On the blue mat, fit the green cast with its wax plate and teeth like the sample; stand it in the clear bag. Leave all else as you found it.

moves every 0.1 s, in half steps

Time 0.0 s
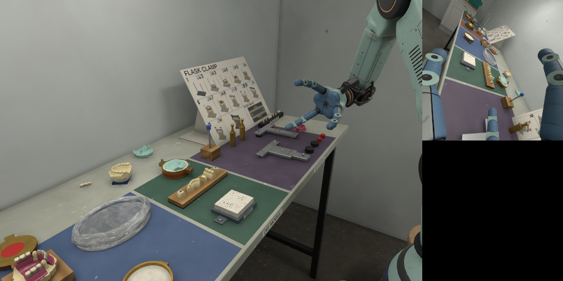C524 R562560429418508443443479580142t500418647i571541647m429541647e604490409

hold
B505499504
B518498512
B533497523
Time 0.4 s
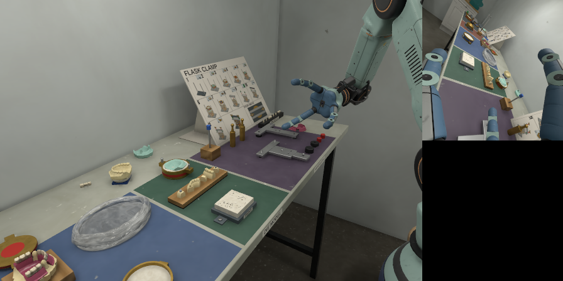C524 R558560431419508442442479578142t500418647i571541647m429541647e601490411

B546496532
B551496535
B548496533
B537497526
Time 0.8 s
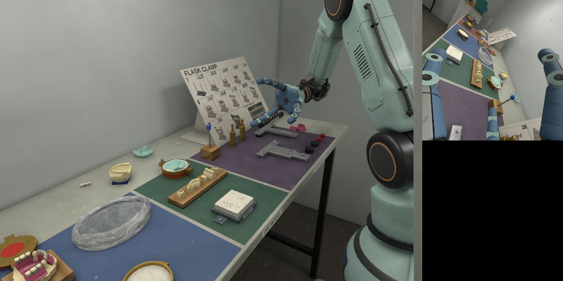C524 R537561442426508434434480572142t500418647i571541647m429541647e583490425

B521498515
hold
hold
hold
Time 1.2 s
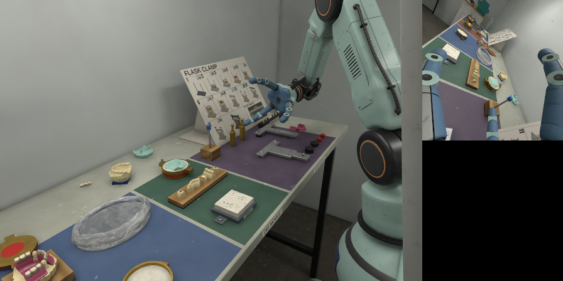C524 R534560443427508432433479571142t500418647i571541647m429541647e578490429

hold
hold
hold
hold
E494507
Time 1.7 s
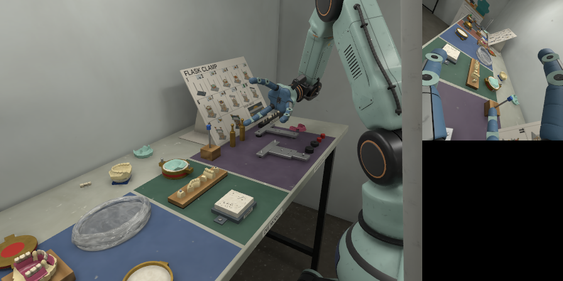C524 R534560443427508433433479571142t500418647i571541647m429541647e578490429

E473529
E445559
E424582
E420586
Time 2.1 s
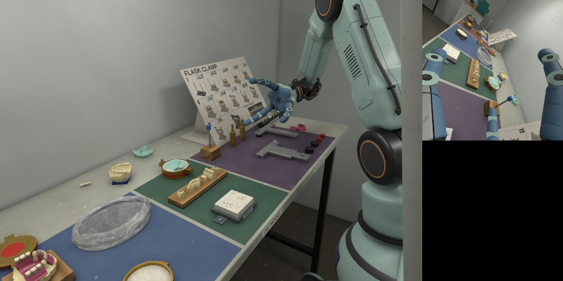C524 R534560443427508433433479571142t500418647i571541647m429541647e578490429

E437568
hold
hold
hold
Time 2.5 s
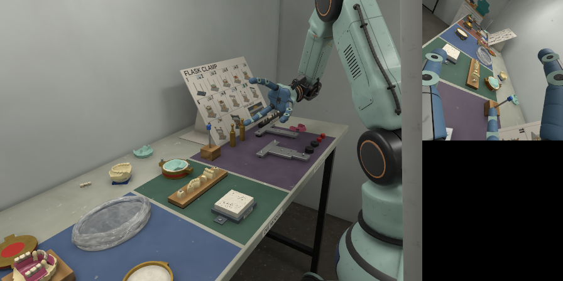C524 R534560443427508433433479571142t500418647i571541647m429541647e578490429

hold
hold
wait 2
R486486507503502492500t500512500i490494500m510494500
R471472515505506482500
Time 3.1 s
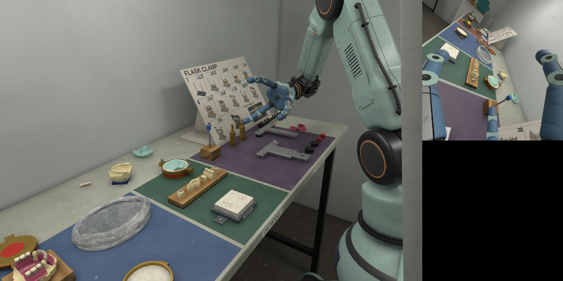C524 R532558445426511433433481571134t500425647i565537647m435537647e578489427

R458468520508508474500t500510499i491495499m509495499
R448470525511510469500t500507499i491495499m509495499
R439476527512514467500t500506500i490495500m510495500
R436480525512518467500t500506500i490494500m510494500
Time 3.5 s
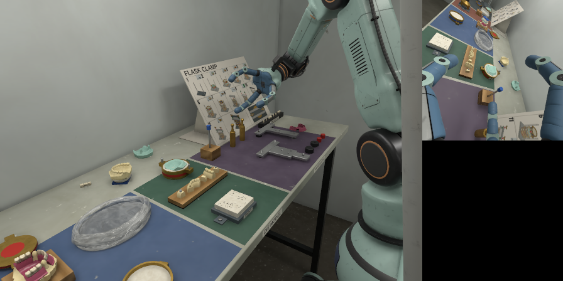C524 R520553450426534441436491576109t500435647i553531647m447531647e576484417

R436484525513520470500t500506500i490494500m510494500
R434488524513522470500t500507500i496497500m504497500
R431494522514524471500t500508500i496497500m504497500
R429498521513526473500t500508500
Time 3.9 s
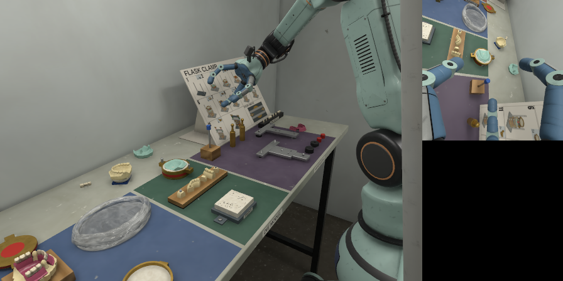C524 R505552456428555457447497585092t500444647i546526647m454526647e575481408

R427504519514528475500t500501501i493496500m507496500
R426508518515530477500t500512499i478488496m522488496
R422512516516532479500t500502500i500501500m500501500
R422516513515532481500t500503499i501501500m499501500
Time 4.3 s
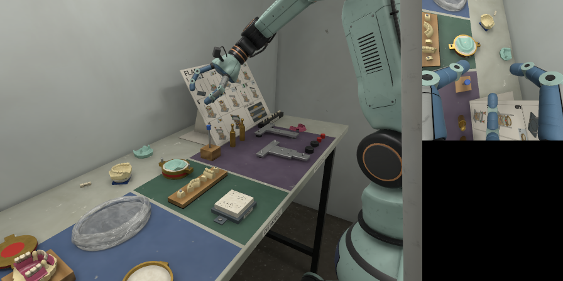C524 R489554460431570479466495594073t500451647i536521646m464521646e573479403

R421522511515532484500t500497500i511506501m489506501
R417528510517534485500
R416534507518534488500
R417538506515534491500
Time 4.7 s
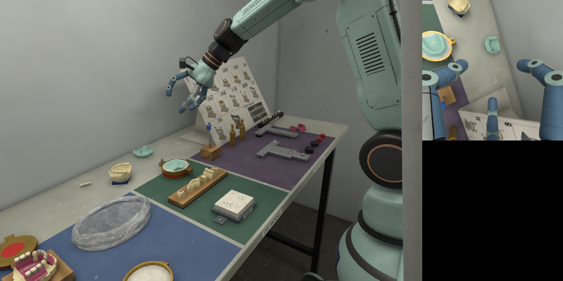C524 R472560463437578504489486598085t500450646i544525646m456525646e569480402

R424540503516532494500
R430542502517530497500
R439538498514526500500
R446534498512522500500
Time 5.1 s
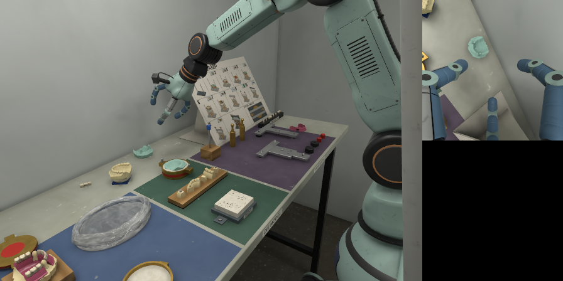C524 R459567464441578523507477597085t500449646i544525646m456525646e561483403

R456530498510518499500
R462528499509516501500
R467526500508514503500
R469524499508512503500
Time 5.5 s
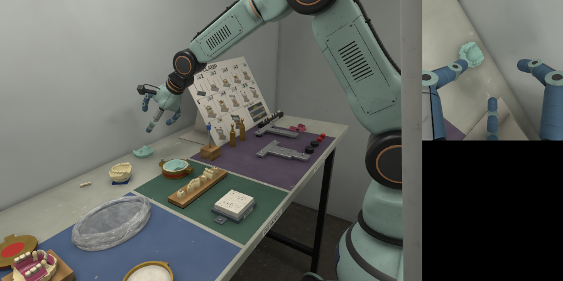C524 R450572464444575534518471594085t500449646i544525646m456525646e554487404

R472522499506510502500
R472522499506510502500
R472522499507512504500
R472524499507512504500
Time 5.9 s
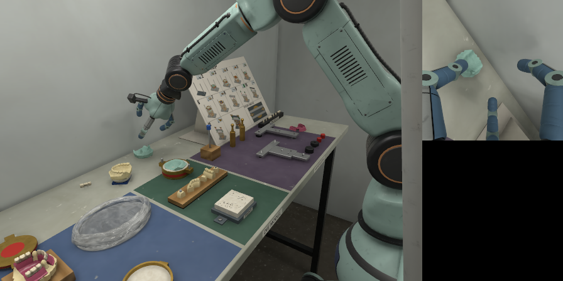C524 R443578463446572543527467590085t500449646i544525646m456525646e548491405

R471528497507510504500
R471530497507510504500
R473528497507510504500
R481522500507508504500
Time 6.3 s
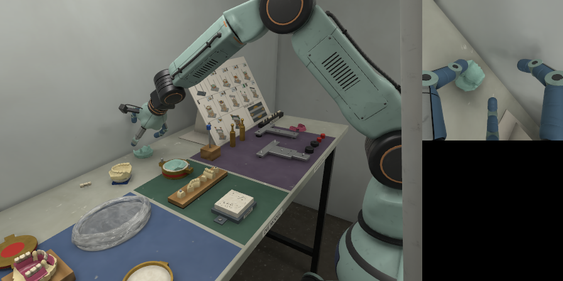C524 R437584462447569550534464587085t500449646i544525646m456525646e541496405

R488514500
hold
hold
hold
hold
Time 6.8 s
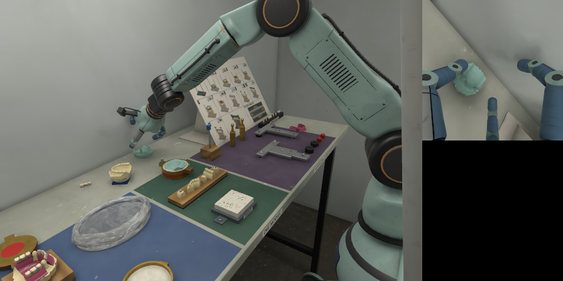C524 R436585462447568551535463586085t500449646i544525646m456525646e539497405

R497516501
R492532502
R492540502
R493540500
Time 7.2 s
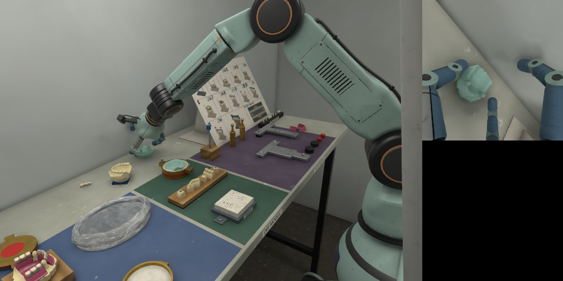C524 R435592463447568551535463586085t500449646i544525646m456525646e536500406

R497532501
R497524501
R500512500
R500504500
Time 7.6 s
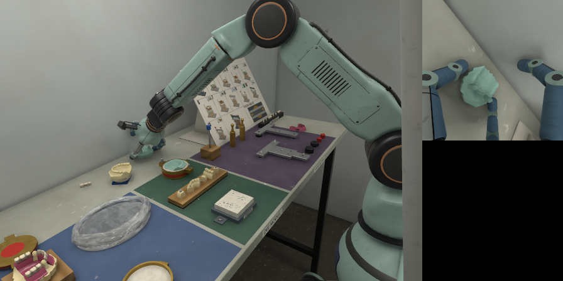C524 R435596463447568550535463586085t500450646i544525646m456525646e534502407

hold
Rt500499500
Rt500506500i495497500m506497500
Rt500512500i489494500m511494500
R500504500
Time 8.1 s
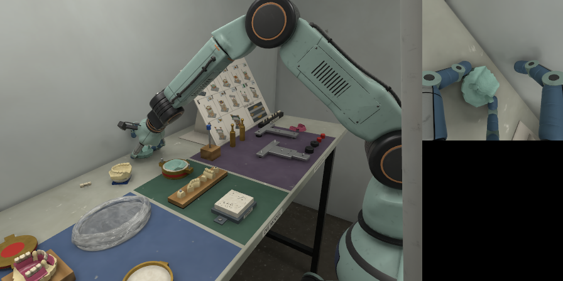C524 R435596463447568550535464586073t500456647i537521646m461524647e534502407

R500504500t500501500i498499500m502498500
Rt500502499i497499499m506494499
R500504500t500503499i497498499m507492498
R500504500t500508499i493496499m510491498
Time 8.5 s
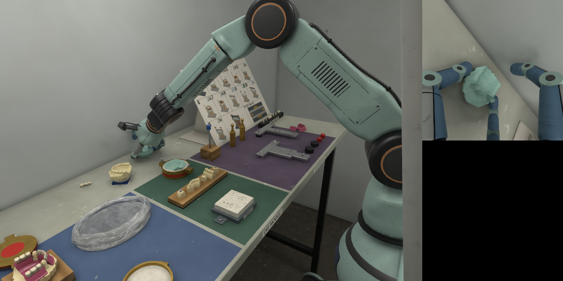C524 R435597463447568550535464586069t500457646i533519646m462524646e534503407

R500504500
hold
Rm508490498
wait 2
R502484501
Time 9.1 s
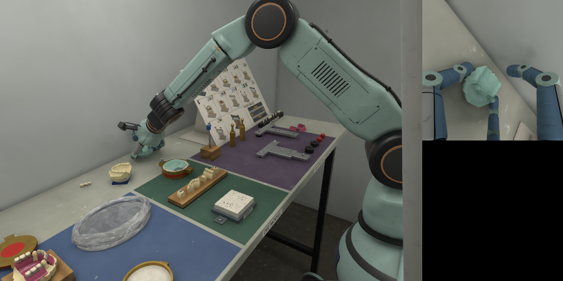C524 R435597463447568550535464586065t500457646i529517645m462524646e534503407

R501462498
R500438486501494498500
R501424469499488497500
R502420453499482497500
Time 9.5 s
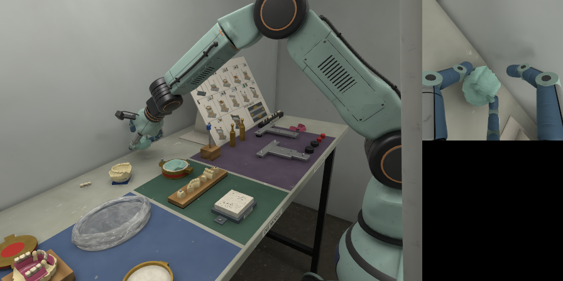C524 R435585459445569548531463588065t500457647i529517645m462524646e539497404

R503424440499476497500
R501434429498472499500
R500438419498468499500
R503448408499466497500
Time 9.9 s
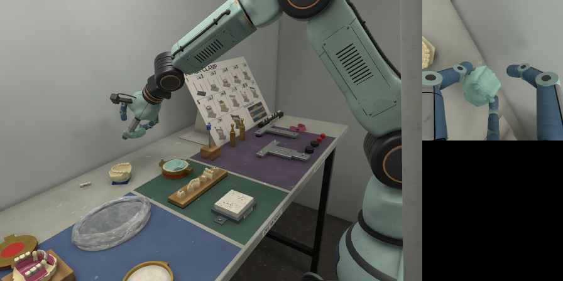C524 R435572447439569538516463592065t500457647i529517645m462524646e549488399

R502454401499466497500m507489499
R505462401499464497500
R506468399499462497500
R512472398498462499500
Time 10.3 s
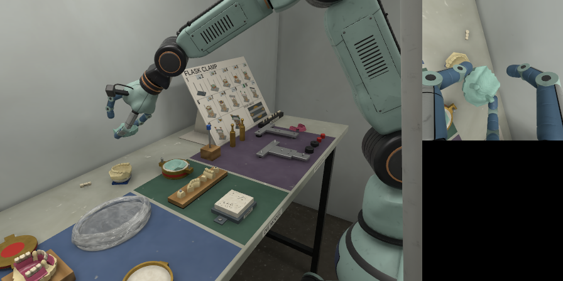C524 R436561423431570520488463592065t500457647i529517645m461523647e557483394

R516474396498462499500
R524478398499462497500
R531484398499460497500
R540490399498460499500
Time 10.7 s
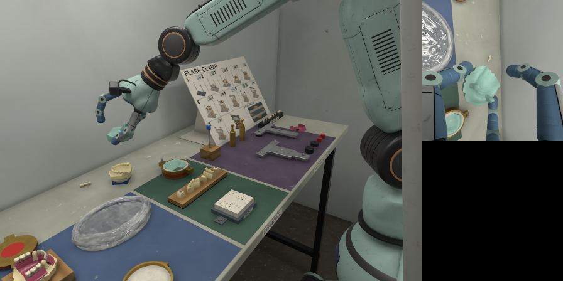C524 R441556401429571500463463585065t500457647i529517645m461523647e565479391

R550496401498460499500
R560504408498460499500
R566514414498460499500
R571522420498460499500
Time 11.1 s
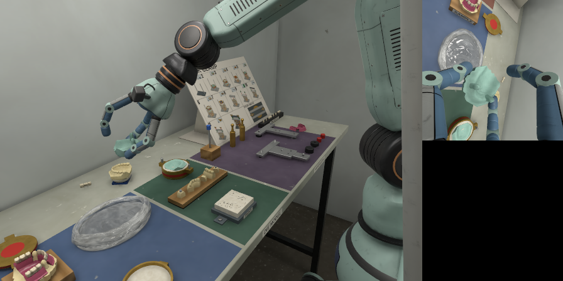C524 R453557380432571480441463571065t500457647i529517645m461523647e575476389

R574530424498460499500
R572538430497460501500
R569546435497460501500
R565556445498460499500
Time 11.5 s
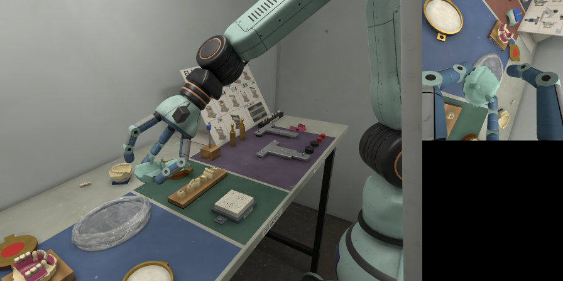C524 R468564365440570461423463552065t500457647i529517645m461523647e580475389

R558566455498460499500
R543574471496462499500
R531582485496464499500
R520586494497470501500
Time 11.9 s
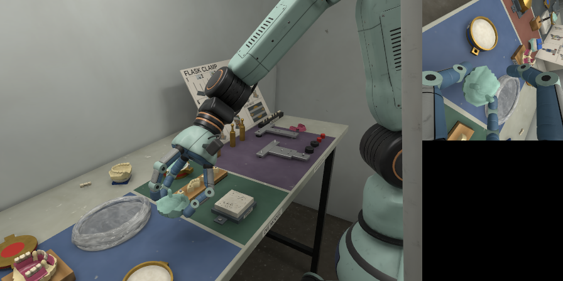C524 R479580357453569445412464530065t500457647i529517645m461523647e572477390

R513584499499476502500
R507570500
R504550501500496500500
R502526501
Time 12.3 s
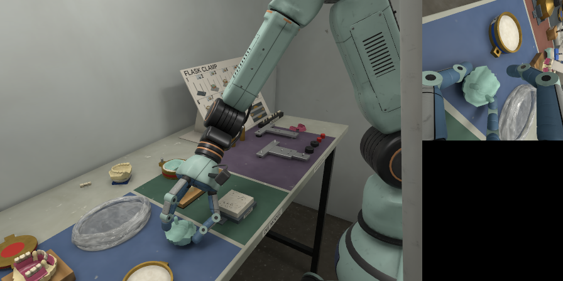C524 R481595357459568439409464520065t500457647i529517645m461523647e558482392

hold
R500500500
hold
hold
R500502500
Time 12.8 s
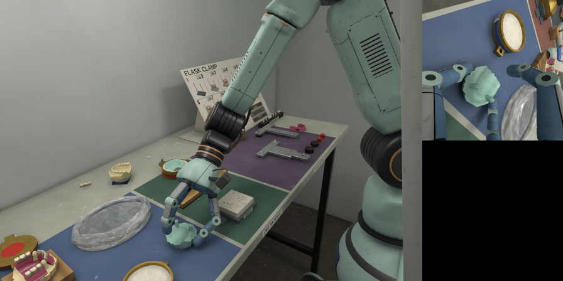C524 R481596357459569440409464520065t500457647i529517645m461523647e557482392

R500506500
R500508500
R500508500
R500500500
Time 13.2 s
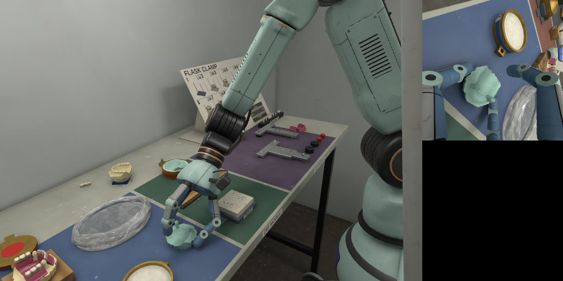C524 R481597357459569439409464520065t500458646i529517645m462524647e557483393

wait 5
Rt500505499m506493499
Rt500501500m501498500
Rt500498500i501501500m499501500
Rt500496500i503502500m497501500
Rt500493500i509505501m494502500
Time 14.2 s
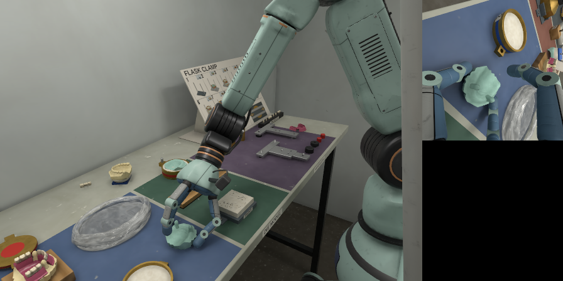C524 R481597357459569440409464520068t500456647i530517645m460525647e557483393

Rt500491500i513507501m493503500
Rt500491500m493503500
Rt500491500i507504500m493502499
Ri503502500m493501499
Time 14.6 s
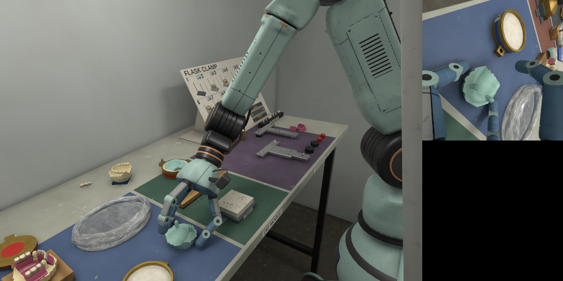C524 R481596357459569440409464520084t500451646i542524646m456527647e557483392

Rt500492500
hold
R500502500m495499500
Rt500493501
R500502500t500496501m497498500
R501500498t500501500i497498500m502497500
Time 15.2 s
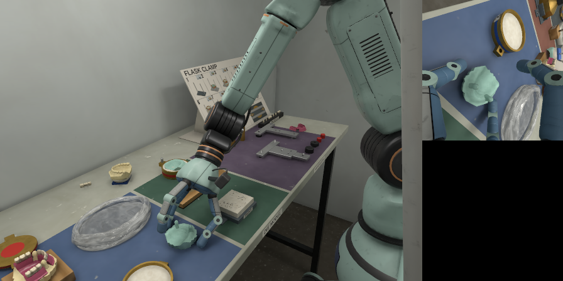C524 R481596357459569440409464520088t500448647i543525646m453527646e557482392

R501500498t500506499i493496499m508495500
R500496500t500508499i491495499m510494500
R500482500t500501500i503502500m501500500
R500468500t500497501
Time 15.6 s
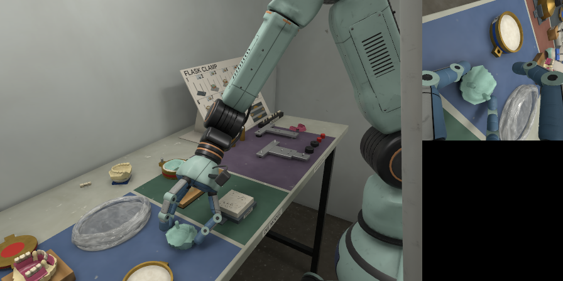C524 R481593357459569440409464520077t500453646i539522646m459523646e559482392

R500458500
R500460500
R502476501
hold
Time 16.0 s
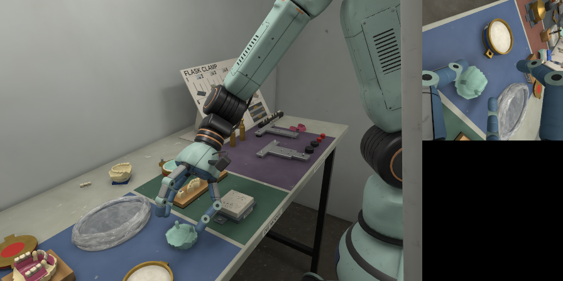C524 R481587357459569440409463520084t500450647i543525646m457525646e565479391

hold
R513498520500504500500t500502500i498499501m502499501
R527494546500510500500t500505500i496497501m505497501
R541490570500516500500t500505500
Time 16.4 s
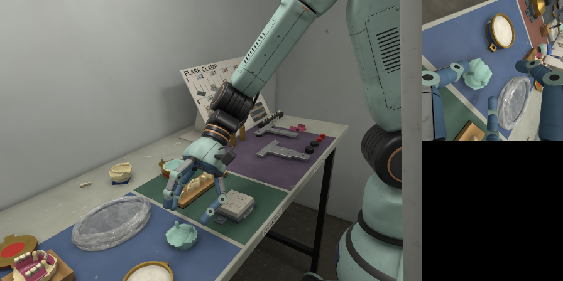C524 R485586364456568442410464525078t500453647i540523647m460523647e568478392

R547492586501522498500i496498500m504498500
R546490594501524498500t500504499i495497499m505497499
R544488598501526498500t500501500i499500500m500500499
R541488601501528498500i501501500m499501500
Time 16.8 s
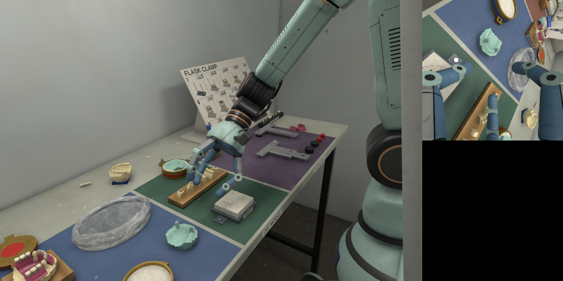C524 R495583384447569451416464541070t500456646i537521647m463521646e579475390

R537488603501530498500i502501500
R533486603501530498500
R531484602501530498500
R531482602502532497500
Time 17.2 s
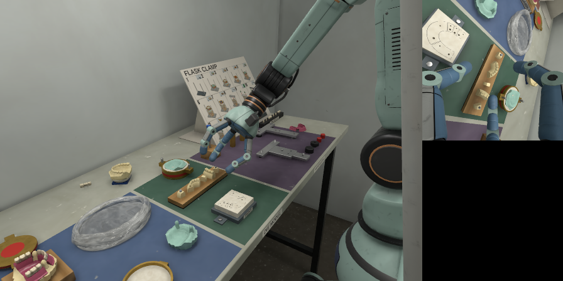C524 R501580404438569462425464556073t500456647i538522647m462522647e583474387

R534480601502532497500
R537478601501532498500
R540478600501532498500
R544478598501534498500
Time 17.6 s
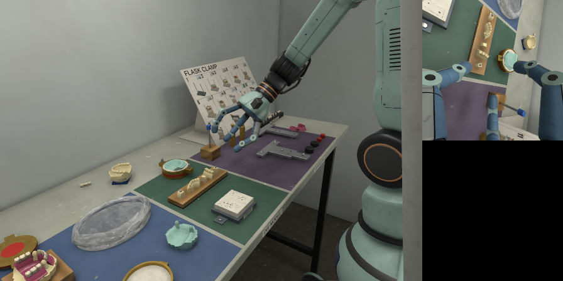C524 R510575429432570479442465574073t500456647i538522647m462522647e584474384

R549480597501536498500
R555482596501536498500
R558488593501536498500
R563496589501536498500
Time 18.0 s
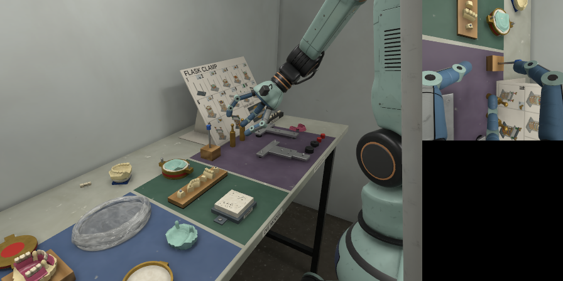C524 R522572449429571498463466586073t500456647i538522647m462522647e583474384

R568502585501538498500
R573508581501538498500
R577516579501538498500
R579522576501540498500
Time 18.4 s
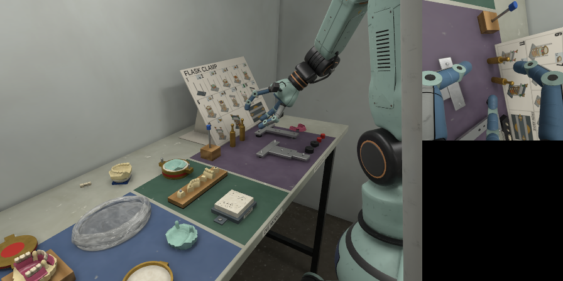C524 R538574466431571517487466593073t500456647i538522647m462522647e581475388

R577526572501540498500
R577528572501540498500
R576530574501540498500
R574528577503540499500
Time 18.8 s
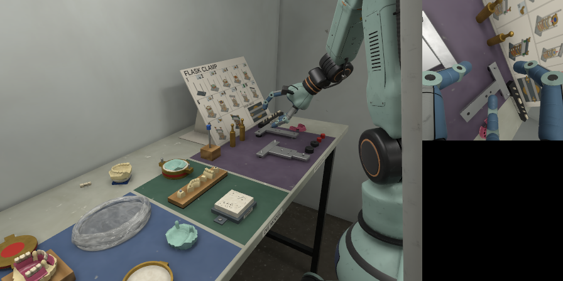C524 R555580482439571536514466593073t500456647i538522647m462522647e581476396

R573524579503538499500
R574522580500538500500
R573518579500538500500
R576514578501538498500
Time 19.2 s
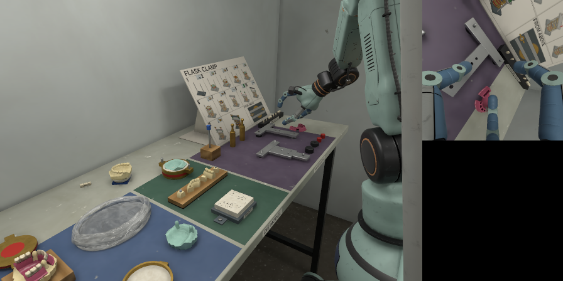C524 R571584499451571551539466585073t500456647i538522647m462522647e583478407

R573510571501536498500
R564506556501530498500
R549504539501524498500
R526502522
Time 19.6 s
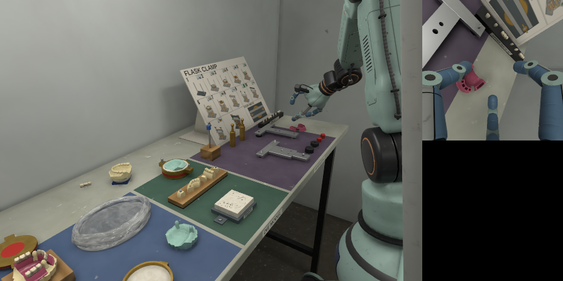C524 R583586510462571560554465576073t500456647i538522647m462522647e586481413

R509500508
hold
R500500500502502501500
hold
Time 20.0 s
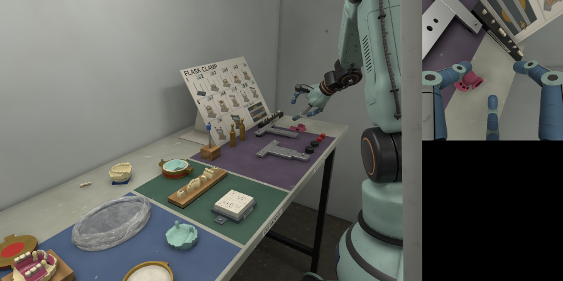C524 R584586510463571560555465575073t500456647i538522647m462522647e586481414

R498500499500500500500
hold
hold
R498516499
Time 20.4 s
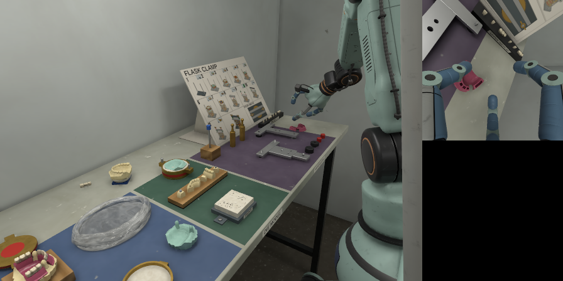C524 R584586510463570560555464575073t500456647i538522647m462522647e586481414

R494532498
R492540497
R495538497
R498532499
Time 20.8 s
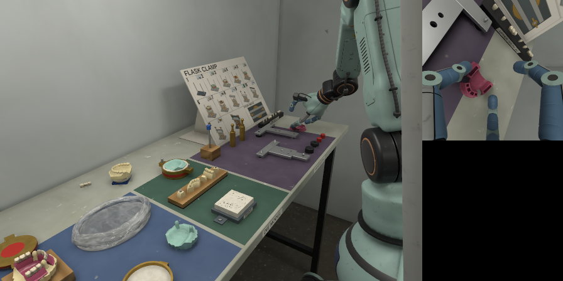C524 R583594510463571560555465576073t500456647i538522647m462522647e586483419

R500524500
R500514500
hold
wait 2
Rt500505500i496498500m504497500
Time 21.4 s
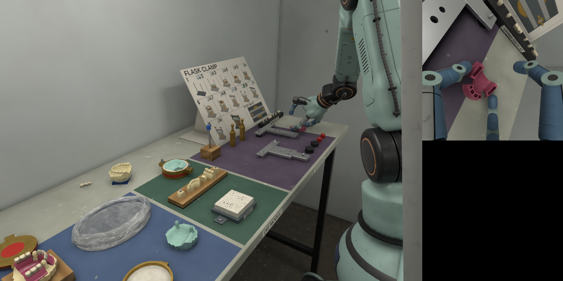C524 R582596510463571560555465576073t500456647i538522647m462522647e587484421

hold
Rt500505500i496498500m504497500
Rt500505500i496498500m504498500
Rt500501500i499499500m501500500
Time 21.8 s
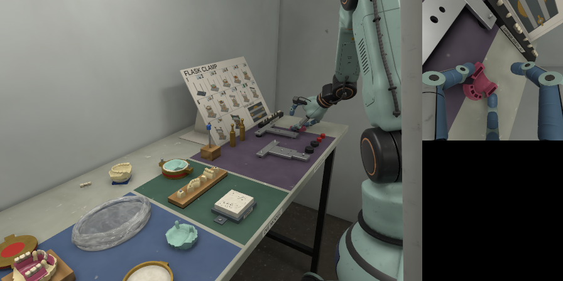C524 R582596510463571560555465576064t500461647i535520647m465520647e587484421

Rt500503499i496497499m505497499
R498502499
Rt500504499i496498499m505496499
Rt500504499
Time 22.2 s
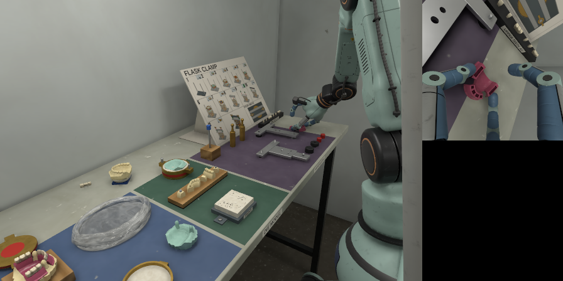C524 R582597510463571560555465576058t500462646i531517646m468520647e587484421

hold
R500502500
hold
hold
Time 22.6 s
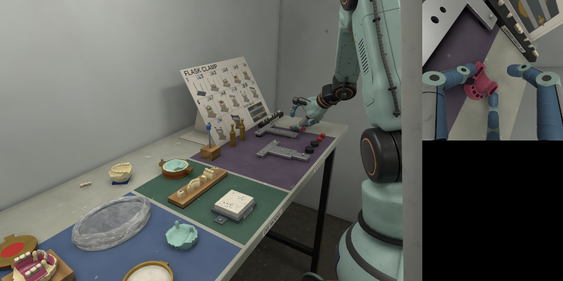C524 R582597510463571560555465576057t500463646i530517646m468520647e587484421

Rm502494499
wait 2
R498480499
R495460497
R475446484500490500500
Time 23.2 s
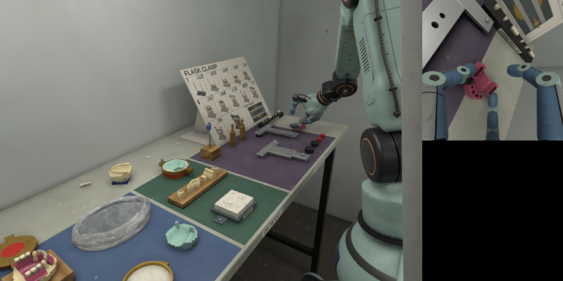C524 R582593509463571560555465576057t500463646i529517646m467519647e586482418

R451446468500480500500
R435448453501474498500
R429454444500470500500
R427458436500466500500
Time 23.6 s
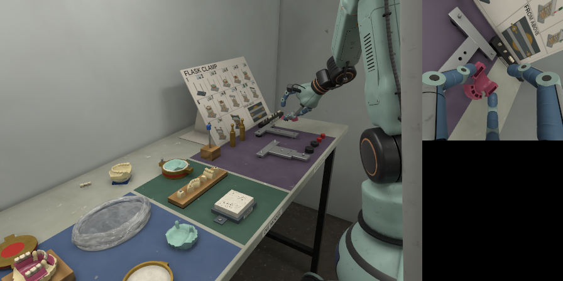C524 R569581500453571553541464584057t500463646i529517646m467519647e583478405

R429464430500466500500
R431468426500464500500
R431474423500462500500
R429482422500462500500
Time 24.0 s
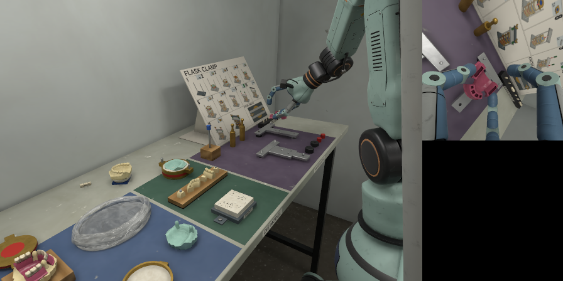C524 R554575484442571540518463591057t500463646i529517646m467519647e581475392

R429488422500462500500
R426498423499460502500
R424506426499460502500
R424510426500462500500
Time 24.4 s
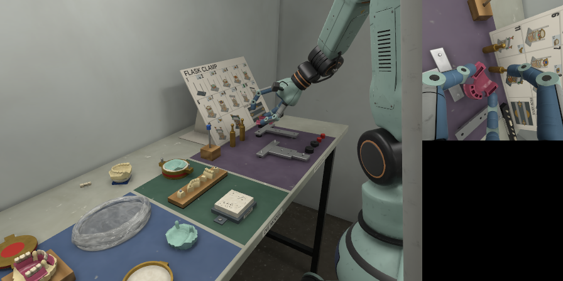C524 R537574467433571522491463592057t500463646i529517646m467519647e581474385

R424514426500462500500
R425514425499460502500
R429514425499460502500
R432512422500462500500
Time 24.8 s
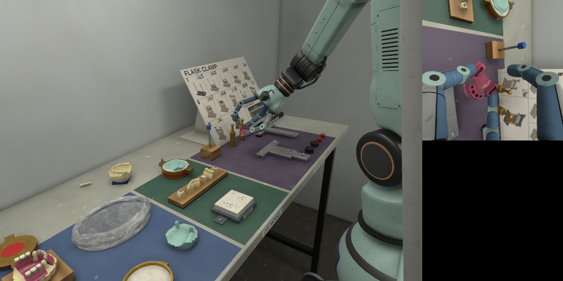C524 R522577450430571503466463586057t500463646i529517646m467519647e582474385

R434508418500462500500
R438506416499462502500
R440504413499460502500
R445502409499462502500
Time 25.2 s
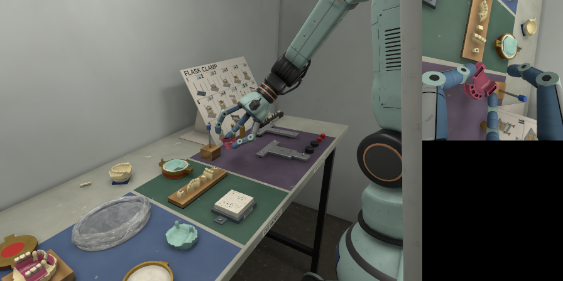C524 R508578431432571483443463573057t500463646i529517646m467519647e582474386

R449500407499464502500
R453502404500464500500
R458504403500464500500
R461504398497466501500
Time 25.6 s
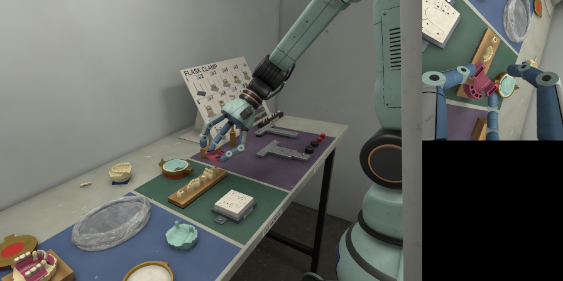C524 R498578410439571466426463555057t500463646i529517646m467519647e583474387

R464506398497466501500
R469508398499468502500
R470510397499470502500
R470514397499468502500
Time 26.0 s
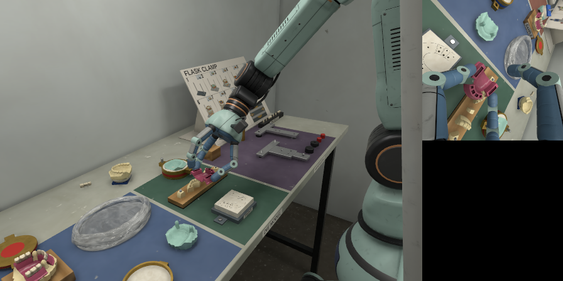C524 R491580388448571453415463537057t500463646i529517646m467519647e580475389

R470516397500468500500
R468520403498470499500
R467520412497472501500
R471518431497478501500
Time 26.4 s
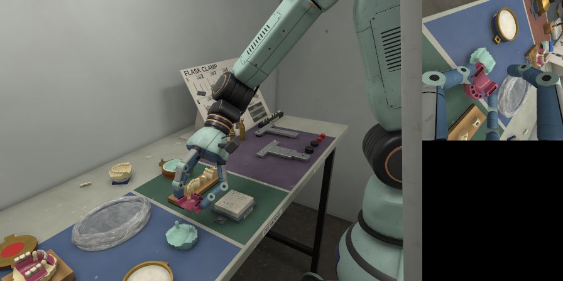C524 R485584366460571442409463517057t500463646i529517646m467519647e570478392

R479514452499484502500
R489508473
hold
hold
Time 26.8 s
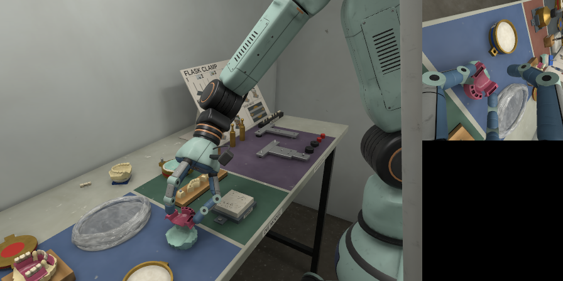C524 R483586360464571439408462510057t500463646i529517646m467519647e565479392

hold
R494502494503498499500
R493504488506496499500
R494506487507496500500
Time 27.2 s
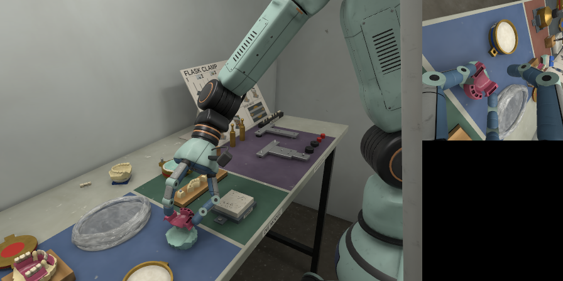C524 R482586358465572440408463508057t500463646i529517646m467519647e565479391

R495510490
R496516495
R498518499502500501500
R500520500
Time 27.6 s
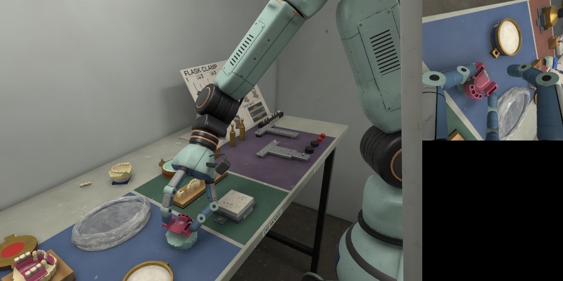C524 R481589357466573442408462507057t500463646i529517646m467519647e563480391

R502518501
R500516500
R500512500
R500508500t500503500m504496499
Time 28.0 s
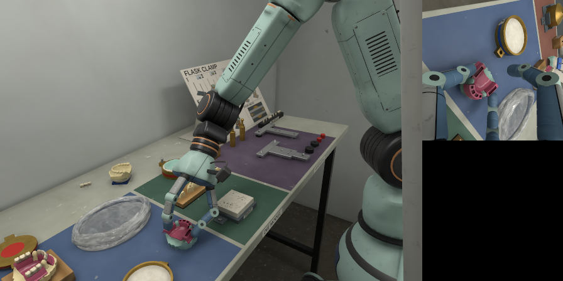C524 R481593357465574442408462506057t500463646i529517646m467519647e560481392

hold
hold
hold
R500502500
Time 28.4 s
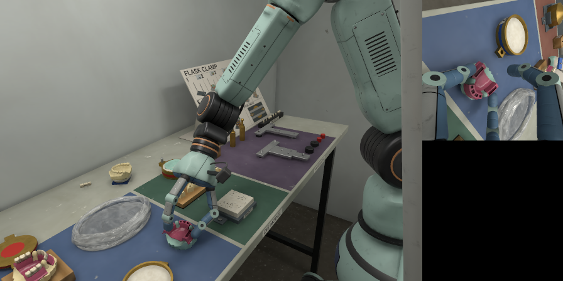C524 R481593357465574442408462507057t500463647i529517646m467519647e560481392

R500506500
R500510500
R498512499
R498498499
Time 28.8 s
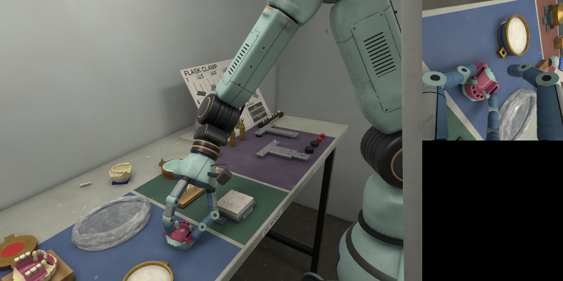C524 R481594357466574442408462507056t500464646i529517646m468520647e559482392

hold
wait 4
Rt500502499m502497499
Rt500501500m500499500
Rt500498500i502501500m498501500
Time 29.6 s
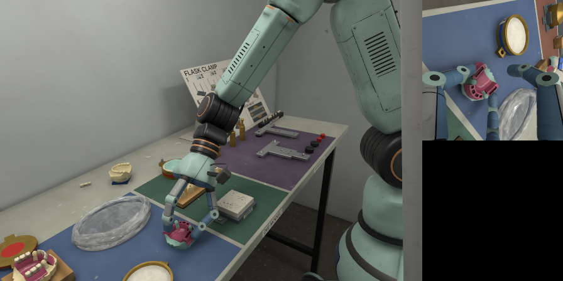C524 R481594357465574442408462507058t500462647i529517646m467520647e559481392

Rt500496500i504502500m496502500
Rt500496500
hold
Ri503502500
Ri503502501
hold
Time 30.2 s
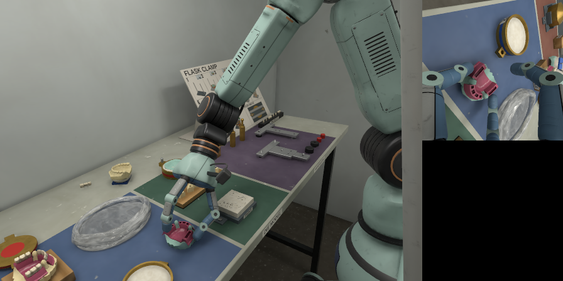C524 R481594357465574442408462507067t500458647i535520646m463522646e559481392

R500498500
R500496500
R500496500
R500492500
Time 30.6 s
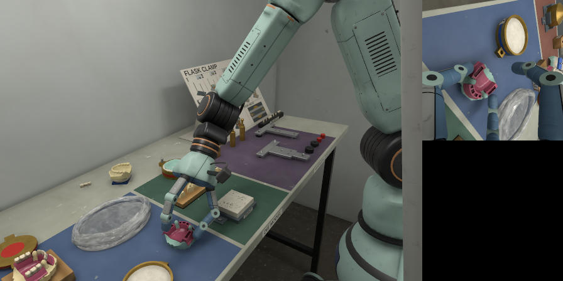C524 R481593357465574442408462506068t500458647i536521647m463522646e560481392

R500484500
R500474500
R500468500
R500472500
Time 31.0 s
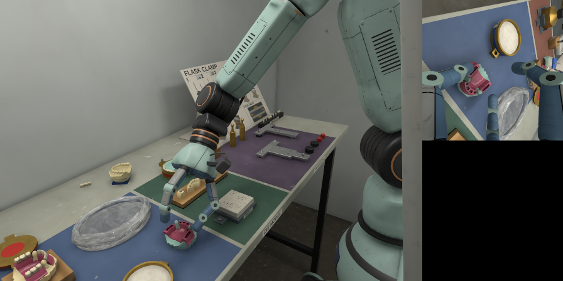C524 R481587357465574442408462507068t500458647i536521647m463522646e564480391

hold
hold
hold
R505486518502504501500t500511500i491495500m509494500
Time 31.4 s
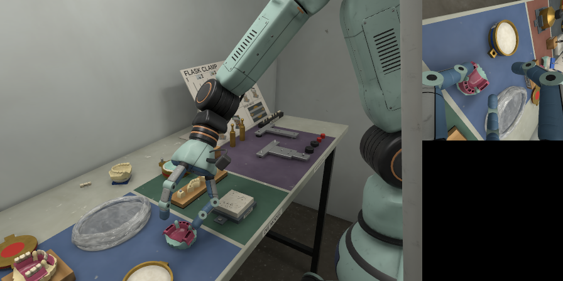C524 R481586358465574442408462507067t500459647i536521647m464521646e565479391

R512472537504508505500t500512500i490494500m510494500
R519466563508516513500t500512500i490494500m510494500
R523468582512522515500t500512500i490494500m510494500
R527472594513526516500t500512500i490494500m510494500
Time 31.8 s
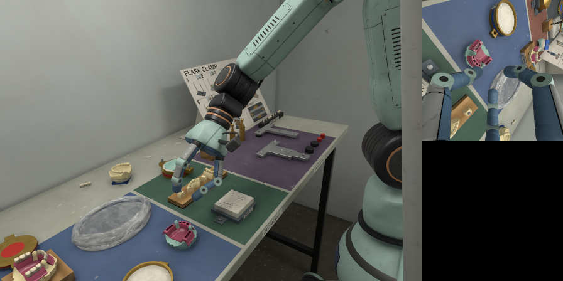C524 R485579372452573452413453516036t500476647i523513647m476514647e577476390

R528476600515528517500t500512500i489494500m510494500
R527478601519528515500t500505500i494496500m509495500
R528480600520528513500t500504500i495497500m505497500
R530482601521530511500t500502499i498499499m501499499
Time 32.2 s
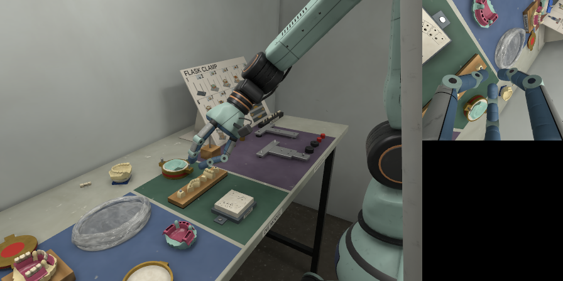C524 R491574395436572473424441526017t500484647i515508647m485508647e591473384

R532484600522530510500t500505499i495497498m504498498
R532482600522530507500t500501500i499500500m501500500
R532480597523530505500t500502499i496498499m504498499
R534480598522532503500t500498501i500500501m500500501
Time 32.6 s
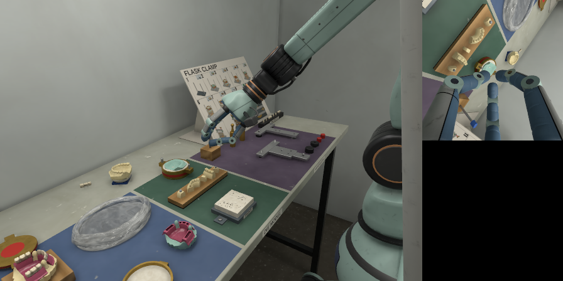C524 R497570414429570496432433531012t500487646i512507646m487507646e598473377

R534482598523532498500
R534484598522530495500
R534486601520530494500
R535490600518528490500
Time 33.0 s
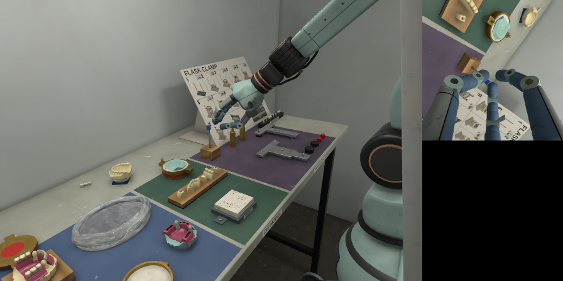C524 R505567436432570522438429535013t500485647i512507647m487508647e598473372

R537492601517528489500
R537496601515526488500
R541500601513524487500
R545506599510524485500
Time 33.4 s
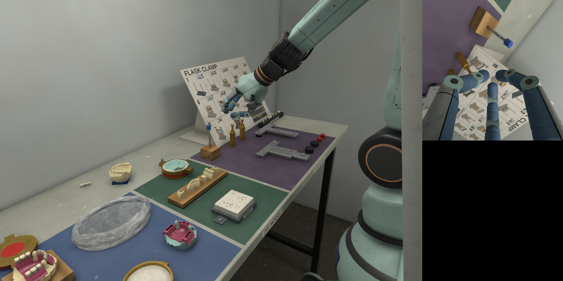C524 R515566461446572542439431539013t500485647i512507647m487508647e593473374

R548508598508524484500
R548510598508522484500
R550512595505522484500
R556514594504522483500
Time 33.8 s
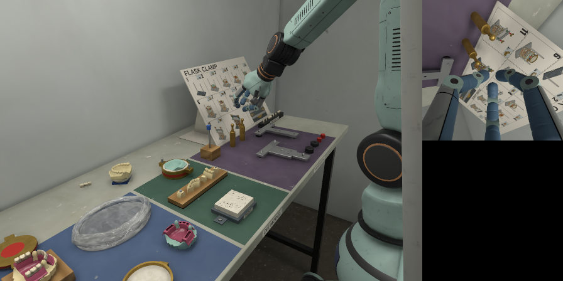C524 R526567481462576553438437546013t500485647i512507647m487508647e585474382

R557516592502522482500
R558518593500522481500
R560520592501522479500
R563522589500522478500
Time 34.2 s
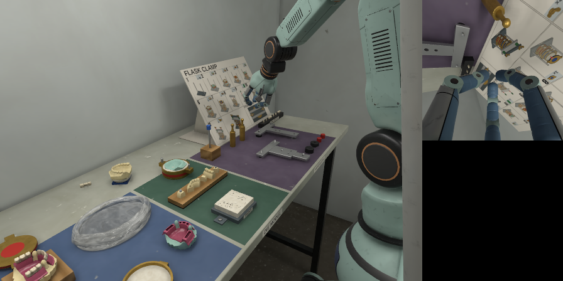C524 R538571500481580557438445555013t500485647i512507647m487508647e579476393

R565522590497524479500
R563524589494524480500
R560528587494524480500
R558534586493524478500
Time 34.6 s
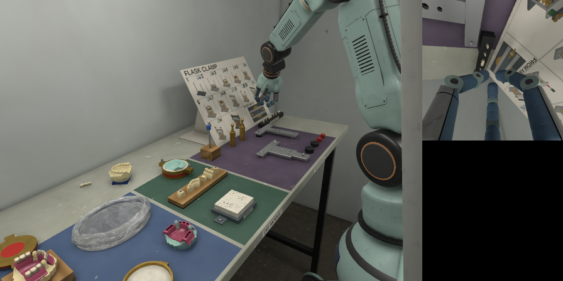C524 R552577519502584555441457568013t500485647i512507647m487508647e574481409

R557538588489526476500
R550542585488526478500
R539544578489524481500
R527544558491516485500
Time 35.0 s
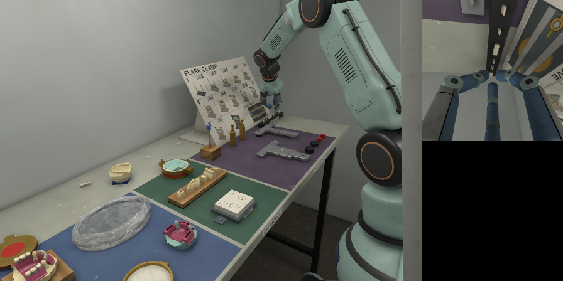C524 R563586536523587544449472581013t500485647i512507647m487508647e569493430

R516540534494510491500
R507522514
R502506504
hold
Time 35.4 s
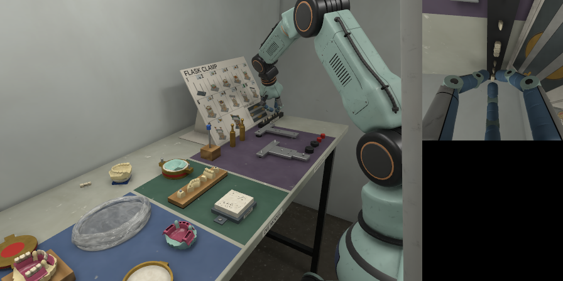C524 R564590539527587542450475583013t500485647i512507647m487508647e568499436

hold
R496510502
R494518501
R496520502
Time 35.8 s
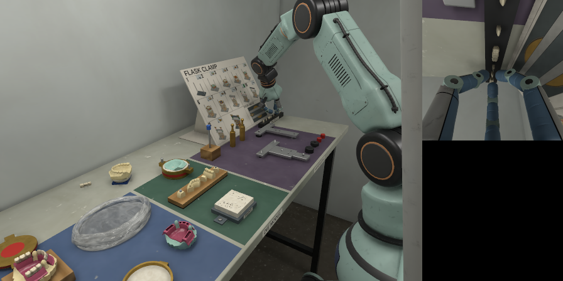C524 R564592539527587542450475583013t500485647i512507647m487508647e568499437

R499514502
R500508500
hold
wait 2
R500502500t500506500i495497500m504497500
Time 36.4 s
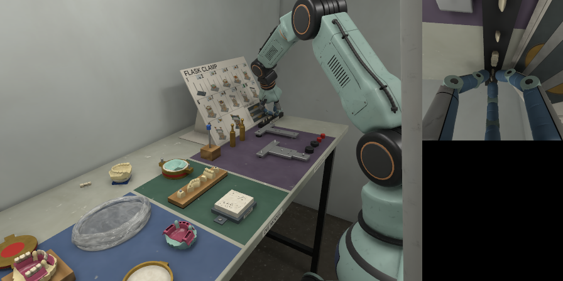C524 R564594539527587542450475583013t500485647i512507647m487508647e567500438

R500504500
R500504500t500506500i495497500m505497500
R500504500t500506500i495497500m505497500
Rt500501500i497498500m505497500
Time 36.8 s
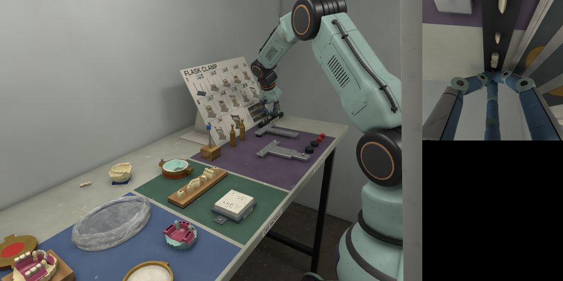C524 R564594539527587542450475583002t500492648i507505647m492504647e567500438

Rt500503498i497498498m502499498
Rt500505497i495496496m505498497
hold
Rt500505498i495496497m505497497
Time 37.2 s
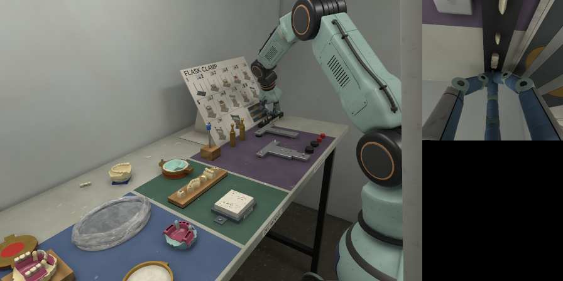C524 R564595539527587542450475583000t500493647i506505647m493504647e567500438

R500496500
R498488499
R495474490503500502500
R486462474507500507500
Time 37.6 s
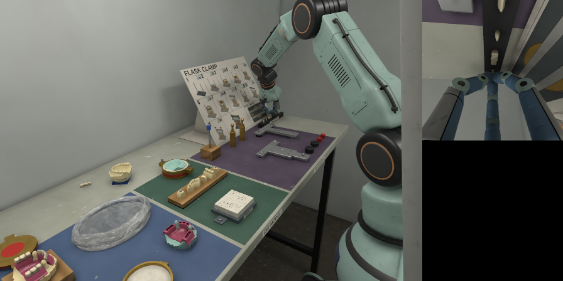C524 R563592538526586543450474583000t500493647i507505647m493504646e568499436

R471458445515502514500
R459462423519504522500
R457464409517504528500
R456464402516504530500
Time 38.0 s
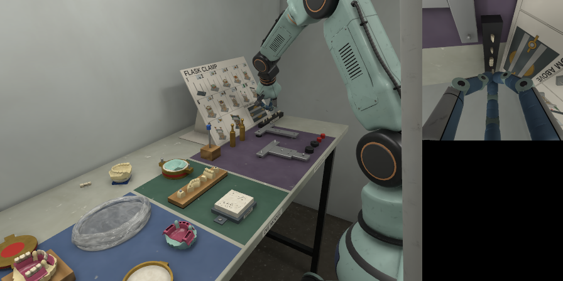C524 R555583524514584553457457580000t500493647i507505647m493504646e570487419

R459464402514504533500
R459468402510504535500
R459472402506504535500
R458474401502504537500
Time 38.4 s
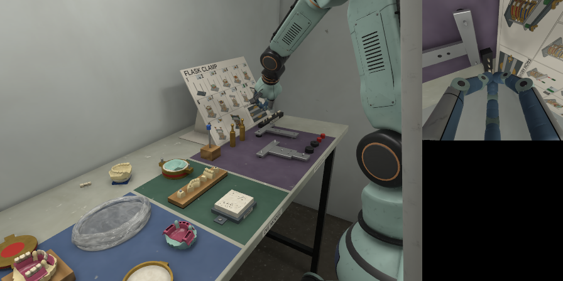C524 R546576502495580560473441576000t500493647i507505647m493504646e577477398

R456480402496504538500
R454486403490504537500
R450494405485504533500
R447498406479504532500
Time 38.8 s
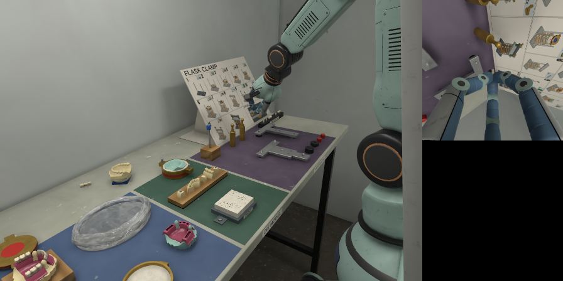C524 R537573484479579558490439579000t500493647i507505647m493504646e585474382

R444502403474506526500
R441506404468506520500
R441510404465508513500
R443512405464508508500
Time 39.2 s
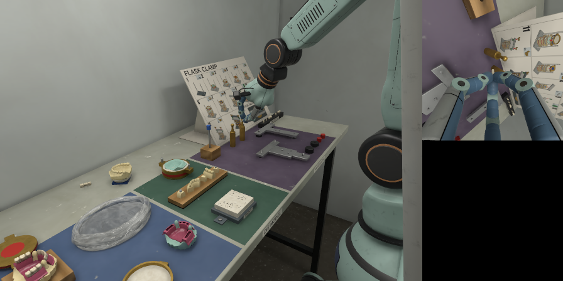C524 R526573463467584544504454589000t500493647i507505647m493504646e591473377

R443514405462510499500
R443514405465512491500
R441516404467512485500
R444514406470512480500
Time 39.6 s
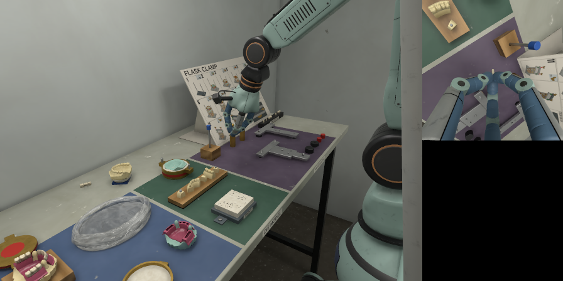C524 R513577439474594523512480597000t500493647i507505647m493504646e590473382

R444514403473512475500
R445514402475514472500
R446514400479514470500
R447512398485514469500
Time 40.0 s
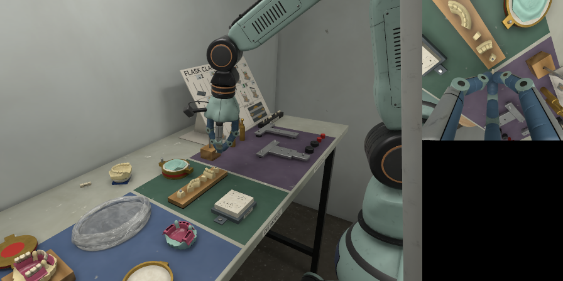C524 R502580418495600508520493598000t500493647i507505647m493504646e578476390

R448512397489512466500
R450512398491512466500
R453512397495512463500
R454512396498512463500
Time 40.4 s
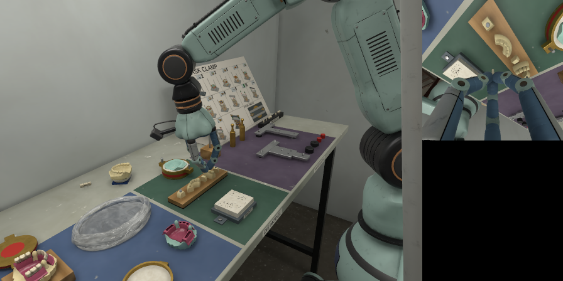C524 R494582399517598503527492596000t500493647i507505647m493504646e557482391

R455514394502510463500
R456514395506510466500
R460512400509508468500
R466514409510508471500i495495497
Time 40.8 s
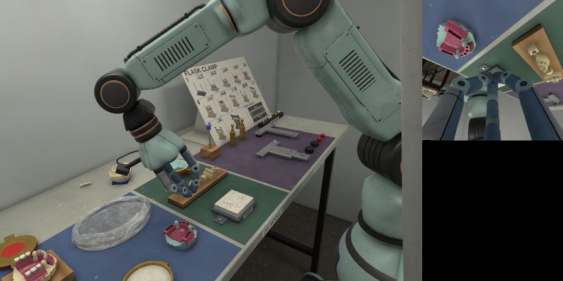C524 R485585376543590504531481593000t500493647i507505647m493504646e535495382

R478524435507506478500
R488530468505502489500
R497518491
hold
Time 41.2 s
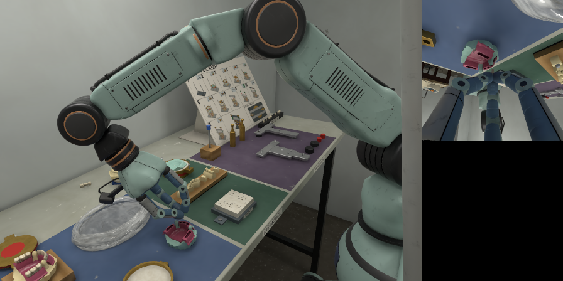C524 R481589364555583508530472591000t500493647i507504647m493504646e525505376

hold
hold
R500500500
R498500499
R497502498
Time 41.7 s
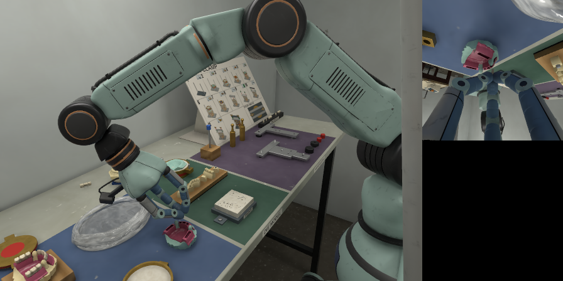C524 R481589364555583507530472591000t500493647i507504647m493504646e526504376

R498508499
R500510500
R500510500
R500508500
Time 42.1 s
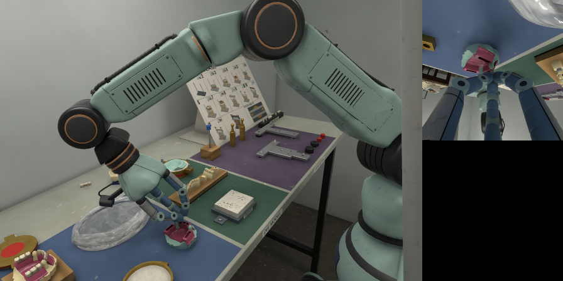C524 R481591364555583507530472591000t500493647i507504647m493504646e525505376

R500508500
R500508500
R500508500
R500506500
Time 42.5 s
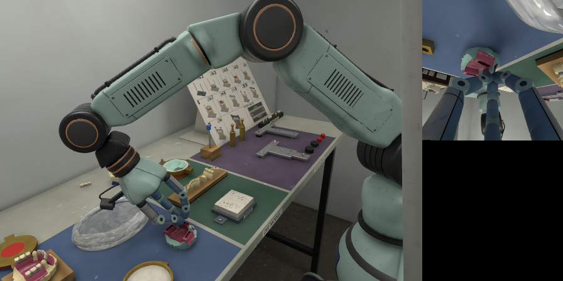C524 R481593364555583507530472591000t500493647i507504647m493504646e524506376

hold
hold
Rt500504498i496496498m503498498
Rt500501499i499499499m501499499
Rt500499500i501501500m499501500
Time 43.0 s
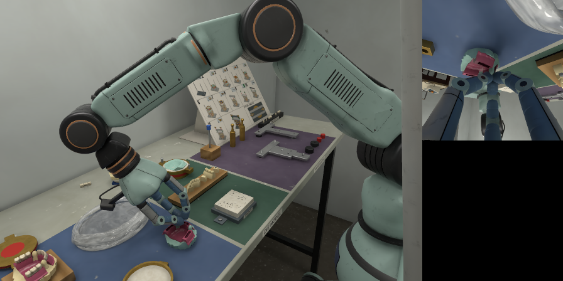C524 R481593364555583507530472591001t500492647i507505647m493504647e524506376

Rt500497500i503501500m497502500
Rt500495500i505502500m496502500
Rt500493499i506503499m496502500
Rt500495499i504502499m497502500
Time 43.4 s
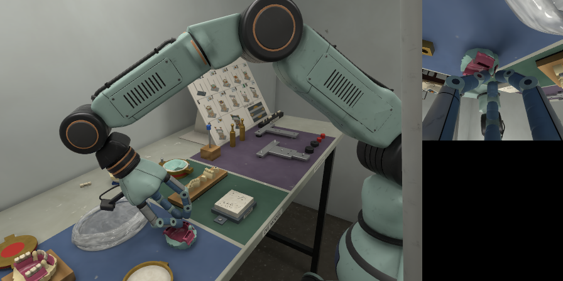C524 R481593364555583507530472591011t500486647i512507646m489506646e524506376

Rt500498500i502501500
R501498503
R501482510498500503500
R502464523496500507500
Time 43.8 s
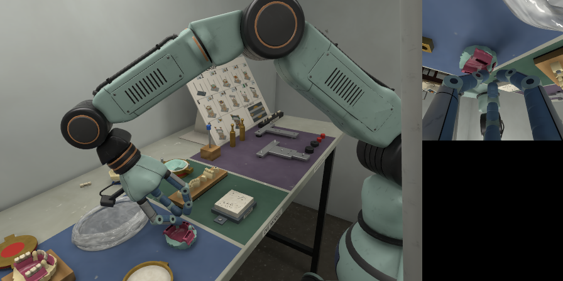C524 R481591366553584506531474591014t500485647i513508647m488507646e525505377

R507464552492496519500
R510476580490494529500
R511478596490494534500
R510478598492492538500
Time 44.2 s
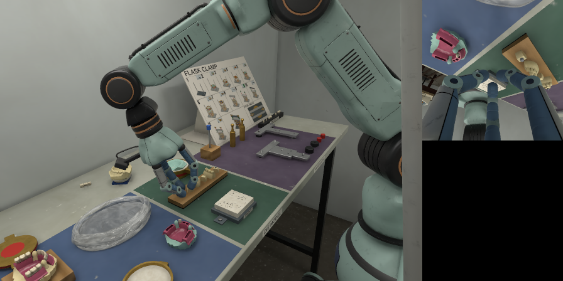C524 R482585383534594502531487594014t500485647i513508647m488507646e538493386

R510476595495490537500
R511474596498490537500
R513474597502490537500
R515472598504490538500
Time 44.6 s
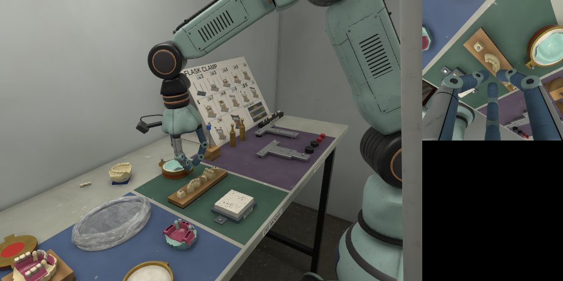C524 R484580404506600502526497596014t500485647i513508647m488507646e557483392

R516470596508490536500
R517468597512490537500
R521466595516488534500
R524464595520488532500
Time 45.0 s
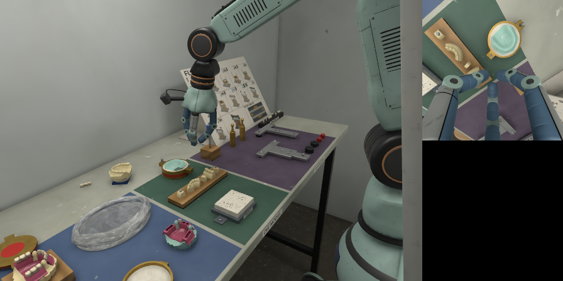C524 R487573425479597510519494598014t500485647i513508647m488507646e573477392

R527462594522490531500
R531462595525490528500
R537460593530490524500
R538460592532492521500
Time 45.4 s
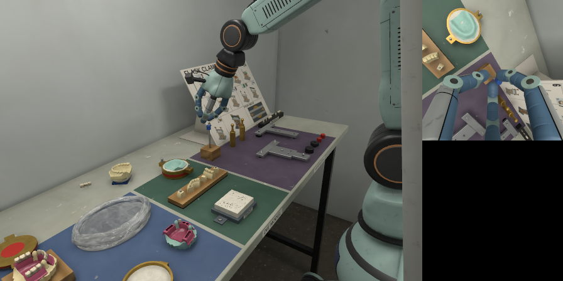C524 R494564446458587525514479597014t500485647i513508647m488507646e585474386

R539460590533494515500
R542460592537494510500
R547464593538494504500
R550468592539496499500
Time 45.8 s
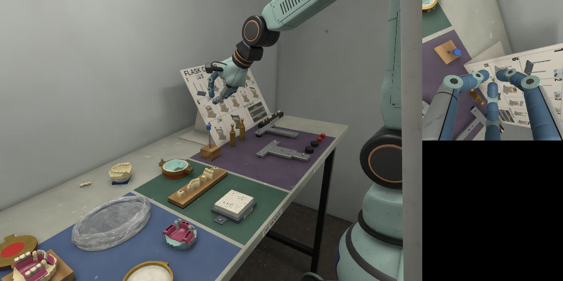C524 R503555467452575545512455588014t500485647i513508647m488507646e589473381

R551476593538498494500
R551484593536498485500
R552492596531500478500
R554502597528502473500
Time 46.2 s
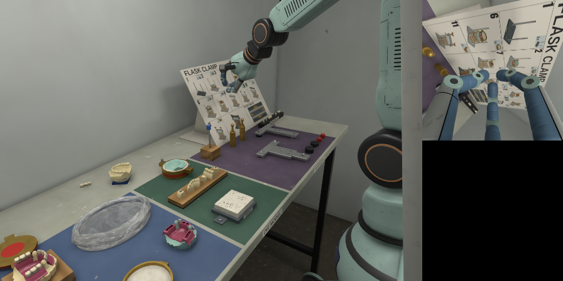C524 R515551488459567562504433574014t500485647i513508647m488507646e586474382

R558512598521502468500
R560520594517502463500
R562526591511504462500
R563532587505504460500
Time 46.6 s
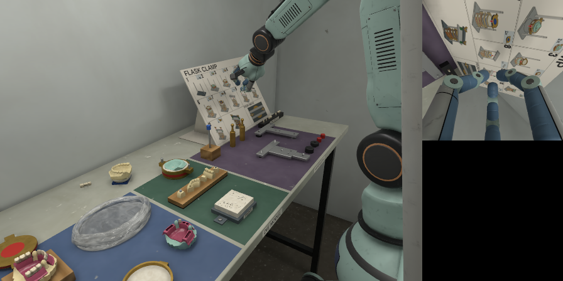C524 R528556508478568570486427567014t500485647i513508647m488507646e579476392

R567540584499504461500
R566546579495504463500
R568552575489502462500
R570556572486502462500
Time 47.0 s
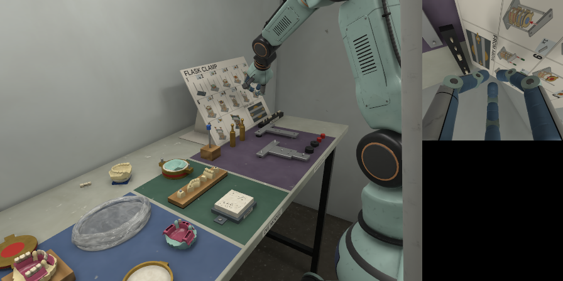C524 R543566524498575566467437571014t500485647i513508647m488507646e573481407

R567558565483502465500
R567562563479500467500
R568564561478500469500
R566566555477500473500
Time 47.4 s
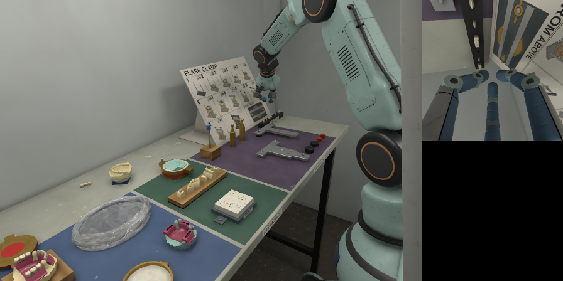C524 R559580537517583553455459579014t500485647i513508647m488507646e570490425

R558564547475498476500
R545558537477498480500
R526552522489500488500
R511544509
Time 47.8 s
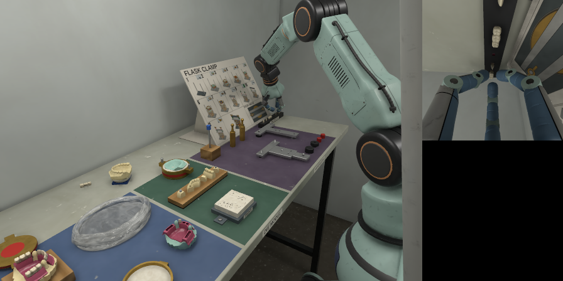C524 R567592544527587542450475583014t500485647i513508647m488507646e569501440

R502524501
R500506500500500500500
hold
hold
R500502500t500506500i495497500m504498500
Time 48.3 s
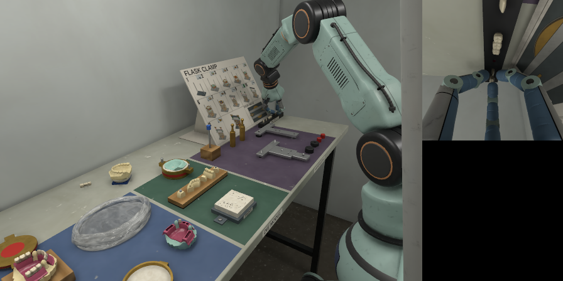C524 R567594544527587542450475583014t500485647i513508647m488507646e569503441

R500504500
R500506500t500506500i495497500m504497500
Rt500506500i495497500m504497500
Rt500501500i497498500m504497500
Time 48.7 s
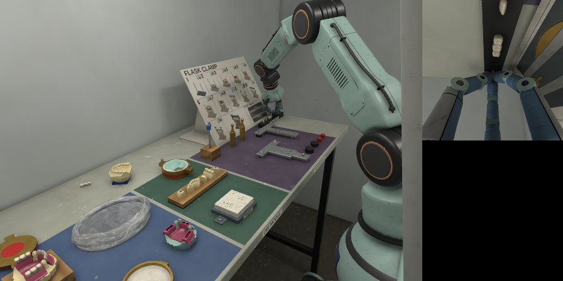C524 R567595544527587542450475583002t500492647i508505647m492505647e569503441

Ri500499499m505497500
Rt500505497i495496496m504498497
R500502500m504498497
Ri494496497
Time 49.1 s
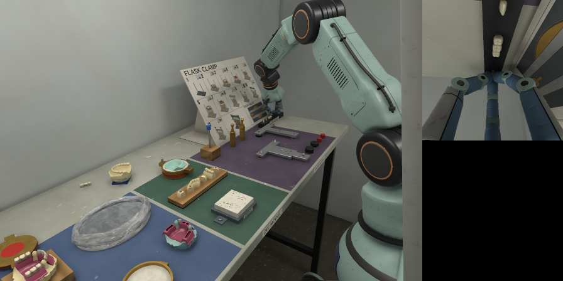C524 R567595544527587542450475583000t500492647i507505647m494504647e569503441

hold
R499498502
R499492502
R500488500
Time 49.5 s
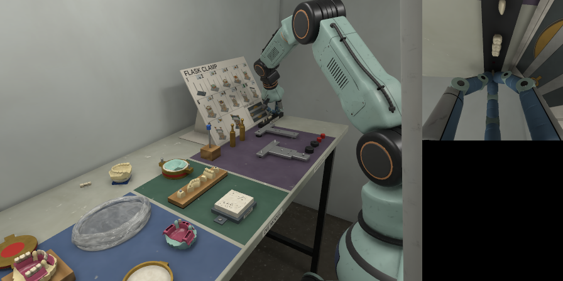C524 R567595544527587542450475583000t500493647i507505647m493504647e569503441

R500490500
hold
hold
hold
R493480493503500502500
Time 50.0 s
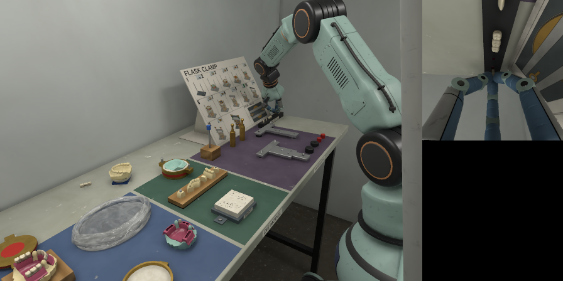C524 R567593544527587542450475583000t500493647i507505647m493504647e569502441

R479460484507500507500
R460450467515502514500
R444452454522506521500
R435452446523506527500
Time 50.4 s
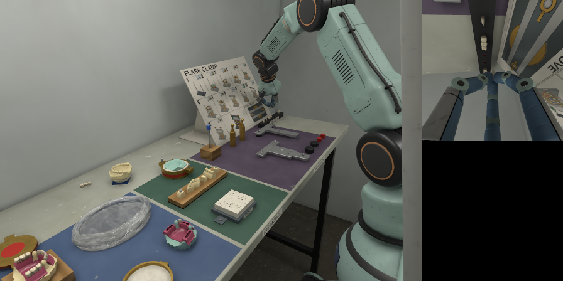C524 R559584538519584551455461580000t500493647i507505647m493504647e569494430

R430452442522504531500
R429452441520504532500
R430454440517504533500
R430456440513502535500
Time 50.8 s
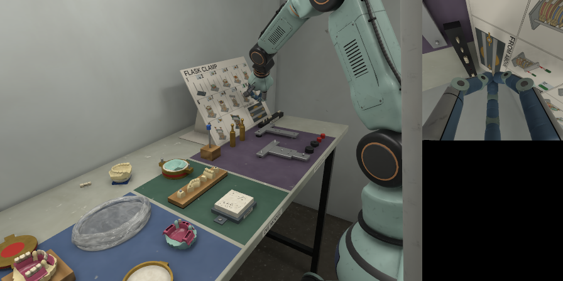C524 R543573525502577563469440574000t500493647i507505647m493504647e570484414

R431458438510502535500
R429462437508502536500
R427464433504502538500
R427468433501500539500
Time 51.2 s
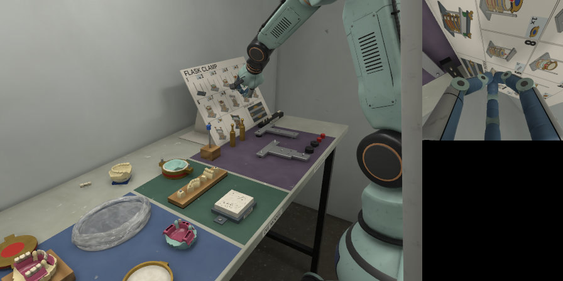C524 R527564512483571568489430570000t500493647i507505647m493504647e574479401

R428472431496500538500
R427478429492500538500
R428482427488500537500
R429488425483500534500
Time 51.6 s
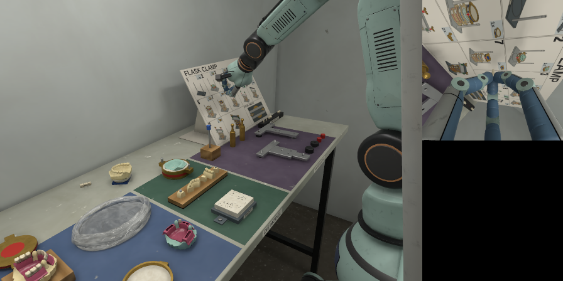C524 R511558496464567565509433574000t500493647i507505647m493504647e578476392

R429494422479500532500
R430500421474500529500
R432506417469500525500
R433512416467500521500
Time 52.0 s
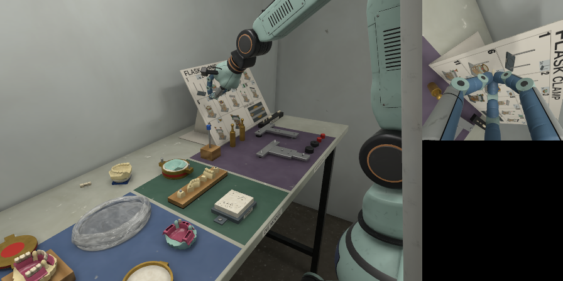C524 R497558479450568553523451584000t500493647i507505647m493504647e581475389

R439516417466502516500
R443522415463502512500
R450526415462502506500
R455530416461504501500
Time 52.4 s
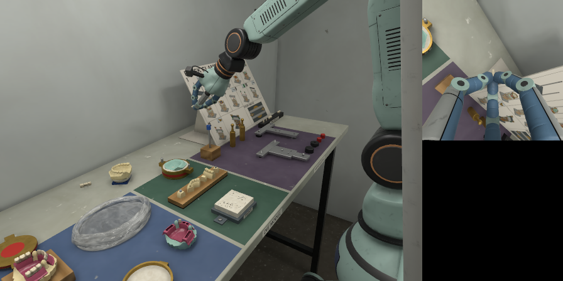C524 R486561463445574539528472592000t500493647i507505647m493504647e580475390

R459534416460504495500
R464536417462506492500
R468534417464506489500
R474534416466506483500
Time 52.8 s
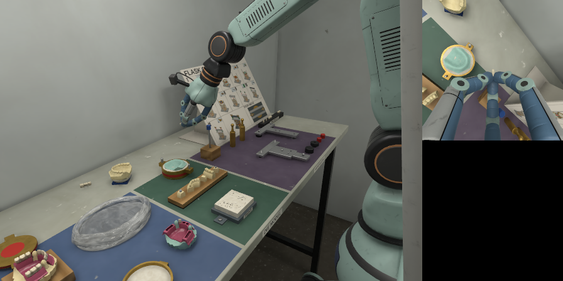C524 R477570442450585517533500595000t500493647i507505647m493504647e575476392

R475534414468508479500
R478532416469508478500
R483528417473508475500
R488526416475510472500t500505498i496495498
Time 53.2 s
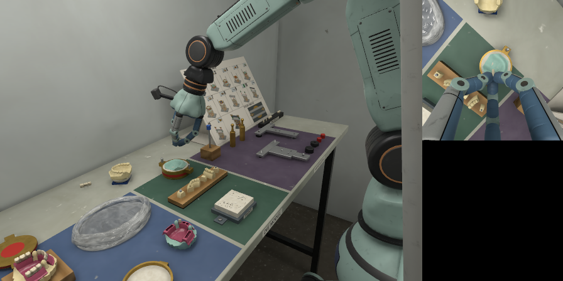C524 R473577423466594500540514591000t500493647i507505647m493504647e567479395

R491524415479510470500
R494522415482508469500
R498520415483508467500
R503518416487510465500
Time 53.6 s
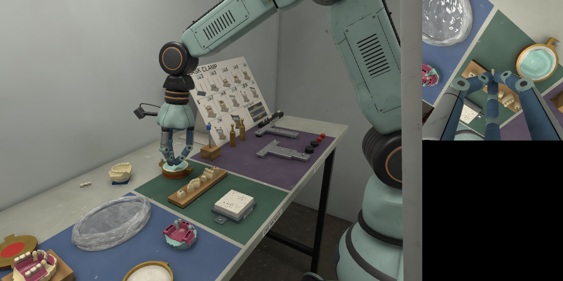C524 R473582404488599488550516585000t500493647i507505648m493504647e557483395

R504514417490510465500
R507512421492510464500
R510512423495510463500
R513510425498508463500
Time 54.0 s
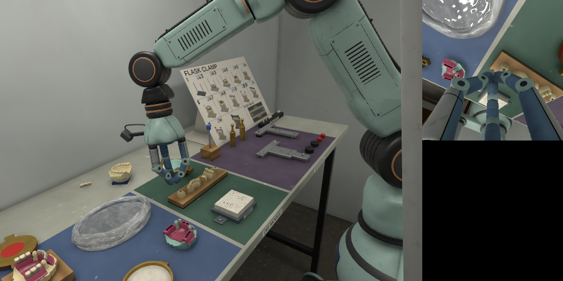C524 R475585387514598483560505580000t500493647i507505648m493504647e546489392

R515508426500508464500
R517506430502508463500
R521506435505506463500
R521504442507506464500
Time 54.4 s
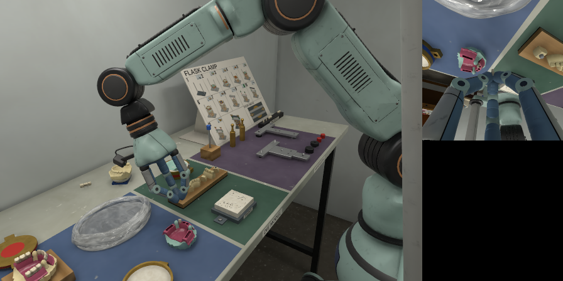C524 R480586371539591484563486577000t500493647i507505648m493504647e535496386

R518504454508506469500
R512516467504504479500
R507524483502502489500
R503518495501500496500
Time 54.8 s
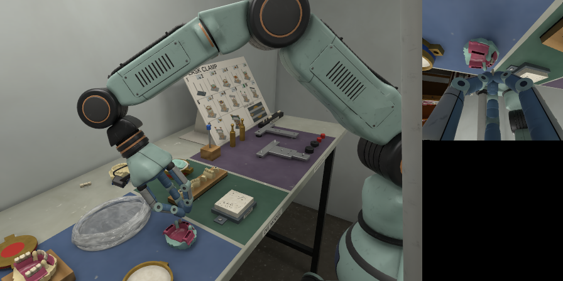C524 R483589364553584487562473574000t500493647i507505648m493504647e529501382

R501506498i495496497
hold
hold
R500502500
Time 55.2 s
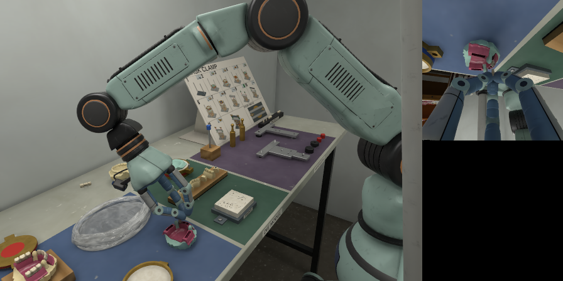C524 R483590364554583487561472574000t500493647i507505648m493504647e528502382

R500508500500498500500
R500510500
R500510500
R500510500
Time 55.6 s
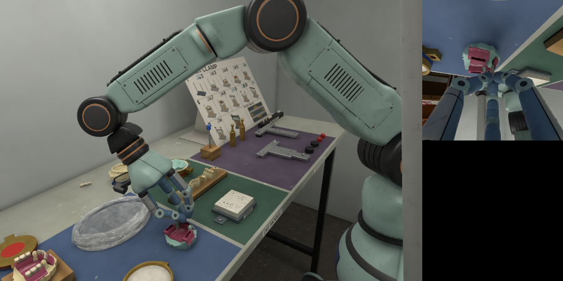C524 R483592364554583487561472575000t500493647i507505648m493504647e528502382

R500510500
R500508500
R500508500
R500506500
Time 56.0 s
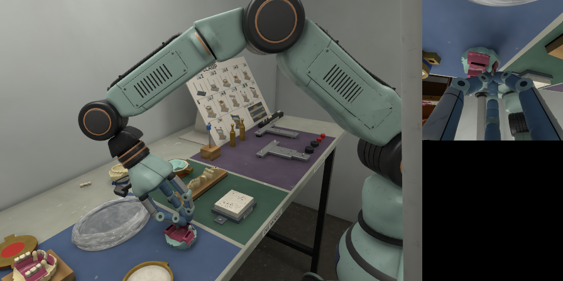C524 R483593364554583487561472575000t500493647i507505647m493504647e527503382

hold
R500500500
hold
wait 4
Rt500503498i497497498m503498498
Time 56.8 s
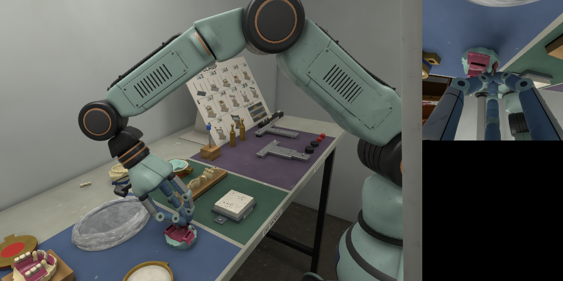C524 R483593364554583487561472575000t500493647i507505647m493504647e527503382

Rt500501500i499499500m501500500
Rt500498500i501501500m499501500
Rt500496500i503502500m497502500
Rt500493499i506503499m494503499
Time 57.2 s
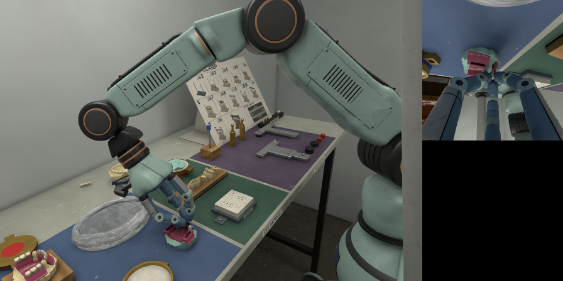C524 R483593364554583487561472575005t500490647i509507647m491505647e527503382

Rt500494500m495502500
Rt500497500i503501500
hold
R499494502i500499500
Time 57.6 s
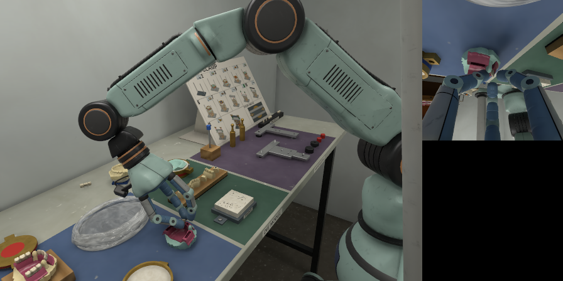C524 R483593364554583487561472575014t500485647i513508647m487507647e527503382

R498480506499498504500
R498470513497498512500
R499476523493496522500
R498486532490494529500
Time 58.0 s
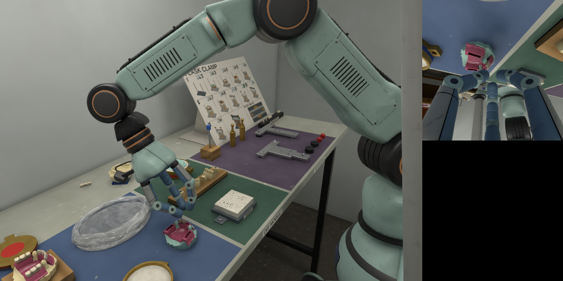C524 R482589367544589485561482577014t500485647i513508647m487507647e532498384

R494492542491492535500
R494492546495492537500
R493488551496490538500
R492486552498490539500
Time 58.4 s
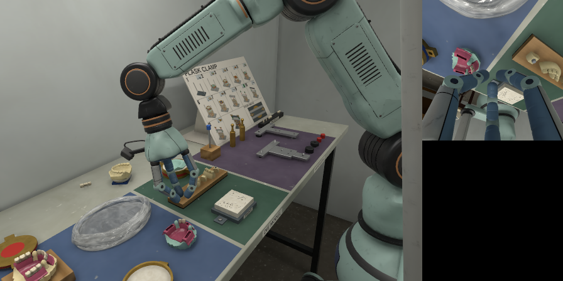C524 R480587378519597483558502581014t500485647i513508647m487507647e545489389

R492486552501490539500
R493484555505490537500
R491480558506490535500
R491478561509488534500
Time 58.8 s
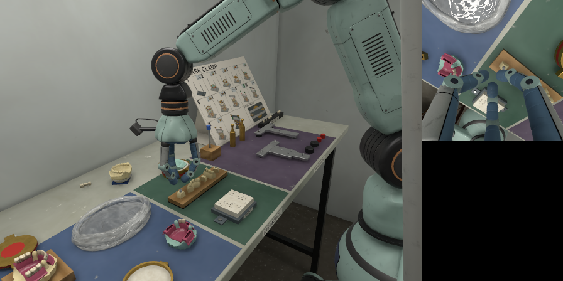C524 R477583390493599487549515586014t500485647i513508647m487507647e558482391

R496478562513488535500
R497476563516488534500
R498472565517490533500
R499470567521490530500
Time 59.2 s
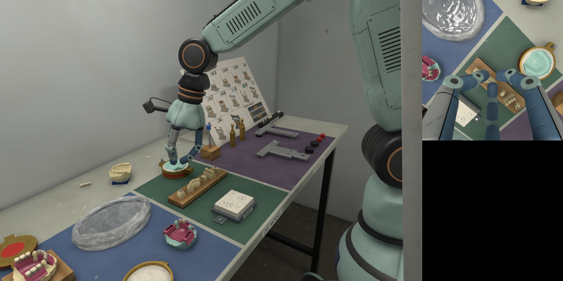C524 R476577405469595496537516591014t500485647i513508647m487507647e569478391

R503470569525490528500
R504470570526490526500
R508466572530488524500
R511466574532490521500
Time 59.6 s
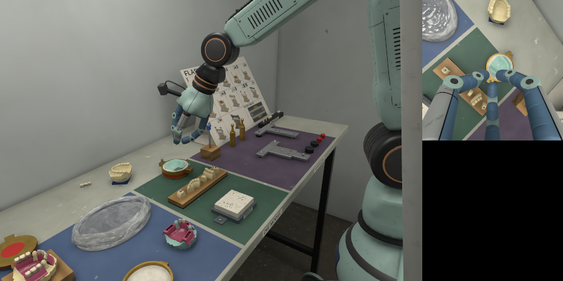C524 R477570420452587511527503596014t500485647i513508647m487507647e579475389

R516468575534492517500
R520468580536492514500
R524468580538492508500
R528474581537494502500
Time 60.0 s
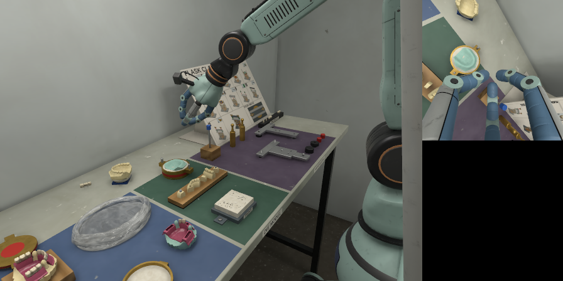C524 R481563438443577529522480595014t500485647i513508647m487507647e586474387

R532476586539494499500
R537480589539494495500
R545486589537496491500
R550492592536498485500
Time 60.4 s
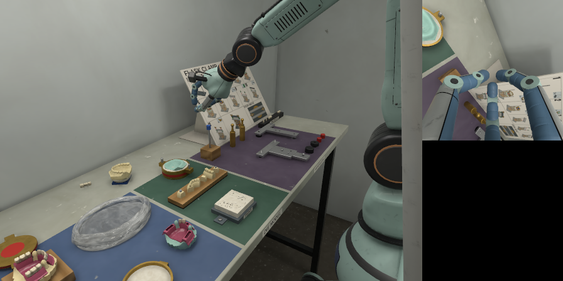C524 R489559457444568547516453587014t500485647i513508647m487507647e587474385

R553498590533498479500
R556502589529498474500
R560506587526498471500
R564510585524498468500
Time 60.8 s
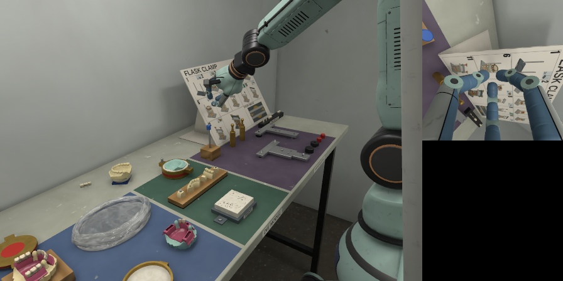C524 R502560476455567560502434575014t500485647i513508647m487507647e584474386

R566512582519500464500
R566514579512500463500
R568518575509498461500
R567520573505498460500
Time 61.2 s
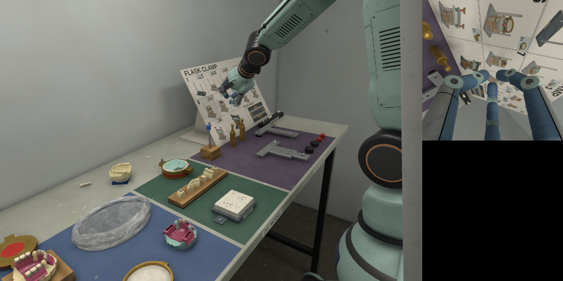C524 R515563490471570565484430569014t500485647i513508647m487507647e579475391

R566520567501498462500
R564522563498498463500
R565526562495498461500
R564530556492496461500
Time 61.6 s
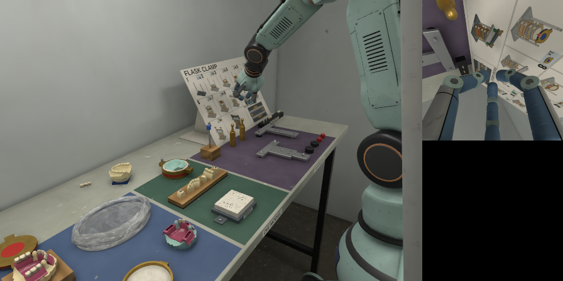C524 R531569506493577563461440570014t500485647i513508647m487507647e574478399

R560536551488496463500
R558544547485496464500
R554554545481494466500
R549562542480494468500
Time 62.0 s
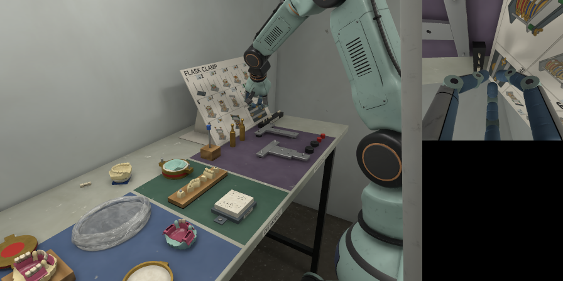C524 R544580516511584553445461574014t500485647i513508647m487507647e569483412

R540564534481494474500
R531562525485496478500
R516554513492498487500
R507542504
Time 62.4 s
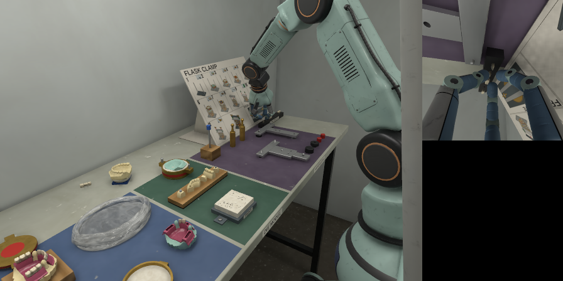C524 R550593520521587545439476575014t500485647i513508647m487507647e565491424

R500520500
hold
hold
R500500500
R500502500t500506500i495497500m505498500
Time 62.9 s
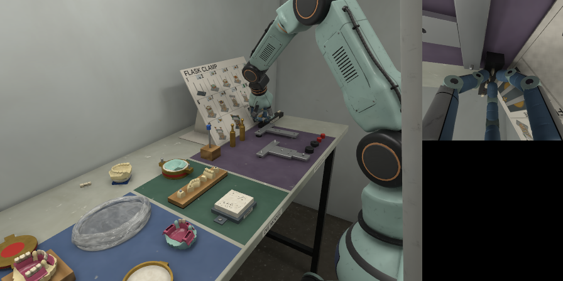C524 R550594520521587546439475575013t500485647i512507647m487507647e565492425

R500504500
R498504499t500506500i495497500m505497500
R498504499t500506499i495497499m505497499
Rt500501500i495497500m505497500
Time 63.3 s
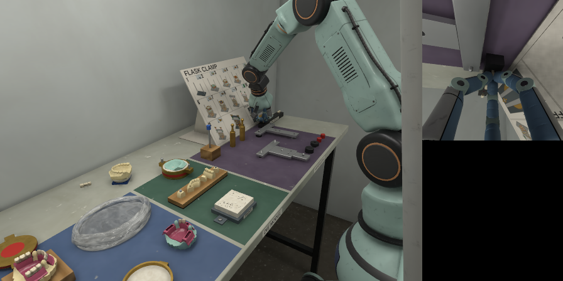C524 R549595520521587546439475575001t500492647i507505647m493504647e565492425

Rt500503498i496497497m504498498
Rt500504498m504498497
Rt500506497i494496496m505497496
Rt500506498m505497497
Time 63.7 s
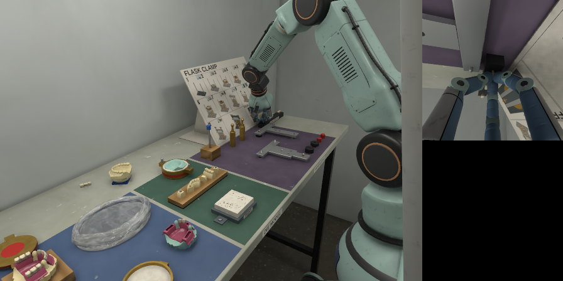C524 R549595520521587545439475575000t500492647i507505647m494504646e565492425

hold
R500496500
R498486499502500501500
R495466497504502505500
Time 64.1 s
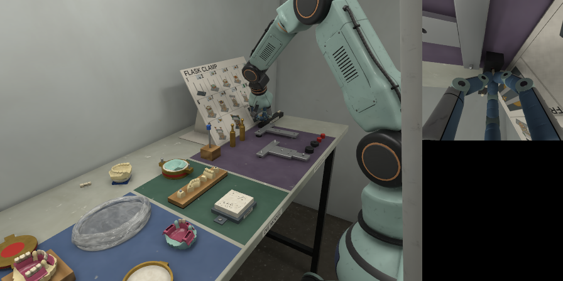C524 R549593520521586546439475575000t500493647i507505647m494504647e565491424

R489450491505504510500
R479440484511506519500
R468438476516510527500
R458440470517510533500
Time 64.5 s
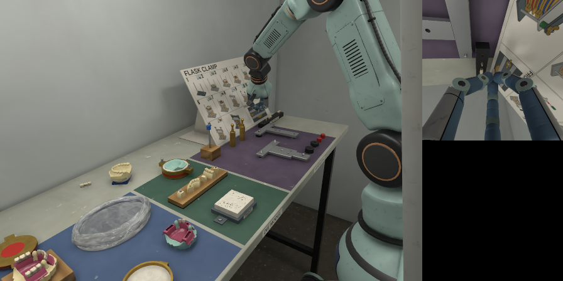C524 R543580516509584553449458575000t500493647i507505647m494504647e568485415

R451446468514510533500
R448454466513510535500
R445460464510508535500
R443464460508508536500
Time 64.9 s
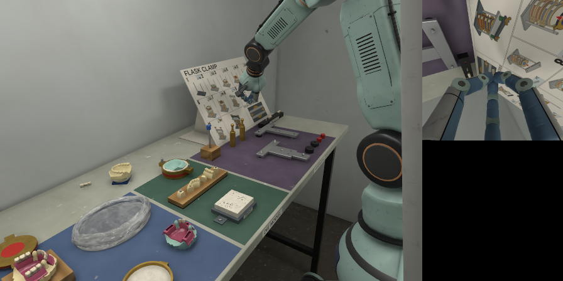C524 R531570508492579560467441574000t500493647i507505647m494504647e572480404

R440468456505508537500i495495497
R438474452502508537500
R437478449498508537500
R437480447495506537500
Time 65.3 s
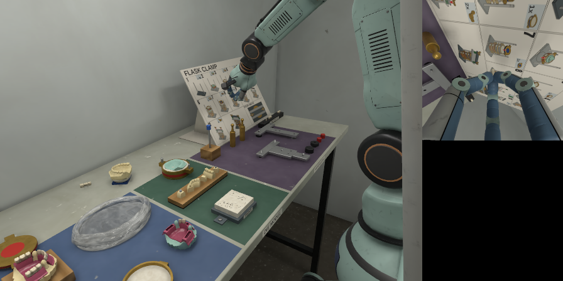C524 R517564498475574562490434575000t500493647i507505647m494504647e576477396

R437482442492506538500
R441484440490506537500
R439486436486506536500
R440488434483506534500
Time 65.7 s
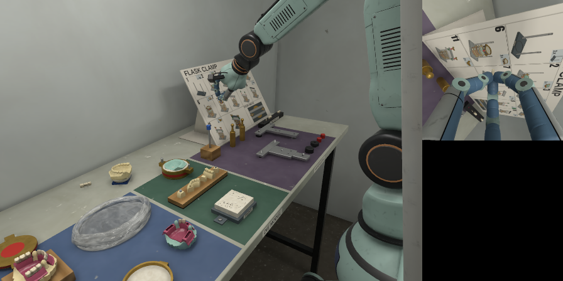C524 R504560485458570558511441580000t500493647i507505647m494504647e580475390

R444494432481506533500
R446494429478504531500
R449496428475504527500
R450500427472504525500
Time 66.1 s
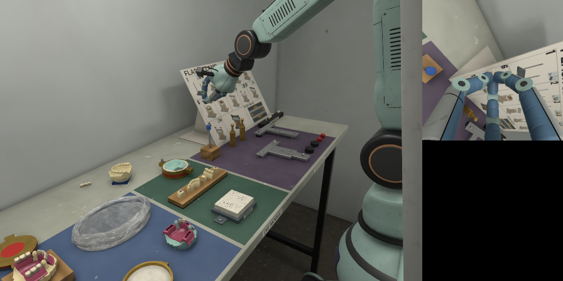C524 R493559470445568548526459587000t500493647i507505647m494504647e583474387

R454504424470504524500
R459506423467506521500
R461510424465506517500
R466514425463504512500
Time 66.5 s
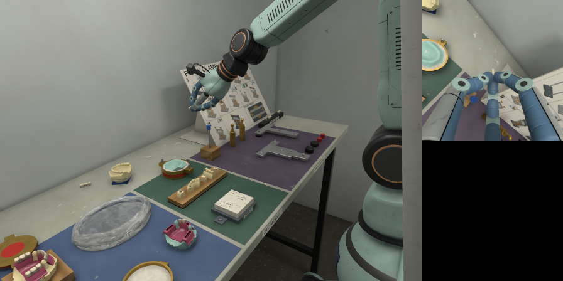C524 R484561453438570535535486593000t500493647i507505647m494504647e584474386

R471518428463504509500
R475522429461506505500
R479526429461508501500
R483528431463508498500
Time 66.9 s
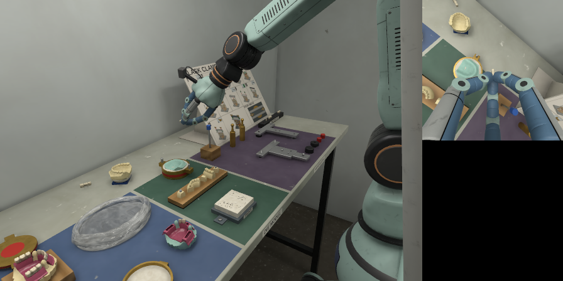C524 R479566437437576518540513591000t500493647i507505647m494504647e583474388

R486530434463506495500
R488530435463506490500
R490530439465508487500
R492530440467510485500
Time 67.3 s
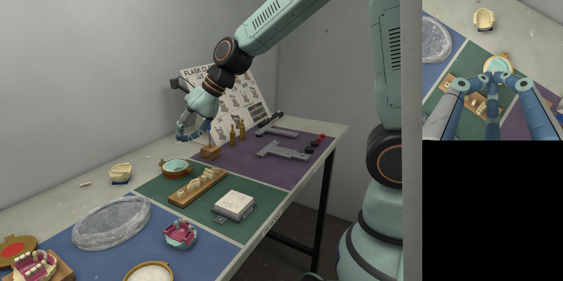C524 R477573423444583500548533582000t500493647i507505647m494504647e579475390

R492530440466510483500
R495528442468508479500
R497524443471508479500
R499522447473510475500
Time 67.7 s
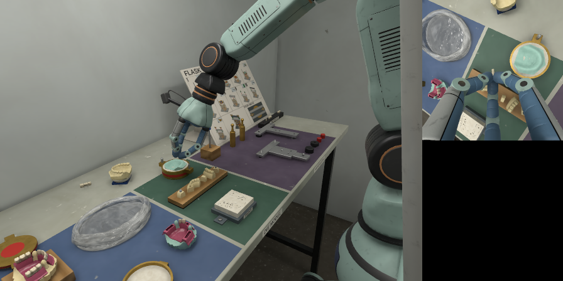C524 R476578411454588486558541571000t500493647i507505647m494504647e573477392

R498520448475510472500
R499518447476510470500
R501516448479510470500
R502514449482510469500
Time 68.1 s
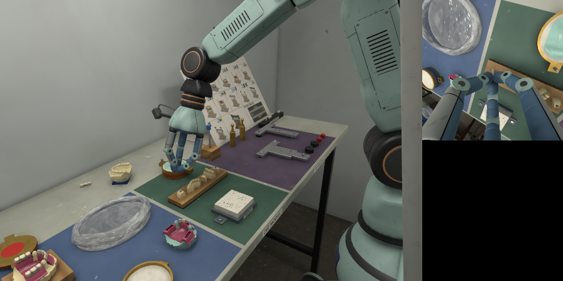C524 R477583398475593472573537557000t500493647i507505647m494504647e565480394

R502512449483510467500
R502510449486510467500
R503508447490510465500
R505506448492510464500
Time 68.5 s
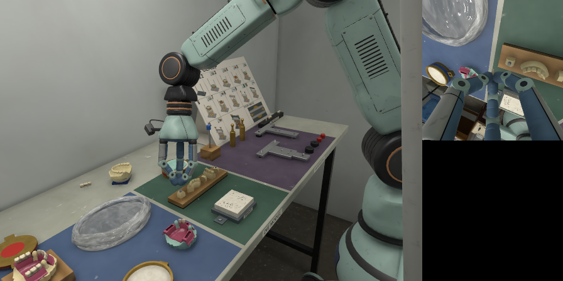C524 R478585386497594465585521548000t500493647i507505647m494504647e556483395

R508506448492510464500
R508506448495510463500
R509504446498508463500
R512502446501508462500
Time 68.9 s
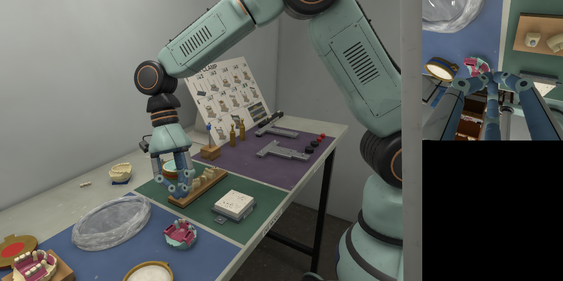C524 R481586375520590462591498542000t500493647i507505647m494504647e547488393

R513502447501508462500
R513502447502508463500
R512506453505506470500
R511516469503504481500
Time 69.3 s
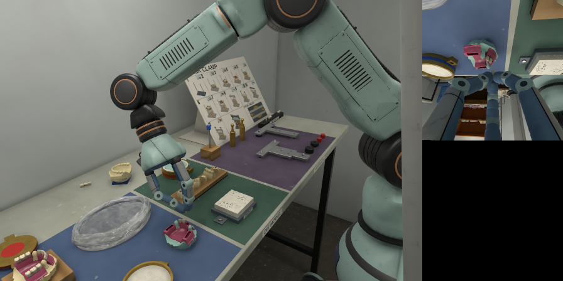C524 R484587364539585464590475536000t500493647i507505647m494504647e538494389

R505524484499502490500
hold
R500506500
hold
hold
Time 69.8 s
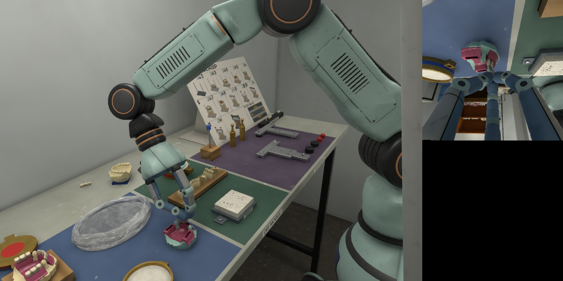C524 R485590363541583463589472536000t500493647i507505647m494504647e535496388

R500500500
R500506500500502500500
R500510500
R500510500500502500500
R500508500
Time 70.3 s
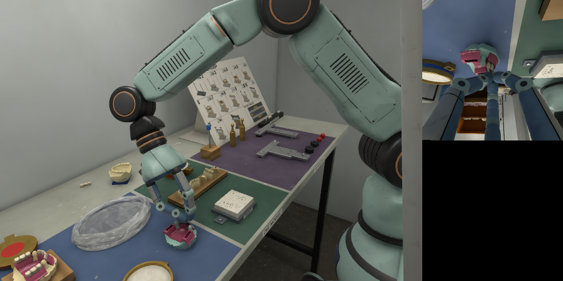C524 R485591363541583462590472535000t500493647i507505647m494504647e535496389

R500508500
R500508500
R500508500
R500506500
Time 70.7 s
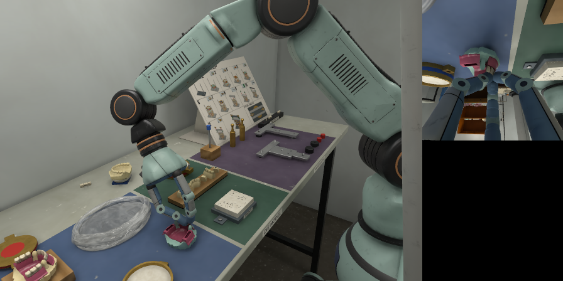C524 R485593363540583462590472535000t500493647i507505647m494504647e534497389

R500504500
hold
hold
R500500500
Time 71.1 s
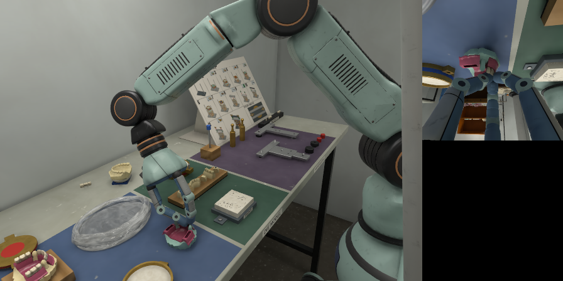C524 R485593363540583462590472535000t500493647i507505647m494504647e534497389

hold
hold
hold
hold
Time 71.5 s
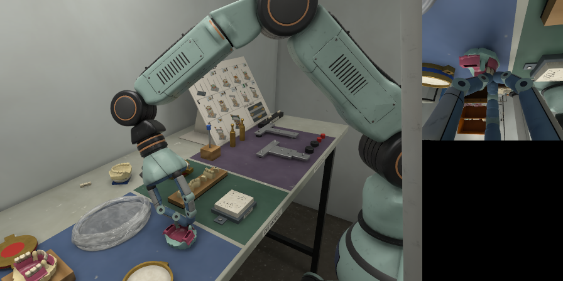C524 R485593363540583462590472535000t500493647i507505647m494504647e534497389

hold
hold
hold
hold
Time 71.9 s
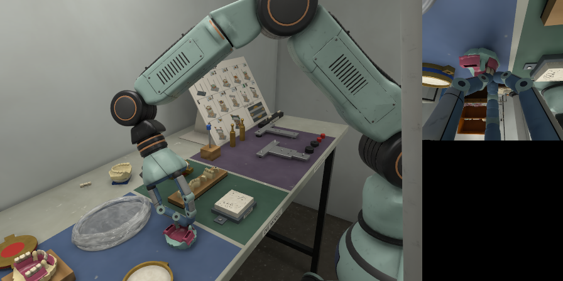C524 R485593363540583462590472535000t500493647i507505647m494504647e534497389

hold
hold
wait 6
Rt500502499i498498499m502499499
Rt500499500i501500500m499500500
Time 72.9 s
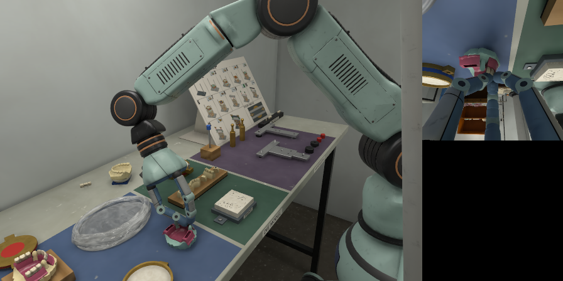C524 R485593363540583462590472535000t500493647i507505647m493504647e534497389

Rt500497500i502501500m498501500
Rt500496500i504502500m496502500
Rt500493500i506503500m495503500
Rt500495499i504502499
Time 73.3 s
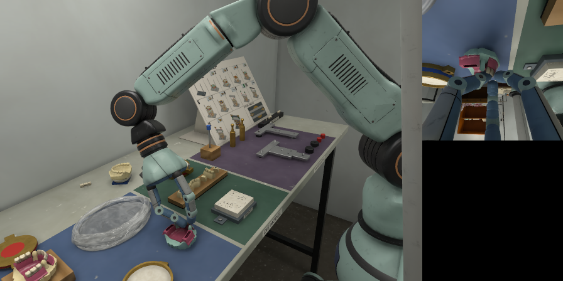C524 R485593363540583462590472535009t500488647i511507647m490506647e534497389

hold
Ri501500500
R498488503501500503500
R499472509501500506500i500499500
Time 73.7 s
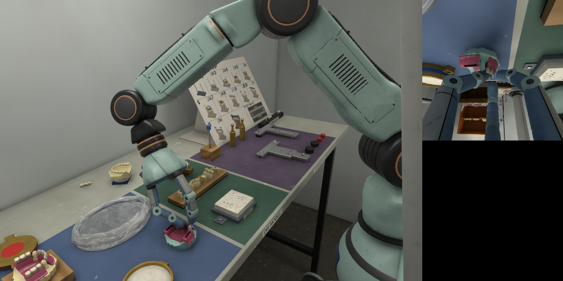C524 R485592363540584462590473535014t500485646i513508647m487507647e535496389

R497470519497498515500
R496478531495496526500
R494486542497494534500
R492490545498494537500
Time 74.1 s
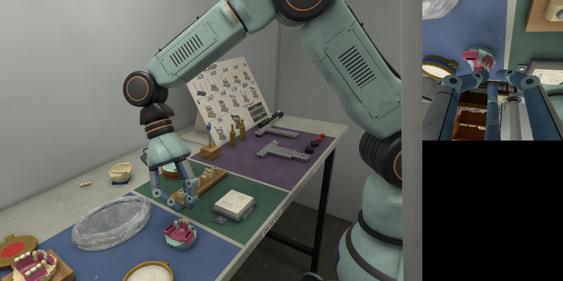C524 R483587369526589461592490538014t500485646i513507647m487508647e543490391

R488490547499492538500
R487490549502492537500
R490490548505492537500
R490492548506492538500
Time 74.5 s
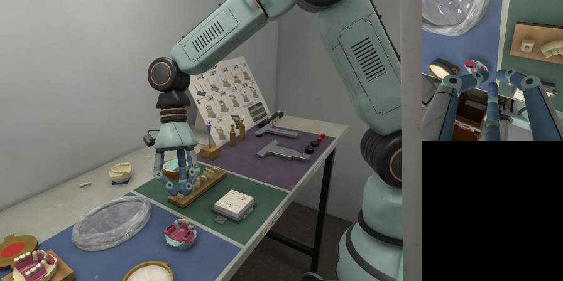C524 R480585380503593463589515543014t500485646i513507647m487508647e553484393

R489490550509492537500
R487488553512492537500
R487488553516492534500
R489488553517492533500
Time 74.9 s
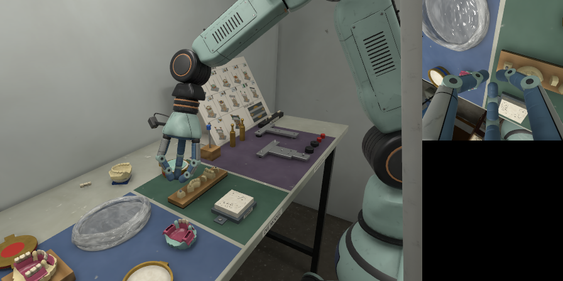C524 R477583391479593470579534551014t500485646i513507647m487508647e563480394

R491486554520492532500
R493484558522492531500
R495482559524490530500
R497480560526490526500
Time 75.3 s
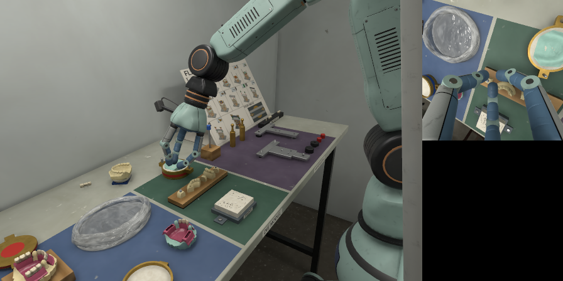C524 R474580404460590482567542562014t500485646i513507647m487508647e570478393

R500478562527492525500
R503478562529492521500
R508476565532492521500
R509472566534492517500
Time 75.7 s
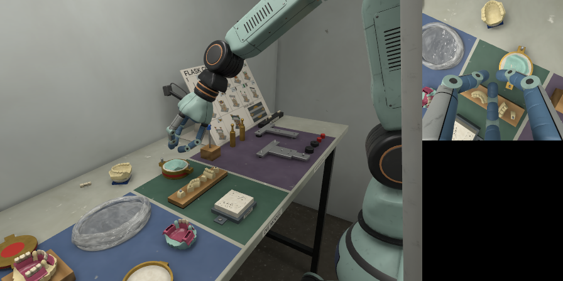C524 R475574418445584498555538574014t500485646i513507647m487508647e577476391

R513472568536494514500
R516472570536494511500
R519472570538494508500
R522472572538494504500
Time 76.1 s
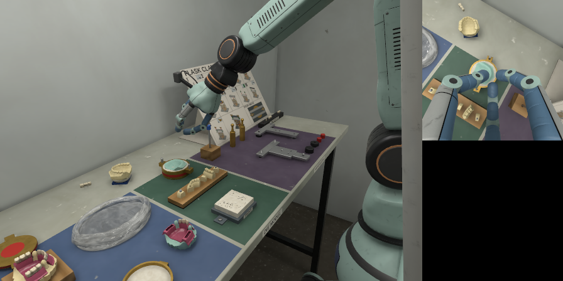C524 R478568434438577516548521585014t500485646i513507647m487508647e582475388

R527474575539494499500
R530476579538494496500
R533480581539494492500
R537482582537496488500
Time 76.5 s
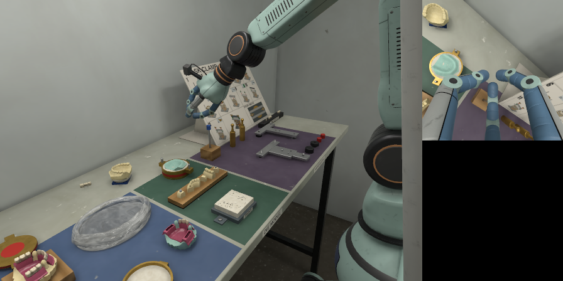C524 R484562451439571534544494590014t500485646i513507647m487508647e584474387

R542484582534496484500
R545488584532498480500
R548494587530498476500
R553496587529496474500
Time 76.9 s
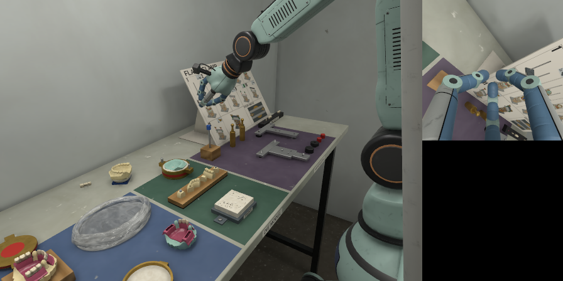C524 R493559469447569549538468587014t500485646i513507647m487508647e583474387

R557500585526496471500
R559502582522498469500
R559506577519498467500
R560510573517498463500
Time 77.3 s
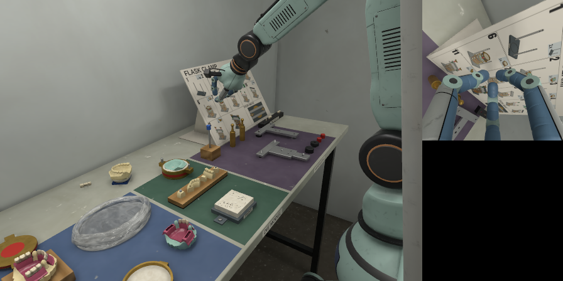C524 R505560486460570559525446581014t500485646i513507647m487508647e580475390

R559512570512496463500
R560516566508496462500
R560520558504496462500
R558522554502496461500
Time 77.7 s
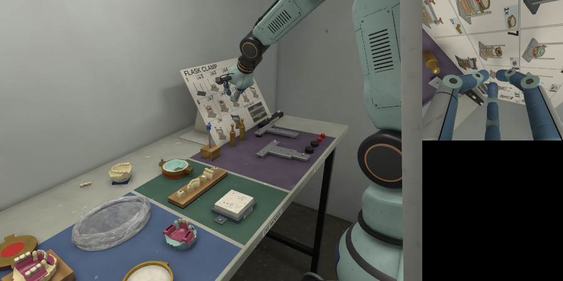C524 R519564500478575563505437577014t500485646i513507647m487508647e575477397

R555526551499496461500
R556530549496496462500
R555534543492494464500
R555536541491494463500
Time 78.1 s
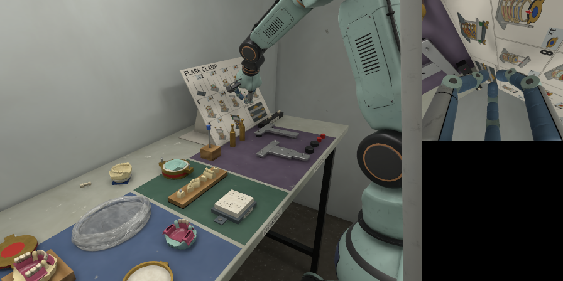C524 R531570511497580560485441579014t500485646i513507647m487508647e571481406

R553540539488494463500
R551542538486494467500
R551546538483494467500
R552546537480492468500
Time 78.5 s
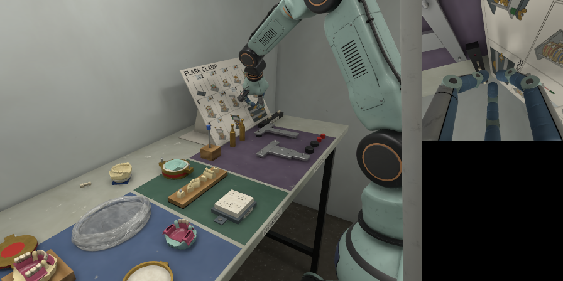C524 R543579519516584551467456583014t500485646i513507647m487508647e567487417

R550548533480492472500
R545550530480494475500
R529546521488496482500
R512544510
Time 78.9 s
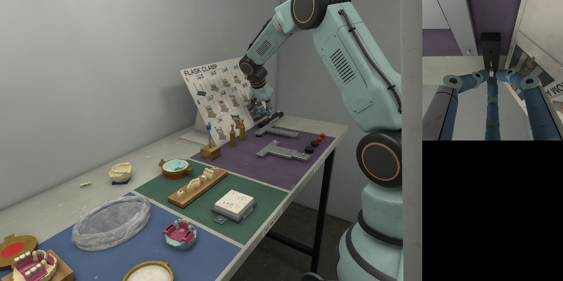C524 R552589525528587541457473586014t500485646i513507647m487508647e564494429

R503530502
R501514498500500500500
hold
hold
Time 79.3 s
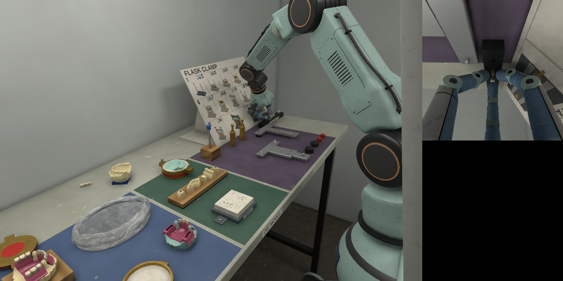C524 R553594525530587540456475586014t500485646i513507647m487508647e563496430

Rt500501500i499500500m502499500
R499502502t500505500i495498500m505497500
R499504502
Rt500505500i495497500m505497500
R500502500t500505500i495497499m505497499
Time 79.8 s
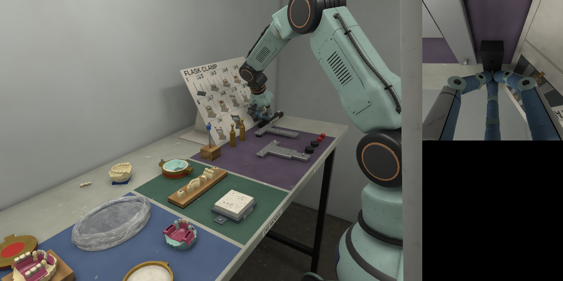C524 R553595525530587540456475586005t500489646i509506647m491505647e563496431

Rt500505500i495497499m505497499
Rt500501499i497498498m503498498
Rt500502498i495497497m505497497
hold
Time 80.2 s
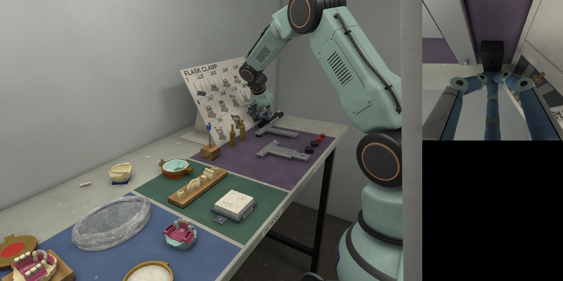C524 R553595525530587540456475586000t500491647i507504647m494504647e563496431

R500500500t500505498i494496497m506497497
R500496500
R498488499
R493472496502502504500
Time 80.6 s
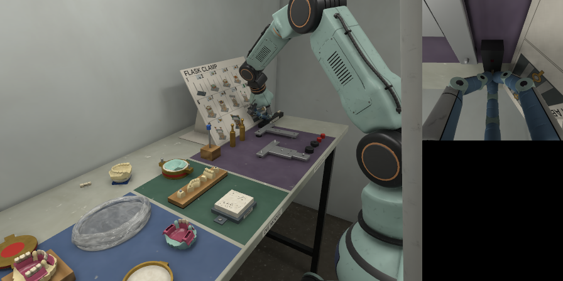C524 R553594525530587540456475586000t500492647i507504647m494503647e563496430

R483460489506504509500
R467456474513506516500
R452456464518510524500
R444456458519510529500
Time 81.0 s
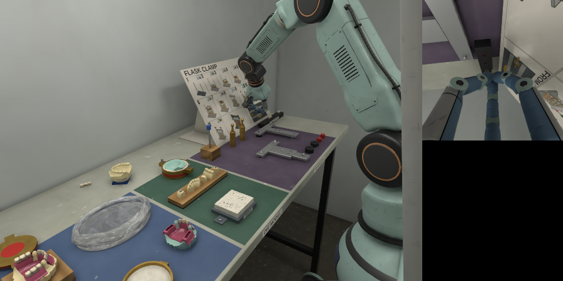C524 R546584521522586547464462585000t500492647i507504647m494503647e565490422

R444458458517510533500
R445462457514510533500
R445466457513510535500
R445468457512510537500
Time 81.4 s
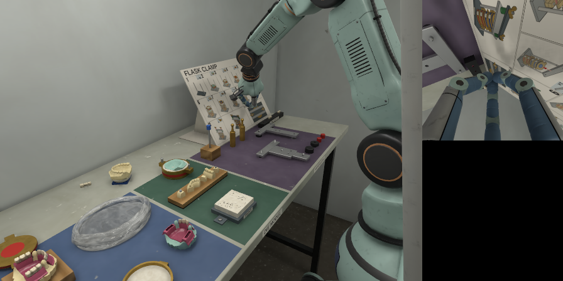C524 R533576512505583556482445582000t500492647i507504647m494503647e568483410

R443470456509510537500
R444474454505508537500
R442476453502508537500
R445476452499508538500
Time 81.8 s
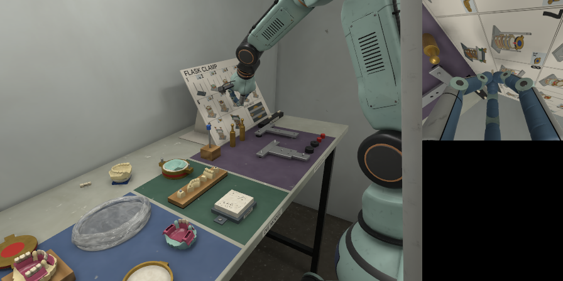C524 R521570502487579560504439580000t500492647i507504647m494503647e572479401

R446478448499508538500
R445480445495508537500
R445480442492508538500
R446482441489508536500
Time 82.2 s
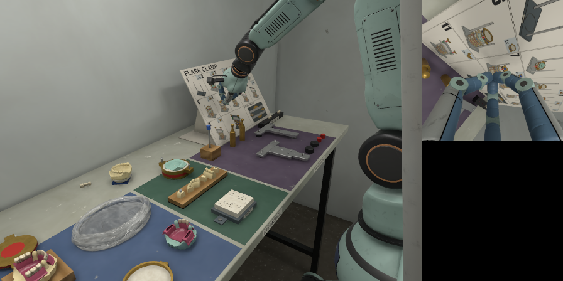C524 R508565490469574560525446580000t500492647i507504647m494503647e577476394

R448484440486506536500
R449486436483506534500
R451488432481506533500
R451492429478506531500
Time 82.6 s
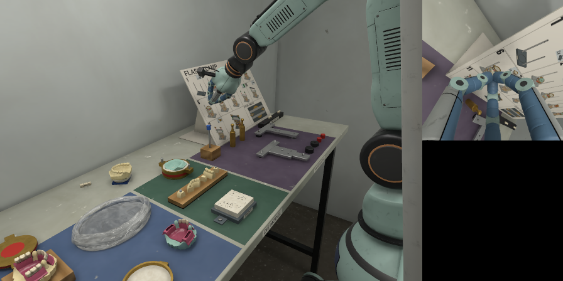C524 R497561476454571553542465584000t500492647i507504647m494503647e581475389

R453494429474506529500
R456498425471506526500
R458500425469506525500
R463506425470506521500
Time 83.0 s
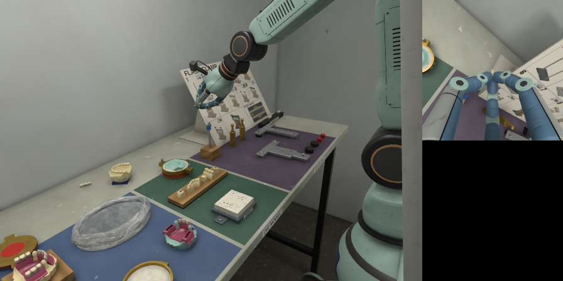C524 R488561460442570542551491586000t500492647i507504647m494503647e584474387

R464510424466506519500
R468514424464504515500
R473520428463504512500
R476524427463506509500
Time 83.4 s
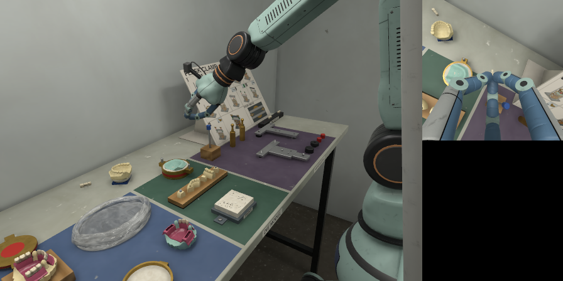C524 R481564444436572527555518582000t500492647i507504647m494503647e584474387

R481528427462508506500
R484532432462508504500
R486534434462506499500
R491534434462506496500
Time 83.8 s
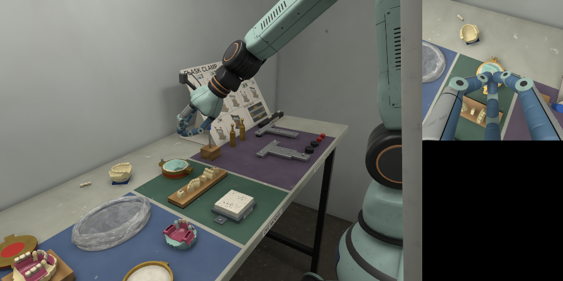C524 R477571428435575510559541570000t500492647i507504647m494503647e582475389

R494534436462508492500
R496534437462508489500
R496532440464508486500
R500530442465508484500
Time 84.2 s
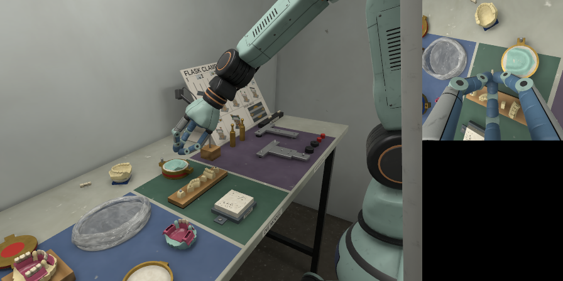C524 R476578414441580493566554552000t500492647i507504647m494503647e577476391

R502528442467508481500t500504498i493497497
R504524443468508479500
R503520445470508476500
R506516447473508475500i495496497
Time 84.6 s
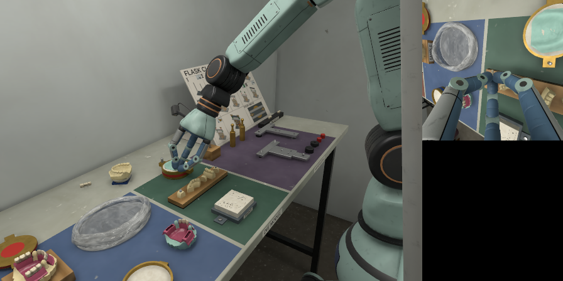C524 R477584401453585477578553535000t500492647i507505647m494504647e572477393

R508512448474508474500
R508508448476510470500
R508504448478510469500
R508502451480510468500
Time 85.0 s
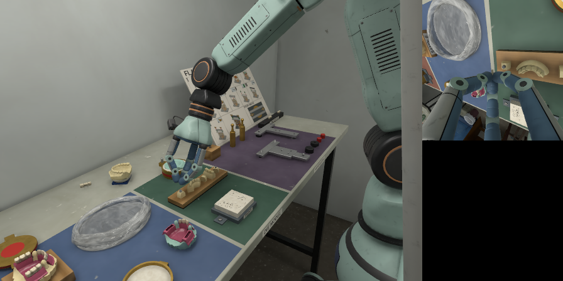C524 R479586390469588464589540520000t500492647i507504647m494503647e566479393

R508502451481508466500
R508500451484508466500
R509498453487510465500
R510498452490510465500
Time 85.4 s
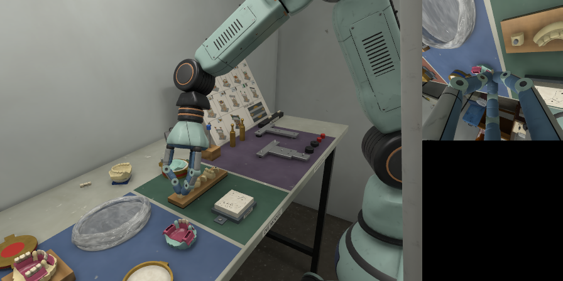C524 R482586379489589455598517510000t500492647i507504647m494503647e560482394

R509500453491508463500
R508500451494508462500
R507500452495508463500
R508502455497508465500
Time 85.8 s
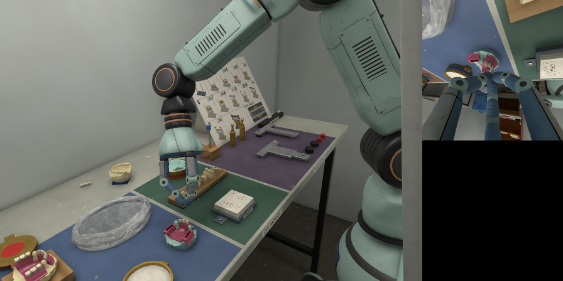C524 R485586368510587451599490503000t500492647i507504647m494503647e552485392

R506506458500506467500
R504516472501504477500
R503524485499502487500
R502518494
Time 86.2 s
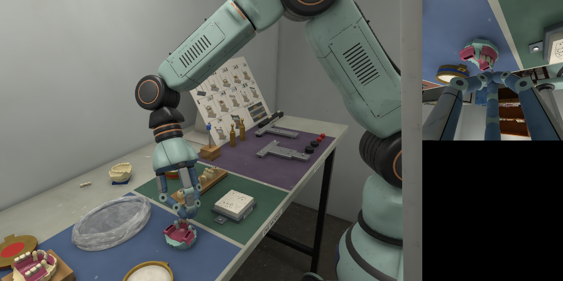C524 R486589362524584451596472500000t500492647i507504647m494503647e544489391

hold
hold
hold
R500502500
R500508500
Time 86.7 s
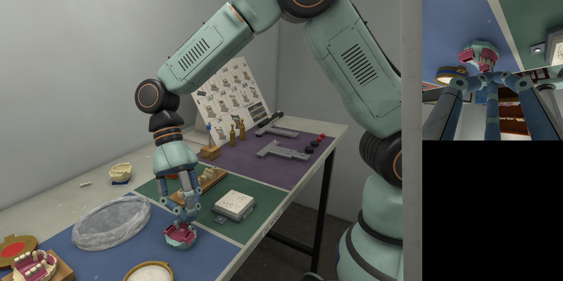C524 R486590361524583450596472500000t500492647i507504647m494503647e544490391

R500510500
R499510502
R500508500i494497497
R500508500
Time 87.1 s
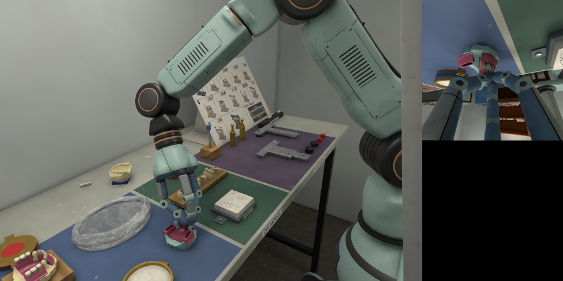C524 R486592361524583450596472500000t500492647i507504647m494503647e543490391

R500508500
R500508500
R500506500
hold
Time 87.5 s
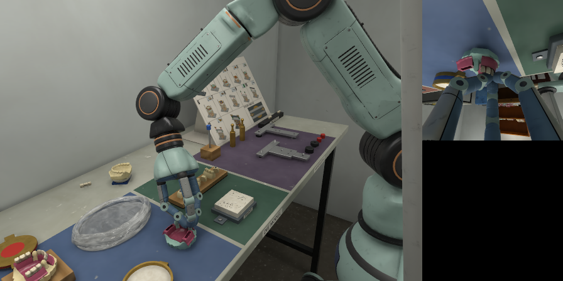C524 R486593361524583450596472500000t500492646i507505647m494503647e542491391

R500500500i495496497
hold
hold
hold
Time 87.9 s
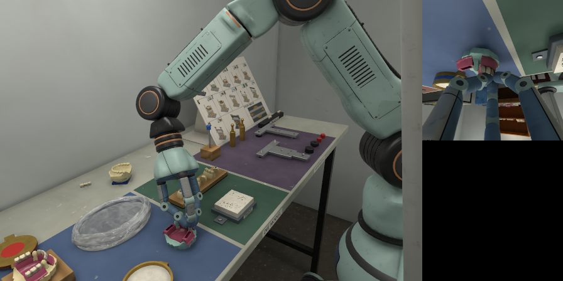C524 R486593361524583450596472500000t500492646i507505647m494503647e542491391

hold
hold
hold
hold
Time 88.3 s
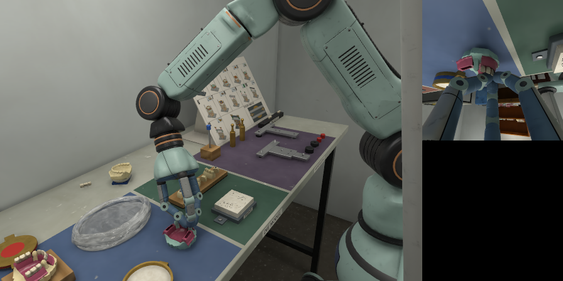C524 R486593361524583450596472500000t500492646i507505647m494503647e542491391

hold
Rt500501500i497498499m503499499
Rt500499500i501500500m499500500
Rt500498500i502501500m498501500
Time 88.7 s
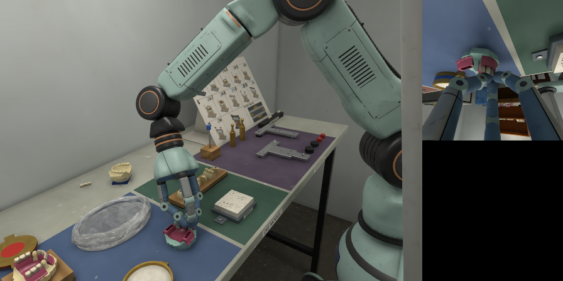C524 R486593361524583450596472500000t500492647i507505648m494503647e542491391

Rt500496500i504502500m496502500
Rt500493500i506503500m494504500
Ri505502499
Rt500498500i502501499
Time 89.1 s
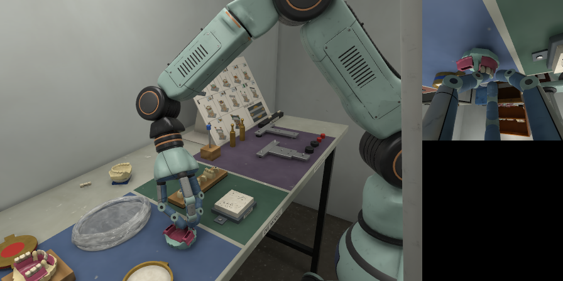C524 R486593361524583450596472500013t500485647i513507647m488506647e542491391

hold
R499490502
R498474503
R492464516501494506500
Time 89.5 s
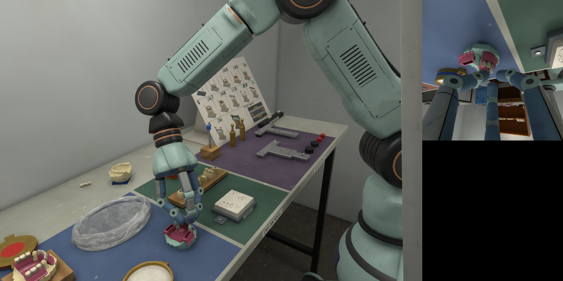C524 R486590362524584450596473500014t500485647i513507647m487507647e543490391

R484464535498488513500
R476462551497482519500
R471460560496480524500
R473464556497482522500
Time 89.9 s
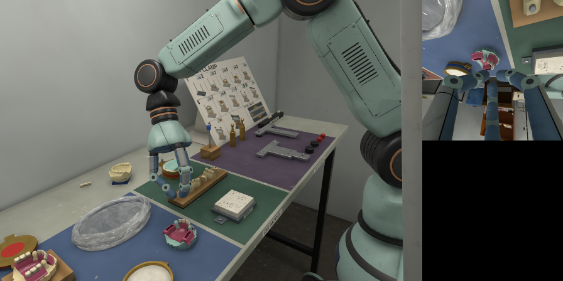C524 R480581373517586451598488514014t500485647i513507647m487507647e546489393

R478472548498484518500
R486484529500490512500
R492494512
R499498502
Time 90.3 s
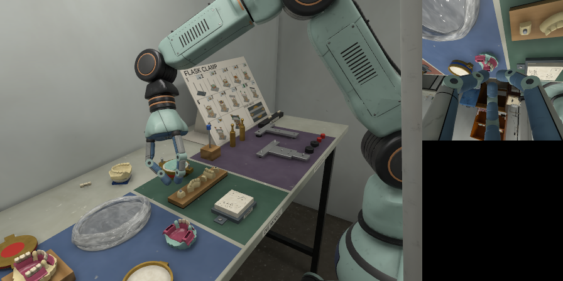C524 R478578379514587452598495520014t500485647i513507647m487507647e547489395

R500500500500500500500
hold
Rt500496502i504502502m497502501
Rt500478506i519511506m482511505
Rt500457505i539523505m461523505
Rt500444499i549528499m450529499
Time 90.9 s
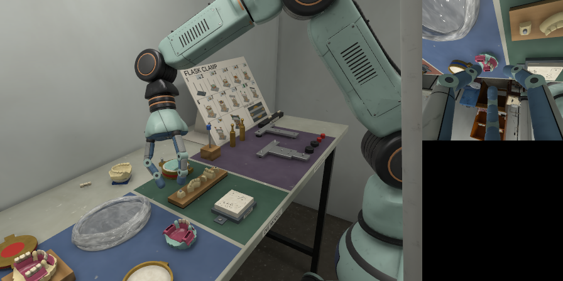C524 R477578379514587452598495520056t500463653i531518653m470517652e547489395

Rt500456494i540523494m459524494
Rt500475494
hold
hold
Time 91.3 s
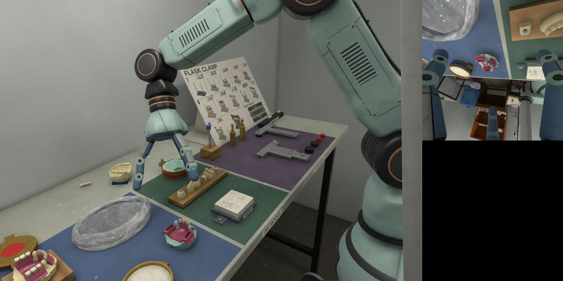C524 R477578379514587452598495520142t500419647i569540647m430540647e547489395

hold
Rt500501500i499500500m501499500
R497498508499498509500t500513500i490494500m511494500
R492494516500494519500t500512500
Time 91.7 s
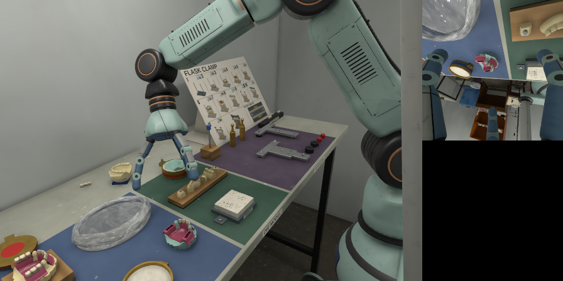C524 R477578379514587452598496520142t500419647i569540647m430540647e548488395

R489490528502492525500t500510499i491495499m509495499
R486488536504492531500t500506499i491495499m509495499
R485486541506490535500t500505500i491494500m510494500
R488484544508490536500t500505500i490494500m511493500
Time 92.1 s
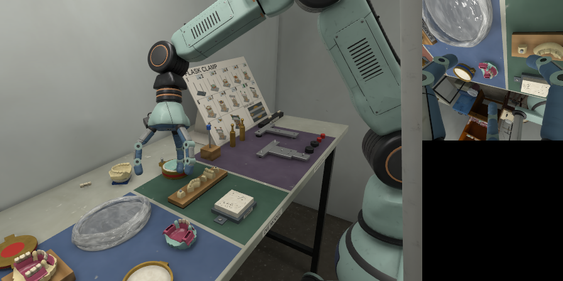C524 R474576387496589454594518527111t500434647i554531647m446531646e554485396

R488484547509490534500t500506500i489494500m511493500
R490484551510488535500t500508500i490494500m511494500
R492482552513488535500t500508500i490494499m511494498
R493482555515490531500t500509500i490494495m511494494
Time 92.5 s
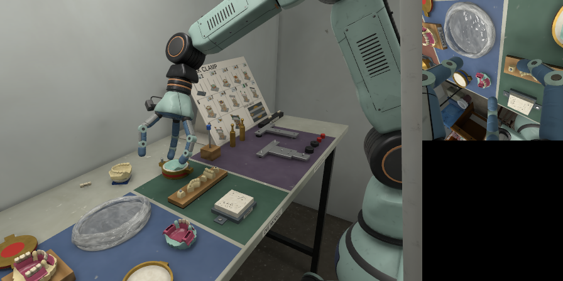C524 R471572398476588460584540537085t500443647i542524646m460523646e561482396

R494482556516490530500t500509500i490494491m510494490
R495482559520490532500t500509500i488493488m511494489
R498482561521490530500t500511495i490494491m510494492
R502480563523488527500t500512491i490495495m509495496
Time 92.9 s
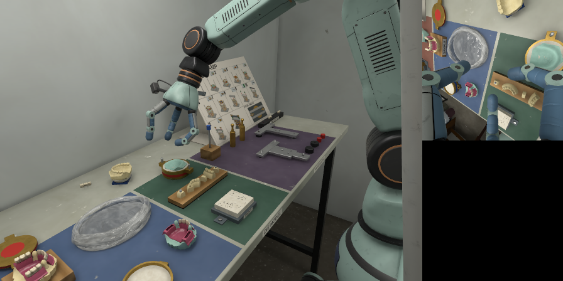C524 R469568411459586469570552550055t500455646i527516634m474515634e567479396

R505482565524488525500t500512488i492495498m508495498
R507482567527490525500t500513490i495497499
R509484566528490523500t500510495i495497500m504497500
R512484565529490521500t500507498i496498500m503498500
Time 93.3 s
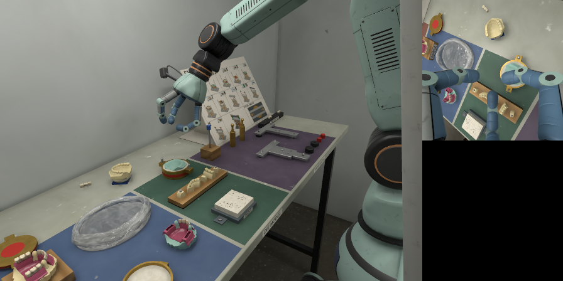C524 R471564426445582481555552565033t500472633i520511633m481511632e572478395

R516486568531490518500t500505500
R519486570534490517500t500504500
R522486569533490515500t500506500
R525488571536490511500t500503499i497499499m502499499
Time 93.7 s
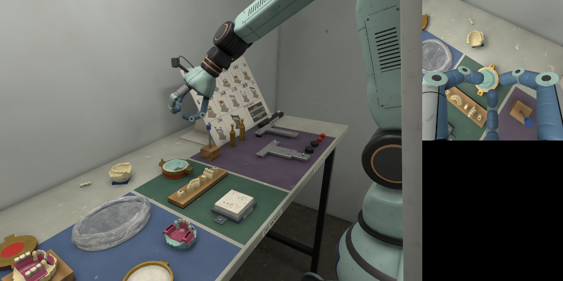C524 R474561441436577496543541580025t500478633i517510633m483509632e575477393

R528490571535490509500t500503500i499500500m500500501
R529490572536490507500t500501499i497498499m503499499
R534492572537490502500t500501500i501500500m500501500
R538496573538490501500
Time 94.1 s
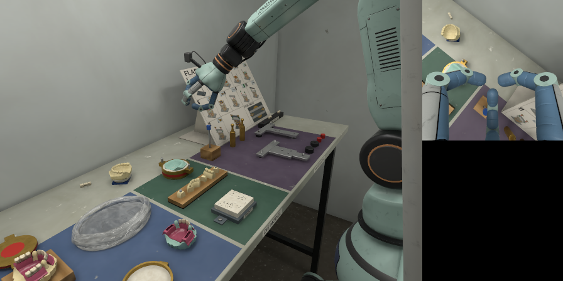C524 R481558457432573510535520592020t500481632i515509632m485509632e577476393

R541498572535490497500
R544500575536490492500
R549502575535490490500
R552504574534490489500
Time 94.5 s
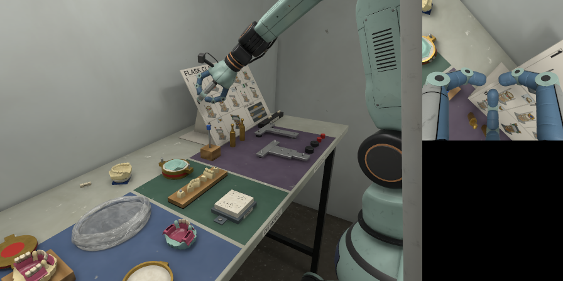C524 R491558474434571524527494596022t500481632i516509632m484510632e577476394

R556508575534488484500
R559510574532488480500
R562514574529488478500
R565514576527488477500
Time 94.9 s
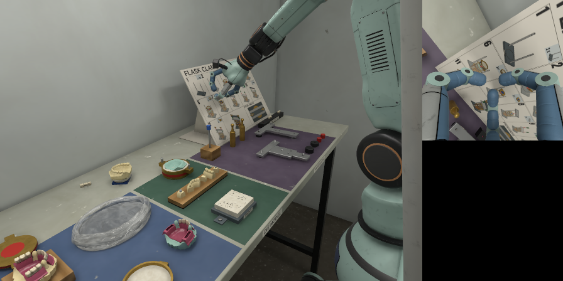C524 R504560490441573534515468594022t500481632i516509632m484510632e576477398

R566516574524488475500
R569518574521486471500
R569520574517484470500
R569520574515484469500
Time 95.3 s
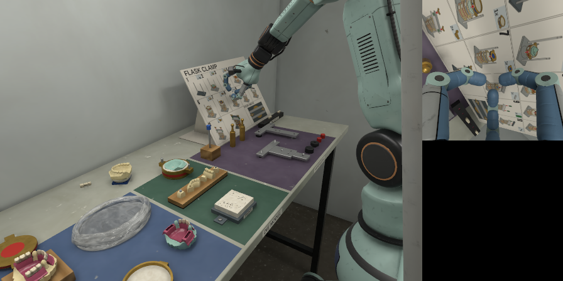C524 R519564507451578540497453588022t500481632i516509632m484510632e575480406

R570520572511484469500
R571518570507484467500
R571518570505482467500
R568518571502480468500
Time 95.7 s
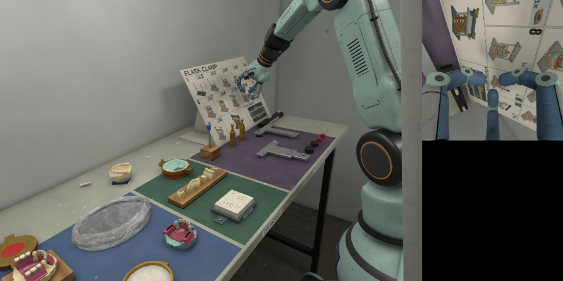C524 R534568522465585539474451583022t500481632i516509632m484510632e574485418

R567520570498480470500
R566520567495480471500
R564520563493480471500
R562524559490478472500
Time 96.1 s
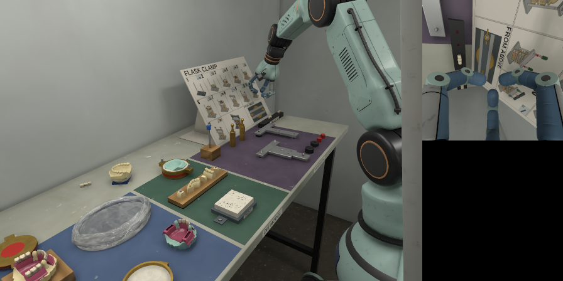C524 R549573537479593531451463579022t500481632i516509632m484510632e575494434

R560528554486476474500
R556532549484476477500
R554538542483476479500
R551544536480476482500
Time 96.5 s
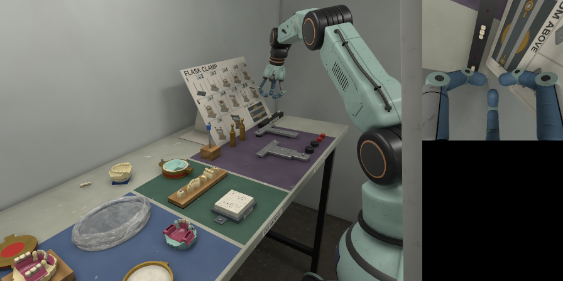C524 R562580547492598517432482571022t500481632i516509632m484510632e578510450

R545550527478476486500
R536554519480476487500
R522550510487484491500
R511544505492492497500
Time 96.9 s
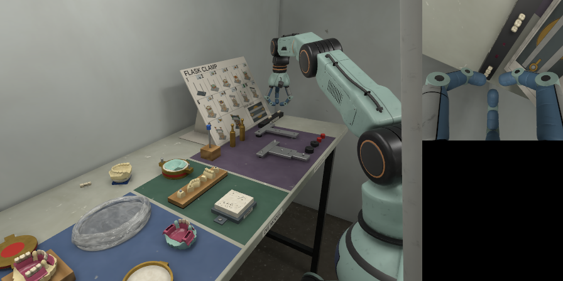C524 R570591551500600502420499560022t500481632i516509632m484510632e581530463

R503524499
R500508500
hold
hold
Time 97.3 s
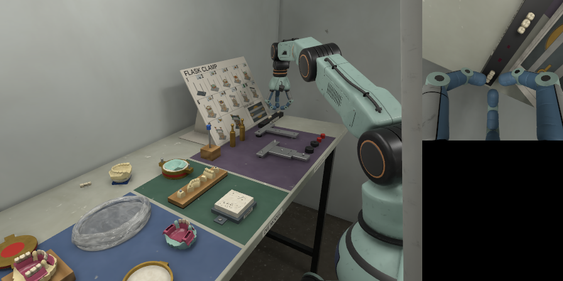C524 R571594551500600500420499560022t500481632i516509632m484510632e581532464

R501510503
R501518503
R502520501
R500516500
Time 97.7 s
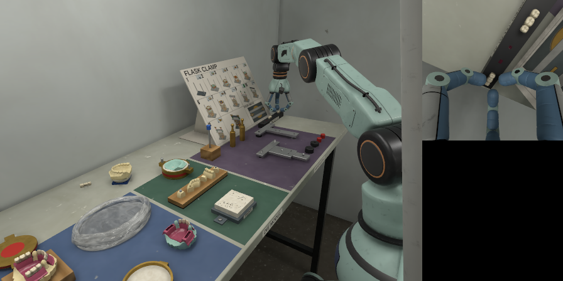C524 R571597551499600500420499560022t500481632i516509632m484510632e581533464

R500510500
hold
hold
hold
R500502500t500505500i496498500m504497500
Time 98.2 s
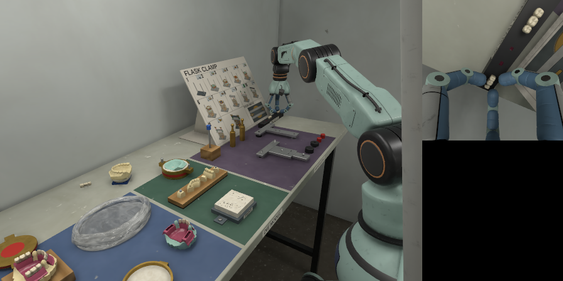C524 R571599551499600500420499560022t500481632i516509632m484510632e581533464

hold
R500502500t500504500i496498500
R500502500t500504500i496498500m504498500
Rt500499500i498499500m500500501
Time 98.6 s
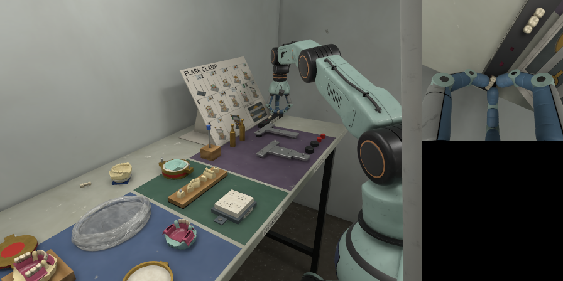C524 R571599551499600500420499560012t500486633i512507633m488507633e581533464

Rt500501499i498498498m502498498
Rm503497497
Rt500503498i498498498
Ri498498499
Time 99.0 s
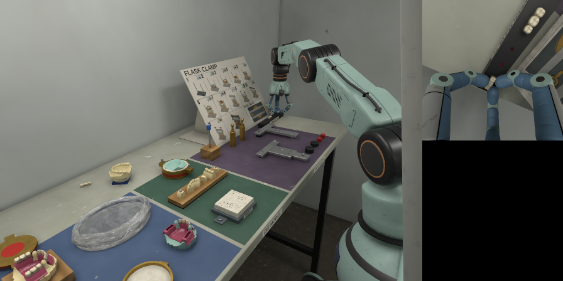C524 R571599551499600500420499560010t500485632i511507631m490506631e581533464

R500496500t500503499
R498488499
R493476496501500498500
R482464488503500499500
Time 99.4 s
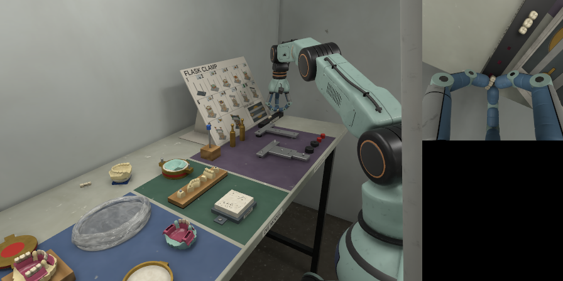C524 R570596550500600501420499560010t500486632i510507631m490506631e580532464

R459456471509500501500
R441458454515500503500
R431458441519500503500
R428458431520500506500
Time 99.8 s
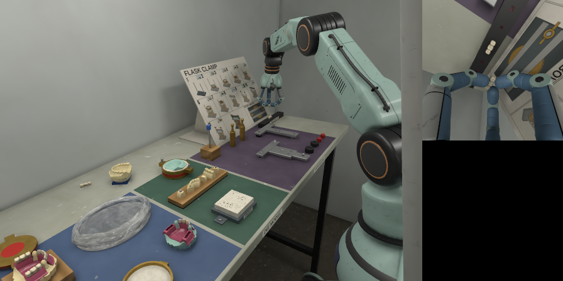C524 R557587540498599513420490559010t500486632i510507631m490506631e574511451

R432460422519500508500
R438466419519500508500
R442470414519498508500
R445472409518498509500
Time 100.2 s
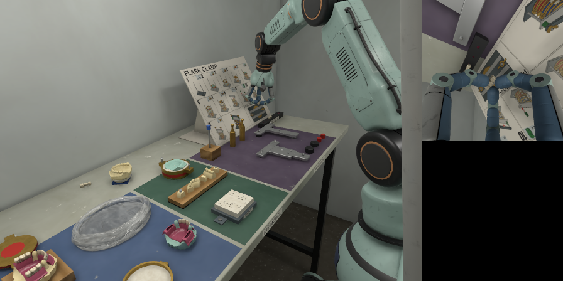C524 R543579523492596528420477556010t500486632i510507631m490506631e571492429

R451476406517500511500
R455478404517500514500
R459480402516498515500
R462480401515496517500
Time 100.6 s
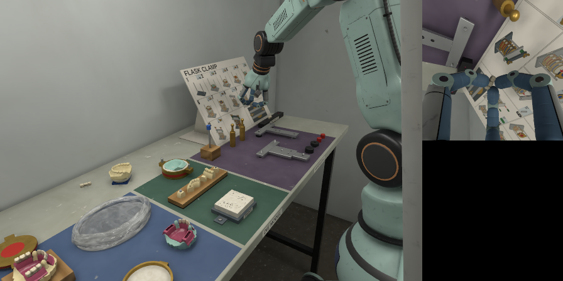C524 R533574502482589541423461551010t500486632i510507631m490506631e573480407

R465480400514496519500
R464480398514496519500
R464478398510496521500
R462478401509496523500
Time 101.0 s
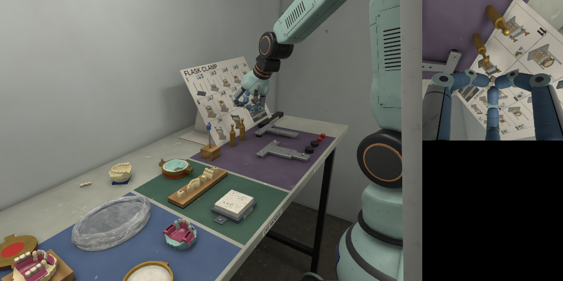C524 R525569480468581549429445544010t500486632i510507631m490506631e582475387

R460476404506494523500
R457476405502492525500
R454478406498492525500
R451480403495490523500
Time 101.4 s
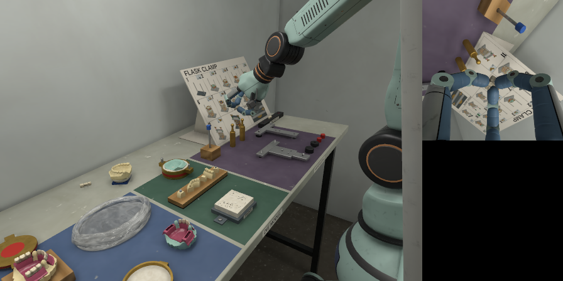C524 R516564460451573549438432540010t500486632i510507631m490506631e594473374

R450486405488490518500
R451492403482490517500
R454502403478490512500
R458512401477488506500
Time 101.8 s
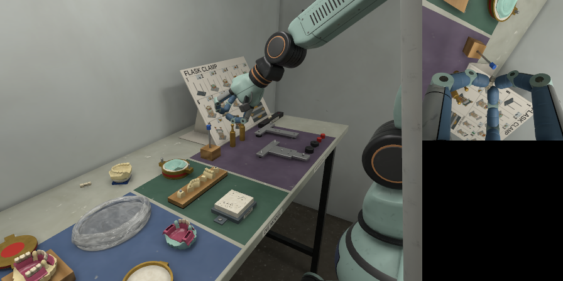C524 R506563439441572536443431544009t500486632i510507631m490506631e603474372

R459520402475490498500
R461526403474490492500
R458532403473492487500
R456538407473492482500
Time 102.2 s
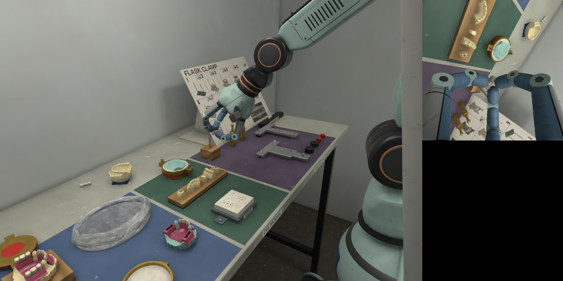C524 R498570418444580519436443552009t500486632i510507631m490506631e603473379

R454538410477494477500
R452540409479496474500
R451540411483496472500
R450538408485496471500
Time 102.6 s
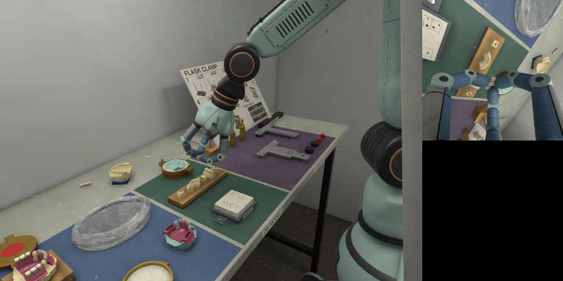C524 R490577401457590506427462557009t500486632i510507631m490506631e589474388

R452536409488496471500
R453536407491498470500
R457536405494498470500
R461532405496498469500
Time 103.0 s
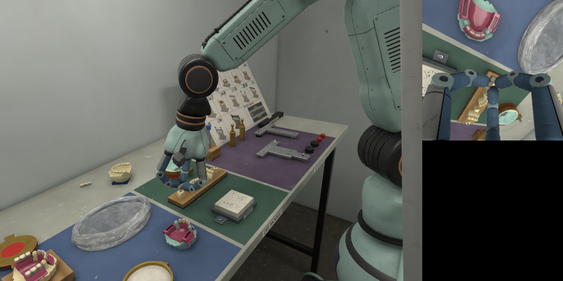C524 R480586377482598500419485557009t500486632i510507631m490506631e567478388

R466528406499500468500
R473526413500500471500
R483528441500500481500
R491530470499500490500
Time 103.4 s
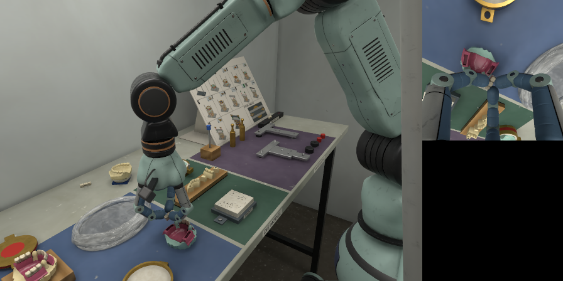C524 R475592362500600501418499557009t500486632i510507631m490506631e549486382

R498520489
hold
hold
hold
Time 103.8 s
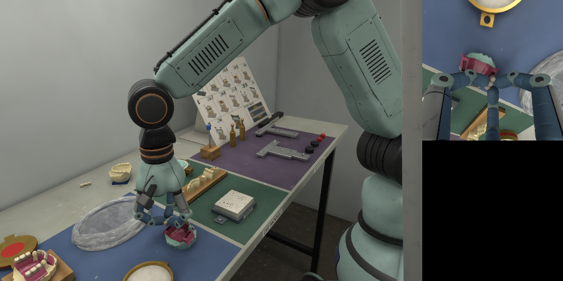C524 R475594361500600500418500557009t500486632i510507631m490506631e547487381

R500502500
R500508500500502500500
R500510500
R500510500
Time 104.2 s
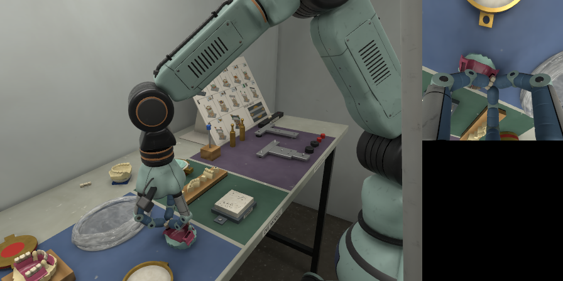C524 R475596361500600500418500558009t500486632i510507631m490506631e546487381

R500508500
R500508500
R500508500
R500508500
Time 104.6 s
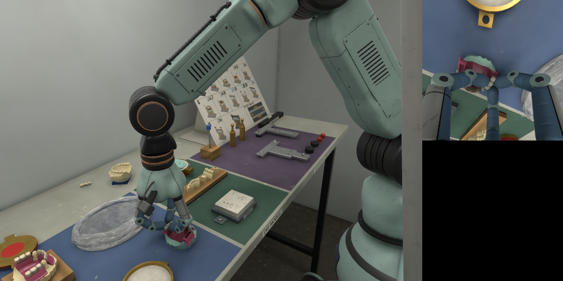C524 R475597361500600500418500558009t500486632i510507631m490506631e545488381

R500506500
hold
R500500500
hold
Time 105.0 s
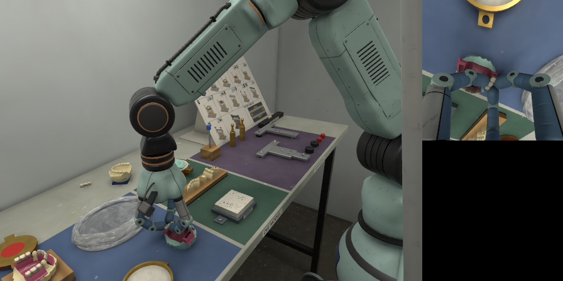C524 R475598361500600500418500558009t500486632i509506631m490506631e545488381

hold
hold
hold
hold
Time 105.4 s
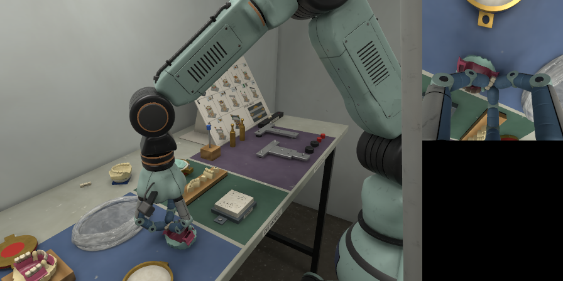C524 R475598361500600500418500558009t500486632i509506631m490506631e545488381

hold
hold
hold
hold
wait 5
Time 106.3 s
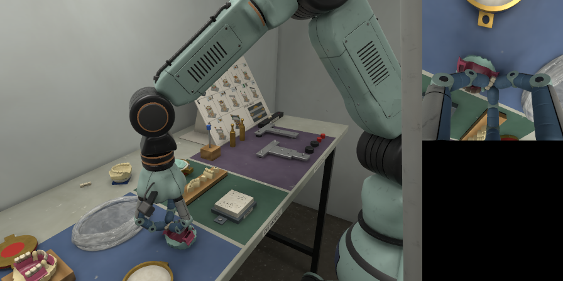C524 R475598361500600500418500558009t500486632i509506631m490506631e545488381

hold
hold
hold
hold
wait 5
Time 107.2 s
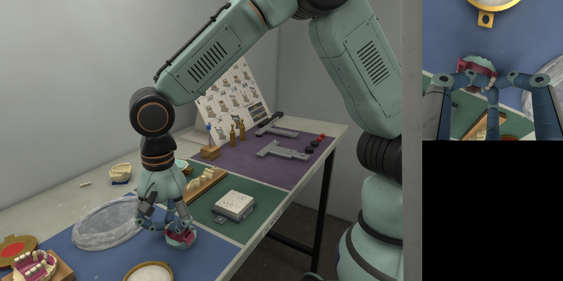C524 R475598361500600500418500558009t500486632i509506631m490506631e545488381

hold
hold
hold
hold
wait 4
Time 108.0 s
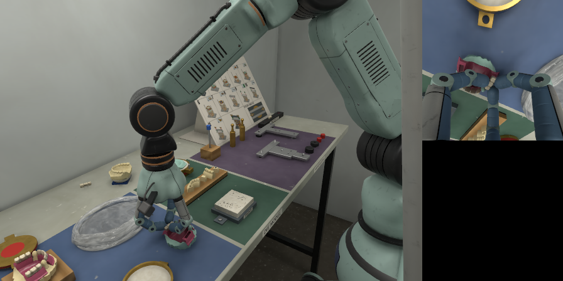C524 R475598361500600500418500558009t500486632i509506631m490506631e545488381

hold
hold
hold
hold
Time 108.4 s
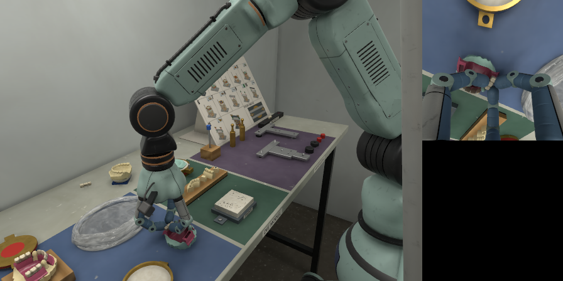C524 R475598361500600500418500558009t500486632i510506631m490506631e545488381

hold
hold
hold
hold
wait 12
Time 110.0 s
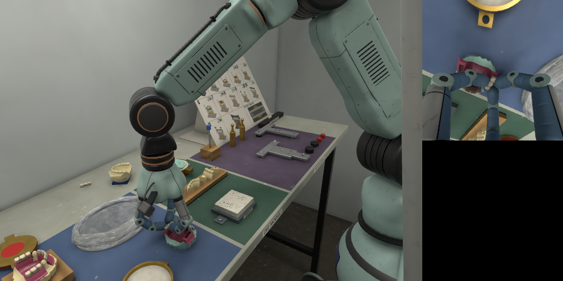C524 R475598361500600500418500558009t500486632i510506631m490506631e545488381

hold
hold
hold
hold
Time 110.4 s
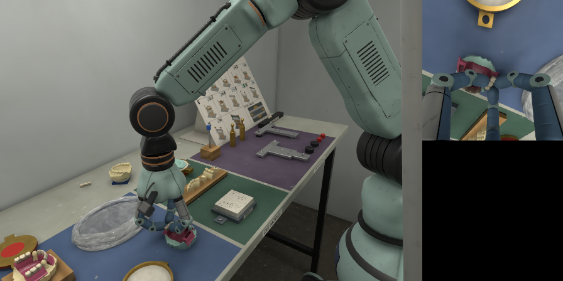C524 R475598361500600500418500558009t500486632i510506631m490506631e545488381

hold
hold
hold
hold
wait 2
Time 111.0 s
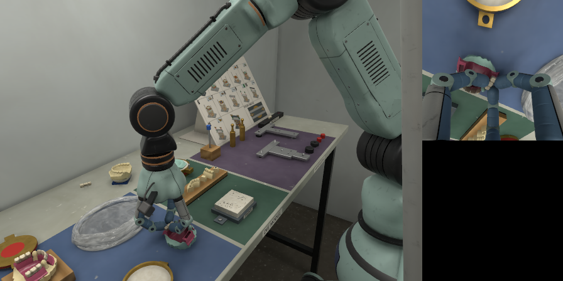C524 R475598361500600500418500558009t500486632i509506631m490506631e545488381

hold
hold
hold
hold
hold
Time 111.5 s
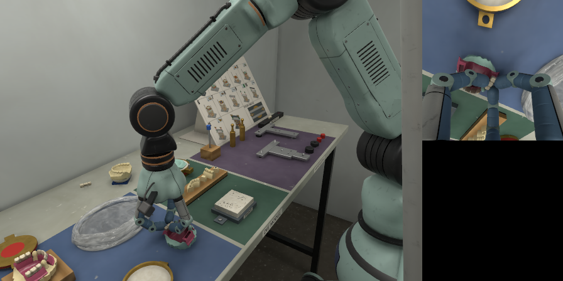C524 R475598361500600500418500558009t500486632i510506631m490506631e545488381

hold
hold
hold
hold
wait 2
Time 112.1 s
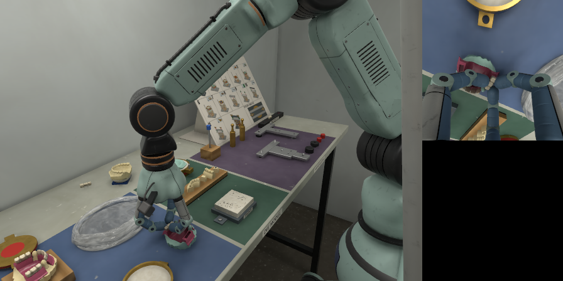C524 R475598361500600500418500558009t500486632i510506631m490506631e545488381

hold
hold
hold
hold
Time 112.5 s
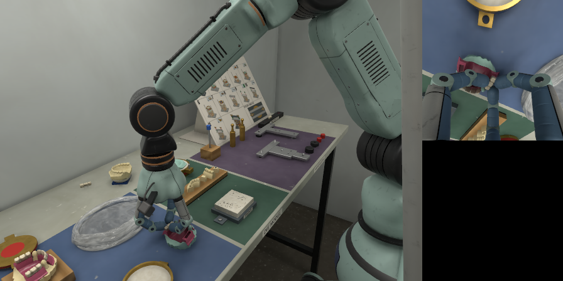C524 R475598361500600500418500558009t500486632i510506631m490506631e545488381

hold
hold
hold
hold
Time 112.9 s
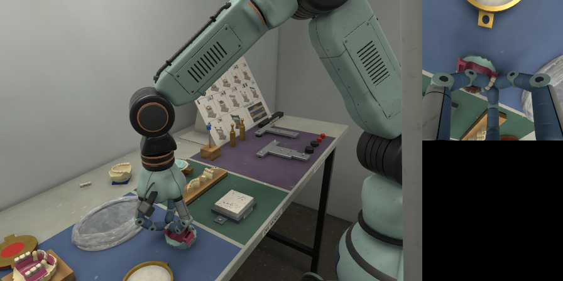C524 R475598361500600500418500558009t500486632i510506631m490506631e545488381

hold
hold
hold
hold
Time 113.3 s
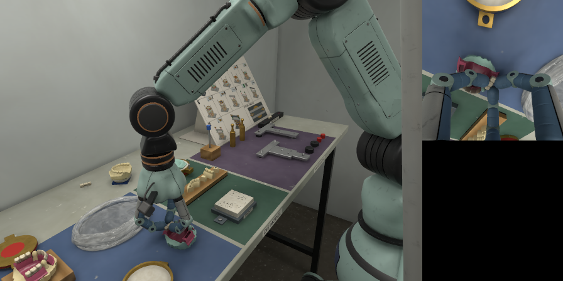C524 R475598361500600500418500558009t500486632i510506631m490506631e545488381

hold
hold
hold
hold
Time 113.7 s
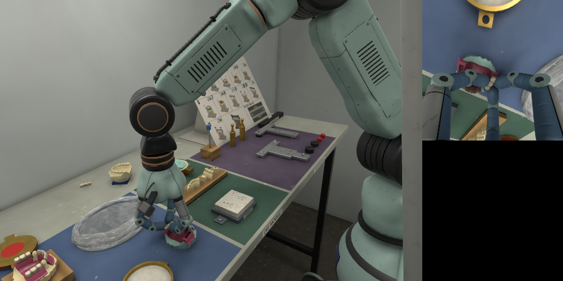C524 R475598361500600500418500558009t500486632i510506631m490506631e545488381

hold
hold
hold
hold
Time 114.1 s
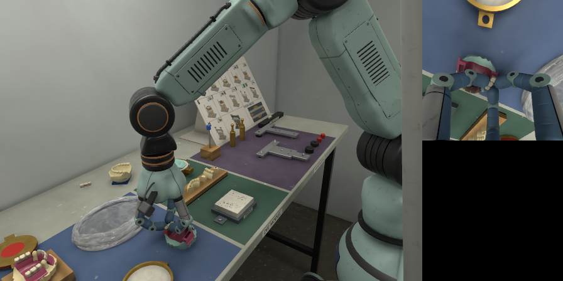C524 R475598361500600500418500558009t500486632i510506631m490506631e545488381

hold
hold
hold
hold
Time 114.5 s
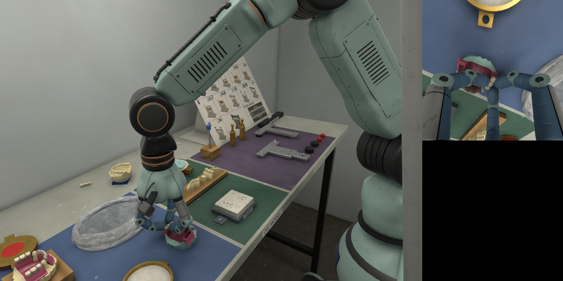C524 R475598361500600500418500558009t500486632i510506631m490506631e545488381

hold
hold
hold
hold
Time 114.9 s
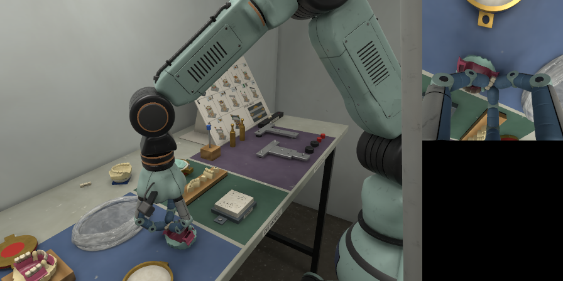C524 R475598361500600500418500558009t500486632i510506631m490506631e545488381

hold
hold
hold
hold
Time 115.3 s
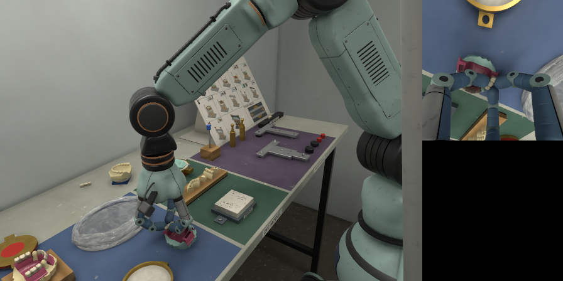C524 R475598361500600500418500558009t500486632i510506631m490506631e545488381

Rt500501499i500499500m500499500
R500500500t500498500i503501501m497501501
Rt500496500i506503501m494503501
Rt500496500i507503501m494503501
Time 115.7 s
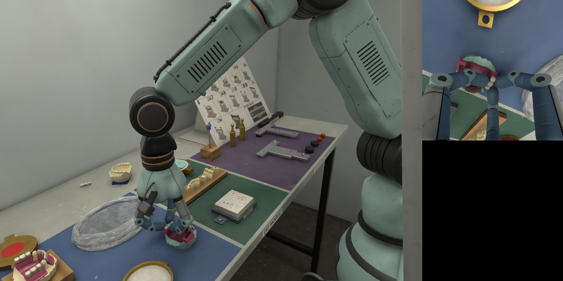C524 R475597361500600500418500558014t500484632i512508632m488508632e545488381

Ri505502501m495502501
hold
R500498500
R499494502
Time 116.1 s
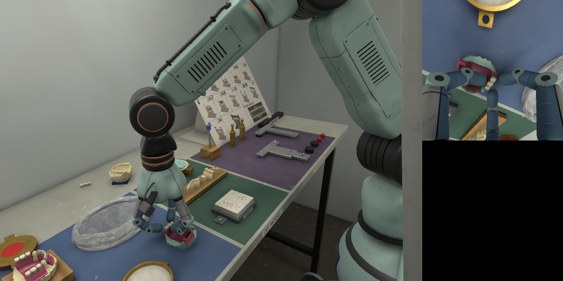C524 R475597361500600500418500558022t500481632i516509633m483509632e545488381

R501480506501500503500
R508464513499500504500
R525458535498500513500
R541462565498502525500
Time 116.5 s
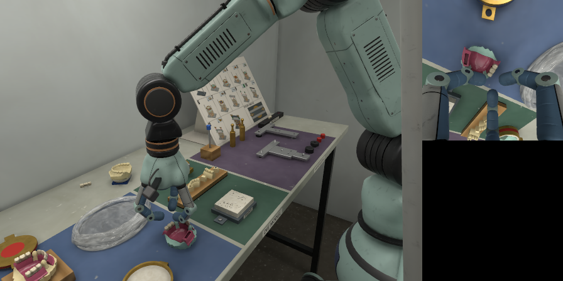C524 R477591365495600500419496558023t500481632i517509633m483509632e553484383

R548466584498502532500
R542466592501500534500
R536466595505500532500
R532466597508502532500
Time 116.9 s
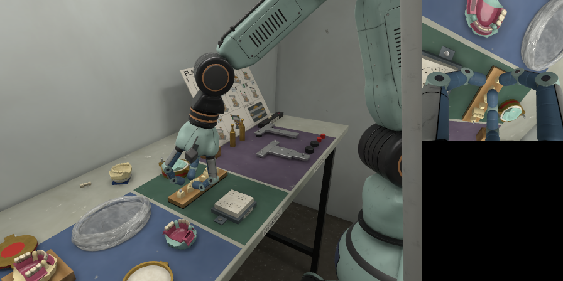C524 R486583384471596500422476558023t500481632i517509633m483509632e576476389

R528464600511502531500
R526464599514502530500
R527462597516504527500
R530462596520504525500
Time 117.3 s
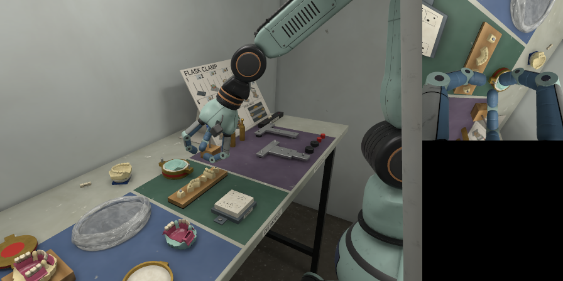C524 R491575406450586508431455557023t500481632i517509633m483509632e594473386

R535460597523504523500
R537460593526506519500
R541462591527508513500
R546466594528510509500
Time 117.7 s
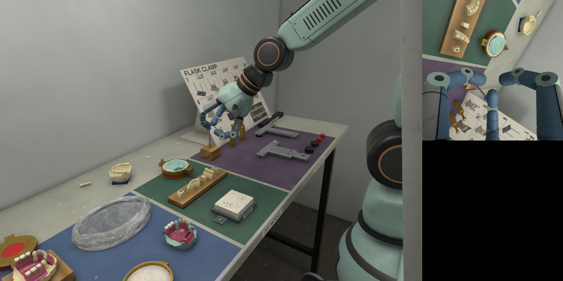C524 R499566426439575525441436549023t500481632i517509633m483509632e603473377

R547478596526510500500
R548490598523510491500
R549504601519510486500
R549514601514510483500
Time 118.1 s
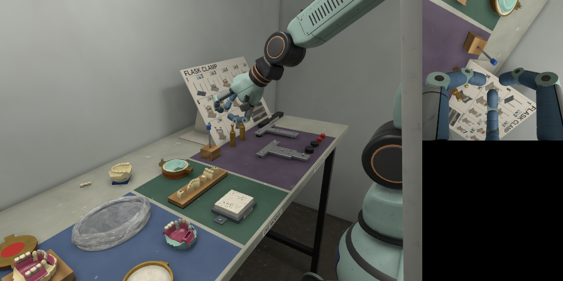C524 R509563447444572542442430541023t500481632i517509633m483509632e601473372

R550522599507510478500
R550528599502508475500
R548532598498508475500
R546532597495506475500
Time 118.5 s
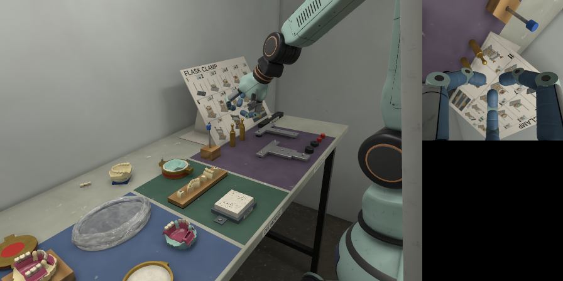C524 R520568468459578546433439543023t500481632i517509633m483509632e589473378

R548530598491506473500
R549528597488506475500
R551528598485504476500
R549526597482502476500
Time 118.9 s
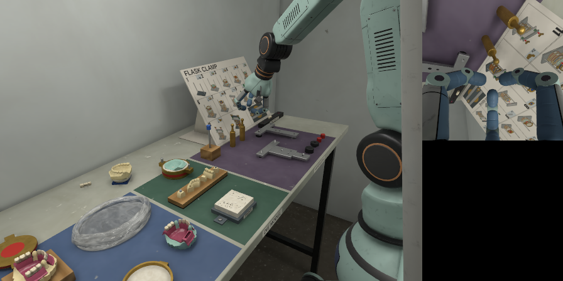C524 R530574486473587541426454549023t500481632i517509633m483509632e578476395

R547526596481502478500
R550528595480504480500
R553530594478502483500
R551532591477502485500
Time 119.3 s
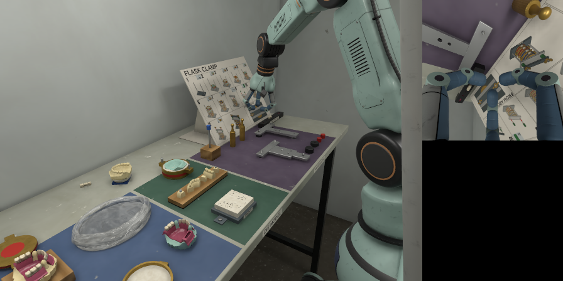C524 R542580508489596525421477556023t500481632i517509633m483509632e572485417

R552538592475502486500
R552542589476500489500
R548546579478500490500
R543550569481500492500
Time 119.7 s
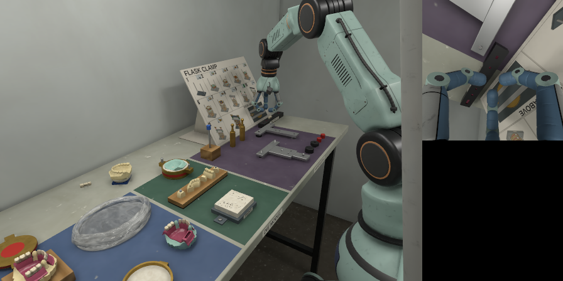C524 R554590527498600506420495559023t500481632i517509633m483509632e572502441

R527548546488500497500
R512544522
R501526506500500500500
R498510499
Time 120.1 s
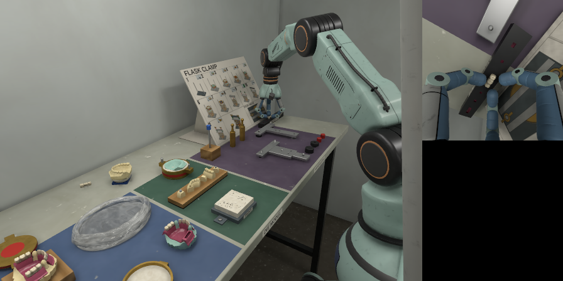C524 R558599533500600500420500560023t500481632i517509633m483509632e573512451

hold
hold
R500502500t500503500i498499500m502499500
Rt500505500i496498500m504498500
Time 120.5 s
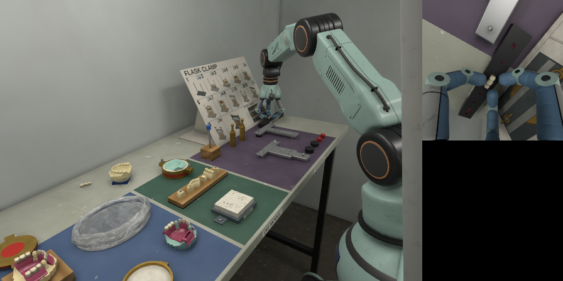C524 R558599533500600500420500560022t500481632i516509633m483509632e572512451

R500504500t500505500m504498500
Rt500504500i496497500m504498500
Rt500499500i496497500m504498500
Rt500500499i499499499m501499499
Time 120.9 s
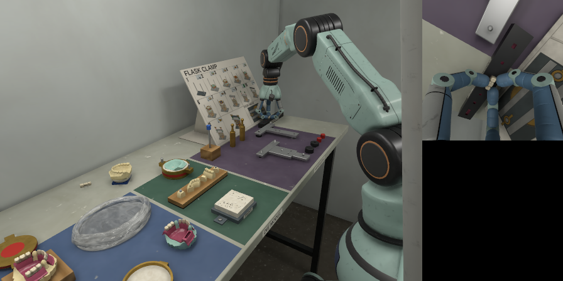C524 R558599533500600500420500560013t500485633i512507633m488508633e572512451

Rt500502498i498498497m502498497
Ri499499498m501498498
Rt500504499i498499499m502498499
R500494500t500503499i498498499
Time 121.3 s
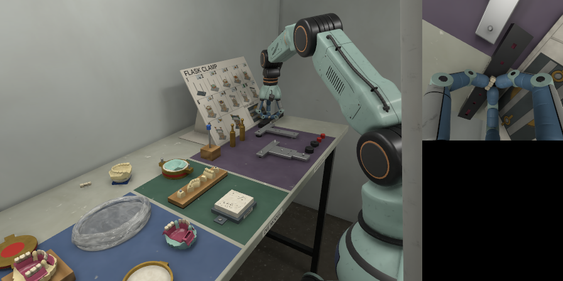C524 R558599533500600500420500560011t500486632i511507632m489507631e572512451

R498488499
R493476496503496499500
R486464488507492500500
R472462477512482503500
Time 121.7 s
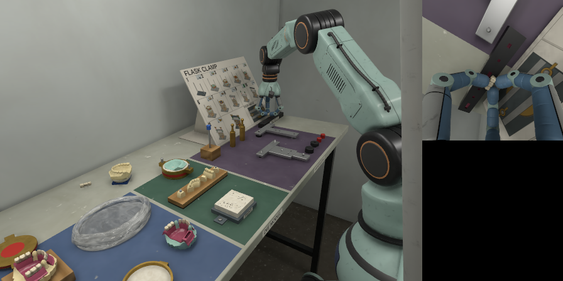C524 R556594532500600502418498557011t500486632i510507632m489507632e572509448

R457462467517474504500
R447464461519470503500
R442462457521470504500
R441462454523470505500
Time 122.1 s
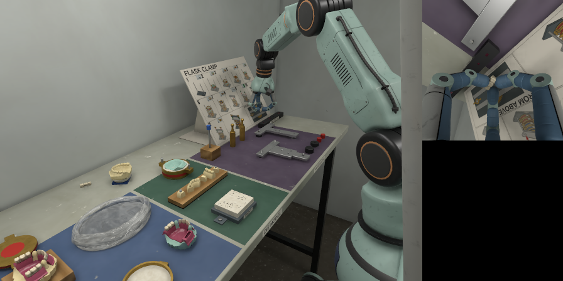C524 R545586524495599516408489538011t500486632i510507632m489507632e569497434

R444462451523468505500
R441462447521468504500
R441464447521470504500
R441466444521470504500
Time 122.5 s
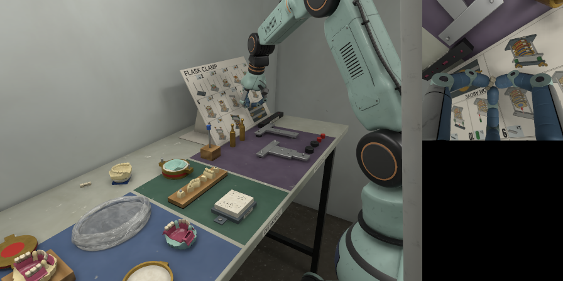C524 R532578513486594531403482513011t500486632i510507632m489507632e569487419

R440466442519468503500
R441466440519468503500
R441468437519468503500
R442470436519468503500
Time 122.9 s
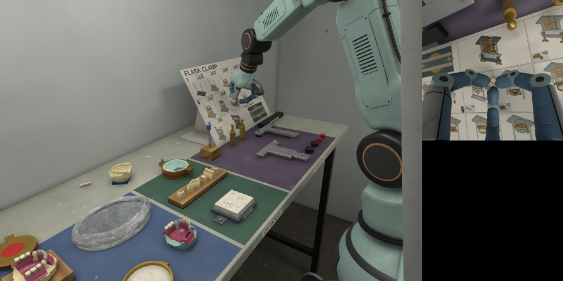C524 R519571501476588540403480487011t500486632i510507632m489507632e572480405

R440472434519468503500
R441474433519466503500
R444476432519466503500
R444478432518468502500
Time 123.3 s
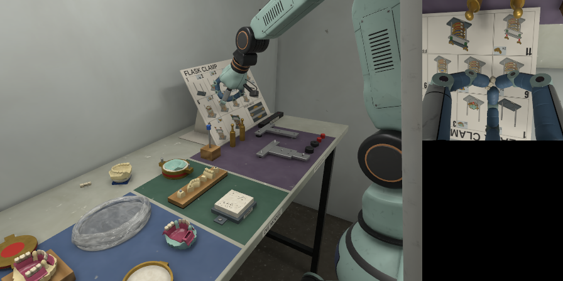C524 R506565486464581546410482460010t500486632i510507632m489507632e576477395

R443480429519468500500
R444484428517466499500
R448488426514466500500
R449494424516466498500
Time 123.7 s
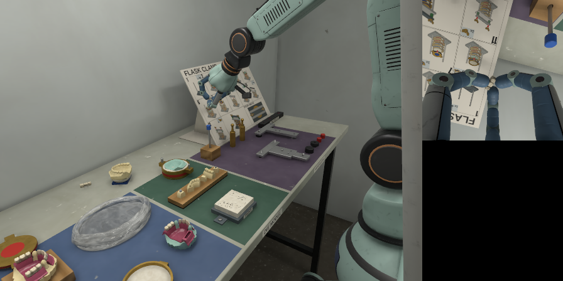C524 R494561471452575546423489437010t500486632i510507632m489507632e581475389

R449496421516464498500
R452502421514464497500
R456506421515466495500
R460510419513466494500
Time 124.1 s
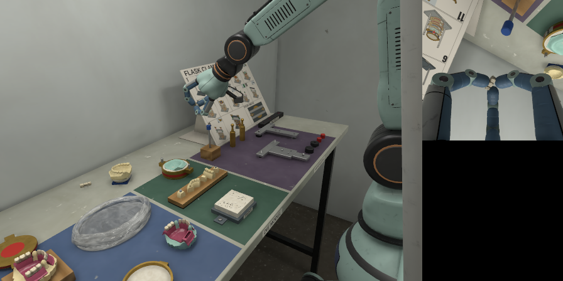C524 R483561453443571541442500419010t500486632i510507632m489507632e584474387

R464516417512464493500
R467522416513464492500
R471528416511466490500
R477532415509464489500
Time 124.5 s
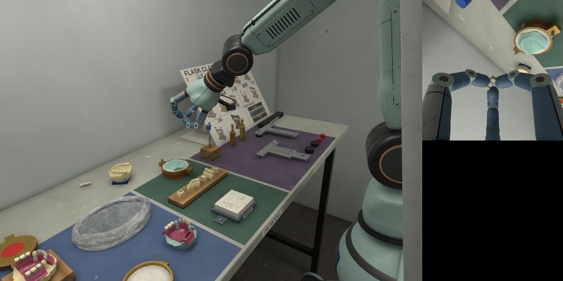C524 R477564438438571533462510408010t500486632i510507632m489507632e584474388

R482534419509466487500
R483534420509466487500
R486534419507466486500
R492536421508466484500
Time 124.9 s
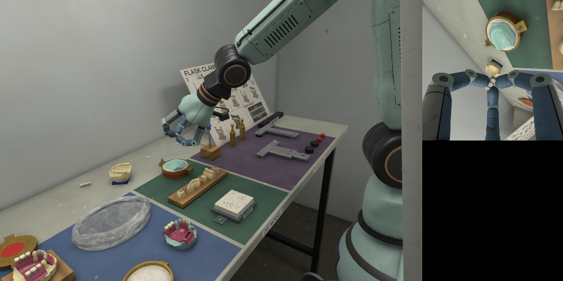C524 R473572418439576521491520402010t500486632i510507632m489507632e581475389

R495536423508466484500
R497536424507466483500
R499534425506466480500
R500530426506466480500
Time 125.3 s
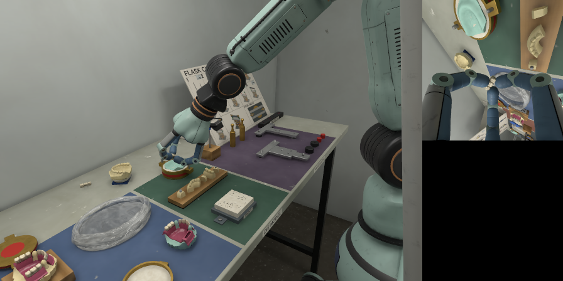C524 R472580401445583512519526405010t500486632i510507632m489507632e576476390

R504530428508468481500
R507526431508468481500
R509524432506468480500
R511522436504468479500
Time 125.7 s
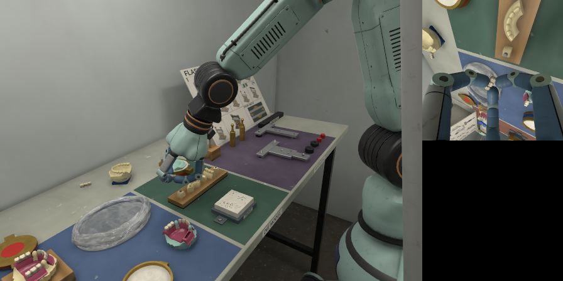C524 R474586386456590505545527415010t500486632i510507632m489507632e571477389

R513518437504468479500
R514516438506468480500
R516514439506470480500
R518512443507470478500
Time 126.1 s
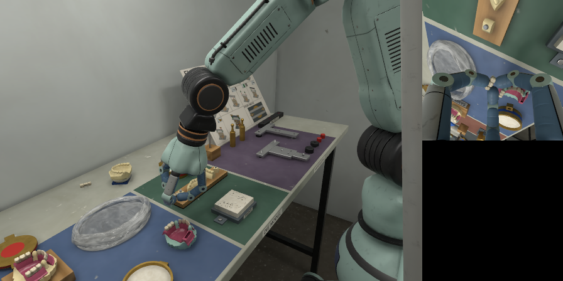C524 R477589372470595501567522429010t500486632i510507632m489507632e565479387

R520508444507470478500
R522506448505468477500
R524502449504468479500
R524500456506470480500
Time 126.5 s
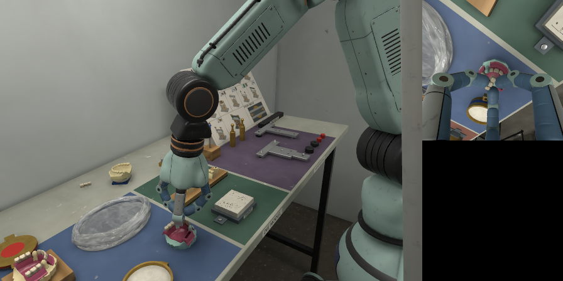C524 R483591360485599500584513448010t500486632i510507632m489507632e560480384

R520500463505474482500
R515512474504482486500
R509524487503490492500
R503518495
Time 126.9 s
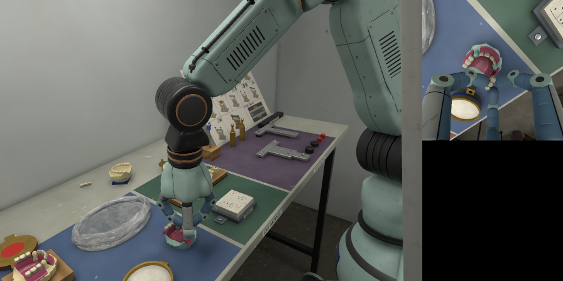C524 R486593355495600503592506461010t500486632i510507632m489507632e556482381

R501506498498500499500
R500500500
hold
hold
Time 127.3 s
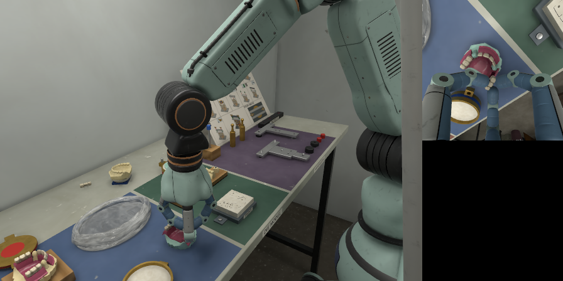C524 R486594354496600502592505461010t500486632i510507632m489507632e555482381

R500504500500498500500
R503510499500496500500
R502512501
R500510500
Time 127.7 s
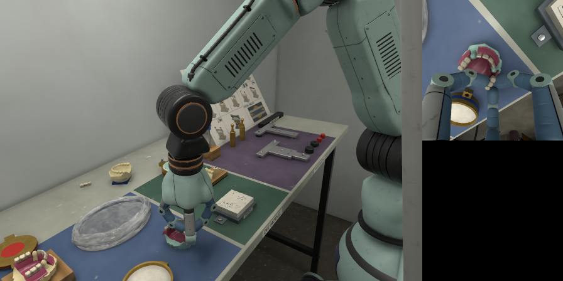C524 R487596354495600502593505463010t500486632i510507632m489507632e555482380

R500508500
R500508500
R500508500
R500506500
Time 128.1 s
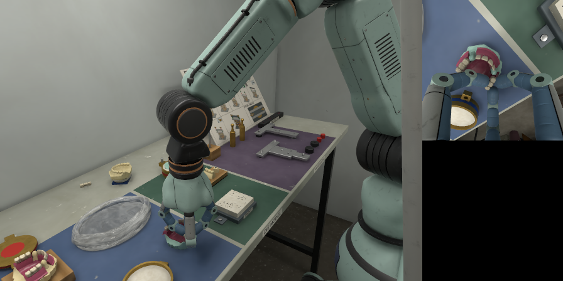C524 R487598354496600502593505463010t500486632i510507632m489507632e554483380

R500504500
hold
R500500500
hold
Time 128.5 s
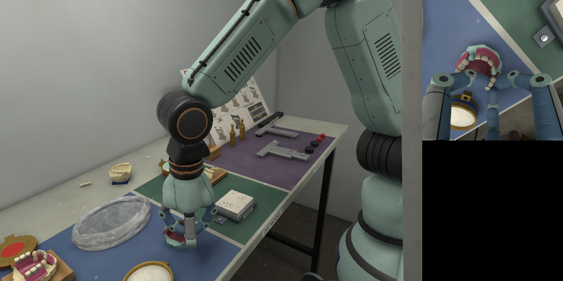C524 R487598354496600502593505463010t500486632i510507631m490507631e554483380

hold
hold
hold
hold
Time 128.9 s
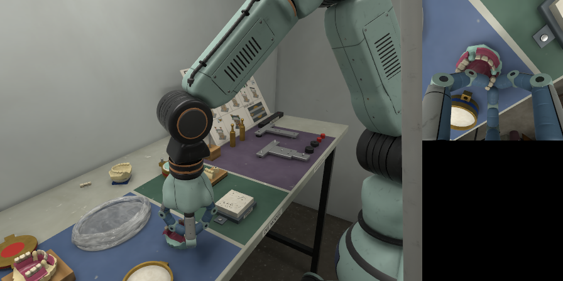C524 R487598354496600502593505463010t500486632i510507631m490507631e554483380

hold
Rt500502499i499499499m501499499
R500500500t500500499i502500500m498500500
Rt500497500i504502501m496502501
Rt500497500i505502501m495502501
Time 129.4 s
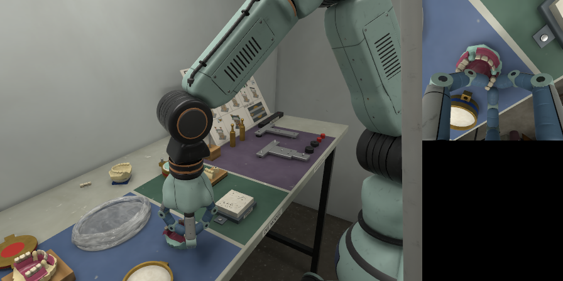C524 R487598354496600502593505463012t500485632i511507631m489507631e554483380

Ri505502501m496502501
Ri502501501
R500498500
R500496500
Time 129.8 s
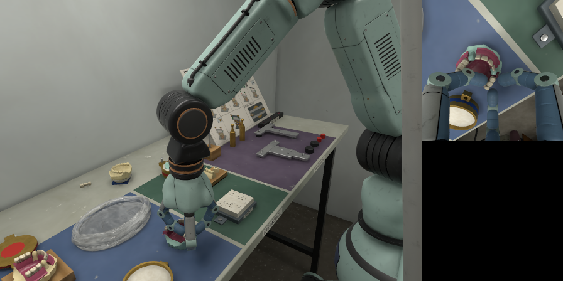C524 R487598354496600502593505463020t500482632i516509633m484509632e554483380

R500486500
R500474500
R499472502500506500500
R496474502500514500500
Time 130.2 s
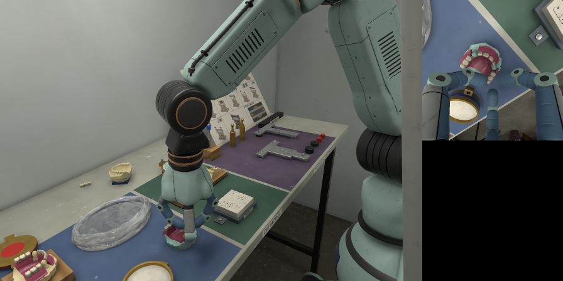C524 R487593354495600502592505461020t500482632i515509633m484509633e556482381

R492478505498522499500
R491480506498528499500
R492480509499532497500
R490480508497530498500
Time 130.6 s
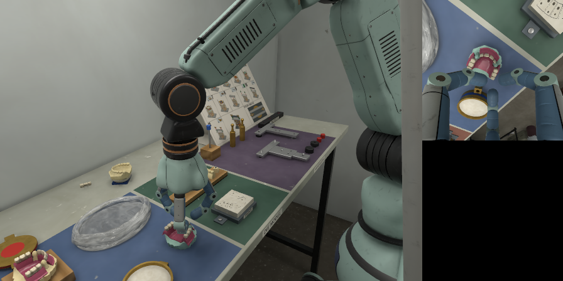C524 R485588356497600502582504444020t500482632i515509633m484509633e557481381

R491484506497526498500
R494486506498522499500
R496492502501512498500
R497496501
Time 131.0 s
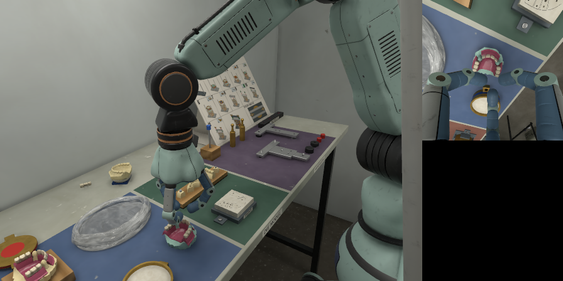C524 R484585357498600501573502431020t500482632i515509633m484509633e557481382

R500500500500500500500
hold
hold
Rt500497503i503501502m498501503
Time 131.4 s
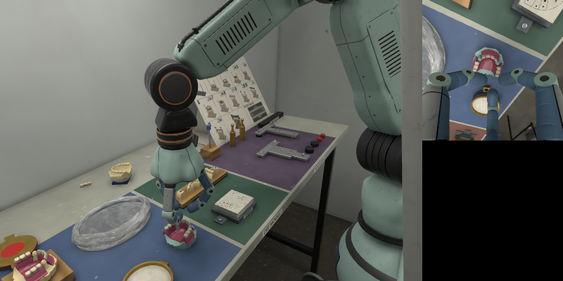C524 R484585357498600501573502431020t500482632i515509633m484509633e557481382

Rt500482512i516509512m485509512
Rt500461516i536521516m464520516
Rt500451511i544525511m456525511
Rt500456502i537521502m463521502
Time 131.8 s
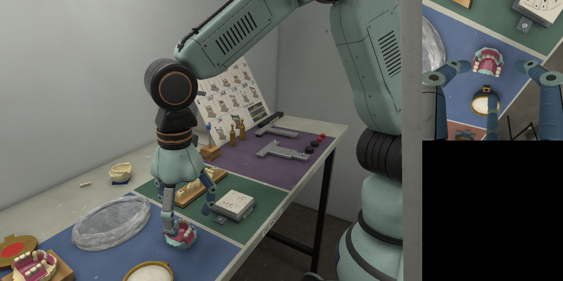C524 R484585357498600501573502431094t500445649i548528650m453527650e557481382

Rt500473497i523513497m476514497
Ri511507497
Rt500496499
hold
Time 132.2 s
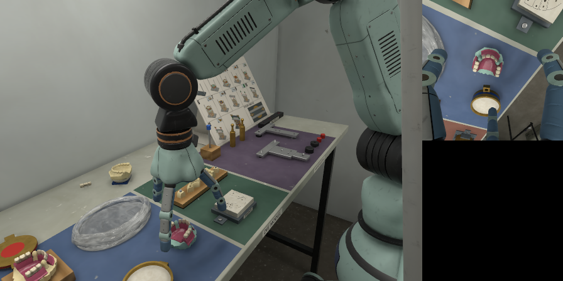C524 R484585357498600501573502431142t500418646i570541647m429541647e557481382

Rt500501500i500499500m501500500
R499500502500502500500t500514500i490494500m511494500
R497502501500506500500t500513500m510494500
R497504501500508500500t500510500i491495500m509495500
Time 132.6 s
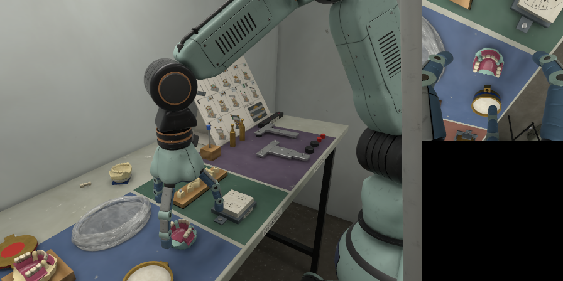C524 R483586357498600501571502430127t500429647i562536647m438536647e557482382

R497504501500508500500t500506500i491495500m509495500
R498502503500508500500t500505500i490495500m509495500
R498502503498508499500t500505500i491495500m509495500
R499504502498506499500t500506500i491495500m509495500
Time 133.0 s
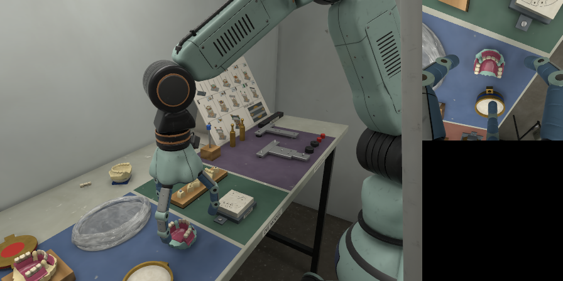C524 R483586357499600501567501426107t500436647i551530647m448530647e556482382

R497504501500506500500t500507500i491494500m509495500
R496504502500508500500t500508500i491494500m509495500
R498504503500508500500t500508500i496498500m503498500
R498504503500508500500t500508500i496498500m504498500
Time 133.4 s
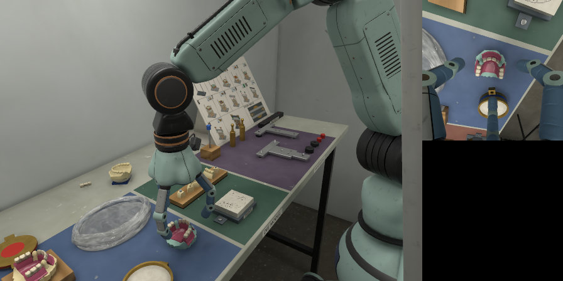C524 R482587358499600500563501422086t500446647i542524647m457525647e555482382

R499502502500508500500t500508500
R497502501500508500500t500499500i495497499m505497499
R497504501499506497500t500502500i493496499m508495499
R498504503499506497500t500503500i498499500m502498500
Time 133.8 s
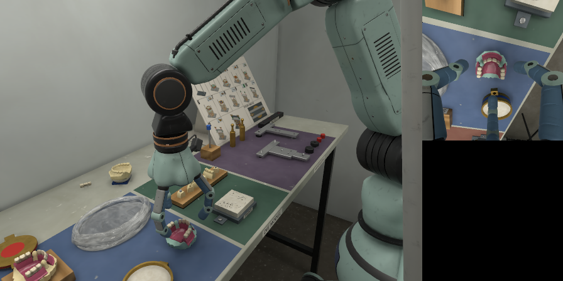C524 R482588358500600500558501419075t500450647i537522646m462522646e554483382

R498504503500508500500t500507499i496498499m504498499
R499504502500508500500t500502499i504502500m496502500
R499504502500508500500
hold
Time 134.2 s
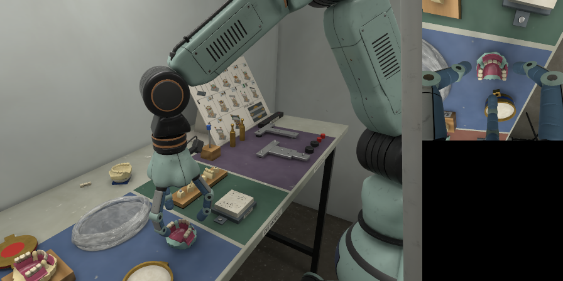C524 R481589359500600500554500416073t500455646i538522646m462522646e554483382

R500502500500502500500
hold
hold
R500502500
R500516500500498500500
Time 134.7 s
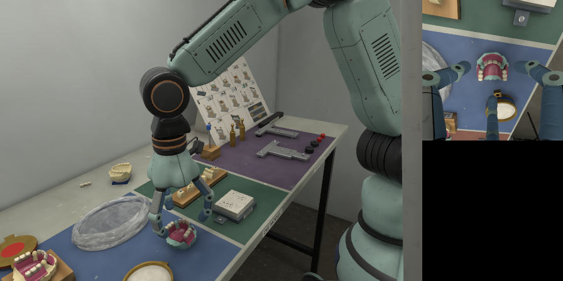C524 R481589359500600500553500415076t500454646i540523646m460523646e553483382

R499530502500496500500
R499540502
R500540500
R500534500
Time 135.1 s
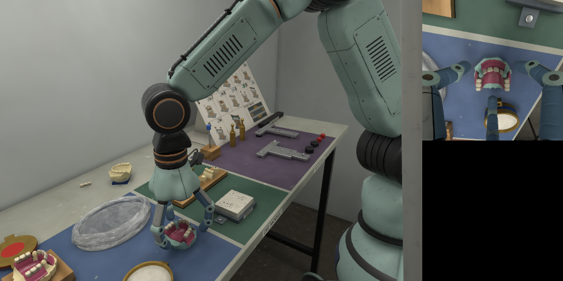C524 R481597359500600500554500416076t500454646i540523646m460523646e550485381

R500524500
R500514500
hold
hold
Rt500506500i495497500m505497500
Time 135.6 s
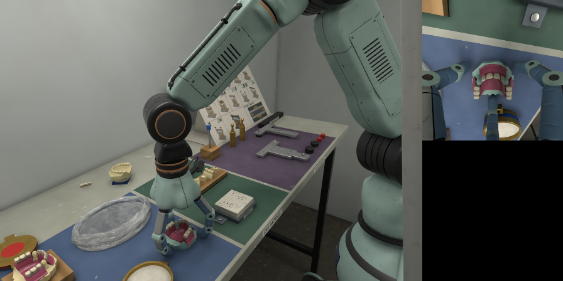C524 R481600359500600500554500416076t500454646i540523646m460523646e548486381

Rt500501500i498499500m502499500
Rt500505500i494497499m507496499
Rt500507499i491495498m509495498
Ri491495499m509495499
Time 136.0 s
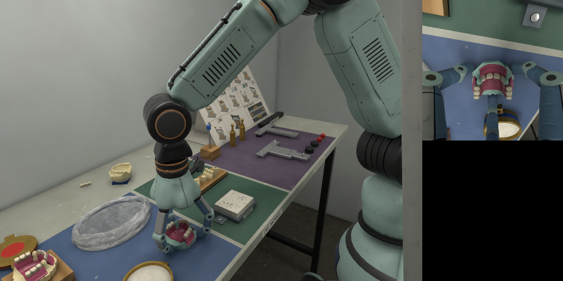C524 R481600359500600500554500416062t500460646i534519645m467519646e548486381

Rt500504501i502501501m499500501
Rt500501500i498499500m502499500
Rt500505500i493496499m507496499
Rt500505499i491495498m509495498
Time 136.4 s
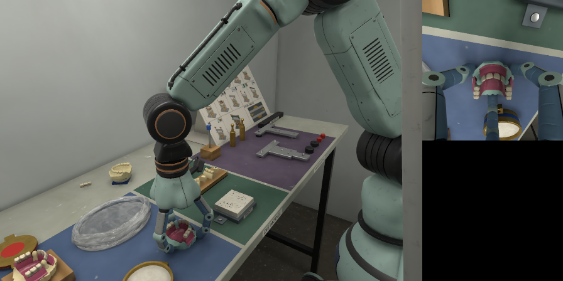C524 R481600359500600500554500416061t500462646i533519646m467519646e548486381

Rt500506499i491495498m509495498
hold
hold
hold
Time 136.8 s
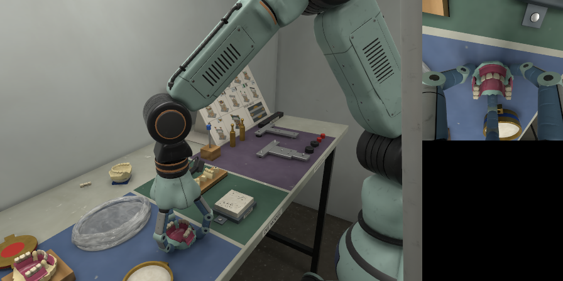C524 R481600359500600500554500416059t500462646i532519646m468518646e548486381

hold
hold
hold
R500488500
R500474500
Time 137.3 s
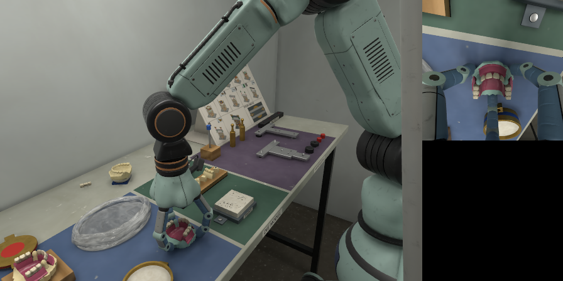C524 R481598359500600500554500416059t500462646i532519646m468518646e549486381

R499458502
R493450503
R475446505500504500500
R453452510500508500500
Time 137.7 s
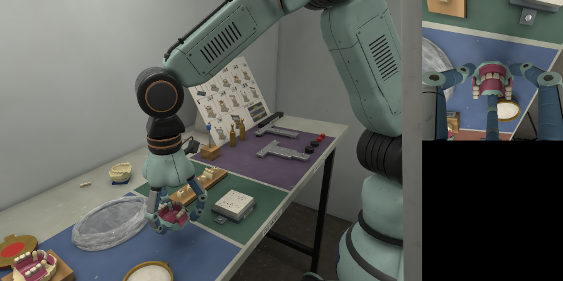C524 R478588360500600500552500415059t500462646i532519646m468518646e552484382

R436466513500510500500
R428476515500512500500
R426486518500512500500
R426496521500512500500
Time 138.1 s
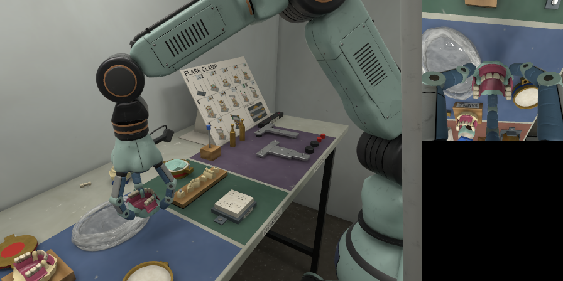C524 R462583363500600500545500411059t500462646i532519646m468518646e543489381

R427506524500510500500
R427512524500510500500
R434516524500510500500
R445518522501510503500
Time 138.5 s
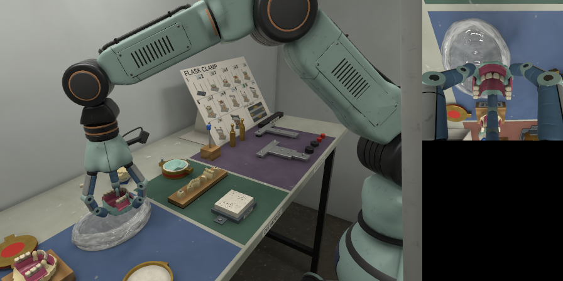C524 R447586368501600500538499408059t500462646i532519646m468518646e531499380

R459518519501508503500m509497498
R470514514
R484508506
R496502502
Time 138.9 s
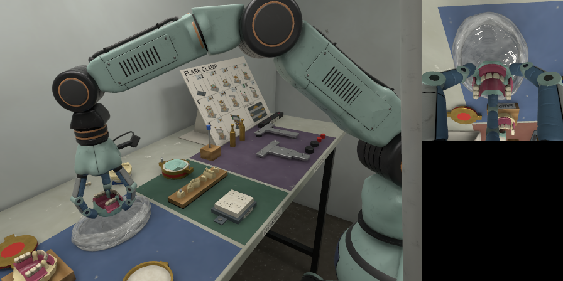C524 R442588371500600500536500407059t500462646i532519646m468519646e526504381

hold
hold
R499514502
R499528502
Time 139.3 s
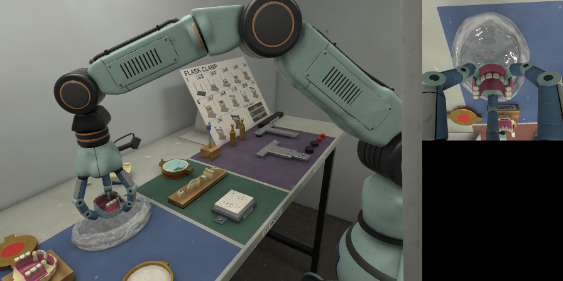C524 R442591371500600500536500407059t500462646i532519646m468519646e525505381

R499536502500502500500
R497538501
R500534500
R501526498
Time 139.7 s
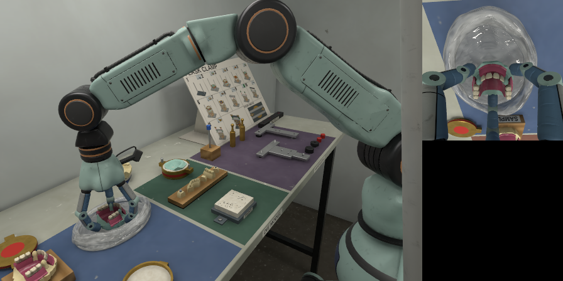C524 R442598371500600500535500406059t500462646i532519646m468519646e523507381

R500514500t500507498i491495498m508495498
hold
hold
hold
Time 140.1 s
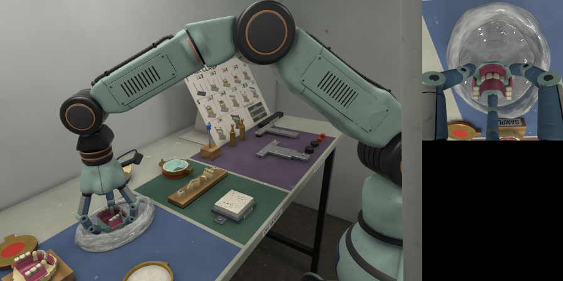C524 R442599371500600500535500406058t500463646i532519646m468518646e523507381

hold
R500504500
R500508500
R500508500
R500500500
hold
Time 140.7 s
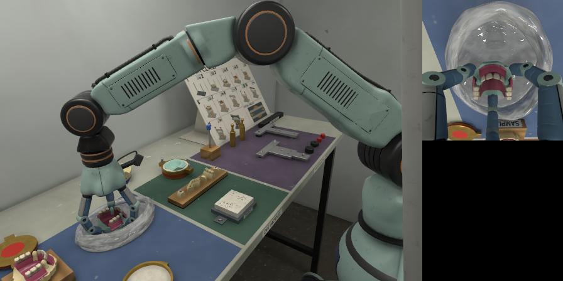C524 R442600371500600500535500406058t500463646i532519646m468518646e523508381

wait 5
Rt500505499i493496499m507496499
Rt500501500i498499500m501499500
Rt500495500i504502500m496502500
Rt500494500i505503500m494503500
Rt500494500i505503500m494504500
Rt500498500i503502500m495503500
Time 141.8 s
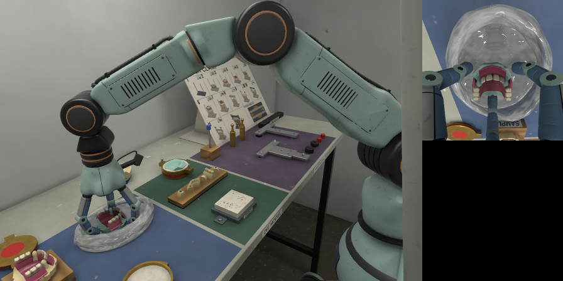C524 R442600371500600500535500406069t500457646i537521646m464521646e523508381

hold
Rm497502500
Rm498501501
hold
R501492498
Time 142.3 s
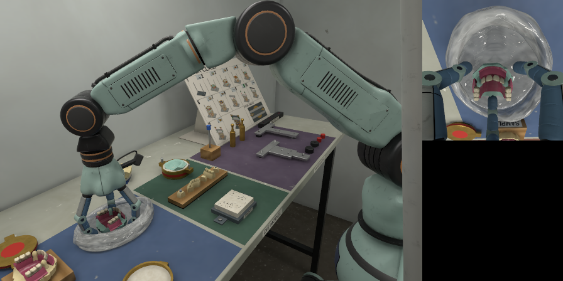C524 R442600371500600500535500406073t500456646i538522646m460523647e523508381

R501480498m500500501
R500462500m502499500
R500446500
R504432501
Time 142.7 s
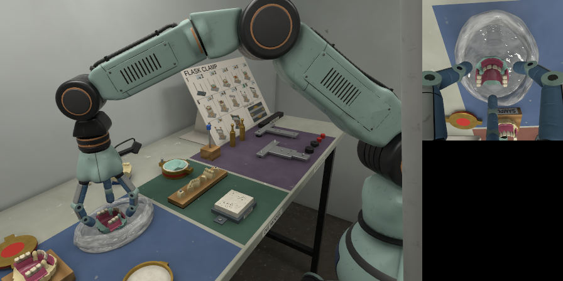C524 R442592371500600500535500406072t500456646i538522646m461522647e525505381

R511424502499500504500
R522428503500500514500
R534436503499500528500
R543446504497500534500
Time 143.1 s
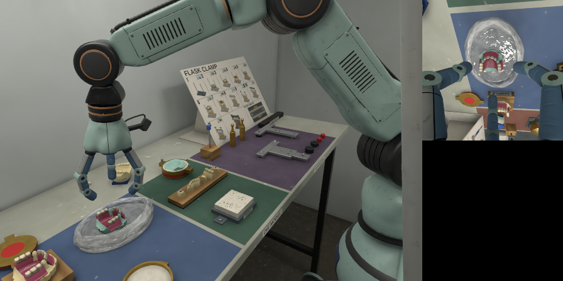C524 R447576372485599499534504406072t500456646i538522646m462522647e537494382

R546454504495500533500
R537464502497500527500
R528472501499500521500
R516482501500498512500
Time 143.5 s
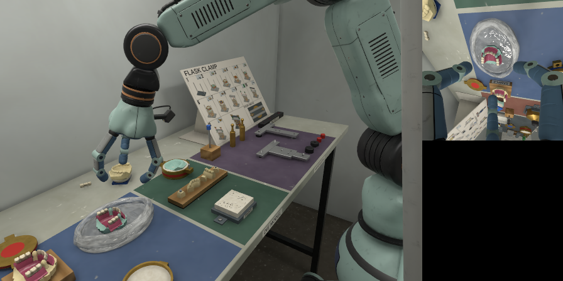C524 R453569372468595497533509406072t500456646i538522646m462522647e555482386

hold
R500500500500500500500
hold
hold
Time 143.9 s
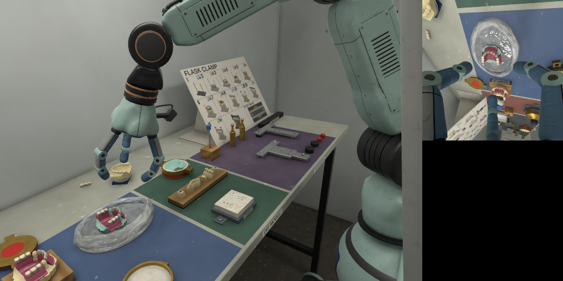C524 R454568372466594497534509406072t500456646i538522646m462522647e557482386

hold
hold
hold
hold
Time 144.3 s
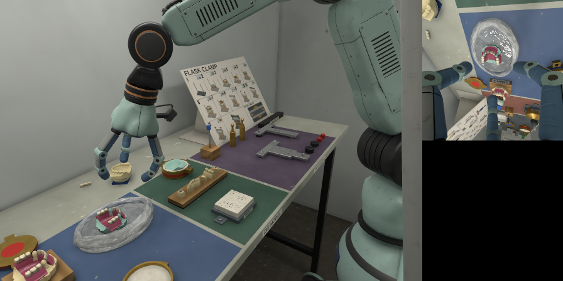C524 R454568372466594497534509406072t500456646i538522646m462522647e557482386

hold
hold
hold
hold
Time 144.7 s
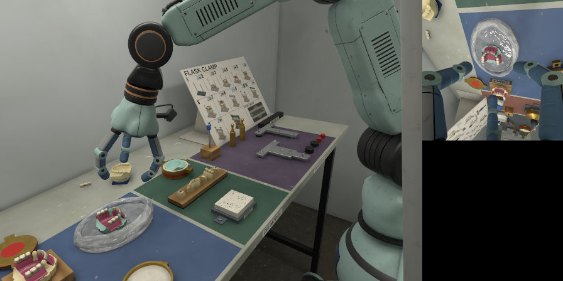C524 R454568372466594497534509406072t500456646i538522646m462522647e557482386

done
